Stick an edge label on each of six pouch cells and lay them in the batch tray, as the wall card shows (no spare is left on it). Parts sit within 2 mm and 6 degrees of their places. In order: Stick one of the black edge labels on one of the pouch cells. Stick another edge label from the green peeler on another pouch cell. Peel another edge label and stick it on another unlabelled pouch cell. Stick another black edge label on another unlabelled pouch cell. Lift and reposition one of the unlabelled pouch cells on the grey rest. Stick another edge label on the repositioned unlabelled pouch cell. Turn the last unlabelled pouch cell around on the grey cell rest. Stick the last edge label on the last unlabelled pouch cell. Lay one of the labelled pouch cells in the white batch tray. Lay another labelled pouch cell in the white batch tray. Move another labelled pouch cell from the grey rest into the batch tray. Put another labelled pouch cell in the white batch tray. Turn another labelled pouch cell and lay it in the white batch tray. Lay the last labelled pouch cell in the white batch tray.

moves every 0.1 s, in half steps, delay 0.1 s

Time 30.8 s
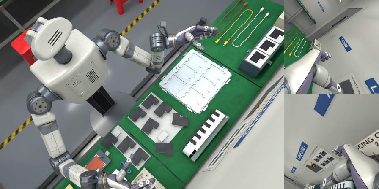C566 R472700260576494565565495424096t515488623i521606624m504606625r487607622l472604602e359756271 L547681388583492444444492418096t515512623i521394624m504394625r487393622l472396602e483764412

hold
R500494500 L500494500
R500480500e500482500 L500480500e502480499
R500464500e500464500 L500464500e500464500
R498454501e500454500 L500454500e500454500
R498454501e500456500 L498454501e500456500
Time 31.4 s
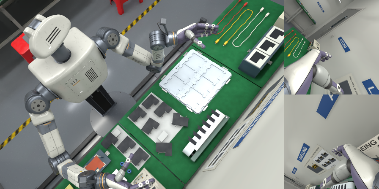C566 R472694260576494565565495424096t515488623i521606624m504606625r487607622l472604602e359753271 L547675388583492444444493418096t515512623i521394624m504394625r487393622l472396602e484760412

R500464500e499460503 L500464500e493462504
R502480499e499474503 L500480500e493478504
hold
L500500500
hold
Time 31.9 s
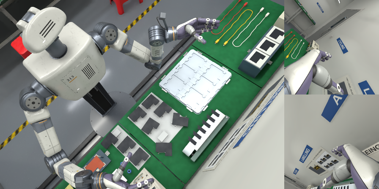C566 R472688260576494565565495424096t515488623i521606624m504606625r487607622l472604602e359745271 L546669389583492444444492418096t515512623i521394624m504394625r487393622l472396602e483752412

hold
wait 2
R499494503504500498500
R497484506511498494500e499498498
R493472508519494490500e495494496
R488458511528490485500e494492492
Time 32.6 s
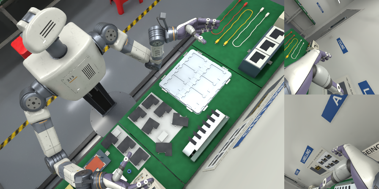C566 R471687261575491565565497424096t515488623i521606624m504606625r487607622l472604602e359745271 L547669388583492444444492418096t515512623i521394624m504394625r487393622l472396602e483752412

R483446511540486481500e494492492
R477434512550482478500e491492491
R472424510559478475500e488490490
R465420507570474474500e487490489
R459420499581468473500e485488488
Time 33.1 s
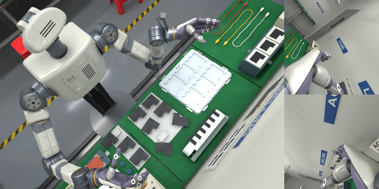C566 R466671263562454564576512435096t515488623i521606624m504606625r487607622l472604602e357743269 L547669388583492444444493418096t515512623i521394624m504394625r487393622l472396602e483752412

R454422490587462472500e485486488
R454430477595458475500e485484488
R455440467602454475500e482484487
R459454456610448476500
R467474450615444478500
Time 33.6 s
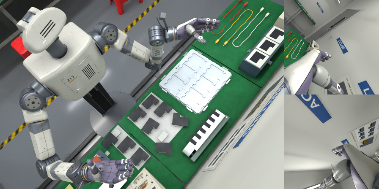C566 R453650258530407520595527483096t515488623i521606624m504606625r487607622l472604602e352738265 L547669388583492444444492418096t515512623i521394624m504394625r487393622l472396602e483752412

R478496446619444478500
R489520445625444479500
R495544444627448483500e478480489
R500568444629454484500e472476485
R498590449632464485500e471478488
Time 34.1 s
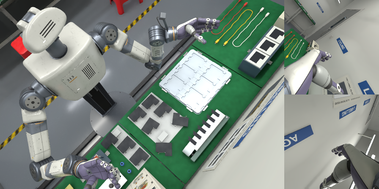C566 R448651241525429434589491544096t515488623i521606624m504606625r487607622l472604602e347734262 L547669389583492444444492418096t515512623i521394624m504394625r487393622l472396602e483752412

R498608462633474486500e475480491
R497620481628484489500e475480491
R490624498622492492500e477482492
R482626514616500498500e478482493
R476620528606506500500e481482494
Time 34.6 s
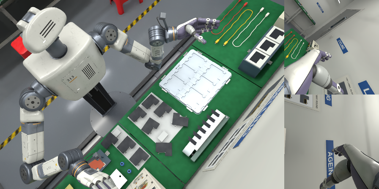C566 R448683232540524412577438518096t515488623i521606624m504606625r487607622l472604602e340729259 L547669389583492444444492418096t515512623i521394624m504394625r487393622l472396602e483752412

R469612539598512505500e481482494
R462600545586518509500e484484495
R459586546576520512500e486484496
R457576547566522513500e488486495
R457564543555522514500e489488497
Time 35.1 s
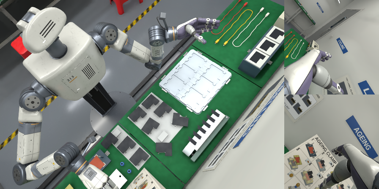C566 R439713243529584455577451459096t515488623i521606624m504606625r487607622l472604602e335725258 L547669388583492444444492418096t515512623i521394624m504394625r487393622l472396602e483752412

R461548537543518513500e492490497
R466536529533516512500e492490497
R474526523523512510500e496494497
R483516516515508508500e501496497
hold
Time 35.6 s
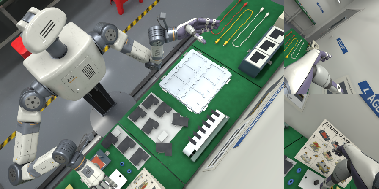C566 R429726253515598485572479434096t515488623i521606624m504606625r487607622l472604602e332723258 L547669388583492444444492418096t515512623i521394624m504394625r487393622l472396602e483752412

hold
R500500500
hold
hold
L498500496505510504500
L495500491510520511500
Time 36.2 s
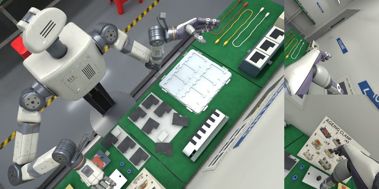C566 R428727254513598488572483432096t515488623i521606624m504606625r487607622l472604602e332722258 L547669388582493444443493418096t515512623i521394624m504394625r487393622l472396602e483752412

L491498487518534518500
L487498480526546523500
L484498474533556523500e551446532
L483500473539560522500e551440541
L483504473541562517500e544438570
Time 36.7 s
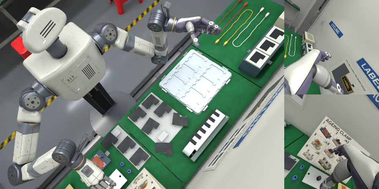C566 R428727254513598488572483432096t515488623i521606624m504606625r487607622l472604602e332722258 L543670382555519419418495443096t515512623i521394624m504394625r487393622l472396602e492744417

L482510471543562513500e533438600
L483520468545562508500e517436618
L484526465545562504500e506434610
L483534464545560499500e505446574
L482540462544558493500
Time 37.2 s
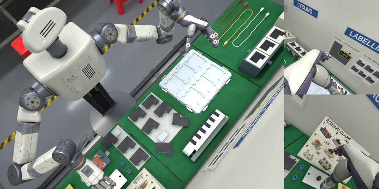C566 R428727255513598488572482432096t515488623i521606624m504606625r487607622l472604602e332722258 L536676374506556417400501493096t515512623i521394624m504394625r487393622l472396602e499728440

L481552456545558487500
L478562455545558483500
L473578453546552476500
L470594452546546467500
L464610449546538462500
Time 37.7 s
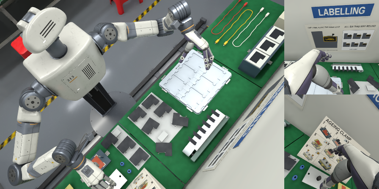C566 R428727254513598488572483432096t515488623i521606624m504606625r487607622l472604602e332722258 L530693364484585451410507543096t515512623i521394624m504394625r487393622l472396602e501721446

L465618451540528461500
L464618453536522461500
L468606460531516464500
L475580470522512473500
L483554480513508482500
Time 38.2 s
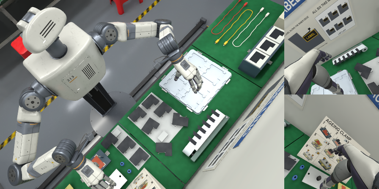C566 R428727254513598488572483432096t515488623i521606624m504606625r487607622l472604602e332722258 L522722354507598484426516565096t515512623i521394624m504394625r487393622l472396602e498725447

L493526490506504490500
hold
L500500500
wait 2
B500503500
B500512500
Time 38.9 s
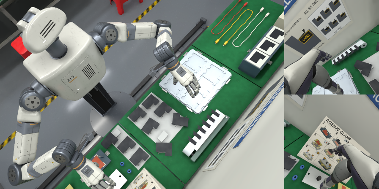C566 R428727254513598488572483432096t515488623i521606624m504606625r487607622l472604602e332722258 L521727352513598488429518568096t515512623i521394624m504394625r487393622l472396602e497727446

B500526500
B500540500
B499550500
B499557501
B500562501
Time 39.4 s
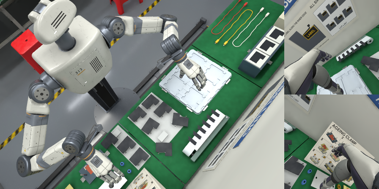C566 R438727266513598488572483432096t515488623i521606624m504606625r487607622l472604602e343722269 L531727364513598488429518568096t515512623i521394624m504394625r487393622l472396602e508727458

B500561500
B499560500
B499554500
B500545500
B500534500
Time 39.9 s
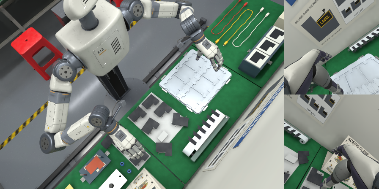C566 R461727290513598488572483433096t515488623i521606624m504606625r487607622l472604602e365722293 L554727388513598487429518568096t515512623i521394624m504394625r487393622l472396602e530727482

B500522500
hold
hold
hold
hold
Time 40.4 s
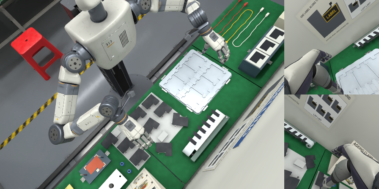C566 R468727298513598488572483433096t515488623i521606624m504606625r487607622l472604602e373722300 L561727396513598488429518568096t515512623i521394624m504394625r487393622l472396602e537727490

hold
hold
hold
hold
E498500
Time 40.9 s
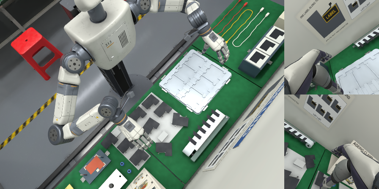C566 R468727297513598488572483433096t515488623i521606624m504606625r487607622l472604602e372722300 L561727395513598488429518568096t515512623i521394624m504394625r487393622l472396602e537727489

E483503
E459507
E440510
E440510
E458507
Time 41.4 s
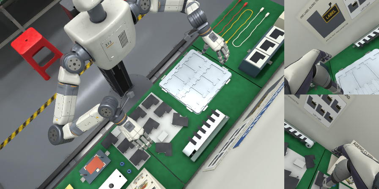C566 R468727297513598488572483433096t515488623i521606624m504606625r487607622l472604602e372722300 L561727395513598488429518568096t515512623i521394624m504394625r487393622l472396602e537727489

hold
hold
hold
hold
hold
hold
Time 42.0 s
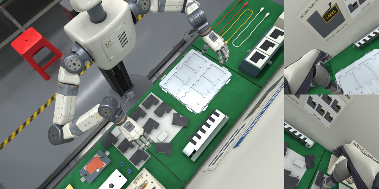C566 R468727297513598488572483433096t515488623i521606624m504606625r487607622l472604602e372722300 L561727395513598488429518568096t515512623i521394624m504394625r487393622l472396602e537727489

hold
Li499500500m500508500r500502501
Li497500500m500530494r500525500l501510505
Li495500500m501553474r501555484l504540505
Li495500500m502552453r502560458l507562484
Lm502531456r502540446l506553457
Ll503526455
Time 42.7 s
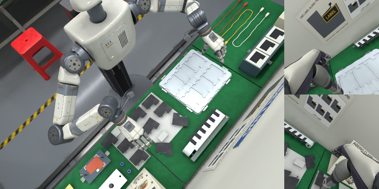C566 R468727297513598488572483433096t515488623i521606624m504606625r487607622l472604602e372722300 L561727395513598488429518568072t515512623i516395624m506455583r489458584l478458589e537727489

Ll500503472
Lm500501498r501500495l500500493
Ll501500498
Rm500499500 Ll501500498
Ri498500500m500488501r500494501l500499501
Ri496500500m500457488r500467498l502482507
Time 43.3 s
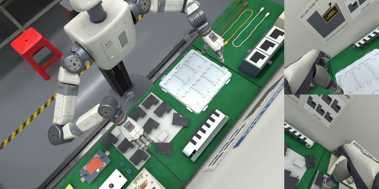C566 R468727297513598488572483433096t515488623i521606624m504606625r487607622l472604602e372722300 L561727395513598488429518568072t515512623i515395624m506457574r491460566l479461561e537727489

Ri495500500m502442464r502438474l505451500
Rm502455454r502444453l507437474
Ri498500500m502479464r503468451l505455454
Rm501495484r502492471l503483458
Rm500498493l500499479
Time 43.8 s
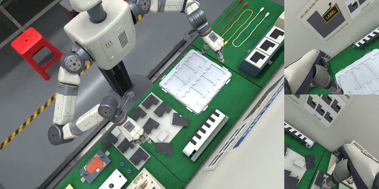C566 R468727297513598488572483432072t515488623i516605624m506544579r490540572l478538567e372722300 L561727395513598488429518568072t515512623i515395624m506457574r491460566l479461560e537727489

Rm500499496r500500498l501500496
Rm500500497r500501496l501500498
hold
Rr500500498
R499500499t500505501i500495501r500500499 L503500500t500495502i500510502
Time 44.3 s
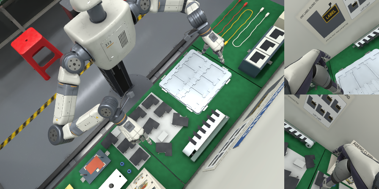C566 R468727297513598488572483433072t515488623i516605624m506544575r490540567l479539560e372722300 L561727395513598488429518568072t515512623i515395624m506457574r491460566l479461560e537727489

R493494484497500497500t500512501i500489501 L515494507497500497500t500488502i500517502
R485492464493500493500t500512501i500487501 L532492516493500493500t500489501i500516501
R473508443488500487500t500513500i500487500 L555510528488500487500t500488500i500511500
R466532430485500484500t499512500i499487500 L569534534485500484500t500491500i500511500
R469558436485500484500t499513500i499487500 L563558534486500486500t500489500i500512500
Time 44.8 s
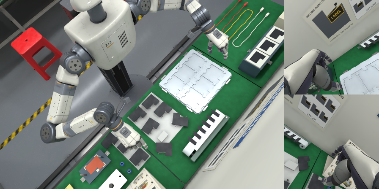C566 R464728288519597482570474434049t515503624i516589625m506544575r490540567l479539560e364720302 L569728399519596482430526567048t515498625i515413625m506457574r491460566l479461560e534726496

R477572444488500487500t500513500i500487500 L553572527489498486500t500488500i500511500
R485564461492500491500t500512500i500488500 L538564516493498490500t500490500i500512500
R491542476494500494500t500510500i500488500 L524544510494500494500t500490500i500512500
R495522489t500509500i500489500 L511522506497500497500t500491500i500511500
Rt500509500i500495500 Lt500490500i500506500
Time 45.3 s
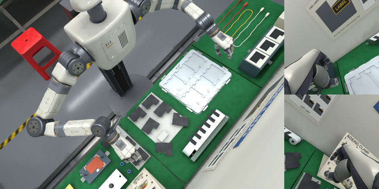C566 R460742277527593475568463437019t514522624i515569625m506544574r490540567l479539560e347717310 L580742404527593474433537564021t515481625i515434626m506457574r491460566l479461560e521732506

R500500500t501509500i500495500 Lt500489500i500504500
Rt500502499i500496499 Lt500497499i500505499l500500499
Rt501511497i502485496m500500498r500500497l500501498 Lt501488497i502514496m500500498r499499498l500500498
Rt500505499i500495499m500500499r500500499l500500499 Lt500496499i500504499m500499500r499500500l500500499
Rt501515496i502488496m500500497r500500498l500500498 Lt501487497i502509497m500500498r500500498l500499498
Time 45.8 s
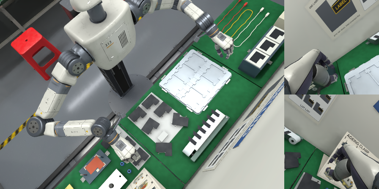C566 R460742277527593474568463437004t515532623i516558623m506544574r490540565l479539559e347717310 L580742404527593474433537564004t516470623i516444624m506457573r490460565l479461559e521732506

Rt500496502i499507503m500500501r500500501l500500501 Lt501483495i502512495m500500497r500500497l501500497
R507502504t500501500i500499500m500500501 Lt499502502i499493502m500500501r500500501l500500501
R524506513501502501500t499492503i498509503 Lt499508503
R546514528504502504500m500500501 Li498489503m500500502r500500502l500500502
R574520545507500507500i499505501 Lm500500501r500500501l500500501
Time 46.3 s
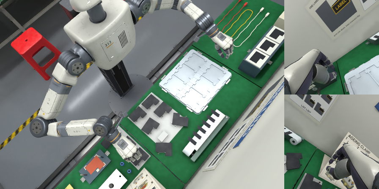C566 R463743279527593475567463436003t515533624i516559625m506544574r490540566l479539559e349720310 L580742404527593474433538564004t515467624i516440625m506456574r490460565l478461559e521732506

R595526559508498509500
R609528567
R613530572500500500500e630568514
R612532573494500494500e617560527
R610534575485500484500e598560545
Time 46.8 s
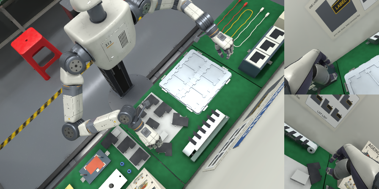C566 R488750295523595478569468435007t515531625i515562625m506544575r490540566l479539560e379740310 L580742404527593475433537564007t515469625i515438625m506456574r490460566l478461560e521732506

R607536574474500473500e575566564
R602536574464500462500e556568579
R593536569457500455500e541562586
R584538556459500457500e535550580
R571540531467498465500
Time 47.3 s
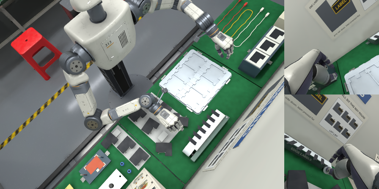C566 R518759314550572452552431450008t515531625i515562625m506544575r490540566l479539560e400758330 L580742404527593474433537564007t515469625i515438625m506456574r490460566l478461560e521732506

R556540507478498477500
R538536488
R524526482
R510512487
R502504496
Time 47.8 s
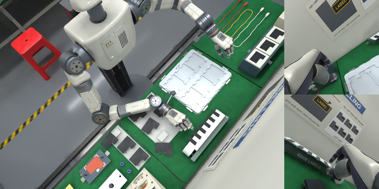C566 R528766313558562446545421458008t515531625i515562625m506544575r490540566l479539560e406760336 L580742404527593474433537564007t515469625i515438625m506456574r490460566l478461560e521732506

hold
hold
hold
R506504494
R513506488
R516506485
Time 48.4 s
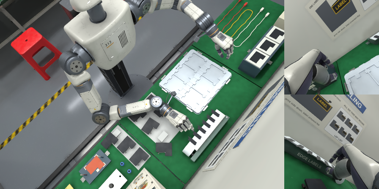C566 R528767312557562446545421458008t515531625i515562625m506544575r490540566l479539560e406760336 L580742404527593474433537564007t515469625i515438625m506456574r490460566l478461560e521732506

R513506488
R512504489
R509502492
R506500494
hold
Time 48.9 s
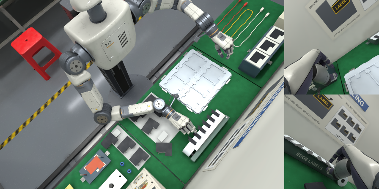C566 R531768309557562446545421458008t515531625i515562625m506544575r490540566l479539560e409759335 L580742404527593474433537564007t515469625i515438625m506456574r490460566l478461560e521732506

hold
Rt500507499i500496500
hold
Rt500506500i500496500
Rt500504500i500495500
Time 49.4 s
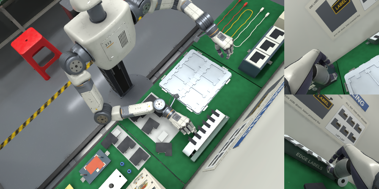C566 R531768309557562446545421458000t515536624i516559625m506544574r490540566l479539560e409759335 L580742404527593474433537564007t515469625i515438625m506456574r490460566l478461560e521732506

Rt500503500
Rt500504500i500495500
Rt500504500i501495500
Rt500501500
Rt501504498i501494498m500500498r500500499l500500499
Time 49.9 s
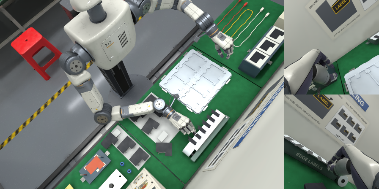C566 R531768309558562446545421458000t515540625i516554626m506544574r490540566l479539560e409759335 L580742404527593474433537564007t515469625i515438625m506456574r490460566l478461560e521732506

Rt501505498m500500497r500500497l500500497
Rt501508498i501493498m500500497
R501492499m500500497r500500497
R501486499m500500497r500500497l501501498
R503482497t500506498m500500497l501501498
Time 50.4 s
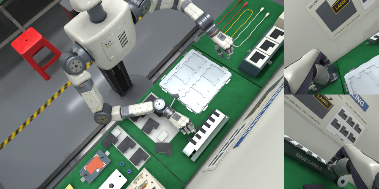C566 R532767309558562446545421458000t515542624i517553626m506544571r490540563l479539557e409759335 L580742404527593474433537564007t515469625i515438625m506456574r490460566l478461560e521732506

R503480497m500500497r500501498l500501498
R504472496e507492487
R504466496e507490485
R506462494t501506498m500500499r499501498l500500499e509490486
R506466494e510492490
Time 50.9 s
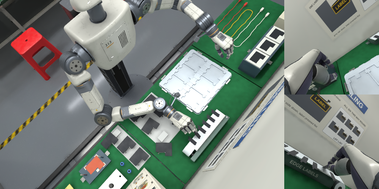C566 R533760308557562446545421458000t515541624i517552626m506544567r490541560l478540554e411758333 L580742404527593474433537564007t515469625i515438625m506456574r490460566l478461560e521732506

R504478496
hold
hold
R500500500
hold
R491494508
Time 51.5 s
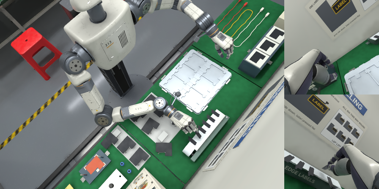C566 R533756307557562446545421458000t515541624i517552626m506544567r490542559l478540554e412756331 L580742404527593474433537564007t515469625i515438625m506456574r490460566l478461560e521732506

R480486522500498500500
R461486540507484504500
R446496560518464510500e426486457
R439506572525448515500e411464433
R440514576526442519500e417446422
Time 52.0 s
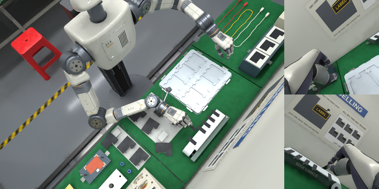C566 R525755317562568461555427460000t515541624i517552626m506544567r490542559l478540554e403756328 L580742404527593474433538564007t515469625i515438625m506456574r490460566l478461560e521732506

R452522563522450517500e435448435
R469536540515468513500
R485544519507482507500
R496542507
R499536501501498501500
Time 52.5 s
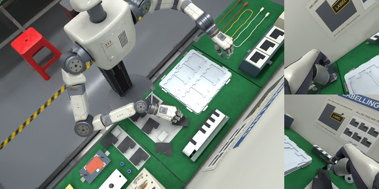C566 R516763330561578490574439472000t515541624i517552626m506544567r490542559l478540554e389748316 L580742404527593474433537564007t515469625i515438625m506456574r490460566l478461560e521732506

R500530500
R500524500t502507498
R500512500
hold
hold
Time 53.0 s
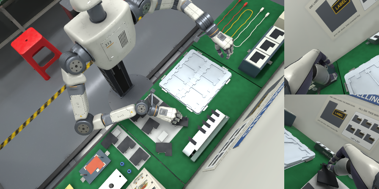C566 R516769330561579491574439471000t515541624i517552626m506544567r490542559l478540554e388750319 L580742404527593474433537564007t515469625i515438625m506456574r490460566l478461560e521732506

R500506500
R500510500
R500512500
R500510500t501505499i500496499
Rt500502500i500499500
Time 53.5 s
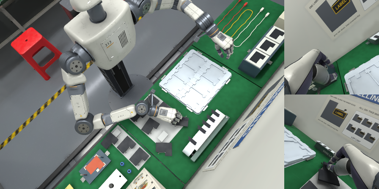C566 R516771330561579491574439471000t515541625i517552626m506544567r490542559l478540554e388751320 L580742404527593474433537564007t515469625i515438625m506456574r490460566l478461560e521732506

Rt500499500i500501500
R497496500t500497499i500503500
R496494501t500495500i499505500
R494494500500498506500t500487499i498514499m500500503r500499503l500499502
R497496497503496511500t500490500i499511500m500500505r501498503l501498503
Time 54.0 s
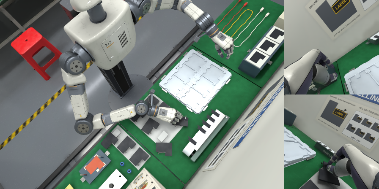C566 R515770330561579491574439471000t515537625i516556626m506544567r490542559l478540554e387751320 L580742404527593474433537564007t515469625i515438625m506456574r490460566l478461560e521732506

R502498493502494523500t500494500i499507500m500500505r501498504
R504500490505494534500i500501500m500499504r500499503l501499503
R507502490505492543500m500500502
R510504493505490545500m500500502r500500502
R510504496503490547500r500500502l500500501
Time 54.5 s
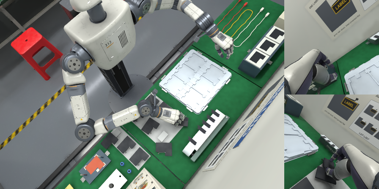C566 R515771328539592496589462474010t515529625i515565625m506543573r490539564l479538558e395740309 L580742404527593474433537564007t515469625i515438625m506456574r490460566l478461560e521732506

R510504499502490545500
R508504500503490541500r500501501l500501501e564450480
R507504502502492534500r500501501
R504508502501496521500
R501510501500498511500
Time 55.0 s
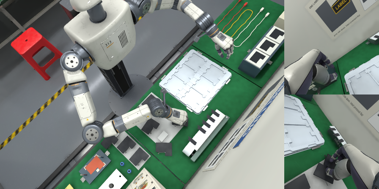C566 R516773328505600499598495482010t515529625i515565625m506543574r490540566l479539559e411727302 L580742404527593474433537564007t515469625i515438625m506456574r490460566l478461560e521732506

hold
hold
R507498499
R514494497
R521494496
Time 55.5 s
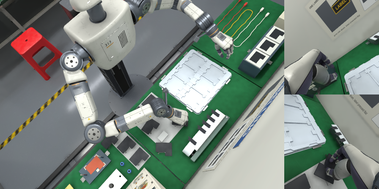C566 R517773328502600499598498482010t515530625i515565625m506543574r490540566l479539559e414726302 L580742404527593474433537564007t515469625i515438625m506456574r490460566l478461560e521732506

R521498496500500500500
R514504497
R507508499
hold
R500504500
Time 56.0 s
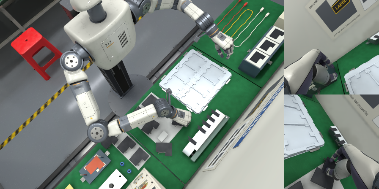C566 R520773328502600499598498482010t515529625i515565625m506543574r490540566l479539559e417726303 L580742404527593474433537564007t515469625i515438625m506456574r490460566l478461560e521732506

hold
hold
R497484497 L492498483501500501500
R489466491500502497500 L481496460504500504500
R471458475497504489500 L466496433507500507500
R447462456496508482500t500494500i499506500 L455496413508500509500
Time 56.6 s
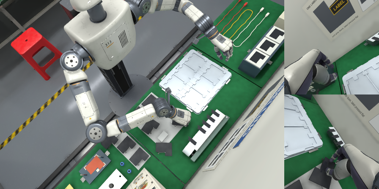C566 R519769327503600499598497481010t515529625i515565625m506543574r490540566l479539559e416724303 L578742399525594476432535564007t515469625i515438625m506456574r490460566l478461560e524733502

R422464436495512472500t500482500i499518500e380490473 L446500397
R404464423492516466500t500471500i499528500e352488481 L440510388500500500500
R394466418489524463500t500471500i500526500e343490498 L436526390493500493500
R393466417487532463500i500518499 L437538394483498483500
R394466419484540463500i501509499 L441552401471498470500
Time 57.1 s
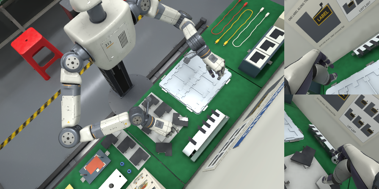C566 R498759308529595489589469468054t515499625i514594626m506543574r490540566l479539559e385722298 L563745372526593476432536564007t515469625i515438625m506456574r490460566l478461560e528744476

R397466419481546466500 L444558410463500461500
R397468419478552466500e400490535 L451562420459500457500
R400468419475552468500e419486531 L463560430461500460500
R407470423474550473500e440486524 L480558442472500468500
R417474430475546477500 L498554452482500478500
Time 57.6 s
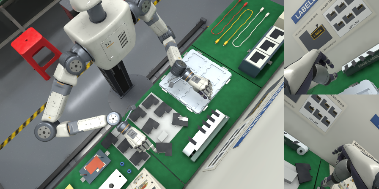C566 R472750286545578457557438446062t515494625i515600625m506543574r490540566l479539559e356719305 L552758349553569450449573547007t515469625i515438625m506456574r490460566l478461560e503763465

R438482446481536483500 L515544464489500488500
R457490464486526488500 L520532475
R479494481 L514516489
R493500493497506500500
L501500501
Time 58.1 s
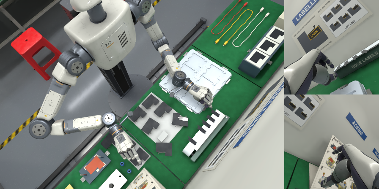C566 R460746275541567438536426444062t515494625i515600625m506543574r490540566l479539559e349717309 L555766342558561446455579542007t515469625i515438625m506456574r490460566l478461560e493768457

hold
hold
L506504494
L513508488
L517508486
L516506488
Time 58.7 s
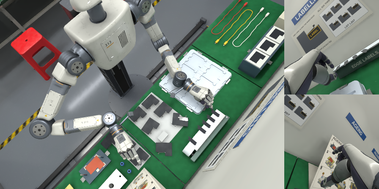C566 R460746275540567437536426444062t515494625i515600625m506543574r490540566l479539559e349718309 L556767341558561446455579542007t515469625i515438625m506456574r490460566l478461560e493767456

L512504489
L509502492
L506500494501500499500
hold
hold
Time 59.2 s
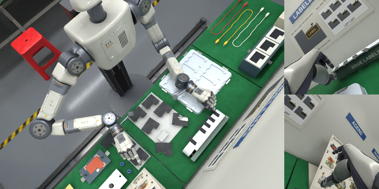C566 R460746275540567437536426444062t515494625i515600625m506543574r490540566l479539559e350718309 L559768338558561446455579542007t515469625i515438625m506456574r490460566l478461560e494767453

Lt500494500i501505500
hold
Lt500494500i501505500
Lt500495500i500505500
Lt500495500i500505500
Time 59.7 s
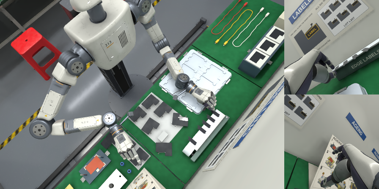C566 R460746275540567438536426444062t515494625i515600625m506543574r490540566l479539559e350718309 L559768338558561446455579542000t515464625i516442626m506456574r490460566l478461560e494767453

Lt500495500i501505500
Lt500497499i501503499
L500492500t500494498i501507498m500500498r500499498l501500498
L501486499m500500497r500500497e518494505
L503480497t500494498i501507498m500500497l501500497e521494502
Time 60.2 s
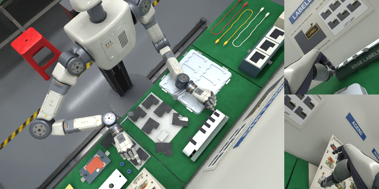C566 R460746275540567438536426444062t515494625i515600625m506543574r490540566l479539559e350718309 L559767338558561447455579542000t515459624i517447626m506456574r490460566l478461559e495767453

L503480497m500500497r500500497e517494500
L504474496m500500497r500500497l500500497e517494498
L504466496m500500497e521492496
L506464494e523492495
L506464494t501494498m500500497r500499498l500499499e521492493
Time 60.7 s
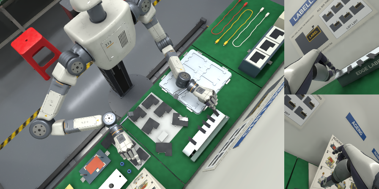C566 R460746275540567437536426444062t515494625i515600625m506543574r490540566l479539559e349718309 L560761337558561446455579542000t515459624i517448626m506456569r490460561l479461555e500765453

L504478496e513494496
Le504498499
hold
hold
L487488510501502501500
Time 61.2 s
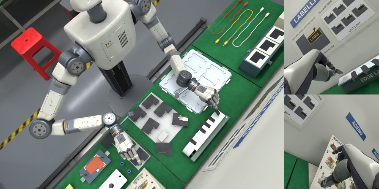C566 R460746275540567437536426444062t515494625i515600625m506543574r490540566l479539559e350718309 L561756337558561447455579542000t515458624i517447626m506456566r490459559l478460554e503764452

L470474518504504507500
L450452520514508517500
L432438513526514527500
L414428505537526533500
L401434501542540535500
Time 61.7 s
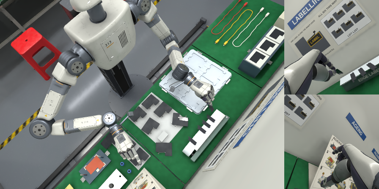C566 R460746275540567437536426444062t515494625i515600625m506543574r490540566l479539559e350718309 L551748340548572450450569551000t515458624i517447626m506456566r490459559l478460554e510761454

R500500500 L395448501536554526500
L402470502527564516500t502495499r500499499l500499499
L412492504515570510500
L421510504504572507500
L424528504494574506500
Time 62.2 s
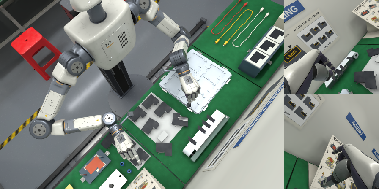C566 R460746275540567437536426444062t515494625i515600625m506543574r490540566l479539559e349718309 L525738341511591459473542587000t516459625i517448626m506456566r490458559l478459553e526749450

L428540503487574507500
L431554503483572511500
L435560501480568514500
L445564500480560514500
L453564498481550515500
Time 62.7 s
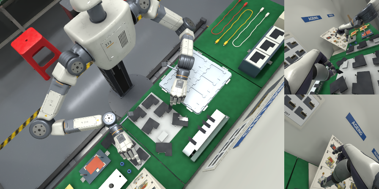C566 R460746275540567437536426444062t515494625i515600625m506543574r490540566l479539559e349718309 L504749342477586454528551582000t516459625i517448626m506456566r490458558l478459553e532744461

L466560499487536512500
L477556500491522508500
L490546498496510504500
L499538499
L500530500
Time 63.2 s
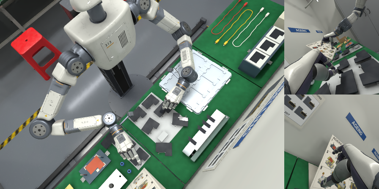C566 R460746275540567437536426444062t515494625i515600625m506543574r490540566l479539559e350718309 L495763342457578455544562565000t516459625i517448626m506456566r490458558l478459553e526750458

L501526501
L500518500
hold
hold
hold
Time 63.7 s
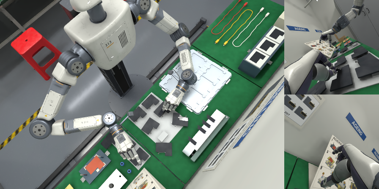C566 R460746275540567437536426444062t515494625i515600625m506543574r490540566l479539559e349718309 L495769342457578455544562565000t516459625i517448626m506456566r490458558l478459553e524752458

L501504499500502500500
L501510499
L501510499500502500500
L501510499501502499500
L501508499
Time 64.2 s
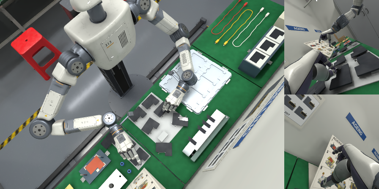C566 R460746275540567438536426444062t515494625i515600625m506543574r490540566l479539559e349718309 L496770342457578456545562565000t516459625i517448626m506456566r490458558l478459553e523752457

L500508500t501496498i500504498
Lt500499500i500501500
L500500500t500501500i500499500
L501496501t500503500i500497500
L503494503t500505500i499493500
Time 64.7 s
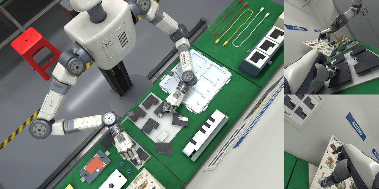C566 R460746275540567437536426444062t515494625i515600625m506543574r490540566l479539559e349718309 L496772341457579456546561565000t516460625i516446626m506456566r490458558l478459553e523752457

L504494504503500497500t500512499i498484500m500500504r500501503l500500502
L501494504507502493500i498483500m500500506r500502503l500500503
L496496501517504483500t500507500i499489499m500500506r500503504l501502505
L490500498525506474500t500501500i500499499m500500502r500501503l501502503
L490502496529508470500m500500502l501501503
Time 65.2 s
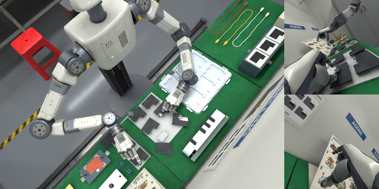C566 R460746275540567437536426444062t515494625i515600625m506543574r490540566l479539559e350718309 L496770342461584462550554568012t515472624i515433626m506456572r490460562l478460556e527749456

L490504496530508468500m500500502r500500502l500500502
L490502496529508467500r500500502
L490502496528508465500
L493504496528506468500r500499501
L496506496523506472500
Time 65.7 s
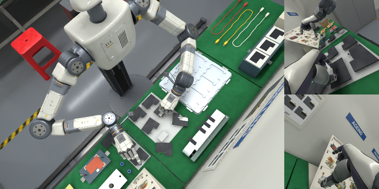C566 R460746275540567437536426444062t515494625i515600625m506543574r490540566l479539559e350718309 L494772342485598487565519573010t515471624i515435626m506456574r490461565l479461559e535740444

L497508497515504481500
L499510499
L500508500
L499504501
L494498497
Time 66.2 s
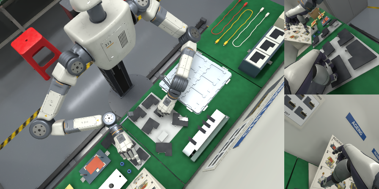C566 R460746275540567437536426444062t515494625i515600625m506543574r490540566l479539559e350718309 L494773342499600499569501573010t515471624i515435625m506456574r490460566l479461559e536736436

L489494491
L486494486
L485500484
L489506488501500499500
L494508494
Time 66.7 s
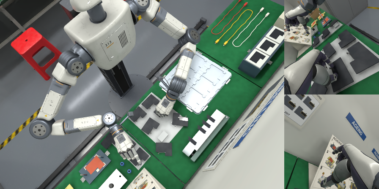C566 R460746275540567437536426444062t515494625i515600625m506543574r490540566l479539559e349718309 L491773339499600499569501573010t515471624i515435626m506456574r490460566l479461559e534736432

L500506497500500500500
hold
Lt499500500
Li499499500
hold
L503494500500498500500
L506474500500496500500
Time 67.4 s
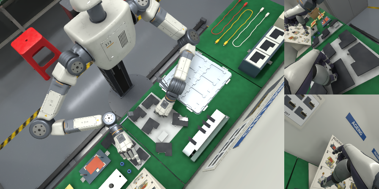C566 R460746275540567437536426444062t515494625i515600625m506543574r490540566l479539559e349718309 L491773339500600499569501573010t515471624i515436625m506456574r490460566l479461559e534736432

L517458500499482501500t500497499i500504499
L534452501497460503500t501490498i502510498m500500498r500499498l500500498
L548456504496442501500t501497499i501503499m499500500r499500500l501500500
L558460503494432503500t501493498i501506498m500500498r500500499l500500499
L562466501490428504500t500505501i499495501m500500501r500500502l500500501
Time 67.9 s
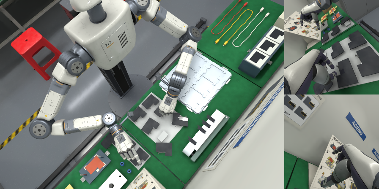C566 R460746275540567438536426444062t515494625i515600625m506543574r490540566l479539559e349718309 L497764339499600498549503587000t516465623i516442624m506456573r490459564l479461558e537735436

L562470501484426504500r500500501
L559476504477428502500t499505502
L558482506470430498500
L556490507466434494500
L555494505462436489500
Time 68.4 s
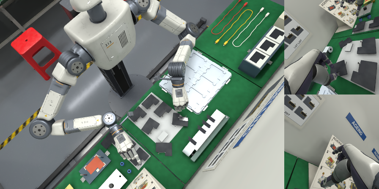C566 R460746275540567438536426444062t515494625i515600625m506543574r490540566l479539559e349718309 L513757339503598481487519597007t515469624i516438625m506456574r490460566l478461559e535740447

L559498504458438482500
L564506503457442475500e436558528
L569514503454450469500e436552531
L576524502454460464500
L574536496460472464500
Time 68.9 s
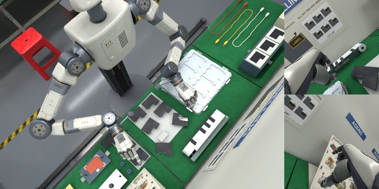C566 R460746275540567438536426444062t515494625i515600625m506543574r490540566l479539559e349718309 L531756340535583455449556565007t515469624i516438625m506456574r490460566l478461559e521754455

L565542487472482471500
L550542480483490483500
L537536475
L522526479497498497500
L510512490
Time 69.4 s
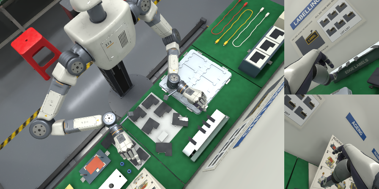C566 R460746275540567438536426444062t515494625i515600625m506543574r490540566l479539559e349718309 L547765336557562446455578543007t515469624i516438625m506456574r490460566l478461559e511760456

hold
hold
L500500500
L501500499
L507504493
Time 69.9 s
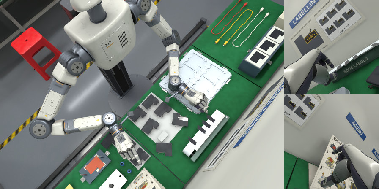C566 R460746275540567437536426444062t515494625i515600625m506543574r490540566l479539559e350718309 L548766335558562446455579542007t515469624i516438625m506456574r490460566l478461559e511760455

L512508489e510494490
L514508486
L513508488
L512504489
L510502490
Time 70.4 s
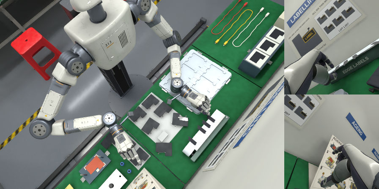C566 R460746275540567437536426444062t515494625i515600625m506543574r490540566l479539559e349718309 L551768332558562446455579542007t515469624i516438625m506456574r490460566l478461559e512759452

L506500494
hold
hold
Lt500494500i500503501
hold
Li500504500
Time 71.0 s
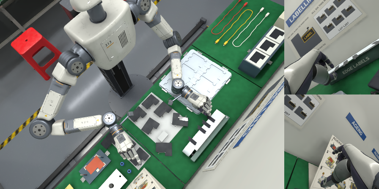C566 R460746275540567437536426444062t515494625i515600625m506543574r490540566l479539559e349718309 L552768331558562446455579542006t515468624i516438625m506456574r490460566l478461559e513759451

Lt500495500i501506500
Lt500495500i501506500
Li501506500
Li500505499
Lt501495498i501507498m500500499r500500499l500500499
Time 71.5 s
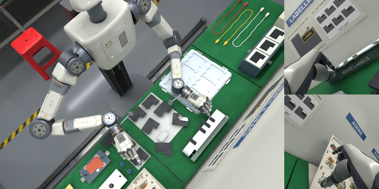C566 R460746275540567437536426444062t515494625i515600625m506543574r490540566l479539559e349718309 L552768331558562446455579542000t515460625i516445626m506456574r490460566l478461559e513759451

L501496499t501494498m500500497r500500497l501500497
L501490499t500493498i501507498
L501484499m500500497r500500497
L503480497m500500497r500500497l500500498
L504476496m500500497l500500498
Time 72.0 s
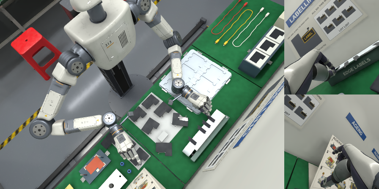C566 R460746275540567437536426444062t515494625i515600625m506543574r490540566l479539559e349718309 L553766331558562446455579542000t515458624i516447626m506456571r490460563l479461557e513759451

L504470496m500500497r500499498
L504464496m500500497r500499498l500499498
L506462494
L506470494
L503486497
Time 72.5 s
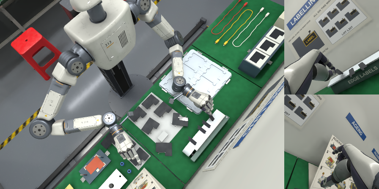C566 R460746275540567437536426444062t515494625i515600625m506543574r490540566l479539559e349718309 L554758330558562446455579542000t515458624i516447626m506456566r490459559l478460554e515757449

hold
hold
L484490510503502503500
L466478516510504510500e514492509
L447470509524506525500e529480489
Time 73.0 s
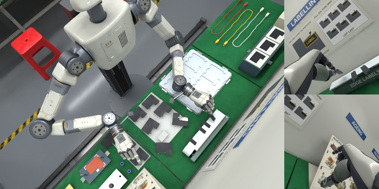C566 R460746275540567438536426444062t515494625i515600625m506543574r490540566l479539559e349718309 L553756330557562446455578543000t515458624i516447626m506456566r490459559l478460553e516757449

L436468494539510538500
L424470481550516546500
L414474477556522549500
L402480475556532544500
L392484474550546535500
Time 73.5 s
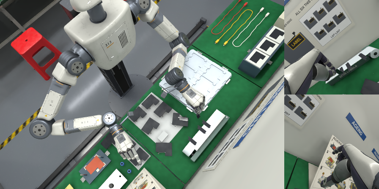C566 R460746275540567437536426444062t515494625i515600625m506543574r490540566l479539559e350718309 L535750329528591468441542569000t515458624i516447626m506456566r490459559l478460553e523750437

L385492475534560521500
L383502476515570510500
L387512481494574503500
L396520484477572502500e499516528
L403528488464568506500t502494498r500499500
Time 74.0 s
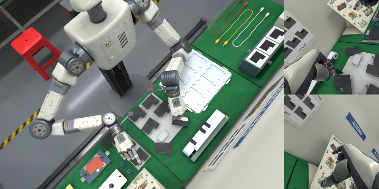C566 R460746275540567437536426444062t515494625i515600625m506543574r490540566l479539559e350718309 L505749324502599485482515597000t515458624i516447626m506456566r490459559l478460553e523744424

L413532490457564513500
L421536490454560519500
L431540491454554522500
L449546493464540520500
L469550494476526518500
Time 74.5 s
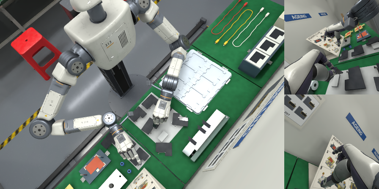C566 R460746275540567438536426444062t515494625i515600625m506543574r490540566l479539559e349718309 L482756320477587457532548581000t515458624i516447626m506456566r490458559l478460553e522749435

L486546497
L496540498
L499534501499500501500
L500530500
L500520500
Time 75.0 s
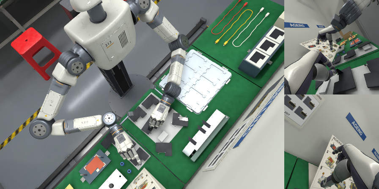C566 R460746275540567437536426444062t515494625i515600625m506543574r490540566l479539559e349718309 L477766318465580451537560571000t515458624i516447626m506456566r490458559l478460553e521751437

hold
hold
hold
L501506499500502500500
L501514499
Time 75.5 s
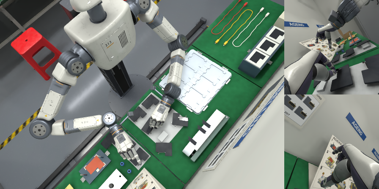C566 R460746275540567437536426444062t515494625i515600625m506543574r490540566l479539559e349718309 L477769318465580451537560571000t515458624i516447626m506456566r490458559l478460553e520752438

L501516499500502500500
L500512500t501496499i501505499
L500506500t500499500i500502500
L500502500t500501500i500499500
L501496501t500503500i499496500
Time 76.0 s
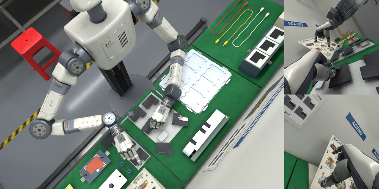C566 R460746275540567437536426444062t515494625i515600625m506543574r490540566l479539559e349718309 L477772318464580452538560571000t515459625i516447626m506456566r490458559l478460553e519753437

L503494503t500505500i499494500
L501494504503502497500t500512500i498486500m500500502r500500502l500501502
L498494504507502493500t500509500i499491500m500499504r500500503l500501504
L493496504517504486500r499499503
L489500503527506479500m500499503r500500502l501500504
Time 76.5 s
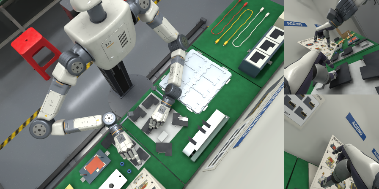C566 R460746275540567437536426444062t515494625i515600625m506543574r490540566l479539559e349718309 L477770319465582454539557572008t515469625i515436626m506456568r490458561l478460555e521751437

L487502498533506474500m500500502r500500502l500500502
L487504495535506472500m500500502
L490504496533506471500m500500502r500500502l500500501
L492504494533508471500r500501501
L494504494530506474500r500501501
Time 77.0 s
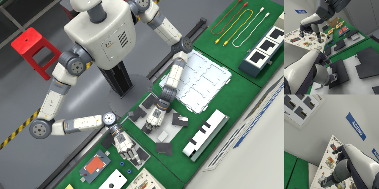C566 R460746275540567437536426444062t515494625i515600625m506543574r490540566l479539559e349718309 L475772320483596480553526581010t515470625i515435626m506455572r490458564l478461559e525743424

L494506494526506478500m500501501r500501501
L496508498517504483500
L497510500509502492500m500501501r500501501
Lm500500501
L500506500
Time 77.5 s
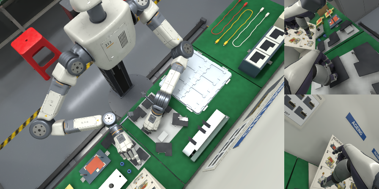C566 R460746275540567437536426444062t515494625i515600625m506543574r490540566l479539559e350718309 L474773319499600499558501581010t515471625i515435626m507456573r490459566l478461559e523736413

L497500494i500501500
L493496490i500501499
L488496484
L486498483
L490504487
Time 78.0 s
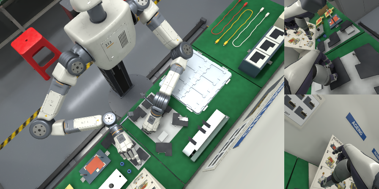C566 R460746275540567438536426444062t515494625i515600625m506543574r490540566l479539559e349718309 L473773318499600500558501581009t515471625i515437625m507456574r490460566l478461559e522735410

L497508494i500499501
L499508499
L500506500
hold
Li500499500
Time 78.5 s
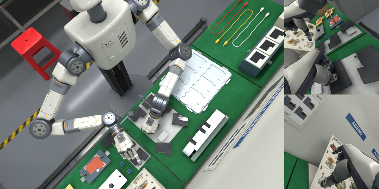C566 R460746275540567437536426444062t515494625i515600625m506543574r490540566l479539559e349718309 L472773316499600499558501581010t515471625i515437626m507456574r490460566l478461559e521735409

hold
L503496500500498500500
L507478502499496501500
L525464506494484503500t500498500i500501500
L553464515489466505500
L582476524484450507500
L603482529480436508500
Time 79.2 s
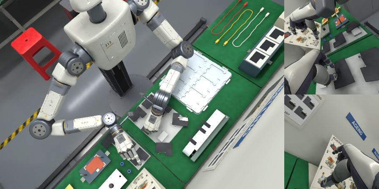C566 R460746275540567438536426444062t515494625i515600625m506543574r490540566l479539559e349718309 L477768317498600495548505588008t515469625i515437626m507456574r490460566l478461559e524735413

L608486532477430505500
L611488532476428504500
L605488532472430499500
L605490532468430495500
L596490530462434489500e459552567
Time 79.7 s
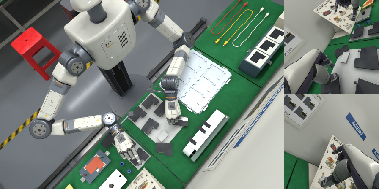C566 R460746275540567438536426444062t515494625i515600625m506543574r490540566l479539559e349718309 L505764324503597474490526596008t515469625i516437626m507456574r490460566l478461559e528745436

L587492527457438483500
L577496523452446476500
L572500520451448469500
L568508513458454468500e418548518
L561518500468464470500e436530497
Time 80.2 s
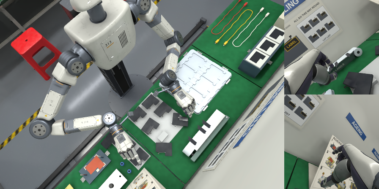C566 R460746275540567438536426444062t515494625i515600625m506543574r490540566l479539559e349718309 L529761330537577449454563562008t515469625i516437626m507456574r490460566l478461559e512760451

L554528487479476478500e461516482
L539532480490488490500
L523524481
L509510489
hold
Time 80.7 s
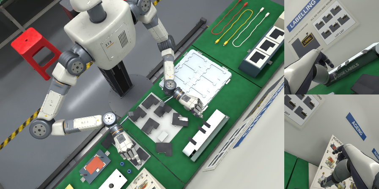C566 R460746275540567438536426444062t515494625i515600625m506543574r490540566l479539559e349718309 L541766328557562446455579542008t515469625i516437626m507456574r490460566l478461559e503764448

hold
L506504494
L513508488
L516508485
L514506486
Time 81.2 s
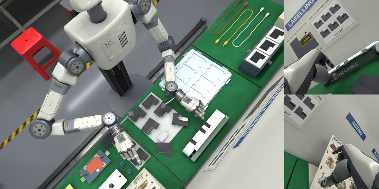C566 R460746275540567437536426444062t515494625i515600625m506543574r490540566l479539559e349718309 L543767326558562446455579542008t515469625i516437626m507456574r490460566l478461559e503763446

L512504489
L509502492
L506502494
hold
hold
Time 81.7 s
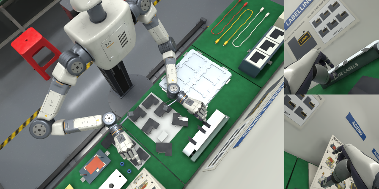C566 R460746275540567437536426444062t515494625i515600625m506543574r490540566l479539559e349718309 L545768324557562446455579542008t515469625i516437626m507456574r490460566l478461559e504763444

Lt500495500i500505500
hold
Lt500495500i501506500
Lt500495500i501506500
Lt500495500i501505500
Lt500495500i501506500
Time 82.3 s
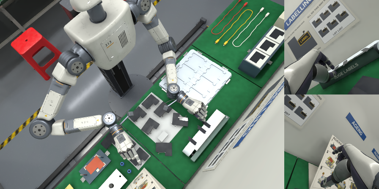C566 R460746275540567438536426444062t515494625i515600625m506543574r490540566l479539559e349718309 L545768324557562446455579542000t515463625i516443626m507456574r490460566l478461559e504763444

Li500504500
L500492500t500495498i501506498m500501499r500500499l500500499
L501486499t500494497i501507497m500500497r500500497l501500497
L503482497t500491497i501507497
L503478497t500491498i500505499m500500497r500500497
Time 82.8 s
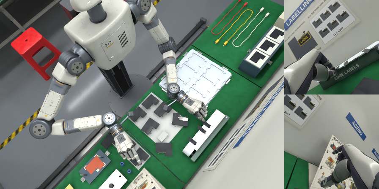C566 R460746275540567438536426444062t515494625i515600625m506543574r490540566l479539559e349718309 L546767324557562446455579542000t515461625i517449625m507456573r490460565l479461558e504762443

L503472497m500500497r500500497l500500498
L504466496m500500497l500500498
L506464494e517490492
L506466494t502493498i501507498m500500497r500499498l500499498
L504478496
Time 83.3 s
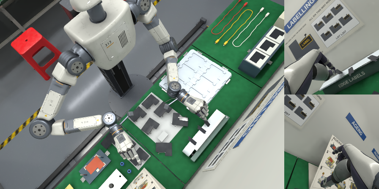C566 R460746275540567437536426444062t515494625i515600625m506543574r490540566l479539559e349718309 L547759323557562446455579542000t514458625i516447626m507456568r490460561l479461555e507761442

hold
hold
hold
L483488511501502501500
L464474520504504504500
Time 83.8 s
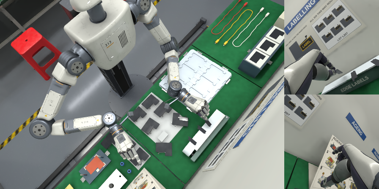C566 R460746275540567437536426444062t515494625i515600625m506543574r490540566l479539559e349718309 L547756322557562446455579542000t515459625i516448626m507456566r490459559l479460554e508760441

L440456524514508514500
L419444519524512525500e516490488
L398436515532522530500e523480464
L381436512537532533500e538466447
L370448514536546526500e549456453
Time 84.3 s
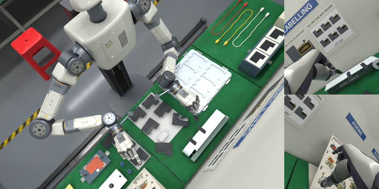C566 R460746275540567437536426444062t515494625i515600625m506543574r490540566l479539559e349718309 L530746327542577452449564557000t515459625i516448626m507456566r490459559l479460554e510759440

L367462517531558520500e545460466
L374486518521570513500e520484492
L382504516510576507500e512496513
L387522515500578506500
L391536516494578506500
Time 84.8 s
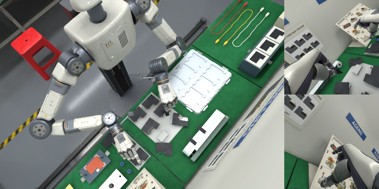C566 R460746275540567438536426444062t515494625i515600625m506543574r490540566l479539559e349718309 L496739331506591459481541589000t515459625i516448626m507456566r490459559l479460554e518753434

L392552515487578510500
L396562513484576512500
L411564511484568515500
L423564510484558515500
L446564504487542515500
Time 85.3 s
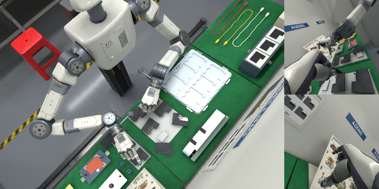C566 R460746275540567437536426444062t515494625i515600625m506543574r490540566l479539559e349718309 L467751335472586458537550578000t515459625i516448626m507456566r490459559l479460554e524750443

L467562501491526511500
L486552500497514506500
L496542498
L500534497
L500530500
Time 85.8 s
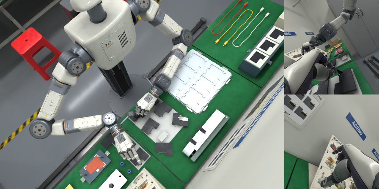C566 R460746275540567437536426444062t515494625i515600625m506543574r490540566l479539559e350718309 L458765336457581461549558565000t515459625i516448626m507456566r490459559l479460554e527748443

L501518501
hold
hold
hold
L500506497
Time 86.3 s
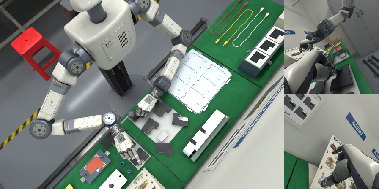C566 R460746275540567438536426444062t515494625i515600625m506543574r490540566l479539559e350718309 L458769336456581461549558565000t515459625i516448626m507456566r490459559l479460554e526749444

L500512497499500501500
L499514499
L500512500t501495498i501505498r500499500
Lt500498499i500502499
L500500500t500501500i500499500r500501500
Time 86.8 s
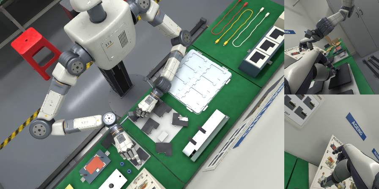C566 R460746275540567437536426444062t515494625i515600625m506543574r490540566l479539559e349718309 L458772336456581460549559565000t515460625i517449625m507456566r490459559l479460554e525750444

L501496501t500502500i499495501r500501500
L503494503t500503500i499493501
L504494504503500497500t501511499i498484500m500500504r500500502l500501502
L501494504507502493500t501511499i498481500m500500506r500500504l500501504
L494498503515504483500t500507499i498487499
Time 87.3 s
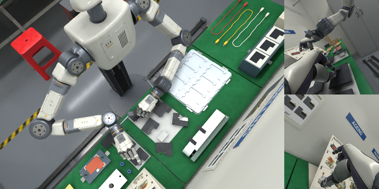C566 R460746275540567437536426444062t515494625i515600625m506543574r490540566l479539559e349718309 L459771336456581461549558565000t515465625i516444627m507456567r491460560l479460554e526749444

L489500500522506474500t500502500i500498499m500501503r500500504l500500504
L487504498525508468500t500499500m500500502l500500502
L490504498526508467500
L492504497528508465500m499500502r499500501l501500501
L493502496526508464500
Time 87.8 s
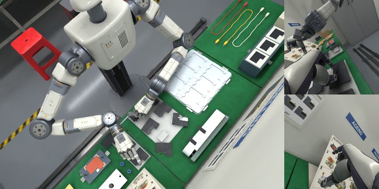C566 R460746275540567437536426444062t515494625i515600625m506543574r490540566l479539559e350718309 L457772337474594479563533570010t515471624i515435625m507456573r491460565l478461559e528744433

L493504496523508467500
L494506497520506472500
L496510498512504483500
L497510500506502492500
hold
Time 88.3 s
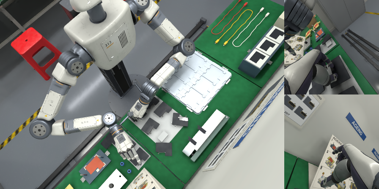C566 R460746275540567437536426444062t515494625i515600625m506543574r490540566l479539559e350718309 L456773337499600498571503570010t515471624i515436625m506457574r490460566l479461559e526737417

L500506500
L496500496
L489496491
L485496487
L483500485
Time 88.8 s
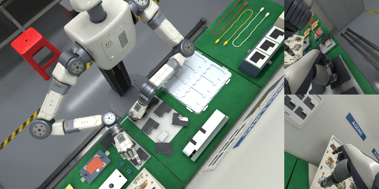C566 R460746275540567437536426444062t515494625i515600625m506543574r490540566l479539559e350718309 L456773336500600499572501570010t515471624i515436625m506457574r490460566l479461560e525736415

L489506488
L494508494
hold
hold
L500506500
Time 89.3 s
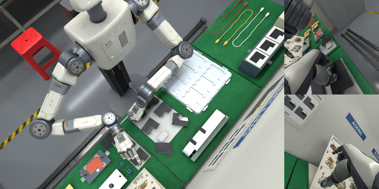C566 R460746275540567437536426444062t515494625i515600625m506543574r490540566l479539559e350718309 L453773334500600499572501570010t515471624i515436625m506457574r490460566l479461559e523736413

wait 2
L501490501
L503474503t500507501i499492501
L510470507499500499500t500519500i499480500
L515480516497500497500t500530500i499470500
L519488520496500496500t500530499i500470499
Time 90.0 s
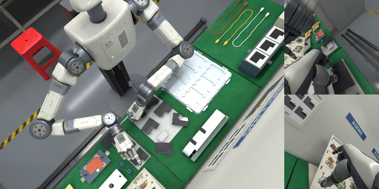C566 R460746275540567438536426444062t515494625i515600625m506543574r490540566l479539559e349718309 L454770335500600499572501570020t515477625i515428626m506457574r490460566l479461560e524735413

L521488522496500496500
L522488523494498494500t500511499
L525490526493498493500
L529492533492498491500
L533494535492500491500
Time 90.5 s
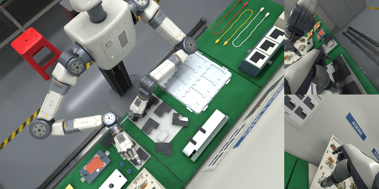C566 R460746275540567438536426444062t515494625i515600625m506543574r490540566l479539559e349718309 L460766341506600493571501570066t515509624i515398625m506457574r490460566l479461560e531734421

L532494536490500490500
L529494533489498488500
L526494530488498487500
L522496526485500484500
L522496526483500483500
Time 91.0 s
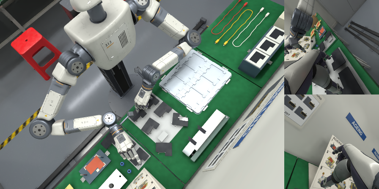C566 R460746275540567438536426444062t515494625i515600625m506543574r490540566l479539559e349718309 L468765349515598484570501571067t515509624i515398625m506457574r490460566l479461560e536733429

L521498524483498483500
L517504520485498484500
L512512516488500487500
L510516513490500490500
L507518510490500493500
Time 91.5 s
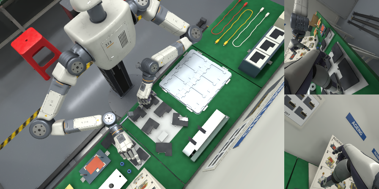C566 R460746275540567438536426444062t515494625i515600625m506543574r490540566l479539559e349718309 L473765354528592471570501571067t515509624i515398625m506457574r490460566l479461560e537734438

L505518509494500494500
L506516506496500496500
L503516503497500497500
L501518501
L500516500
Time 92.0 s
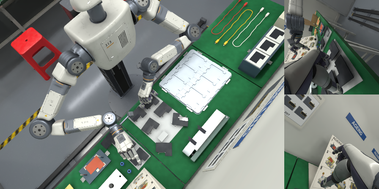C566 R460746275540567438536426444062t515494625i515600625m506543574r490540566l479539559e349718309 L474769356533588467570501571067t515509624i515398625m506457574r490460566l479461560e537737443

L500514500
L500508500
L500504500
hold
hold
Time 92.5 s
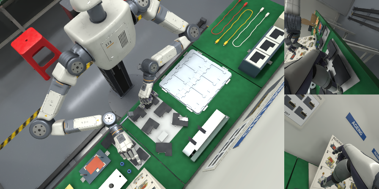C566 R460746275540567437536426444062t515494625i515600625m506543574r490540566l479539559e349718309 L475772356533588466570501571067t515509624i515398625m506457574r490460566l479461560e536738444

hold
L500510500
L500522500
L500524500
L500518500
L500512500
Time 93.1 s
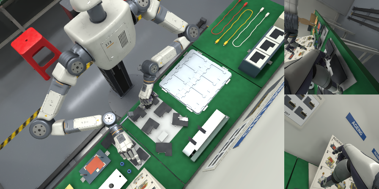C566 R460746275540567438536426444062t515494625i515600625m506543574r490540566l479539559e349718309 L475775356533588467570501571067t515509624i515398625m506457574r490460566l479461560e535739445

hold
hold
Lt500494500i500506500
hold
Lt500494500i500506500
Lt500499500i500502500
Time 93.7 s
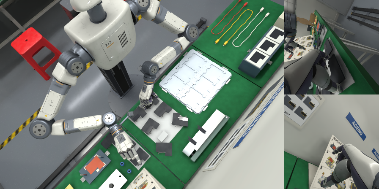C566 R460746275540567437536426444062t515494625i515600625m506543574r490540566l479539559e349718309 L475777356533588466570501571060t515505624i515403625m506457574r490460566l479461560e535740445

Lt500494502i500506502m501500498r500500499l500500499
Lt500492502i500508502m501500497r500500497l500500497
Lt499490501i500509501
Lt500491501m500500497r500500497
Lm500500497r500500497l501499498
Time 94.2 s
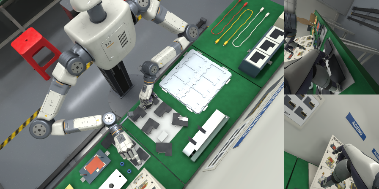C566 R460746275540567437536426444062t515494625i515600625m506543574r490540566l479539559e349718309 L475777356533588466570501571058t515503625i515404626m507457572r490460563l479460557e535740445

Lm500500497l501499498
Lm500500497r500500497l501499498
Lm500500497r500499497l500500498
L500492500
L500478500m500499498l500499498
L499466501
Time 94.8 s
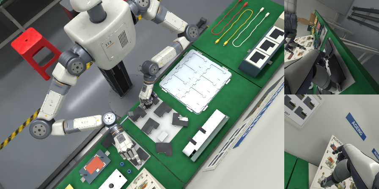C566 R460746275540567437536426444062t515494625i515600625m506543574r490540566l479539559e349718309 L475776356533588466570501571058t515503624i515405625m507457566r490459558l478460553e535740445

L500462503m500499498r500499499e512482486
L500470511504498504500e513482496
L502490526508496509500e511488514
L504510527508496509500
L502524517
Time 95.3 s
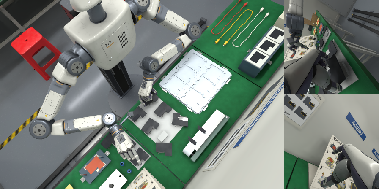C566 R460746275540567438536426444062t515494625i515600625m506543574r490540566l479539559e349718309 L475770360530591470569501573058t515503624i515405625m507455564r490458557l478458552e538736446

L500524506
L500514500
hold
hold
hold
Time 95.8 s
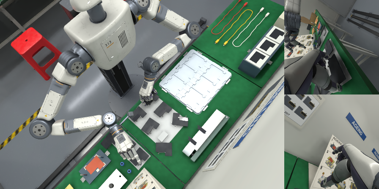C566 R460746275540567438536426444062t515494625i515600625m506543574r490540566l479539559e349718309 L475774360529591471568501573058t515503624i515405625m507455564r490458557l478458552e537737448

L500508500
L499516499500500497500
L497516500
L497510500
L500506500
hold
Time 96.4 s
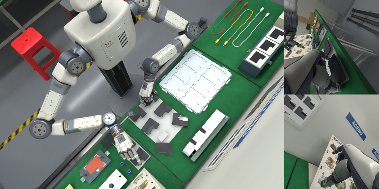C566 R460746275540567438536426444062t515494625i515600625m506543574r490540566l479539559e350718309 L475776360530591471568500573058t515503624i515405625m507455564r490458557l478458552e536738448

hold
hold
Lt500496501i500504501
Lt500501500i500501500
Lt500502500i500498500
Lt500504500i500496500
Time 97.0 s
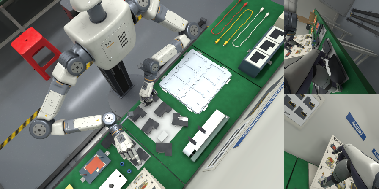C566 R460746275540567437536426444062t515494625i515600625m506543574r490540566l479539559e350718309 L475777360530591471568500573059t515504625i515404625m507455564r490458557l478458552e536738448

Lt500506499i500492499m500501502r500500502l500501502
Lt500504499i500494499m500501505r500502503l500502504
Lt500501500i500497500m500500506r500501506l500500503
Lm500500506l500500503
Lm500500505r500500504l500500502
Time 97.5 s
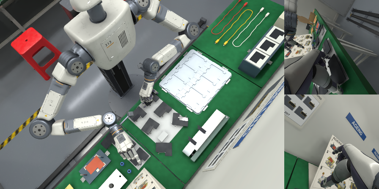C566 R460746275540567437536426444062t515494625i515600625m506543574r490540566l479539559e350718309 L475777360530591471568500573069t515510624i515396624m507456569r490460561l478460555e536738448

hold
Lr500500502l500500501
Lm500500501l500500501
hold
Lr500500501
hold
L500498500l501501501
L500482500
L503462497501498501500
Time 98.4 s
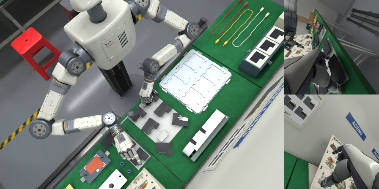C566 R460746275540567437536426444062t515494625i515600625m506543574r490540566l479539559e350718309 L475777360530591471568500573067t515509624i515398625m507456574r490460566l478460558e536738448

L514450489507488507500
L529448478517476515500t500493500i500506500
L542456468524466522500t500487500i500512500
L550462463525462526500t500487500
L555468462525458529500t500488500i500511500
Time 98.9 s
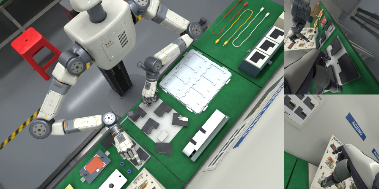C566 R460746275540567437536426444062t515494625i515600625m506543574r490540566l479539559e350718309 L480766357525596485557499582057t515503624i515405626m507456574r490460566l479461559e539734442

L557472462522454529500t500486500i500513500
L563474459518450527500t500486500i500513500
L565476458514448523500t500488500i500512500
L569480456508446514500t500490500i500512500e505486482
L570484458503444509500t500492500i500512500
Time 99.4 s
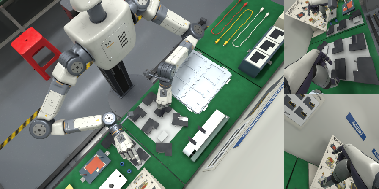C566 R460746275540567437536426444062t515494625i515600625m506543574r490540566l479539559e350718309 L494759348501600508520492598028t515483624i515423625m507456574r490460566l479461559e540730436

L570488458494444503500t500492500i501510500
L566492459487446498500t500492500i500505500
L557498464476450490500t500497500i500503500
L550504471466454485500t500496500
L540508478459462481500t500496499i501506499r500500499
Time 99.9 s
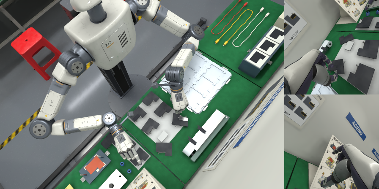C566 R460746275540567437536426444062t515494625i515600625m506543574r490540566l479539559e349718309 L511756337496600499472500596010t515471625i515436625m507456574r490460566l479461559e539730434

L536508482455466476500t500498500i500501500r499500500
L529510484455470474500t500495499i501506499r500500499
L526512484455472471500t500501500i500498500r500500501
L527514482457474467500t500501500r501500500e459548517
L529518481458472465500e456546509
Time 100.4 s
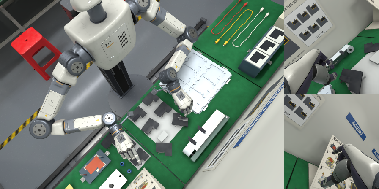C566 R460746275540567438536426444062t515494625i515600625m506543574r490540566l479539559e349718309 L521758330521591465449541576004t515467624i516441625m507456574r490460566l479461559e532742441

L530520479463474467500e455540499
L529522475467478468500r499500500e456534489
L530524474474482473500e465524484
L529526475481486480500e475516480
L526524478489492488500
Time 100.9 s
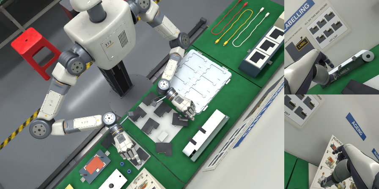C566 R460746275540567437536426444062t515494625i515600625m506543574r490540566l479539559e350718309 L530762324552567448453574547007t515469624i516438625m507456574r490460566l479461559e522751440

L520522481
L512512489
hold
hold
L507504496
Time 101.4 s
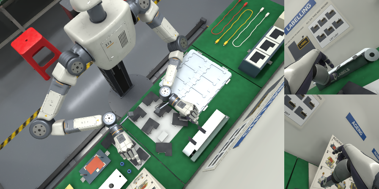C566 R460746275540567438536426444062t515494625i515600625m506543574r490540566l479539559e350718309 L535766320558562446455579542007t515469624i516438625m507456574r490460566l479461559e520752437

L514508489
L516508485
L513506485
L512504489
L509502492
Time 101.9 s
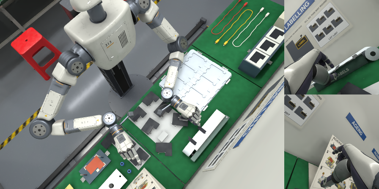C566 R460746275540567437536426444062t515494625i515600625m506543574r490540566l479539559e349718309 L537768318558562446455579542007t515469624i516438625m507456574r490460566l479461559e520752435

L506500494
hold
hold
Lt500496500i500503500
hold
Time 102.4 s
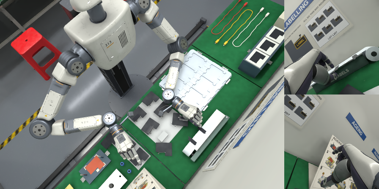C566 R460746275540567437536426444062t515494625i515600625m506543574r490540566l479539559e349718309 L539768316558562446455579542007t515469624i516438625m507456574r490460566l479461559e520751434

Lt500496500i500503500
Lt500496500i500503500
Li500503500
Lt499496500i500504500
Lt500496500i501504500
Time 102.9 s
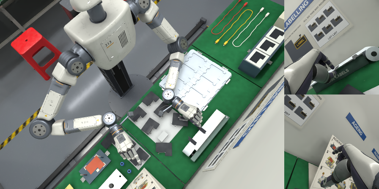C566 R460746275540567438536426444062t515494625i515600625m506543574r490540566l479539559e349718309 L539768316558562446455579542000t515463624i516443625m507456574r490460566l479461559e520751434

Lt500496500i501504500
Lt500496500i500504500
Lt500496500i500504500
Lt500497499i500503499r500500499
Lt501496498i501505498m500500497r500500497l500500498
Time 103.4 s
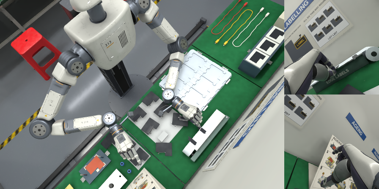C566 R460746275540567437536426444062t515494625i515600625m506543574r490540566l479539559e349718309 L539768316558562446455579542000t515459625i516446626m507456574r490460566l479461559e520751434

hold
L501494499t500493498i501507498m500500497r500500497l501500497
L501486499m500500497r500500497
L501480499m500500497l501499498
L503478497m500500497r500499497l500499498
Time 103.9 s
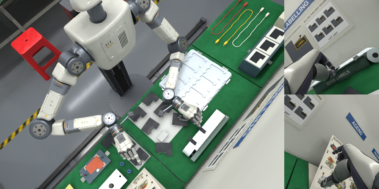C566 R460746275540567438536426444062t515494625i515600625m506543574r490540566l479539559e349718309 L539766316558562446455579542000t515458624i516447626m507456570r490460562l479461556e520751434

L504472496
L504466496e514486495
L506464494m500500498r500499499l500500499
L506466494
L504478496
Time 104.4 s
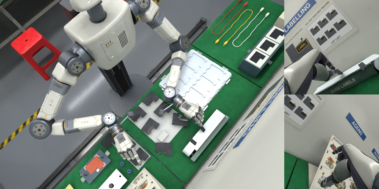C566 R460746275540567437536426444062t515494625i515600625m506543574r490540566l479539559e349718309 L540758315558562446455579542000t514458624i516447626m507456567r490459560l478460554e522748433

hold
hold
hold
L487490512501504501500
L474476525506508506500
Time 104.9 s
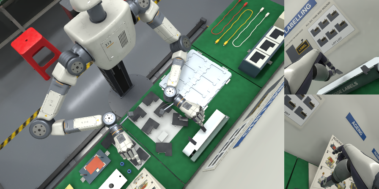C566 R460746275540567438536426444062t515494625i515600625m506543574r490540566l479539559e350718309 L540756315557562446455579542000t514458624i516447626m507456566r490459559l478460554e523748432

L464462535518520516500e536480532
L460456536531532526500e559456532
L458452534542542532500e572432526
L455454532547546532500e572416514
L451454533550552527500
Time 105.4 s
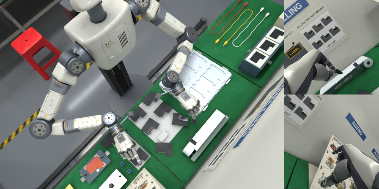C566 R460746275540567437536426444062t515494625i515600625m506543574r490540566l479539559e349718309 L530747324531582452456557569000t514458624i516447626m507456566r490459559l478460554e533740439

L447458534549554522500
L443462538546558517500
L437468541542562509500
L430482548531566504500
L424494554517570503500t502495499i501507498
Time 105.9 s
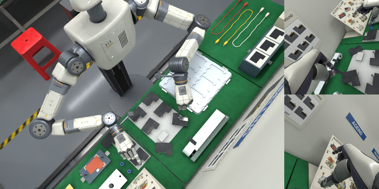C566 R460746275540567437536426444062t515494625i515600625m506543574r490540566l479539559e350718309 L514738334502598482494518598000t514458624i516447626m507456566r490459559l478460554e547719439

L415514562500570506500
L411532569483568511500
L409556573466556522500
L415572570454540533500
L428572561457526536500
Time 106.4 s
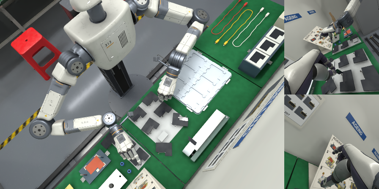C566 R460746275540567438536426444062t515494625i515600625m506543574r490540566l479539559e349718309 L490746351482595474545532584000t515459625i516448626m507456566r490459559l478460554e547722452

L444568548463518533500
L462562533474510525500
L477562519483504517500
L487552510490504510500
L494542503
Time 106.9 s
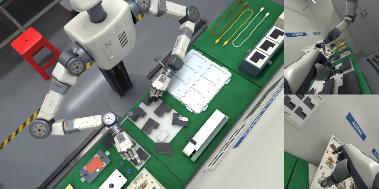C566 R460746275540567438536426444062t515494625i515600625m506543574r490540566l479539559e349718309 L478761360458578454543561566000t515459625i516448626m507456566r490459559l478460554e538734473

L500534500
L500530500
L500520500
L500508500
hold
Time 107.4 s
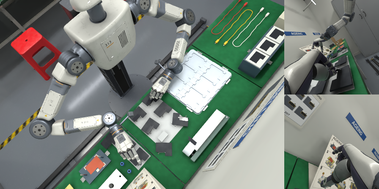C566 R460746275540567438536426444062t515494625i515600625m506543574r490540566l479539559e350718309 L478769360457577454543563565000t515459625i516448626m507456566r490459559l478460554e532740475

Lt500493498
hold
L500502500
L500508500e503498497
L500512500501502499500e502502496
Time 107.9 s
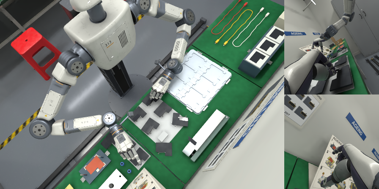C566 R460746275540567437536426444062t515494625i515600625m506543574r490540566l479539559e350718309 L478769360457578454543563565000t514458625i516448626m507456566r490459559l478460554e532740475

L501514499e497504497
L500512500t501496499i501504499e494506500
Lt500499500i500501500e499502501
L501498501t500502500i500499500
L501494501t500504500i499496500
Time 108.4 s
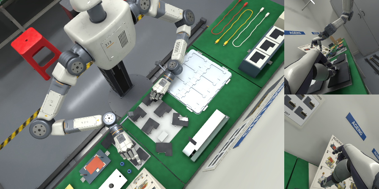C566 R460746275540567438536426444062t515494625i515600625m506543574r490540566l479539559e349718309 L478772360457578455544562565000t514459625i516447626m507456566r490459559l478460554e532741474

L503494503t500506499i499492500m500500501r500500501l500500501
L503494503504502496500t500512499i498484500m500500504r500500502l500500502
L500494503510502490500t500510499i498485499m500500506l500500503
L494498500519506482500t500506500i499494499m500500502r500500502l500500503
L492502497525508474500t501501500m500500502r500500502
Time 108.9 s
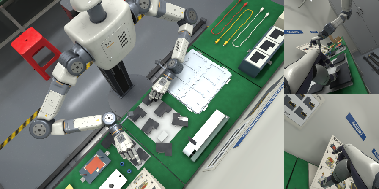C566 R460746275540567437536426444062t515494625i515600625m506543574r490540566l479539559e349718309 L478770361460582459547557567011t514471624i515433626m507456570r490459561l478460556e535738473

L492502494530508468500m499500502r500500502l500500502
L492504494532508467500r500500502
L492504494530508465500i500501500m500500502r500500502l501500501
L492504494530506465500m500500502r500500502
L494504494526506469500
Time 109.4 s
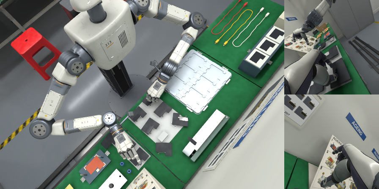C566 R460746275540567437536426444062t515494625i515600625m506543574r490540566l479539559e350718309 L477772361484598485564522574010t515471624i515435625m506457573r490459564l478460558e542731457

L494506494522506474500r500501501l500501501
L497510497515504483500r500501501
L497508500
L500508503
L499504501
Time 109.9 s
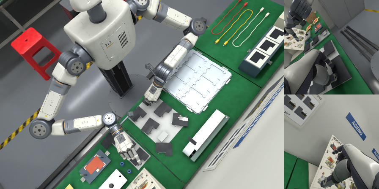C566 R460746275540567438536426444062t515494625i515600625m506543574r490540566l479539559e350718309 L477773360499600499568501573010t515471624i515435625m506457574r490460566l478461559e542729444

L494498497
L489494491i500501500l501500500
L485496484500500500500
L485500484
L490506490
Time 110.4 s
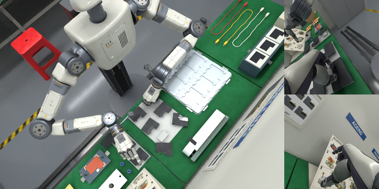C566 R460746275540567437536426444062t515494625i515600625m506543574r490540566l479539559e349718309 L474773358499600499568501573010t515471624i515436625m506457574r490460566l479461559e542729441

L496508496
L499506499
Li500499500
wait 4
Rt500498499i500502500 Li499498501
Rt500496499i500504499
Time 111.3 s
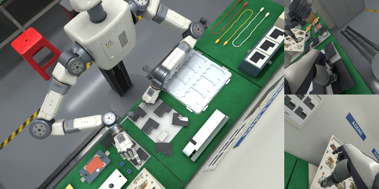C566 R460746275540567437536426444062t515494625i515600625m506543574r490540566l479539559e349718309 L473773357499600499568501573009t515471624i515436625m506457574r490460566l479461559e541730439

Rt500494499i500505499 Lt499499501
Ri500504499
hold
hold
Rt500499500
Rt500505502i500498501
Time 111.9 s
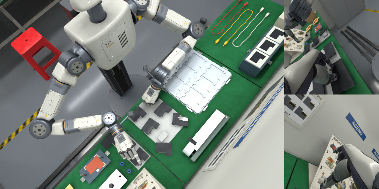C566 R460746275540567437536426444071t515488623i515606624m506543574r490540566l479539559e349718309 L473773357499600499568501573009t515470625i515435626m506457574r490460566l479461559e541730439

R507504499506498503500t500515502i500489502 L506494503500498500500t500500499
R516508499514496509500t500513501i500489502 L511476506500494500500i500499499
R528514498526494519500t501511500i500487499 L529464513497482503500i500500499
R540518501536490526500i500489493 L550466524496470504500t500502500i500499500
R552524503545484532500i500489488 L578472538491454505500t500514500i500487500
R562530504547476538500t500499497i501489484 L599474549489438505500t500525500i499475500
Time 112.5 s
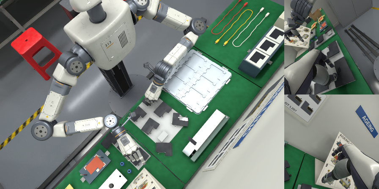C566 R465749275534581451547441435046t515505626i515588624m506543574r490540566l479539559e354718306 L479768360498600498559503581010t515471624i515435625m506457574r490460566l479461559e543728446

R568536507540462536500t500504493i500497492 L613476555487430504500t500531500i499469500
R571540507532450530500t500510486i500497494e563488470 L618476556487426504500t500523500i500477500
R569542506522442526500t500511484 L620478559487426501500t500514500
R568540507515438522500t500509494i501496497 L619478558486426500500
R566542509512436521500t499495504i500500499 L622478558486424497500e482460597
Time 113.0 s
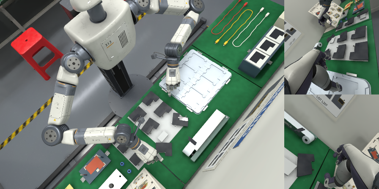C566 R481759278516598488581480445032t516514613i516578609m506543574r490540566l479539559e370717299 L507761373500599485502515599061t515504625i515401626m506457574r490460566l479461559e543723479

R566542509508436520500t500500498i500500499 L623476559487424495500
R558544508505446517500t500503497i501496499r500500499 L622476558485428493500
R545548507503456514500t499500496i500499500r499500500 L623478559482432490500
R525548506501472510500t499501500i500498500 L623476562479440484500
R508544503t500498499i499503501r500500501 L622478561476450478500
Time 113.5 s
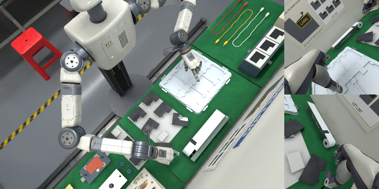C566 R496770281502600500600498491028t516516610i517575607m506543574r490540566l479539559e391718296 L540755388517596477444529577063t515506625i515401626m506457574r490460566l479461559e538712500

R500530500t501501497 L622478561475458471500
Rt501501497i500502500 L620480559472466465500
R500502500 L615480556473474463500
L608482555475480463500
L585486543481486468500
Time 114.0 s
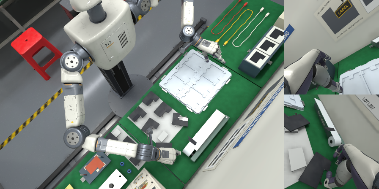C566 R498777281500600500600500496029t516516607i516577607m506543574r490540566l478539559e394720297 L572749404550580467433559545063t515506625i515401626m506457574r490460566l479461559e533701511

L559492530486490477500
L532494516492494486500
hold
hold
hold
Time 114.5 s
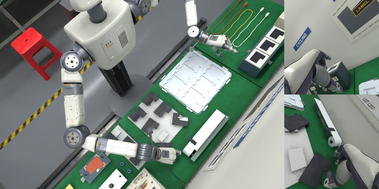C566 R498777281500600500600500496029t516516607i516578607m506543574r490540566l478539559e394720297 L586746411565566464442575533063t515506625i515401626m506457574r490460566l479461559e532699512

R500512500
R500524500
R500526500500498500500
R500520500
R500514500
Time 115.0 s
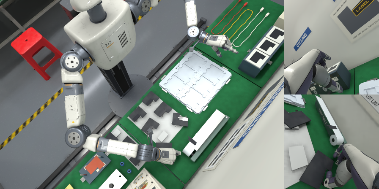C566 R498780281500600500600500497029t516516607i516578607m506543574r490540566l478539559e394721297 L586746410565566464442575533063t515506625i515401626m506457574r490460566l479461559e532700512

R500512500
hold
hold
Rt501506499i501495500
hold
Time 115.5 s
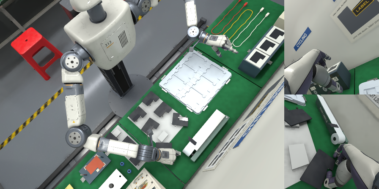C566 R497782281500600500600500497029t516516607i516577607m506543574r490540566l478539559e394722298 L586746410565566464442575533063t515506625i515401626m506457574r490460566l479461559e532700512

Ri500495500
Ri500495500
Rt500501500i500495500
Rt500501500i500498500
Rt499498500r500500499
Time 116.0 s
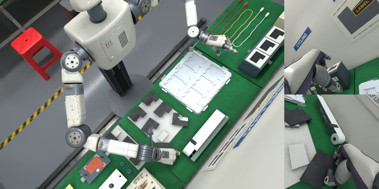C566 R498782281500600500600500497020t517522606i517570608m506543574r490540566l478539559e394722298 L586746411565566464442575533063t515506625i515401626m506457574r490460566l479461559e532700512

Rt500501500i501497499m500500498r500500497l500500498
Rm500500497
R500496500t500504500i500495499m500500497r500500497l501500497
R500492500t500504499i500495499m500500497r500500497
R500490500m500500497r500500497l501501498
R500488500t500505498i501494498m500500497r500500497l500501498
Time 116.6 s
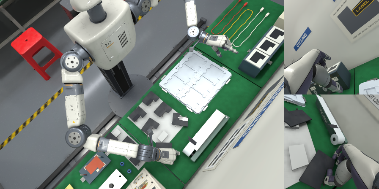C566 R498781281500600500600500497020t517522607i517569608m506544570r490540562l479539556e394722298 L586746410565566464442575533063t515506625i515401626m506457574r490460566l479461559e532700512

R500488500m500500497r500500497l500500498
R500488500m500500497l500500498
R500488500m500500497r500501497l500501498
R500490500
R500494500m500501498l500501498
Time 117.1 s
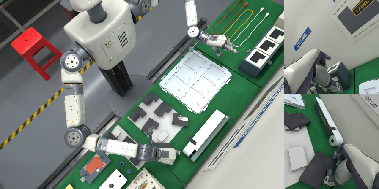C566 R498778281500600500600500497020t517522607i517570608m506544565r490541558l478541553e394721297 L586746410565566464442575533063t515506625i515401626m506457574r490460566l479461559e532700512

hold
Rm500501498r499501499
hold
hold
R500498500500494500500r500502499
R500498500500486500500
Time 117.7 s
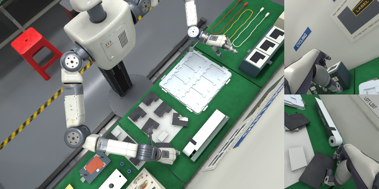C566 R498778281500600500600500497020t517522607i517570608m506545563r490542557l478541551e394721297 L586746410565566464442575533063t515506625i515401626m506457574r490460566l479461559e532700512

R500500500500474500500
R500500500500468500500
R500500500500462500500
R500500500500462500500
R500500500500462500500
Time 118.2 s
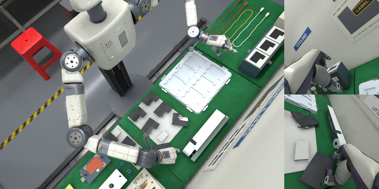C566 R498778281500600500597500523020t517522607i517570608m506545563r490543556l478541551e397721297 L586746410565566464442575533063t515506625i515401626m506457574r490460566l479461559e532700512

R501500501500460500500
R500500500500460500500
R501500501500460500500
R500500500499460501500
R500500500499462501500
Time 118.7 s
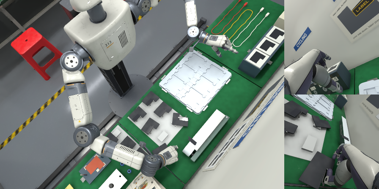C566 R498778281501600500583499555020t517522607i517570608m506545563r490543556l478541551e405721298 L586746410565566464442575533063t515506625i515401626m506457574r490460566l479461559e532700512

R500500500500462500500e544486502
R501498501500460500500
R500500503499460501500
R500500506499460501500
R498500504500462500500
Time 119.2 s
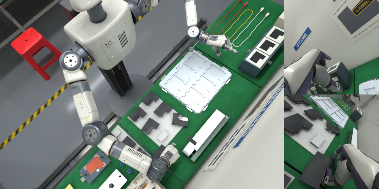C566 R498778282500600500559500581020t517522607i517570608m506545563r490543556l478541551e416718299 L586746410565566464442575533063t515506625i515401626m506457574r490460566l479461559e532700512

R498500507501462501500
R498500507501460501500
R498500507499460501500
R497500508499462501500
R498500510500462500500
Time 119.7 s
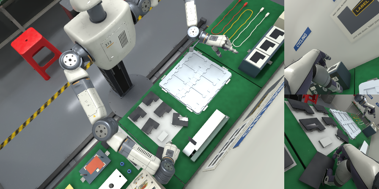C566 R497778283500600500527500596020t517522607i517570608m506545563r490543556l478541551e429715303 L586746410565567464442575533063t515506625i515401626m506457574r490460566l479461559e532700512

R498500510500460500500
R498500510499460501500
R497500511499462501500
R497498511500462500500
R497500511500460500500
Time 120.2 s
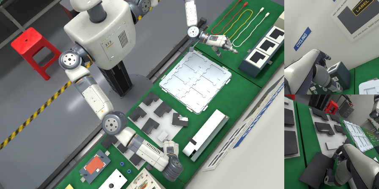C566 R497778286500600500493500600020t517522607i517570608m506545563r490543556l478541551e440712309 L586746411565567464442575533063t515506625i515401626m506457574r490460566l479461559e532700512

R497500511500460500500
R495500515499462501500
R493500518499464501500
R487502521500470500500
R484500521500478500500
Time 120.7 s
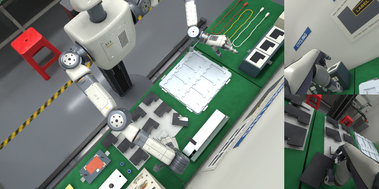C566 R495778290500600500460500591020t517522607i517570608m506545563r490543556l478541551e445711312 L586746411565567464442575533063t515506625i515401626m506457574r490460566l479461559e532700512

R481500524501486501500e458510474 L500500500
R481500526
R478500526
R478500526
R480500525
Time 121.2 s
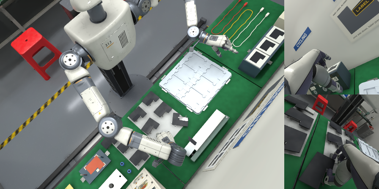C566 R490778296500600500452500588020t517522607i517570608m506545563r490543556l478541551e434714306 L586746411565567464442575533063t515506625i515401626m506457574r490460566l479461559e532700512

R480500525500500500500
R482500525
R483500522
R490500513
R496504504
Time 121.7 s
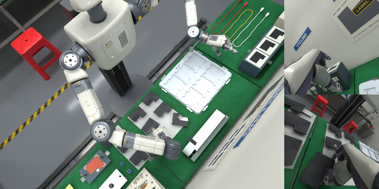C566 R485778302500600500452500588020t517522607i517570608m506545563r490543556l478541551e425717302 L586746411565566464442575533063t515506625i515401626m506457574r490460566l479461559e532700512

hold
R500502500
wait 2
Rt499503499i500497499
Rt501500500i500499500
Rt500498500i500502500
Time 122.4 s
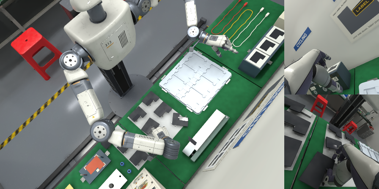C566 R485778302500600500452500588020t517522607i517570608m506545563r490543556l478541551e425718302 L586746410565566464442575533063t515506625i515401626m506457574r490460566l479461559e532700512

Rt500495500i500505500
Rt498493501i499509500m500499503r500499502l500499502
Rt499495500m500499507r500498505l500499504
Rt499498500i499504500m500499508r500499504l500499503
Rm500499507r500497504l501499505
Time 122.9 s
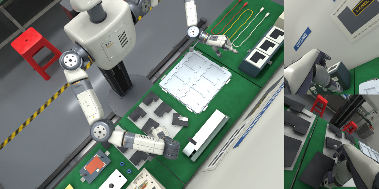C566 R485778302500600500452500588030t516516608i516577608m506544566r490542558l478540553e425718302 L586746410565566464442575533063t515506625i515401626m506457574r490460566l479461559e532700512

R500492500m500500505r500498504l501499504
R500480500l501499504
R500466500e495478489
R500458500m500500501r500500502e492468486
R500458500l500500501e495466486
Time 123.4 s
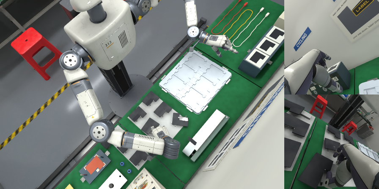C566 R485775302500600500452500588030t516516607i516578608m506543574r490540564l479539559e424716301 L586746410565566464442575533063t515506625i515401626m506457574r490460566l479461559e532700512

R500464500e497470489
R500476500r500501501e496480493
Re500492497
hold
R500500500
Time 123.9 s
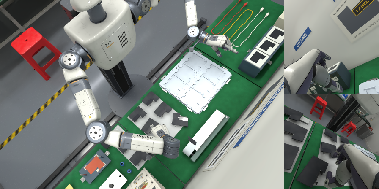C566 R485767302500600500452500588030t516516607i516578608m506543574r490540566l479539560e423710299 L586746411565566464442575533063t515506625i515401626m506457574r490460566l479461559e532700512

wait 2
Rt501499503i500503505
Rt502492512i498511514
Rt501482516i499521516
Rt499477512i500522509
Rt498482505
Rt500489500i501506499
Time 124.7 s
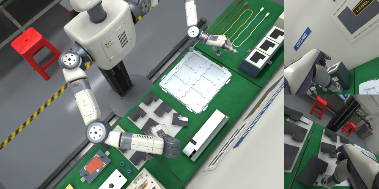C566 R485767302500600500452500588062t516495624i515602624m506543574r490540566l479539560e423710299 L586746411565566464442575533063t515506625i515401626m506457574r490460566l479461559e532700512

Rt499495499
hold
hold
hold
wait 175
R503500500499512499500t500508502i500492502
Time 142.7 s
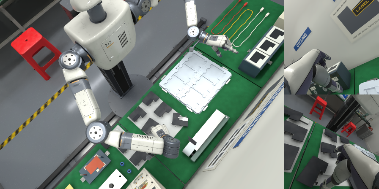C566 R485767302500600500452500588072t515488623i515606623m506543574r490540566l479539560e423710299 L586746411565566464442575533063t515506625i515401626m506457574r490460566l479461559e532700512

R507498502499526499500t500517502i500482502
R511496503499542499500t500516501i500483501
R515496505499556499500t500512500i500488500
R518496505496568498500t500509500i500488500e458504488
R520494506496574498500t500513500i500487500e451502486
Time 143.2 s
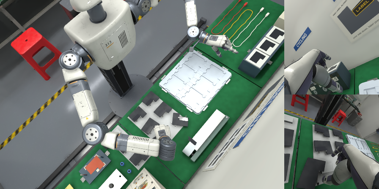C566 R488766303500600498484502599045t515505624i515587625m506543574r490540566l479539560e419711298 L586746410565566464442575533063t515506625i515401626m506457574r490460566l479461559e532700512

R520494506496574498500t500513500i500488500
R520496506497574500500t500510500i500488500
R521494505496574501500t500509500i500488500
R521496505496574501500t500509500i500490500
R522494506496576501500t500510500i500495500e462494492
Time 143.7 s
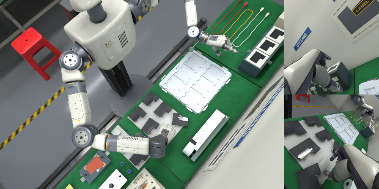C566 R493765304497600494548507588019t515521625i515567626m506543574r490540566l479539560e407713295 L586746410565566464442575533063t515506625i515401626m506457574r490460566l479461559e532700512

R522494506499576501500t500503499i500495499e470490492
R522494506499574501500t501513496i502485495m500500498r500500498l500500498
R521494505497574503500t500504499i500496499m499500500r500499500l501500500
R521494505498574504500t501512497i502491497m500500498r500500498l501500498
R523494503500576503500t501515495i502489495m500500497r500500497l501500497
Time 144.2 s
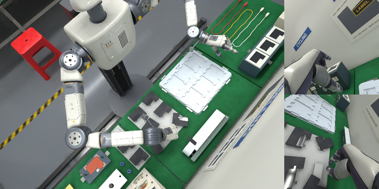C566 R499764306491599495591510539001t516534623i516556623m506543573r490540565l479539559e401711293 L586746410565566464442575533063t515506625i515401626m506457574r490460566l479461559e532700512

R524496505501576499500t499498501i499503501m500500501r500500501l500500501
R522496506500576492500t499491503i498511504l500500502
R521496508498572483500t499491503m500500502r500500502l500500502
R522494509492566472500m500500501r500500501l500500501
R522494509485558459500
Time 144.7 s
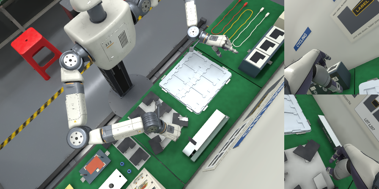C566 R505762307498600500597502475006t515532624i516561625m506543574r490540565l479539559e401712294 L586746410565566464442575533063t515506625i515401626m506457574r490460566l479461559e532700512

R521494510478548449500
R518496510472538444500
R518498510464530443500e488576539
R520502509459526443500e496580548
R524506508457522444500e506582555
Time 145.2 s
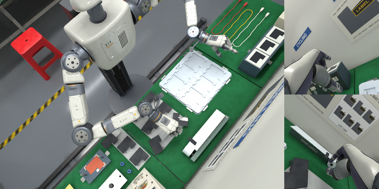C566 R511761309538588472572453449007t515531624i516562625m506543574r490540566l479539560e398728301 L586746410565566464442575533063t515506625i515401626m506457574r490460566l479461559e532700512

R527516499460518452500e517570556
R531526492467516463500e527554549
R531530484481510480500
R526530481
R513518485
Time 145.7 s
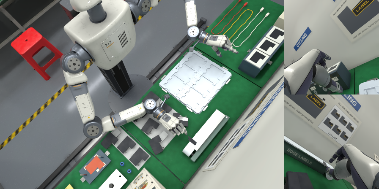C566 R520765306558562446545421458007t515531624i516562625m506543574r490540566l479539560e403744313 L586746411565567464442575533063t515506625i515401626m506457574r490460566l479461559e532700512

R504506493
hold
hold
hold
R506504494
R512506489
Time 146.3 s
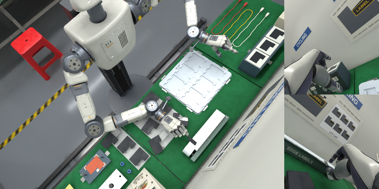C566 R521766305557562446545421458007t515531624i516562625m506543574r490540566l479539560e404744313 L586746411565567464442575533063t515506625i515401626m506457574r490460566l479461559e532700512

R516508488499500499500
R516506488
R512506489
R509502489
hold
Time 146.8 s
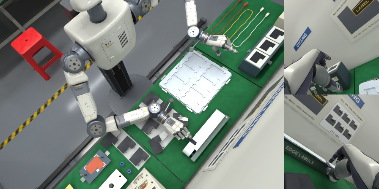C566 R524768302558561446545421458007t515531624i516562625m506543574r490540566l479539560e406744314 L586746411565567464442575533063t515506625i515401626m506457574r490460566l479461559e532700512

hold
hold
Rt500505500i500495500
hold
Rt500505500i501494500
Rt500504500i501494500
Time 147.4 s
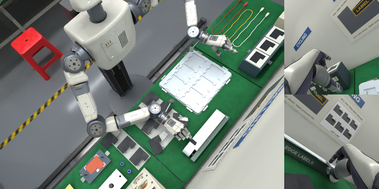C566 R524768302558561446545421458002t515534624i516559626m506543574r490540566l479539560e407744314 L586746411565566464442575533063t515506625i515401626m506457574r490460566l479461559e532700512

Rt500504500i501495500
Rt500504500i501495499
Rt500504500
Rt500505500i500499500
Rt500503499i500496499m500500499l500500499
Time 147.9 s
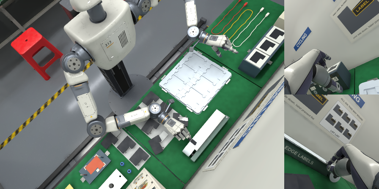C566 R524768302558561446545421458000t515539625i517553626m506543574r490540566l479539560e407744314 L586746411565566464442575533063t515506625i515401626m506457574r490460566l479461559e532700512

Rt501504498i501493498m500500497r500500497l501500498
R501496499t500503498l501500497
R501490499t500506498i501492497m500500497r500500497
R503484500i501493498m500500497r500500497l500500497
R503480500m500500497
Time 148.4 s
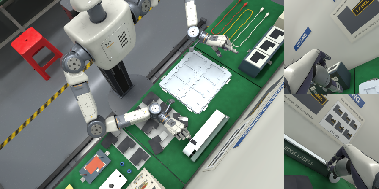C566 R525767301558561446545421458000t515540624i517551625m506543571r490540563l479539557e407744314 L586746410565567464442575533063t515506625i515401626m506457574r490460566l479461559e532700512

R503476497t501506498m500500497r500501498l500501498
R504470496e503484486
R506464494m500501498r500501499l500501499
R506464494
R504472496r499501499l500501499
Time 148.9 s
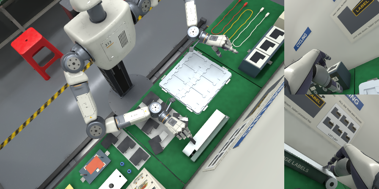C566 R526760301558561446545421458000t515540624i517551625m506544567r491541560l479540554e408741311 L586746411565566464442575533063t515506625i515401626m506457574r490460566l479461559e532700512

R503486497
hold
hold
R500500500
R497498503
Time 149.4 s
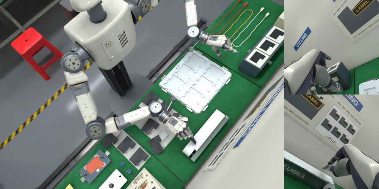C566 R526756300558561446545421458000t515540624i517551625m506544567r490541559l478541554e408740311 L586746410565566464442575533063t515506625i515401626m506457574r490460566l479461559e532700512

R483490511503500500500
R461484515506504500500
R428490505516516499500e453504495
R396502489528528498500e436506497
R375508476537536492500e422506500
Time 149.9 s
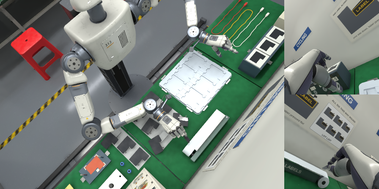C566 R516754301554565447541424449000t515540624i517551625m506544567r490541559l478541554e403740310 L586746411565566464442575533063t515506625i515401626m506457574r490460566l479461559e532700512

R366512470538540488500e414506505
R371516469539540485500e414504508
R385520472533536485500e421498510
R417530480521528488500e442500511
R454540489511516492500e467504512
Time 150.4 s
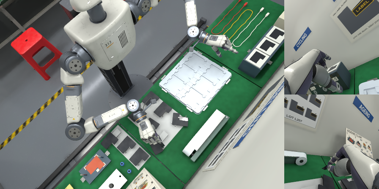C566 R484758295546575453512442419000t515540624i517551625m506544567r490541559l478541554e381741311 L586746411565566464442575533063t515506625i515401626m506457574r490460566l479461559e532700512

R483544497
R500538500
R508534503
R507528504
R503518503t502506498
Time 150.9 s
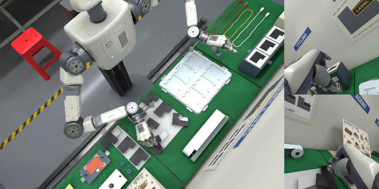C566 R481768294546576454507445417000t515540624i517551625m506544567r490541559l478541554e377743314 L586746411565566464442575533063t515506625i515401626m506457574r490460566l479461559e532700512

hold
hold
hold
R501504499501500501500
R503510500
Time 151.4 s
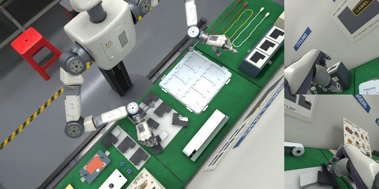C566 R482770295546576454507445417000t515540624i517551625m506544567r490541559l478541554e377744314 L586746411565566464442575533063t515506625i515401626m506457574r490460566l479461559e532700512

R503512500
R501510501t501505499i500496499
Rt500502500i500499500
R501500501t500499500i500501500
R499496501t500497500i500503501
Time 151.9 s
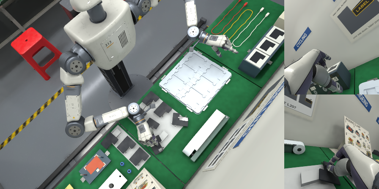C566 R482772295546576454507445417000t515539625i517551626m506544567r490541559l478541554e378745315 L586746411565566464442575533063t515506625i515401626m506457574r490460566l479461559e532700512

R497494503t501495499i500505500
R496494504504498502500t500488499i498514499m500499503r500500502l500500502
R496496501510496504500t500492500i499511499m500499505r500499505l500500503
R494500494518490510500i499509499m500500506
R496504490528482515500i499503500m500499503r500499503e481458468
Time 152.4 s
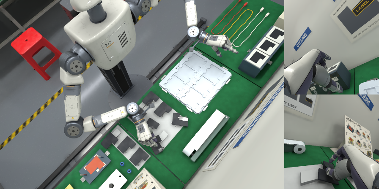C566 R481771295545579459510450414009t515529624i516563625m506543570r490541563l478541556e377744314 L586746411565566464442575533063t515506625i515401626m506457574r490460566l479461559e532700512

R497506489534478521500m500500502r500500502l500500502
R500504492535478522500m500500502r500500502
R503504494535478522500
R506504494532478522500l501499501
R507504493529480522500
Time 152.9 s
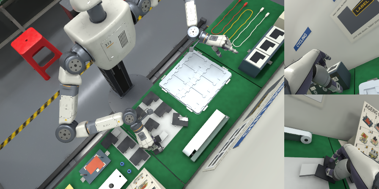C566 R481773294534594491534479408010t515529624i515564626m506543574r490540566l478541558e374733307 L586746411565566464442575533063t515506625i515401626m506457574r490460566l479461559e532700512

R507504496525482520500
R506508497518488513500l500499501
R503510500508494506500
hold
R500504500
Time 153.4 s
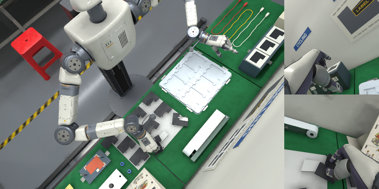C566 R482774294522597509545498411010t515529624i515564626m506543574r490540566l478539559e376729303 L586746411565566464442575533063t515506625i515401626m506457574r490460566l479461559e532700512

R503498494
R505494487i500500499
R507494482
R509498480
R507504487
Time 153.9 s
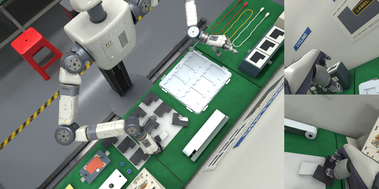C566 R483774291522597509545498411010t515529624i515564625m506544574r490540566l478539560e377728302 L586746410565567464442575533063t515506625i515401626m506457574r490460566l479461559e532700512

R506508494
hold
hold
R500502500
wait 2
R496484498
R492468500500498500500t500493500i500508500e493478490
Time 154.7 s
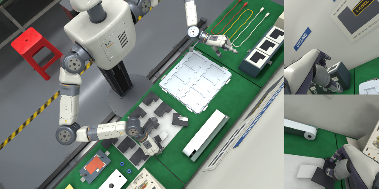C566 R484775290522597509545498411010t515529624i515564625m506544574r490540566l478539560e378729302 L586746411565566464442575533063t515506625i515401626m506457574r490460566l479461559e532700512

R491458508500494500500t500481500i500520500
R491464520501490501500t500470500i499530500
R492464527500488500500i500524500
R492466532500486500500
R489468544500482500500
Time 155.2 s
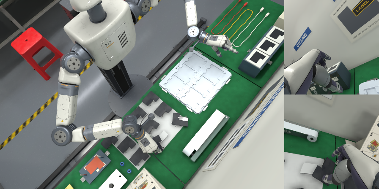C566 R482766294521597511550499414050t515503625i515592625m506544574r490540566l478539560e375724300 L586746411565566464442575533063t515506625i515401626m506457574r490460566l479461559e532700512

R488470553500476500500
R487476559501474499500
R487484559501474499500
R487500559501474501500
R487510559501474501500
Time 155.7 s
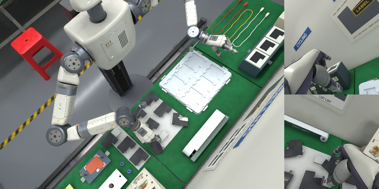C566 R478759307519597515566498425057t515498624i515595625m506544574r490540566l478539560e371720300 L586746411565566464442575533063t515506625i515401626m506457574r490460566l479461559e532700512

R489520552503478500500
R492526541501484499500
R494530528500488500500
R497532520500490500500
R498530513
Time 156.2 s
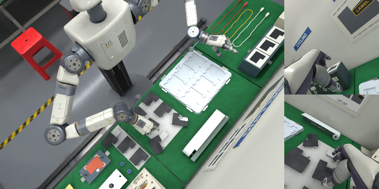C566 R476764319516597518579499438057t515498624i515595625m506544574r490540566l478539560e368722301 L586746411565566464442575533063t515506625i515401626m506457574r490460566l479461559e532700512

R498526507
R499522501e499502501
R500520500500498500500
R500514500
R500506500500500500500
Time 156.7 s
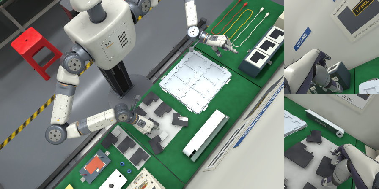C566 R475771321515597519580499441057t515498624i515595625m506544574r490540566l478539560e367723303 L586746411565566464442575533063t515506625i515401626m506457574r490460566l479461559e532700512

hold
hold
R500508500
R500518500
R500520500
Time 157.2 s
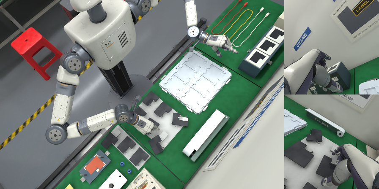C566 R475772321515597519580499440057t515498624i515595625m506544574r490540566l478539560e367724303 L586746411565566464442575533063t515506625i515401626m506457574r490460566l479461559e532700512

R500516500
R500514500
R500512500
hold
R500502500
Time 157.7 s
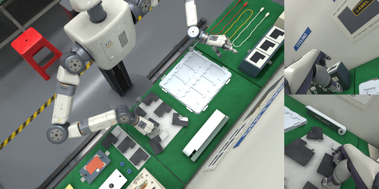C566 R475776321515597519580499440057t515498624i515595625m506544574r490540566l478539560e367725304 L586746411565566464442575533063t515506625i515401626m506457574r490460566l479461559e532700512

Rt500506500i500494500
hold
Ri500494500
Rt500505500i500494500
Rt500505500i500494500
Rt500501500i500498500
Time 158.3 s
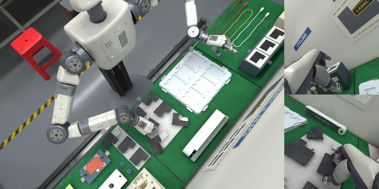C566 R475776321515597519580499440046t515504624i515587625m506544574r490540566l478539560e367726304 L586746410565566464442575533063t515506625i515401626m506457574r490460566l479461559e532700512

Rt500505500i500495500m500500499r500500499l501500499
Rt500508500i500492500m500500497r500500497l501500497
hold
Rt500509500i500491500m500500497r500500497
Rm500500497r500500497l501500498
Ri501491500m500500497l501501498
Rm500500497r500500497l500501498
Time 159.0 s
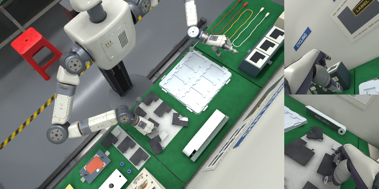C566 R475776321516597519580499440045t515505624i514586625m506544570r490540562l479539556e367726304 L586746410565566464442575533063t515506625i515401626m506457574r490460566l479461559e532700512

Rm500500497r500500497l500500498
R500492500
R500476500m500500497r500501498l500501498
R507464504
R517462512
R532462522501502499500m500501499r500501499
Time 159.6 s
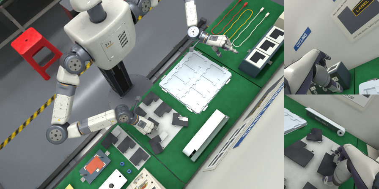C566 R476772321515597519580499440045t515505624i515586625m506544565r490541558l478541553e368724303 L586746410565566464442575533063t515506625i515401626m506457574r490460566l479461559e532700512

R550464532504504499500
R573460547504504499500e592532498
R595460561503504497500e623538504
R609464570504506496500e640540516
R613474577504506496500e642536530
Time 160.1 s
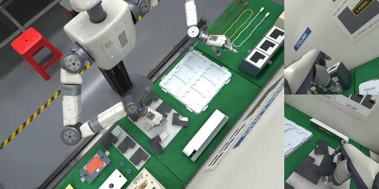C566 R491762331518596521579499438046t515505624i515586625m506545564r490541558l478541552e387731303 L586746410565566464442575533063t515506625i515401626m506457574r490460566l479461559e532700512

R616484577504506496500e641530543
R616496577506506494500e632524554
R614508576506506494500e619520561
R612518576506506494500e607514566
R598528567504506496500
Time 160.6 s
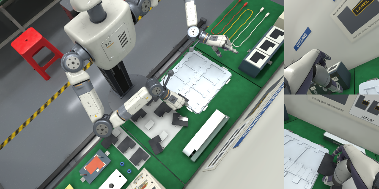C566 R523760353523594525575500434046t515505624i515586625m506545564r490541558l478541552e427739318 L586746410565567464442575533063t515506625i515401626m506457574r490460566l479461559e532700512

R579538554502504496500
R552544534502504496500
R524546516
R504536502
R497520497
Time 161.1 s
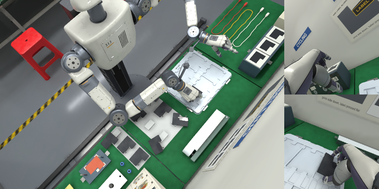C566 R538769363525593526573499431046t515505624i515586625m506545564r490541558l478541552e436742327 L586746411565567464442575533063t515506625i515401626m506457574r490460566l479461559e532700512

hold
hold
hold
R501508499t502509500r500501500
R501516499
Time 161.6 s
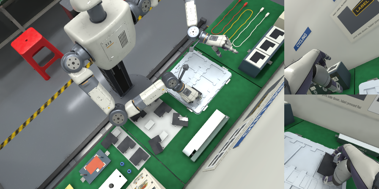C566 R538771363526593526573499431046t515505624i515586625m506545564r490541558l478541552e435743328 L586746411565566464442575533063t515506625i515401626m506457574r490460566l479461559e532700512

R501516499
R500510500
hold
R500502500500502500500
Rt499508500
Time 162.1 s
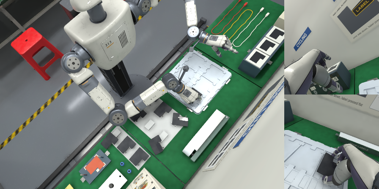C566 R538774363526593526573499431046t516505624i515586625m506545564r490542558l478541552e435744328 L586746411565567464442575533063t515506625i515401626m506457574r490460566l479461559e532700512

hold
hold
R500500500500498500500
hold
R499500499500498500500
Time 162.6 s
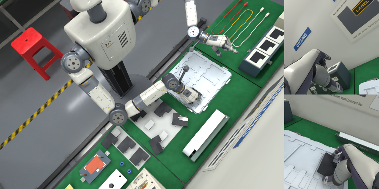C566 R538774363526593526572499431046t515505624i515587625m506545564r490542558l478541552e435744329 L586746411565566464442575533063t515506625i515401626m506457574r490460566l479461559e532700512

hold
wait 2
Rt500504500i500496500
Rt499500500i500499500
Rt500498500i500502500
Rt500496500i500504500
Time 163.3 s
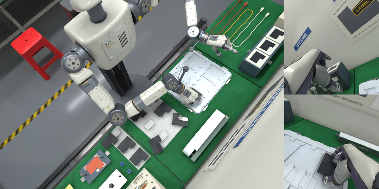C566 R538774363526593526573499432046t515504624i515587625m506545564r490542558l478541552e434744328 L586746411565566464442575533063t515506625i515401626m506457574r490460566l479461559e532700512

Rt501493500i500509500m500499503r500500502l500500502
Rt500495500i500507500m500499505r500500503l500500503
Rt500498500i500504500m500500506r500499504l500499503
Rm500500506r499500504l500500503
Ri500499500m500500505r500500502l500500502
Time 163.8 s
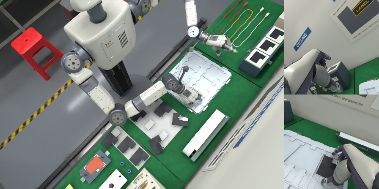C566 R538774363526593526573499432057t515498624i515595625m506544569r490542561l478541555e434744328 L586746411565566464442575533063t515506625i515401626m506457574r490460566l479461559e532700512

Rr500500502l500500502
Rm500500502r500500502
Rl500500501
Rr500500502l500500501
R500496500r500499501
R500478500e506488492
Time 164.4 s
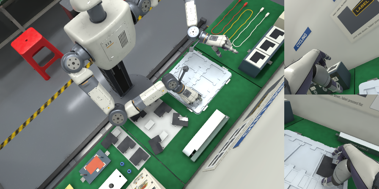C566 R538774363526593526573499432055t515499624i515594625m506544574r490542565l478540558e434744328 L586746411565566464442575533063t515506625i515401626m506457574r490460566l479461559e532700512

R500462500t500507500i500493500r500499501l501499501e512482489
R501466499498500504500t500513500i500486500
R500484497497498511500t500513500i500487500l501499501
R503492497497498514500t500512500i500487500
R502494496497498514500t500511500i500488500
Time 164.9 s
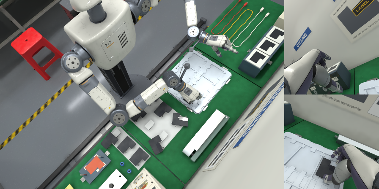C566 R538768362521594525573501432037t515511624i515581625m506544574r490540566l479539559e437740327 L586746411565566464442575533063t515506625i515401626m506457574r490460566l479461559e532700512

R502494496497498514500t500510500i500488500
R502496496497498517500t500509500i500488500
R502500496497498517500t500509500i500496500
R503504494495498518500t500508500i500495500
R503506494495498521500t501505499i501493498m500500499r500500499
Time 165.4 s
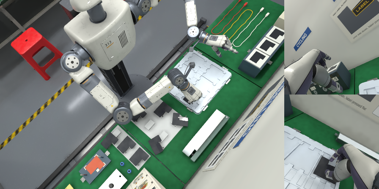C566 R538767361508597522574510433015t515525624i515567625m506544574r490540566l479539560e443736328 L586746411565566464442575533063t515506625i515401626m506457574r490460566l479461559e532700512

R503506494495498521500t500502500i500498500m499500500r500499500
R503508494495498521500t501507498i501493498m500500499r500500499l500500499
R502508496495498521500t501517495i502485495m500500497r500500497l500500497e528470503
R502508496497498514500t500502500i500498500m500500501r500501500l501500500e521468496
R502508496497500508500t501506499i501495499m500500499r500500499l500500499e513474493
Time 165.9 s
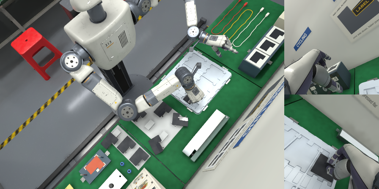C566 R538770360488598518572521434000t516539621i517553622m506544572r490540564l479539558e451729330 L586746411565566464442575533063t515506625i515401626m506457574r490460566l479461559e532700512

R500508497498500507500t499490503i498511503m500500502r500500502l500500502e510482496
R501508499m500500501e509486497
R501508499500498506500e509484497
R501508499498498507500e507484499
R499506499498500504500e506490500
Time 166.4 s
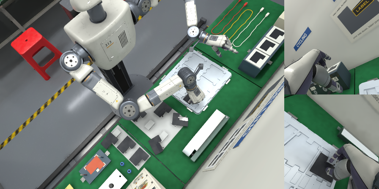C566 R538771359483597517571524434009t515530624i515563625m506544574r490540566l479539560e453725329 L586746411565566464442575533063t515506625i515401626m506457574r490460566l479461559e532700512

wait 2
Ri500501501
hold
R501502499
R501506499e502494496
R501510501e503490494
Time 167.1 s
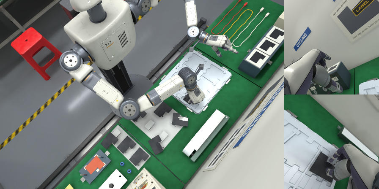C566 R538772359482597517571524434010t515529624i515564626m506544574r490540566l479539560e454724329 L586746411565567464442575533063t515506625i515401626m506457574r490460566l479461559e532700512

R500512500e503490494
R500510500e502490496
R501506501e503486494
Re507484496
R501500501
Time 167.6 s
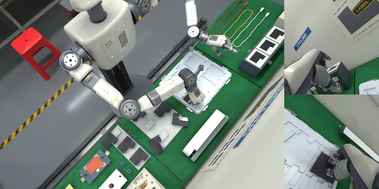C566 R538775359482597517571524434010t515529624i515564626m506544574r490540566l479539560e455721328 L586746410565566464442575533063t515506625i515401626m506457574r490460566l479461559e532700512

R503500503e504486496
Re506482494
R501498501
hold
hold
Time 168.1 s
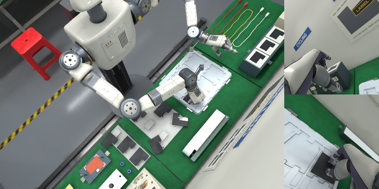C566 R538775359482597516571524434010t515529624i515564626m506544574r490540566l479539560e456718327 L586746411565566464442575533063t515506625i515401626m506457574r490460566l479461559e532700512

R501500501
hold
R501500501
hold
hold
hold
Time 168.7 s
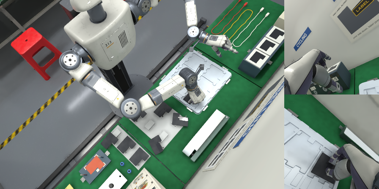C566 R539775360482597517571524434010t515529624i515564626m506544574r490540566l479539560e456718327 L586746411565566464442575533063t515506625i515401626m506457574r490460566l479461559e532700512

R499498499
R499494499
R499486499
R500482500
R500488500
R500496500
hold
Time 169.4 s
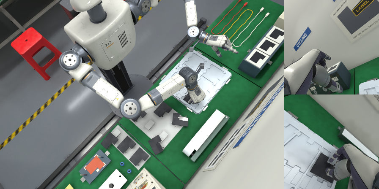C566 R538772360482597516571524434010t515529624i515564626m506544574r490540566l479539560e456716327 L586746411565566464442575533063t515506625i515401626m506457574r490460566l479461559e532700512

hold
R494494494
R489490488
R489498488
R492510491
R494512494
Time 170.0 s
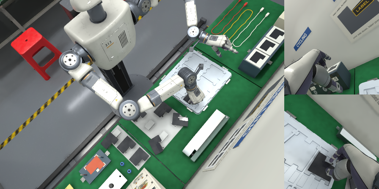C566 R537770358482597517571524434010t515529624i515564626m506544574r490540566l479539560e455716325 L586746410565566464442575533063t515506625i515401626m506457574r490460566l479461559e532700512

hold
hold
hold
R500506500
R501510501
R501514501
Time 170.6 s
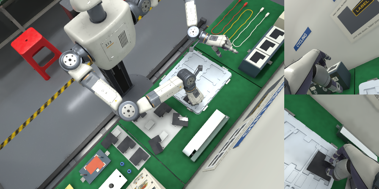C566 R536772357482597517571524434010t515529624i515564626m506544574r490540566l479539560e454717324 L586746411565566464442575533063t515506625i515401626m506457574r490460566l479461559e532700512

R500512500
R497508500
R496502501
R497500503
R497500503
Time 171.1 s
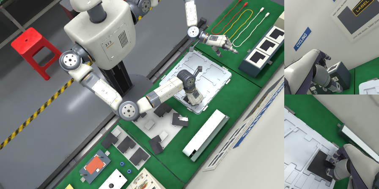C566 R536775357482597517571524434010t515529624i515564626m506544574r490540566l479539560e454718325 L586746410565566464442575533063t515506625i515401626m506457574r490460566l479461559e532700512

hold
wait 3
R499500501
hold
hold
hold
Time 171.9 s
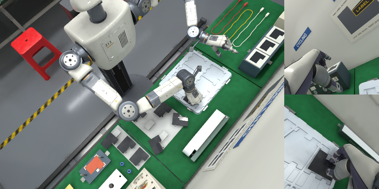C566 R535775358482597517571524434010t515529624i515564626m506544574r490540566l479539560e453719324 L586746411565566464442575533063t515506625i515401626m506457574r490460566l479461559e532700512

R501498499
R501492499
R503486500
R501482501
R500488500
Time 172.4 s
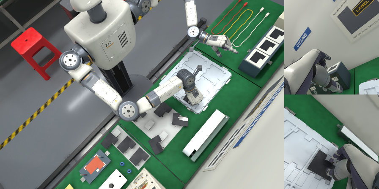C566 R536773358482597517571524434010t515529624i515564626m506544574r490540566l479539560e454718324 L586746410565566464442575533063t515506625i515401626m506457574r490460566l479461559e532700512

hold
hold
hold
R492488491497500497500e495488486 L485502487504500510500t500497500i500503500e506498494
R482476481496502496500 L467506471508502520500
R467468465493502493500 L442508448512506533500i500503500
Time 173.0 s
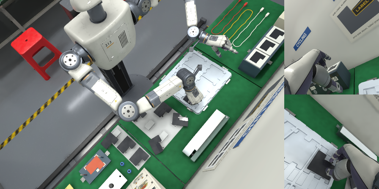C566 R535771357483597516571523434010t515529624i515564626m506544574r490540566l479539560e453717323 L585746410564568465440573533061t515505625i515401626m506457574r490460566l479461559e533700512

R452468452490504490500t500495500i500505500 L421512435517510541500t500497500i500503500
R435460432485506484500t500483500i500517500 L404512423520512547500t501488501i501512501m500500498r500500498l500500498
R421454418482508481500t500472500i499529500e414478425 L396516420520512547500t500498500i500502500m500499500r499500500l500500501
R413450409481508483500t501472500i500527500e403472424 L390520423519512543500t500490501i500509501m500500498r500500498l500500499
R407452406481508483500t500480500i500519499e393474431 L386520430515512536500t500506499i500493499m500500501r500500501l500500501
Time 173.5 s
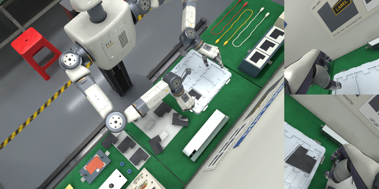C566 R522761343495600506570507429032t515515625i515580626m506544574r490540566l479539560e439713308 L564750393533590472423543547047t515496626i515412627m506456573r490460565l479461558e537711502

R406458405482508484500e384478439 L381520437509512530500i500494499
R403462402482508484500e377476449 L378520442507512524500
R406468402482508487500t500499500e372476459 L377520449502510520500m500500501
R405472400481510485500e366476470 L374520452498510518500
R403478402478510483500e363480484 L375520459495510521500
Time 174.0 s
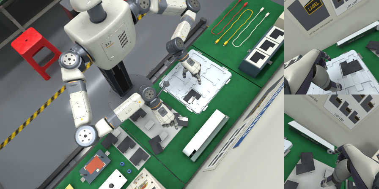C566 R499751317510599489564485425062t515495625i515599625m506544574r490540566l479539560e408707293 L532755377506597478420518558056t515501625i515405625m506456574r490460566l479461559e539730479

R400484402471510478500e354484498 L373520463492510524500e467558437
R400492402462508472500e351490512 L371520469490510527500e460556447
R403496405455508468500e361494525 L373518472487510527500e454556458
R407502409453508468500e378496531 L382522478488508525500e450554468
R417502419455508471500e405494533 L394524479488508522500e450546479
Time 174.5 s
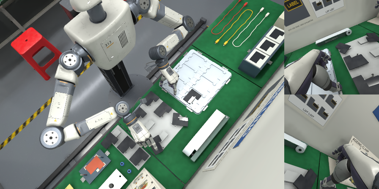C566 R474746290529587460551451429062t515494625i515599625m506544574r490540566l479539560e372703294 L498760368484594471423507564056t515502625i515405625m506456574r490460566l479461559e530746464

R436502439465506478500 L415532484491506520500e455536493
R458502459476504484500 L437538489493506515500
R482502481486502491500 L466542494
R496500493494500497500 L489540500
L501526501
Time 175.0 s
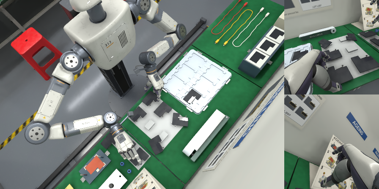C566 R460746275541567438537426444062t515494625i515599625m506544574r490540566l479539560e356702299 L478768363469588465426501567056t515502625i515405625m506456574r490460566l479461559e519755462

L503510500
R500500500
hold
L500500500
L500506500
L499518501
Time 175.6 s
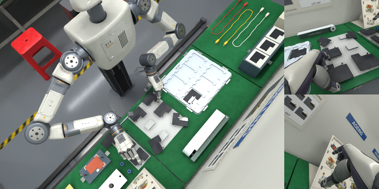C566 R460746275541567438537426444062t515494625i515599625m506544574r490540566l479539560e356702299 L478772364469588465426501568056t515502625i515405625m506456574r490460566l479461559e519755464

L499524501
L499524501
L500516500
hold
hold
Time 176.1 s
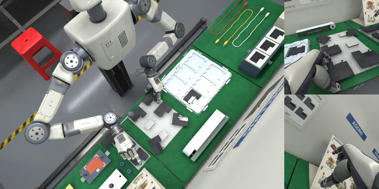C566 R460746275541567438537426444062t515494625i515599625m506544574r490540566l479539560e356702299 L478777364469588465426501568056t515502625i515405625m506456574r490460566l479461559e517755466

Lt500496500i500505500
hold
Lt500496500i500505500
Lt500496500i500505500
Lt500496500i500505500
Lt500496500i500505500
Lt499500500i500501500
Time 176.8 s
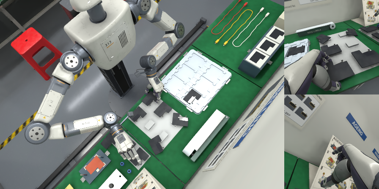C566 R460746275541567438537426444062t515494625i515599625m506544574r490540566l479539560e356702299 L478777364469588465426501568046t515496625i515412625m506456574r490460566l479461559e517755466

Lt500495500i500505500m500500498r500500499l500500499
Lt500493500i500507500m500500497r500500497l501500497
Li500508500m500500497
Lt500492500m500500497r500500497
Li501508500m500500497r500500497l501500498
Lm500500497l500500498
Lm500500497r500500497l500500498
L500492500
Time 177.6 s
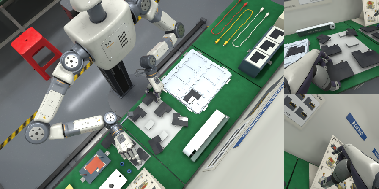C566 R460746275541567438537426444062t515494625i515599625m506544574r490540566l479539560e356702299 L478777364469588465426501568045t515495624i515413625m506456569r490460561l479461555e517755466

L500476500m500500497r500499498l500499498e510496487
L508464500501500499500
L523466503504500496500
L545474509509500492500t501492500i500508500m500499499r500499499l500499499
L569480514514500486500
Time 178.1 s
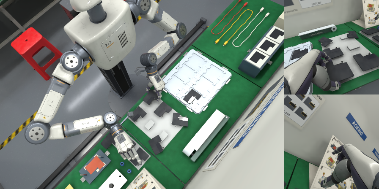C566 R460746275541567438537426444062t515494625i515599625m506544574r490540566l479539560e356702299 L480770364470590467426501568045t515495624i515413625m506456565r490459559l479460553e520754464

L594484520520500483500
L617486524523500481500e563440520
L630490528519500482500e561428541
L638490531513500488500e554424562
L638490534506500494500e541424577
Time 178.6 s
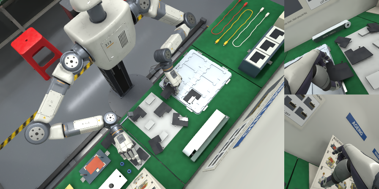C566 R460746275541567438537426444062t515494625i515599625m506544574r490540566l479539560e356702299 L509767371484597482426500568045t515495624i515413625m506455565r490458558l478459552e533741468

L639490533500500500500e531422584
L639490533493500504500
L638492534489500508500
L624500534486500511500
L601508528487500510500
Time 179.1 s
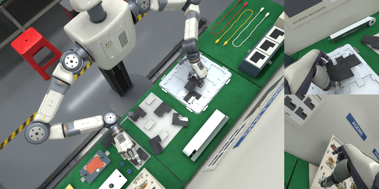C566 R460746275541567438537426444062t515494625i515599625m506544574r490540566l479539560e356702299 L544765380481596479427500568045t515495624i515413625m506455565r490458558l478459552e540722489

L570522519490500507500
L534534506
L508534500
hold
L499504501
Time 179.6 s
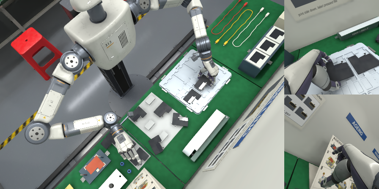C566 R460746275541567438537426444062t515494625i515599625m506544574r490540566l479539560e356702299 L556771383477594474427501568045t515495624i515413625m506455565r490458558l478459552e539717495

hold
hold
L500508497
L502514496503500500500
L501514499
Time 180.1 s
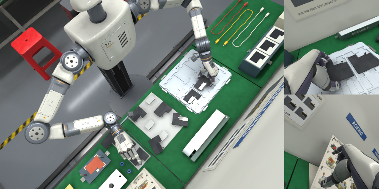C566 R460746275541567438537426444062t515494625i515599625m506544574r490540566l479539560e356702299 L556773382477594474427501568045t515495624i515413625m506455565r490458558l478459552e539719494

L501510499
hold
hold
hold
L501500501500502500500
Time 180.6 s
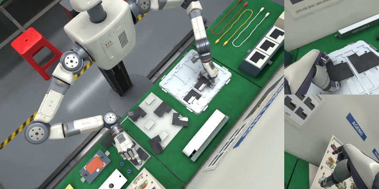C566 R460746275541567438537426444062t515494625i515599625m506544574r490540566l479539560e356702299 L557774382477594475427501568045t515495624i515413625m506455565r490458558l478459552e539719493

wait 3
Lt500496500i500504500
Lt501500500i500501500
Lt500502500i500498500
Lt500504500i500496500
Lt500506500i500492500m500501502r500500502l500500502
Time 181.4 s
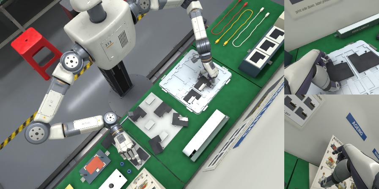C566 R460746275541567438537426444062t515494625i515599625m506544574r490540566l479539560e356702299 L557774382477594475427501569047t515496624i515412625m506455565r490458558l478459552e539719494

Lm500501505r500500503l500500503
Lt500502500i500496500m500500506r500501504l500501503
Lm500500506r500500502l500500503
Lm500500505r500500502
Lr500500502l500500502
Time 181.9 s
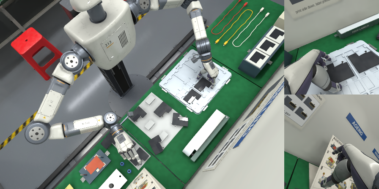C566 R460746275541567438537426444062t515494625i515599625m506544574r490540566l479539560e356702299 L557774382477594475427501569056t515501624i515405625m506456571r490459562l478460556e539719494

hold
Lr500500502
Lr500500502l500500501
L500496500
L497480500r500501502l501501502
L496460498
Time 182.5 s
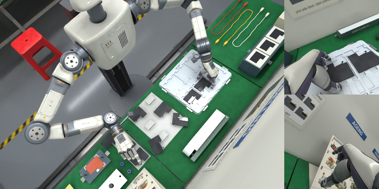C566 R460746275541567438537426444062t515494625i515599625m506544574r490540566l479539560e356702299 L557774382477594475427500569056t515501624i515405625m506456574r490459565l478460558e539719494

L478454491501500499500l501501501
L457456481504500496500t500501500
L426462466507502493500
L406464457509502492500e511532442
L386470451510502490500e510544418
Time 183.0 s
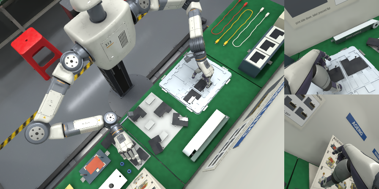C566 R460746275541567438537426444062t515494625i515599625m506544574r490540566l479539560e356702299 L546763378480596478428501569056t515502624i515405625m506456574r490460566l479461560e540719490

L377472446509500492500e505554395
L371478443509500495500e497560378
L374484444506502497500
L375490445
L374496446
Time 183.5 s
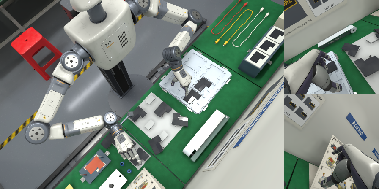C566 R460746275541567438537426444062t515494625i515599625m506544574r490540566l479539560e356702299 L514757364485598484428500570057t515502624i515405625m506456574r490460566l479461560e540733464

L372502448496502504500e452546386
L374506446491502508500e444542401
L377512449487500512500e435544421
L377518449484500515500e429544438
L385526452483502517500e430542456
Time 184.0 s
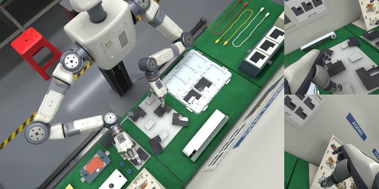C566 R460746275541567438537426444062t515494625i515599625m506544574r490540566l479539560e356702299 L481758350479595478429501570057t515502624i515405625m506456574r490460566l479461560e527745436

L395530457483502517500e434540472
L417536466486500514500e447534488
L441540476488500511500
L469544488
L489542497
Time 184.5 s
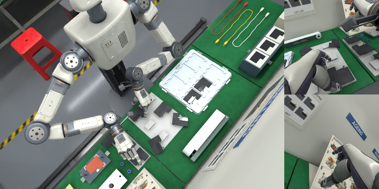C566 R460746275541567438537426444062t515494625i515599625m506544574r490540566l479539560e356702299 L458768340468589467429501570057t515502624i515405625m506456574r490460566l479461560e511755430

L500526500
hold
hold
hold
L500510500
L500518500
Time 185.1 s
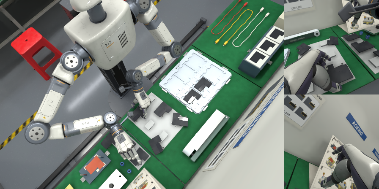C566 R460746275541567438537426444062t515494625i515599625m506544574r490540566l479539560e356702299 L458772340468588466429501571057t515502624i515405625m506456574r490460566l479461560e511756431

L500520503
L501516501
L500514500
L500512500e506498503
L500508500
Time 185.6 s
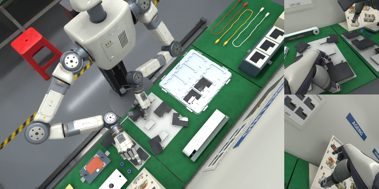C566 R460746275541567438537426444062t515494625i515599625m506544574r490540566l479539560e356702299 L458776340468588466429501570057t515502624i515405625m506456574r490460566l479461560e510757433

hold
hold
Lt500495500i500505500
hold
Lt500495500i500505500
Lt500495500i501505500
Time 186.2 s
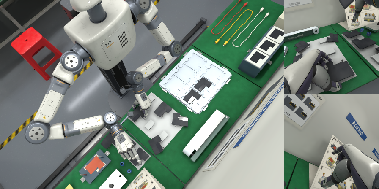C566 R460746275541567438537426444062t515494625i515599625m506544574r490540566l479539560e356702299 L458777340468588466429501570049t515497624i515410625m506456574r490460566l479461560e511757433

Lt500495500i501505500
Lt500495500i500505500
Lt500498500i500503500
Lt500493500i500507500m500500498r500499498l500500498
Li500508500m500500497r500500497
Lt500491500i500509500m500500497l501500497
Lm500500497r500500497
Lm500500497r500500497l501500498
Lm500500497l500500498
Lm500500497r499500497l500500498
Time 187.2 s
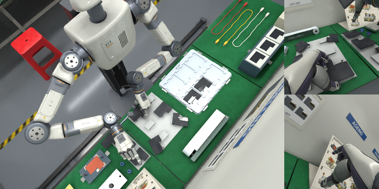C566 R460746275541567438537426444062t515494625i515599625m506544574r490540566l479539560e356702299 L458777340468588466429501570045t515495624i514413625m506456569r491460562l479461556e511757433

L500490500
L500474500m500500497r500499498l500499498
L507464504
L521466510503500497500
L535472516504500496500m500499499r499499499l500499499
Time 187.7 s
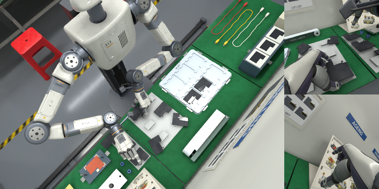C566 R460746275541567438537426444062t515494625i515599625m506544574r490540566l479539560e356702299 L459772340468589466429501571045t515495624i514413625m506456565r491459559l479460553e511756432

L546476522507500493500
L564476533510500490500e548474518
L584474544513500488500r500499499e562464530
L604472553514498486500e571458545
L616472561514498486500e572452561
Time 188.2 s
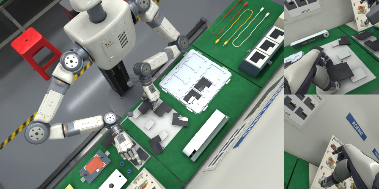C566 R460746275541567438537426444062t515494625i515599625m506544574r490540566l479539560e356702299 L476765349475593474429501570045t515495624i514413625m506455564r490458558l478459552e521751436

L623474562513500488500e572448578
L622478563512500489500e565444591
L623484565509498492500e556438604
L626488565506498494500
L626492565
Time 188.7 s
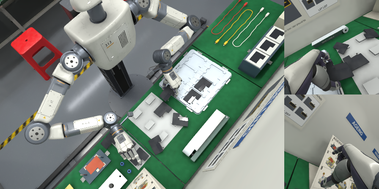C566 R460746275541567438537426444062t515494625i515599625m506544574r490540566l479539560e356702299 L507760366485597483428501570045t515495624i514413625m506455564r490458558l478459552e538737458

L626496565
L624500566500498500500
L626504568497498503500e498414613
L626508568494498506500e489414602
L629512568491498505500e484420587
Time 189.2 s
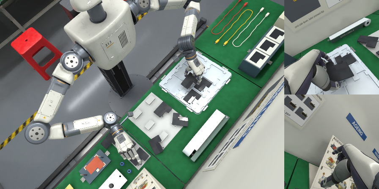C566 R460746275541567438537426444062t515494625i515599625m506544574r490540566l479539560e356702299 L539760383484597483428500569045t515495624i514413625m506455564r490458558l478459552e542718489

L623516565490498507500
L616520561490498510500
L604524553490498507500
L583528543491498505500
L554534531
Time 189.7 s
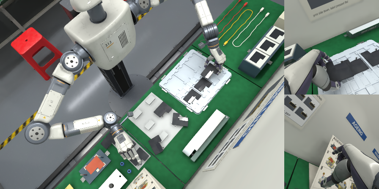C566 R460746275541567438537426444062t515494625i515599625m506544574r490540566l479539560e356702299 L569765398478594475427501568045t515495624i514413625m506455564r490458558l478459552e538702505

L524538513499500501500
L506534503
L500518500
L500506500500500500500
hold
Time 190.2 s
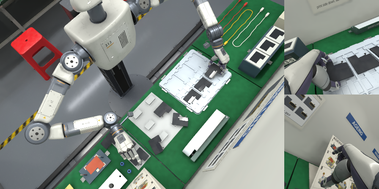C566 R460746275541567438537426444062t515494625i515599625m506544574r490540566l479539560e356702299 L574772401477594473426501568045t515495624i514413625m506455564r490458558l478459552e538704505

hold
L500506500
L499512499
L499514499
L501510499
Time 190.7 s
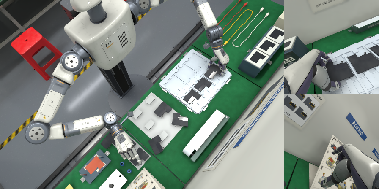C566 R460746275541567438537426444062t515494625i515599625m506544574r490540566l479539560e356702299 L574773401477593473427501568045t515495624i514413625m506455564r490458558l478459552e538704504

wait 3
Lt500496500i500504500
Lt500501500i500501500
Lt500502500i500498500
Lt500504500i500496500
Lt500506500i500492500m500501502r500500502l500500502
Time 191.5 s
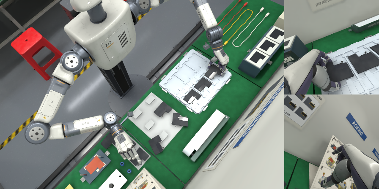C566 R460746275541567438537426444062t515494625i515599625m506544574r490540566l479539560e356702299 L574774401477593473426501568048t515496624i514412625m506455564r490458558l478459552e538705504

Lt500505500m500501505r500500503l500500503
Li501496500m500501507r500501504l500500503
Lt501500500i501500500m500500506r500500504l501503504
Lm500500505l501502503
Lr500500502l501501503
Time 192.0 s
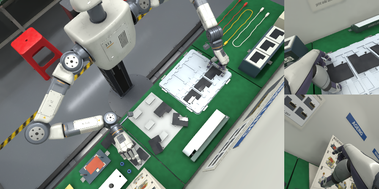C566 R460746275541567438537426444062t515494625i515599625m506544574r490540566l479539560e356702299 L574774401477593473426501568056t515502624i515405625m506457571r490459562l478460556e538705504

Lm500500502r500500502l500500502
hold
Lr500501501l500500501
L500498500r500501501
L497480500
L494460497501500499500r500501501
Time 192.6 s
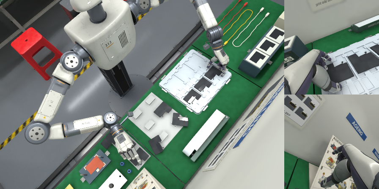C566 R460746275541567438537426444062t515494625i515599625m506544574r490540566l479539560e356702299 L574774401477593473426501568055t515501624i515406625m506456574r490459565l478461559e538705504

L481450485503500497500
L458454471504500496500t500501500i500499500
L430458450506500494500
L408462436507500493500
L394468424510500490500
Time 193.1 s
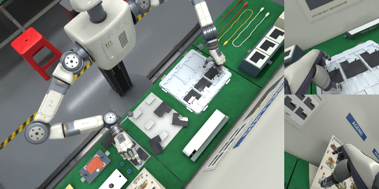C566 R460746275541567438537426444062t515494625i515599625m506544574r490540566l479539560e356702299 L563763394480595477427501568056t515502624i515405625m506456574r490460566l479461559e539704503

L387472420510500490500e524560418
L386478418510500490500e524568394
L384484417512500489500e520572370
L383496418513500490500e509574353
L382502417513500490500e496568340
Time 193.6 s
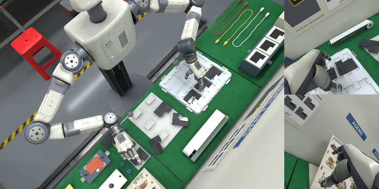C566 R460746275541567438537426444062t515494625i515599625m506544574r490540566l479539560e356702299 L535757373489598485426502568057t515502624i515405625m506456574r490460566l479461559e544720481

L382510417513500490500e478560333
L383514418512500489500e464548335
L386522421510500490500e451540348
L398530428509500492500e443530369
L416536442507502493500
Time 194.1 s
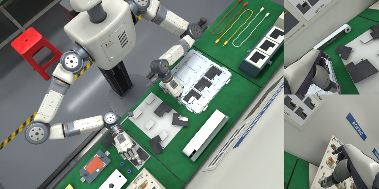C566 R460746275541567438537426444062t515494625i515599625m506544574r490540566l479539560e356702299 L505760352498600495426501568057t515502624i515405625m506456574r490460566l479461559e538734440

L440542458506502494500
L466546479
L487544493
L500528500
hold
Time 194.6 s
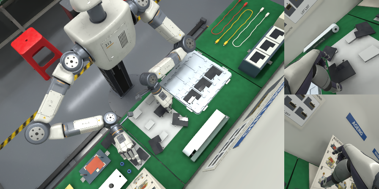C566 R460746275541567438537426444062t515494625i515599625m506544574r490540566l479539560e356702299 L495771345501600499427501568057t515502624i515405625m506456574r490460566l479461559e528740425

hold
hold
L500508500
L500518500
L500520500
L500516500
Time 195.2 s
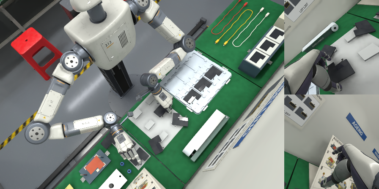C566 R460746275541567438537426444062t515494625i515599625m506544574r490540566l479539560e356702299 L495773345501600499427501568057t515502624i515405625m506456574r490460566l479461559e528741427

L500514500
L500512500
L500506500500498500500
hold
hold
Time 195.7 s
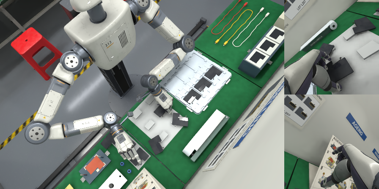C566 R460746275541567438537426444062t515494625i515599625m506544574r490540566l479539560e356702299 L495777345501600499427501568057t515502624i515405625m506456574r490460566l479461559e527742428

Lt500494500i500506500
hold
Lt500494500i500506500
Lt500494500i500506500
Lt500494500i500506500
Lt500499500i500502500
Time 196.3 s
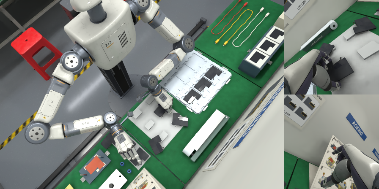C566 R460746275541567438537426444062t515494625i515599625m506544574r490540566l479539560e356702299 L495776345501600499426501568046t515495624i515412625m506456574r490460566l479461559e527742428

Lt500495500i500505500m500500499r500500499
Lt500492500i501508500m500500497r500500497l501500497
hold
Lt500491500i500509500m500500497r500500497
Lm500500497r500500497l500500498
Lm500500497l500500498
Lm500500497r500500497l500500498
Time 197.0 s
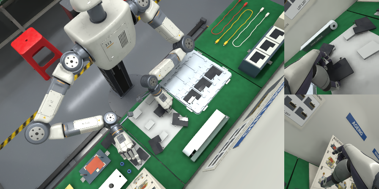C566 R460746275541567438537426444062t515494625i515599625m506544574r490540566l479539560e356702299 L495776345501600499426501568045t515495624i515413625m506456570r490460562l479461556e527742428

Lm500500497l501499498
L500492500
L500476500m500500497r500499498l500499498e507486490
L506466506
L514468520501500499500
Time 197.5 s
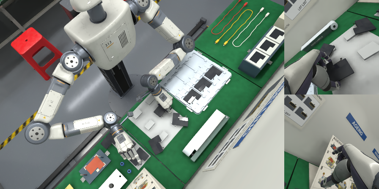C566 R460746275541567438537426444062t515494625i515599625m506544574r490540566l479539560e356702299 L495774345501600499426501568045t515495624i515413625m506456566r490460559l479460553e528741427

L526476539m500499500r499498499l500499499
L540480559
L555486580503500500500
L567490599e550472613
L577492612504502499500e549460635
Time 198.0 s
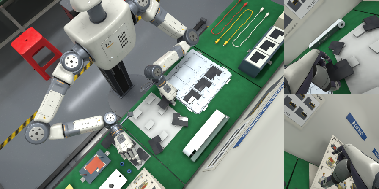C566 R460746275541567438537426444062t515494625i515599625m506544574r490540566l479539560e356702299 L503768357501600500426501568045t515495624i515413625m506455565r490458557l478459552e535738438

L579492618e541448649
L579492618503500497500e529438655
L579492618e516422659
L579492618503500497500e499408658
L579492618504500496500e484394651
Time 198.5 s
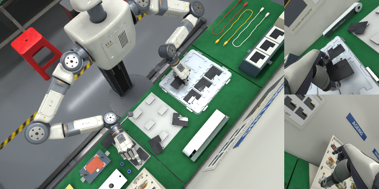C566 R460746275541567438537426444062t515494625i515599625m506544574r490540566l479539560e356702299 L523766387503600502427501568045t515495624i515413625m506455565r490458557l478459552e544724476

L578492616507500496500e470386637
L577492615507500493500e459378622
L570500605507500493500
L558510586506500494500
L540522559504498496500
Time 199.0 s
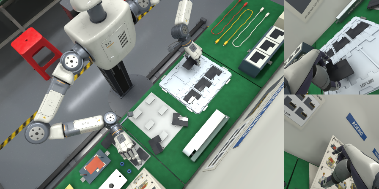C566 R460746275541567438537426444062t515494625i515599625m506544574r490540566l479539560e356702299 L542765416508599507427501569045t515495624i515413625m506455565r490458557l478459552e536695510

L519536529
L507534507
hold
L500504500
hold
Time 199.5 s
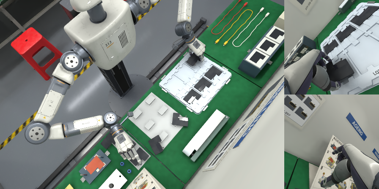C566 R460746275541567438537426444062t515494625i515599625m506544574r490540566l479539560e356702299 L548771424509599509427501568045t515495624i515413625m506455565r490458557l478459552e533690514

L499500499
hold
L501508499499502501500
L501516499497502503500
L500516500
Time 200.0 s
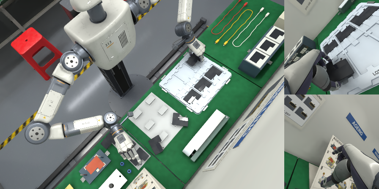C566 R460746275541567438537426444062t515494625i515599625m506544574r490540566l479539560e356702299 L548772424509599508427501568045t515495624i515413625m506455565r490458557l478459552e533691514

L500512500
L500506500
hold
hold
hold
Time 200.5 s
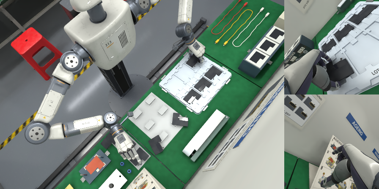C566 R460746275541567438537426444062t515494625i515599625m506544574r490540566l479539560e356702299 L548775424508599507427501569045t515495624i515413625m506455565r490458557l478459552e533692513

L503500500
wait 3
Lt500496500i501504500
Lt499500500i500501500
Lt500502500i500498500
Lt500504500i499496500
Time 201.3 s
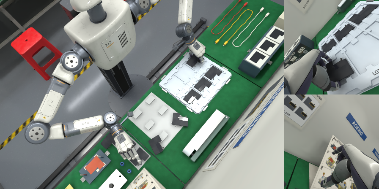C566 R460746275541567438537426444062t515494625i515599625m506544574r490540566l479539560e356702299 L548775424508599507427501569047t515496624i515413625m506455565r490458557l478459552e533692513

Lt501507500i500491500m500501502r500500502l500500502
Lt500505500i500493500m500501505l501502503
Li501497500m500500506r500502506l501502503
Lm500500506l500501502
Lm500500505r500501505l500500502
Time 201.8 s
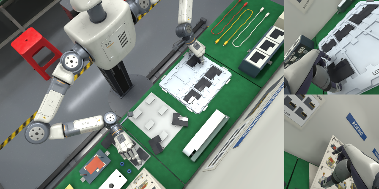C566 R460746275541567438537426444062t515494625i515599625m506544574r490540566l479539560e356702299 L548775424508599507427501569056t515502624i515405625m506456570r490459561l479460555e533692513

Lr500500502l500500502
Lr500500502
Lt500499500r500500502l500500502
hold
L500496500l501500502
L499478499l501500501
L496460493499502499500
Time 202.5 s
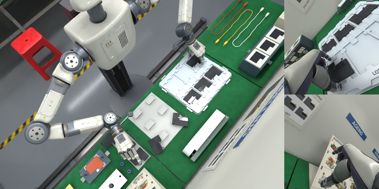C566 R460746275541567438537426444062t515494625i515599625m506544574r490540566l479539560e356702299 L548774424508599507427501569055t515501624i515405625m506456574r490460566l478460558e533692513

L489458471502512496500l500500501
L477466444504522496500t500501500i500499500
L467480413507534493500
L457488389507544490500
L450494373507550487500t500501500
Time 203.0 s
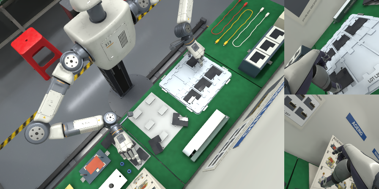C566 R460746275541567438537426444062t515494625i515599625m506544574r490540566l479539560e356702299 L544766414513599508438502578056t515501624i515405625m506456574r490460566l478461560e536697509

L446496366506552486500e544584378
L446496366506552486500e535570369
L448496367505552485500e526556368
L445496367502550484500e516546366
L446496369502544484500
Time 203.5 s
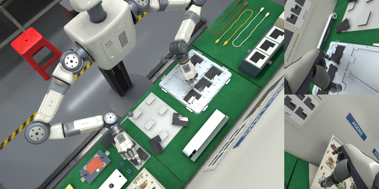C566 R460746275541567438537426444062t515494625i515599625m506544574r490540566l479539560e356702299 L532764379528596505479501598057t515502624i515404625m506456574r490460566l478461560e546717478

L446496369500536486500
L448496367499530484500
L449498372497524486500
L452502380497516486500e470508379
L460514403497512489500e468508403
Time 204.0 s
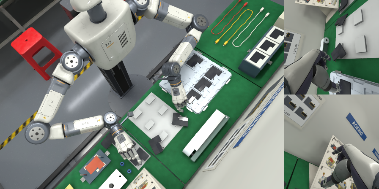C566 R460746275541567438537426444062t515494625i515599625m506544574r490540566l479539560e356702299 L519763345541591495511500599057t515502624i515404625m506456574r490460566l478461560e545725442

L470526426497508491500e470512431
L484538460496504496500e478518468
L495540486
L500530500
hold
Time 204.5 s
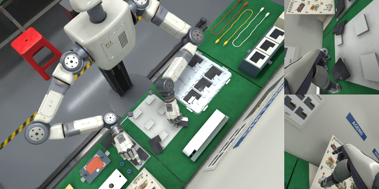C566 R460746275541567438537426444062t515494625i515599625m506544574r490540566l479539560e356702299 L512770328547588491517501599057t515502624i515404625m506456574r490460566l478461560e538728427

L501502501
hold
hold
L501508501
L501518501
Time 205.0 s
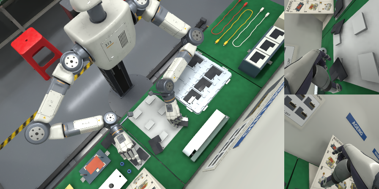C566 R460746275541567438537426444062t515494625i515599625m506544574r490540566l479539560e356702299 L512772328546588491517501599057t515502624i515404625m506456574r490460566l478461560e538728427

L503520500
L501516499
L499514499
L499512501
L500508500
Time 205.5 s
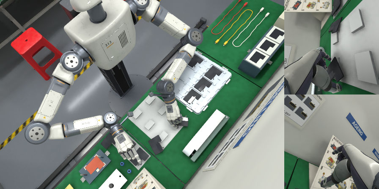C566 R460746275541567438537426444062t515494625i515599625m506544574r490540566l479539560e356702299 L513776328546588491517501599057t515502624i515404625m506456574r490460566l478461560e537730428

hold
hold
Lt500493500i500507500
hold
Li500507500
Lt500494500i500507500
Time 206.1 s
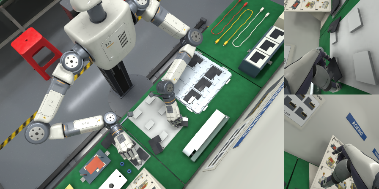C566 R460746275541567438537426444062t515494625i515599625m506544574r490540566l479539560e356702299 L513777328546588491517501599050t515498624i515410625m506456574r490460566l478461560e537731428

Lt500494500i500507500
Lt500497500i500503500
Lt500493501i500507501m500500499r500500498l501500499
Lt500491501i500508501m500500497r500500497l501500497
Li500509500
Lt501491500m500500497r500500497
Lm500500497r500500497l500500498
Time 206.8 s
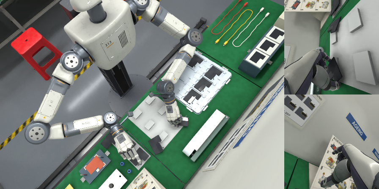C566 R460746275541567438537426444062t515494625i515599625m506544574r490540566l479539560e356702299 L513777328546588491517501599045t515495625i515413626m506456572r490460564l479460557e537731428

Li501508500m500500497l500500498
Lm500500497r500500497l500500498
Lt500492500m500500497r500500497l501499498
L500492500
L500476500501500501500m500500497r500499498l500499498
L503462506
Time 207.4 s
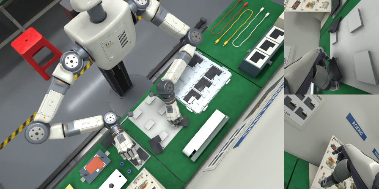C566 R460746275541567438537426444062t515494625i515599625m506544574r490540566l479539560e356702299 L513776328546588491517501599045t515495624i515413625m506456566r490460559l479459554e537731428

L505460514503504506500
L508458526503508511500m500499500r500499499
L511456537504510516500
L517450556505516523500
L525438576511524531500
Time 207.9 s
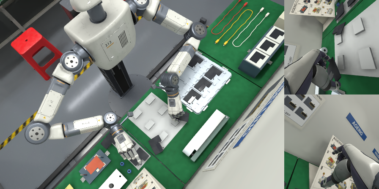C566 R460746275541567438537426444062t515494625i515599625m506544574r490540566l479539560e356702299 L514765335538592491523500597045t515495624i515413625m506455565r490458558l478459552e542725433

L530432595513536534500
L532434608512552527500
L527450607507564516500
L523464597501570504500
L519482584494572497500
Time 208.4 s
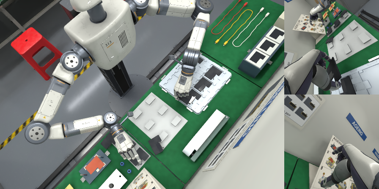C566 R460746275541567438537426444062t515494625i515599625m506544574r490540566l479539560e356702299 L520750360514598489560500580045t515495624i515413625m506455565r490458558l478459552e552710459

L518494577490574493500
L518502574489574494500
L520508573489572494500
L521516571490572496500e494496534
L520524570492574500500e495498521
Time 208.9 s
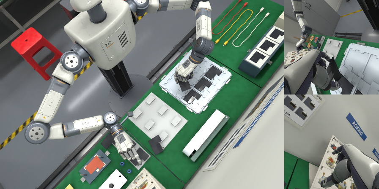C566 R460746275541567438537426444062t515494625i515599625m506544574r490540566l479539560e356702299 L524749379507596472596501528045t515495624i515413625m506455565r490458558l478459552e550707475

L521530568493574501500e496502510
L521536568496576501500
L521540568497576500500
L520546567499574501500
L520550561500568500500
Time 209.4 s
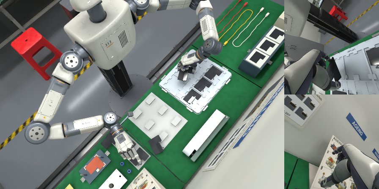C566 R460746275541567438537426444062t515494625i515599625m506544574r490540566l479539560e356702299 L529757396487594468593501463045t515495624i515413625m506455565r490458558l478459552e549708478

L516552554501560501500
L512554538501544501500
L505550517500522500500
L500536506501508499500
L500518503
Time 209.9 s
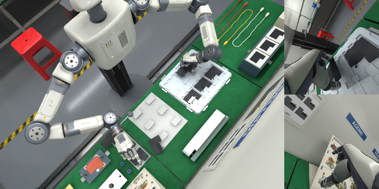C566 R460746275541567438537426444062t515494625i515599625m506544574r490540566l479539560e356702299 L531770406475593475573501431045t515495624i515413625m506455565r490458558l478459552e548712476

hold
L500500500
hold
hold
L500508500499498501500e503494500
L500516500e501498501
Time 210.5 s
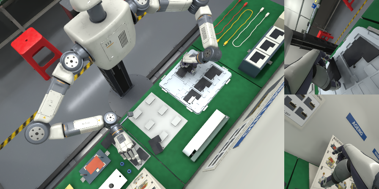C566 R460746275541567438537426444062t515494625i515599625m506544574r490540566l479539560e356702299 L531771406475594475573501431045t515495624i515413625m506455565r490458558l478459552e548713476

L501516501
L501510501
hold
L500502500
hold
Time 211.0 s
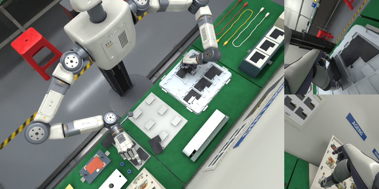C566 R460746275541567438537426444062t515494625i515599625m506544574r490540566l479539560e356702299 L531774406475593475573501432045t515495624i515413625m506455565r490458558l478459552e548713476

hold
hold
L499500501
hold
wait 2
Lt500496500i500504500
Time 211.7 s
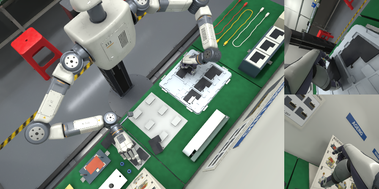C566 R460746275541567438537426444062t515494625i515599625m506544574r490540566l479539560e356702299 L531774406475593475573501432046t515495624i515413625m506455565r490458558l478459552e548713476

Lt501500500i500501500
Lt500502500i500498500
Lt500504500i500496500
Lt499506500i500492500m500501502r500500502l500500502
Lt500505500m500501505r500502503l500500503
Lt500502500i500496500m500500506r500501506l500501503
Lm500500506l500500503
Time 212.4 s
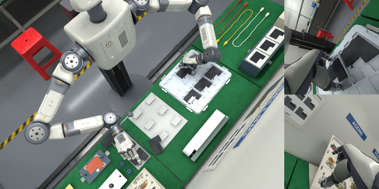C566 R460746275541567438537426444062t515494625i515599625m506544574r490540566l479539560e356702299 L531774406475593475573501432055t515501624i515406625m506456567r490459559l478459554e548713476

Lm500500505r500500504l500500502
Li500501500l500500502
Lr500500502
Ll500500501
Ll501501502
R500500500501500501500t500495499i500505499 L500496500
R503498500508496506500 L500480500
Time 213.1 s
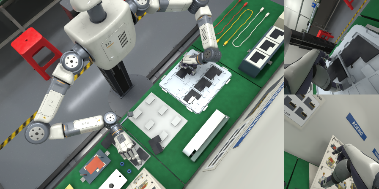C566 R460746275541567438537426444062t515494625i515599625m506544574r490540566l479539560e356702299 L531774406475593475573501432055t515501624i515406625m506456574r490460566l478460558e548713476

R507496502518490513500 L501462501500496500500
R514494506531482523500 L510458504503476494500
R520492509539476532500 L518464507507456490500
R524488510540472536500 L522472509510444490500
R524490510539468538500 L524478510511438492500
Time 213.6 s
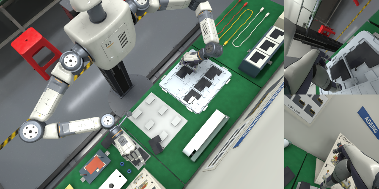C566 R463746277535583457554445436069t515490624i515604624m506544574r490540566l479539560e353696300 L533766407482595474583500444055t515501624i515406625m506456574r490460566l479461559e548709481

R524496510535458539500 L527484510514434492500
R525500515530448537500 L528486509517432492500
R524504516520438533500e529476484 L530486508519428493500
R522506515512432524500e531478484 L531488509518428496500
R518508513505430517500 L534488509517428500500
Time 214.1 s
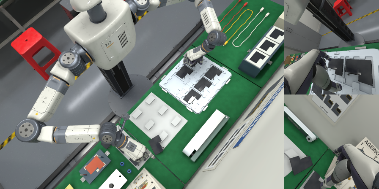C566 R468746281513599491588484456069t515489624i515604624m506544574r490540566l479539560e358690297 L541762410503599483600497500055t515501624i515406625m506456574r490460566l479461559e546703491

R518510513503428511500 L534488509516428502500
R517512515501426507500 L534488509516428502500e488474531
R515512513498426504500 L534490509514426503500e487472532
R514514514497424500500 L535488511511426503500
R514514514497424500500 L534488512510426504500
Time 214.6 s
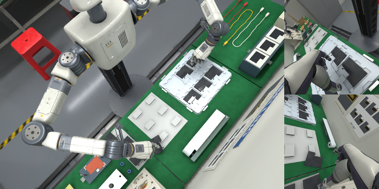C566 R472748285506600499598495518069t515489624i515604624m506544574r490540566l479539560e367689293 L550759413507600502579494561055t515501624i515406625m506456574r490460566l479461559e542697500

R514518514494424500500 L537488512507426504500
R515518513493426498500 L538490511506426503500
R514520512494426497500 L537490512506426503500
R514520512493426496500e568514493 L537488512504424502500
R514522512493426493500e568512496 L538486514503424500500
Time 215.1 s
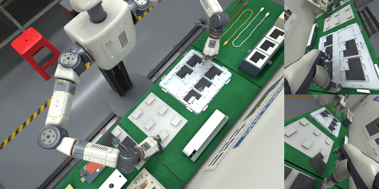C566 R476753288508600499561496579069t515489624i515604624m506544574r490540566l479539560e385696290 L560756417498599511519490598055t515501624i515406625m506456574r490460566l479461559e537691509

R513524510495426491500e568510499 L538486514503424500500
R511526512495426491500 L539488515499426499500
R513526510496428490500 L541488516494426497500
R513528510497428489500 L543486519490426493500
R514532509499428487500 L543484519486428488500
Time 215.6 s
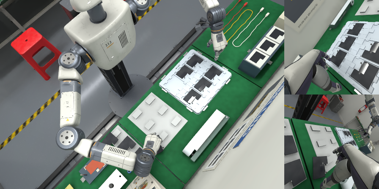C566 R480758291516599502507497600069t515489624i515604624m506544574r490540566l479539560e399699290 L569753420493599508461490591055t515501624i515406625m506456574r490460566l479461559e533687514

R511538509499434490500 L545484521479432481500
R510542507500444492500e558512514 L545484524475436471500
R507544504500462494500 L545484524473446463500
R504540502 L539484521473456457500
R500532500 L536488518474466453500
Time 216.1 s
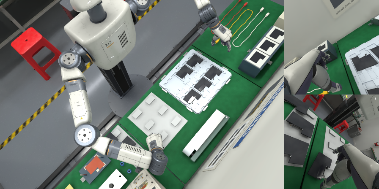C566 R483768293521597512455499589069t515489624i515604624m506544574r490540566l479539560e414703294 L581749425513599490418517554055t515501624i515406625m506456574r490460566l479461559e527682519

R500518500 L535488516476470449500
L536488515479474446500
L535488513480476444500
L534492512483478447500
L527494508487482454500
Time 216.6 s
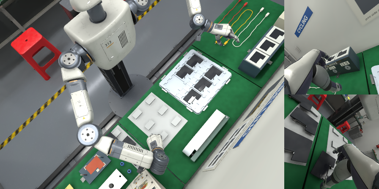C566 R483772294521597512454499589069t515489624i515604624m506544574r490540566l479539560e415705295 L592745429558579480425561525055t515501624i515406625m506456574r490460566l479461559e529685518

L518496505492486469500
L510496504496492484500
hold
L501498501500500497500
hold
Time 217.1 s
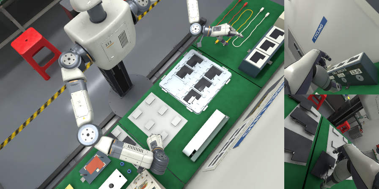C566 R483772294521597512454499589069t515489624i515604624m506544574r490540566l479539560e415705295 L597743431577562482440579513055t515501624i515406625m506456574r490460566l479461559e533691513

hold
R503512500
R504522502
R504524502
R504520502
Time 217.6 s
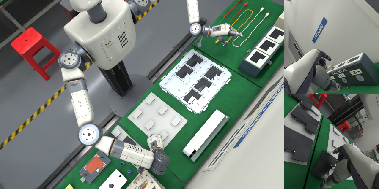C566 R483775294521597512454499589069t515489624i515604624m506544574r490540566l479539560e416706295 L597743431577561482440579514055t515501624i515406625m506456574r490460566l479461559e533691513

hold
R501504501
hold
Rt500507501i500495501
hold
Rt500506501i500494501
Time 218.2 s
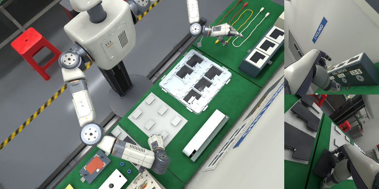C566 R484777294521597512454499589064t515493624i515601625m506544574r490540566l479539560e417708296 L597743431577561482440579514055t515501624i515406625m506456574r490460566l479461559e533691513

Rt500504500i500495500
Rt500504500i500495500
Rt500502500i500498500
Rt500506501i500495501m500500498r500500498l500500498
Rt500507502i500494502m500500497r500500497l501500497
Rt500509501i500491501m500500497
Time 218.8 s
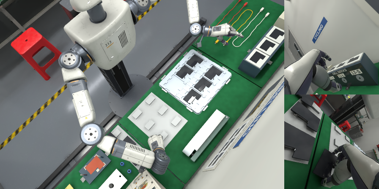C566 R484777294521597512454499589059t515497624i515597625m506544574r490540566l479539559e417708296 L597743431577561482440579514055t515501624i515406625m506456574r490460566l479461559e533691513

Rm500500497r500500497l501501497
Rm500500497r500500497
Rm500500497l500500498
Rm500500497r500500497l500500498
R500498500
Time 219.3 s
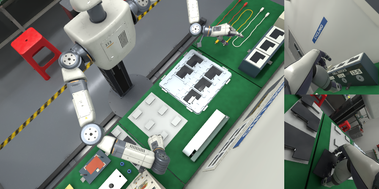C566 R484777294521597512454499589058t515497624i515596625m506544568r490540561l479540555e417708296 L597743431577561482440579514055t515501624i515406625m506456574r490460566l479461559e533691513

R500484500m500500497r500501498l500501498
R500470503
R504464513500506500500
R508466526500512503500m500501499r499501499
R512470538500520503500e478484491
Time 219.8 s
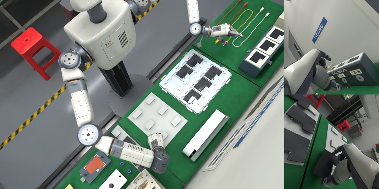C566 R484772296521597511457499590058t515497624i515596625m506544565r490541558l479541553e415706295 L597743431577561482440579514055t515501624i515406625m506456574r490460566l479461559e533691513

R517470553500528503500e473484490
R525468578500540503500e463490491
R532466603498552504500e463490491
R536466618500560506500e473488492
R540470623500564508500e490486496
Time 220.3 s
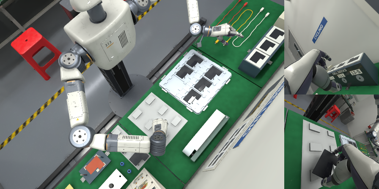C566 R490764314520598503489499599058t515497624i515596625m506545564r490541558l478541553e408703292 L597743431577561482440579514055t515501624i515406625m506456574r490460566l479461559e533691513

R542476628503566511500e510482499
R544482630504564513500
R542492628504560510500 L500502500
R544498627503554506500
R544504630501546499500
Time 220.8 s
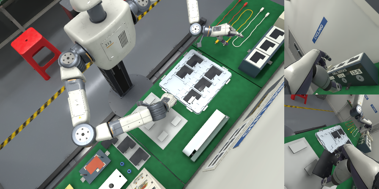C566 R500759347509599496543500590058t515497624i515596625m506545564r490541558l478541553e413698293 L597743431577561482440579514055t515501624i515406625m506456574r490460566l479461559e533691513

R541510630497536491500
R536518624492526486500
R534524617489518483500
R529530594490514484500
R521534571492510489500
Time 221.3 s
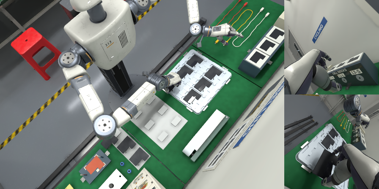C566 R510763377516598488565499576058t515497624i515596625m506545564r490542558l478541553e433699301 L597743431577561482440579514055t515501624i515406625m506456574r490460566l479461559e533691513

R513538537496506493500e528540529
R505538511
R500526500
hold
R500502500
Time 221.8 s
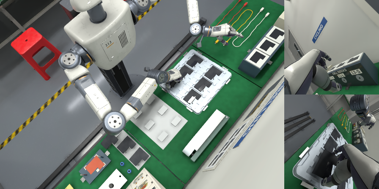C566 R512771384520597485568498574058t515497624i515596625m506545564r490542558l478541553e440708307 L597743431577561482440579514055t515501624i515406625m506456574r490460566l479461559e533691513

hold
hold
R500508500499502501500
R500516500
R500516500
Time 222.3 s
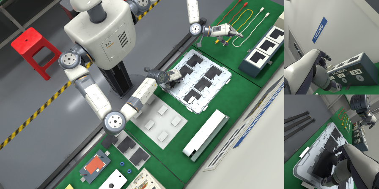C566 R512772384519597484568499573058t515497624i515596625m506545564r490542558l478541553e440709307 L597743431577561482440579514055t515501624i515406625m506456574r490460566l479461559e533691513

R500512500501500501500
hold
hold
hold
Rt499506501i500494501
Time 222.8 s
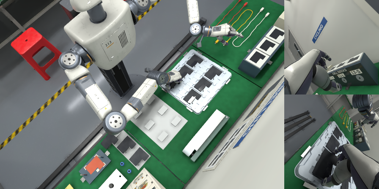C566 R512774384518597484568499573058t515497624i515596625m506545564r490542558l478541553e440711308 L597743431577561482440579514055t515501624i515406625m506456574r490460566l479461559e533691513

Rt500502500i500498500
Rt500499500i500501500
Rt500497500i500503500
Rt500496500i500505500
Rt500494499i500506499m500499504r500500502l500500502
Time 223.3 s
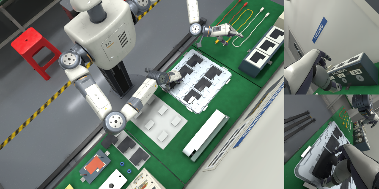C566 R512774384518597484568499573062t515495624i515599625m506545564r490542558l478541553e440711308 L597743431577561482440579514055t515501624i515406625m506456574r490460566l479461559e533691513

Rt500496500m500500506
Ri500501500m500500506r500499506l500498505
Rm500500505
Rm500499504r500499505l501499504
Rr500500502
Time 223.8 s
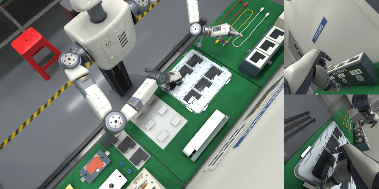C566 R512774384518597484568499573068t515490624i515603624m506544572r490540564l478539557e440711308 L597743431577561482440579514055t515501624i515406625m506456574r490460566l479461559e533691513

Rr500500502l501500502
Rm500500501
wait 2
R499480499
R496460493
R486452474504504496500
R474460450510508493500
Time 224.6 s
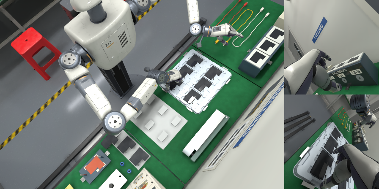C566 R511770384519597484568499573068t515490624i515603625m506543574r490540566l479539560e440708307 L597743431577561482440579514055t515501624i515406625m506456574r490460566l479461559e533691513

R461468419516512490500
R450472396520514489500e370478439
R442474381521520488500
R438476374522526485500
R436478370522538482500
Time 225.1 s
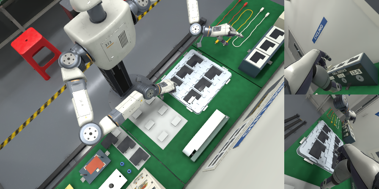C566 R502761363526596495575483564068t515490624i515603625m506543574r490540566l479539560e412704294 L597743431577561482440579514055t515501624i515406625m506456574r490460566l479461559e533691513

R435478371522546479500
R435478371517556478500
R435480374515564475500
R439482381510568476500
R442482390508568476500
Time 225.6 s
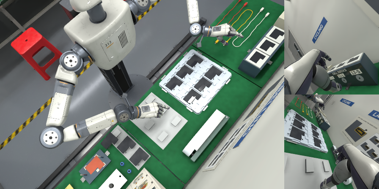C566 R486755330543590497588459522068t515490624i515603625m506543574r490540566l479539560e368707296 L597743431577561482440579514055t515501624i515406625m506456574r490460566l479461559e533691513

R444482390503570475500e417514546
R443482386502574473500e437506538
R446480386498574472500e460508527
R446480386492574472500e478516521
R450482393489572474500
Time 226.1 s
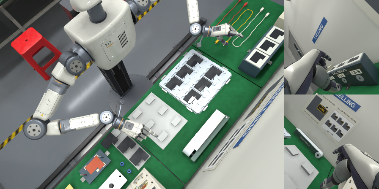C566 R471750300552580470574440468068t515490624i515603625m506543574r490540566l479539560e348710307 L597743431577561482440579514055t515501624i515406625m506456574r490460566l479461559e533691513

R454482400489568477500
R464488421490554484500
R476492446492538489500
R486496471494522494500
hold
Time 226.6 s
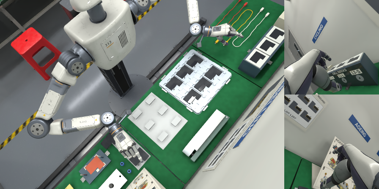C566 R460745277542568440539426445068t515490624i515603625m506543574r490540566l479539560e348717309 L597743431577561482440579514055t515501624i515406625m506456574r490460566l479461559e533691513

hold
hold
hold
hold
hold
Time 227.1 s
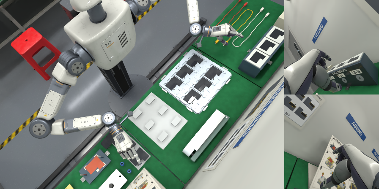C566 R460745275540567437537426444068t515490624i515603625m506543574r490540566l479539560e349718309 L597743431577561482440579514055t515501624i515406625m506456574r490460566l479461559e533691513

hold
hold
hold
hold
hold
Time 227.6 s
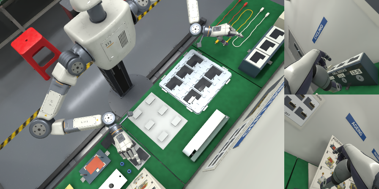C566 R460745275540567437537426444068t515490624i515603625m506543574r490540566l479539560e349718309 L597743431577561482440579514055t515501624i515406625m506456574r490460566l479461559e533691513

done
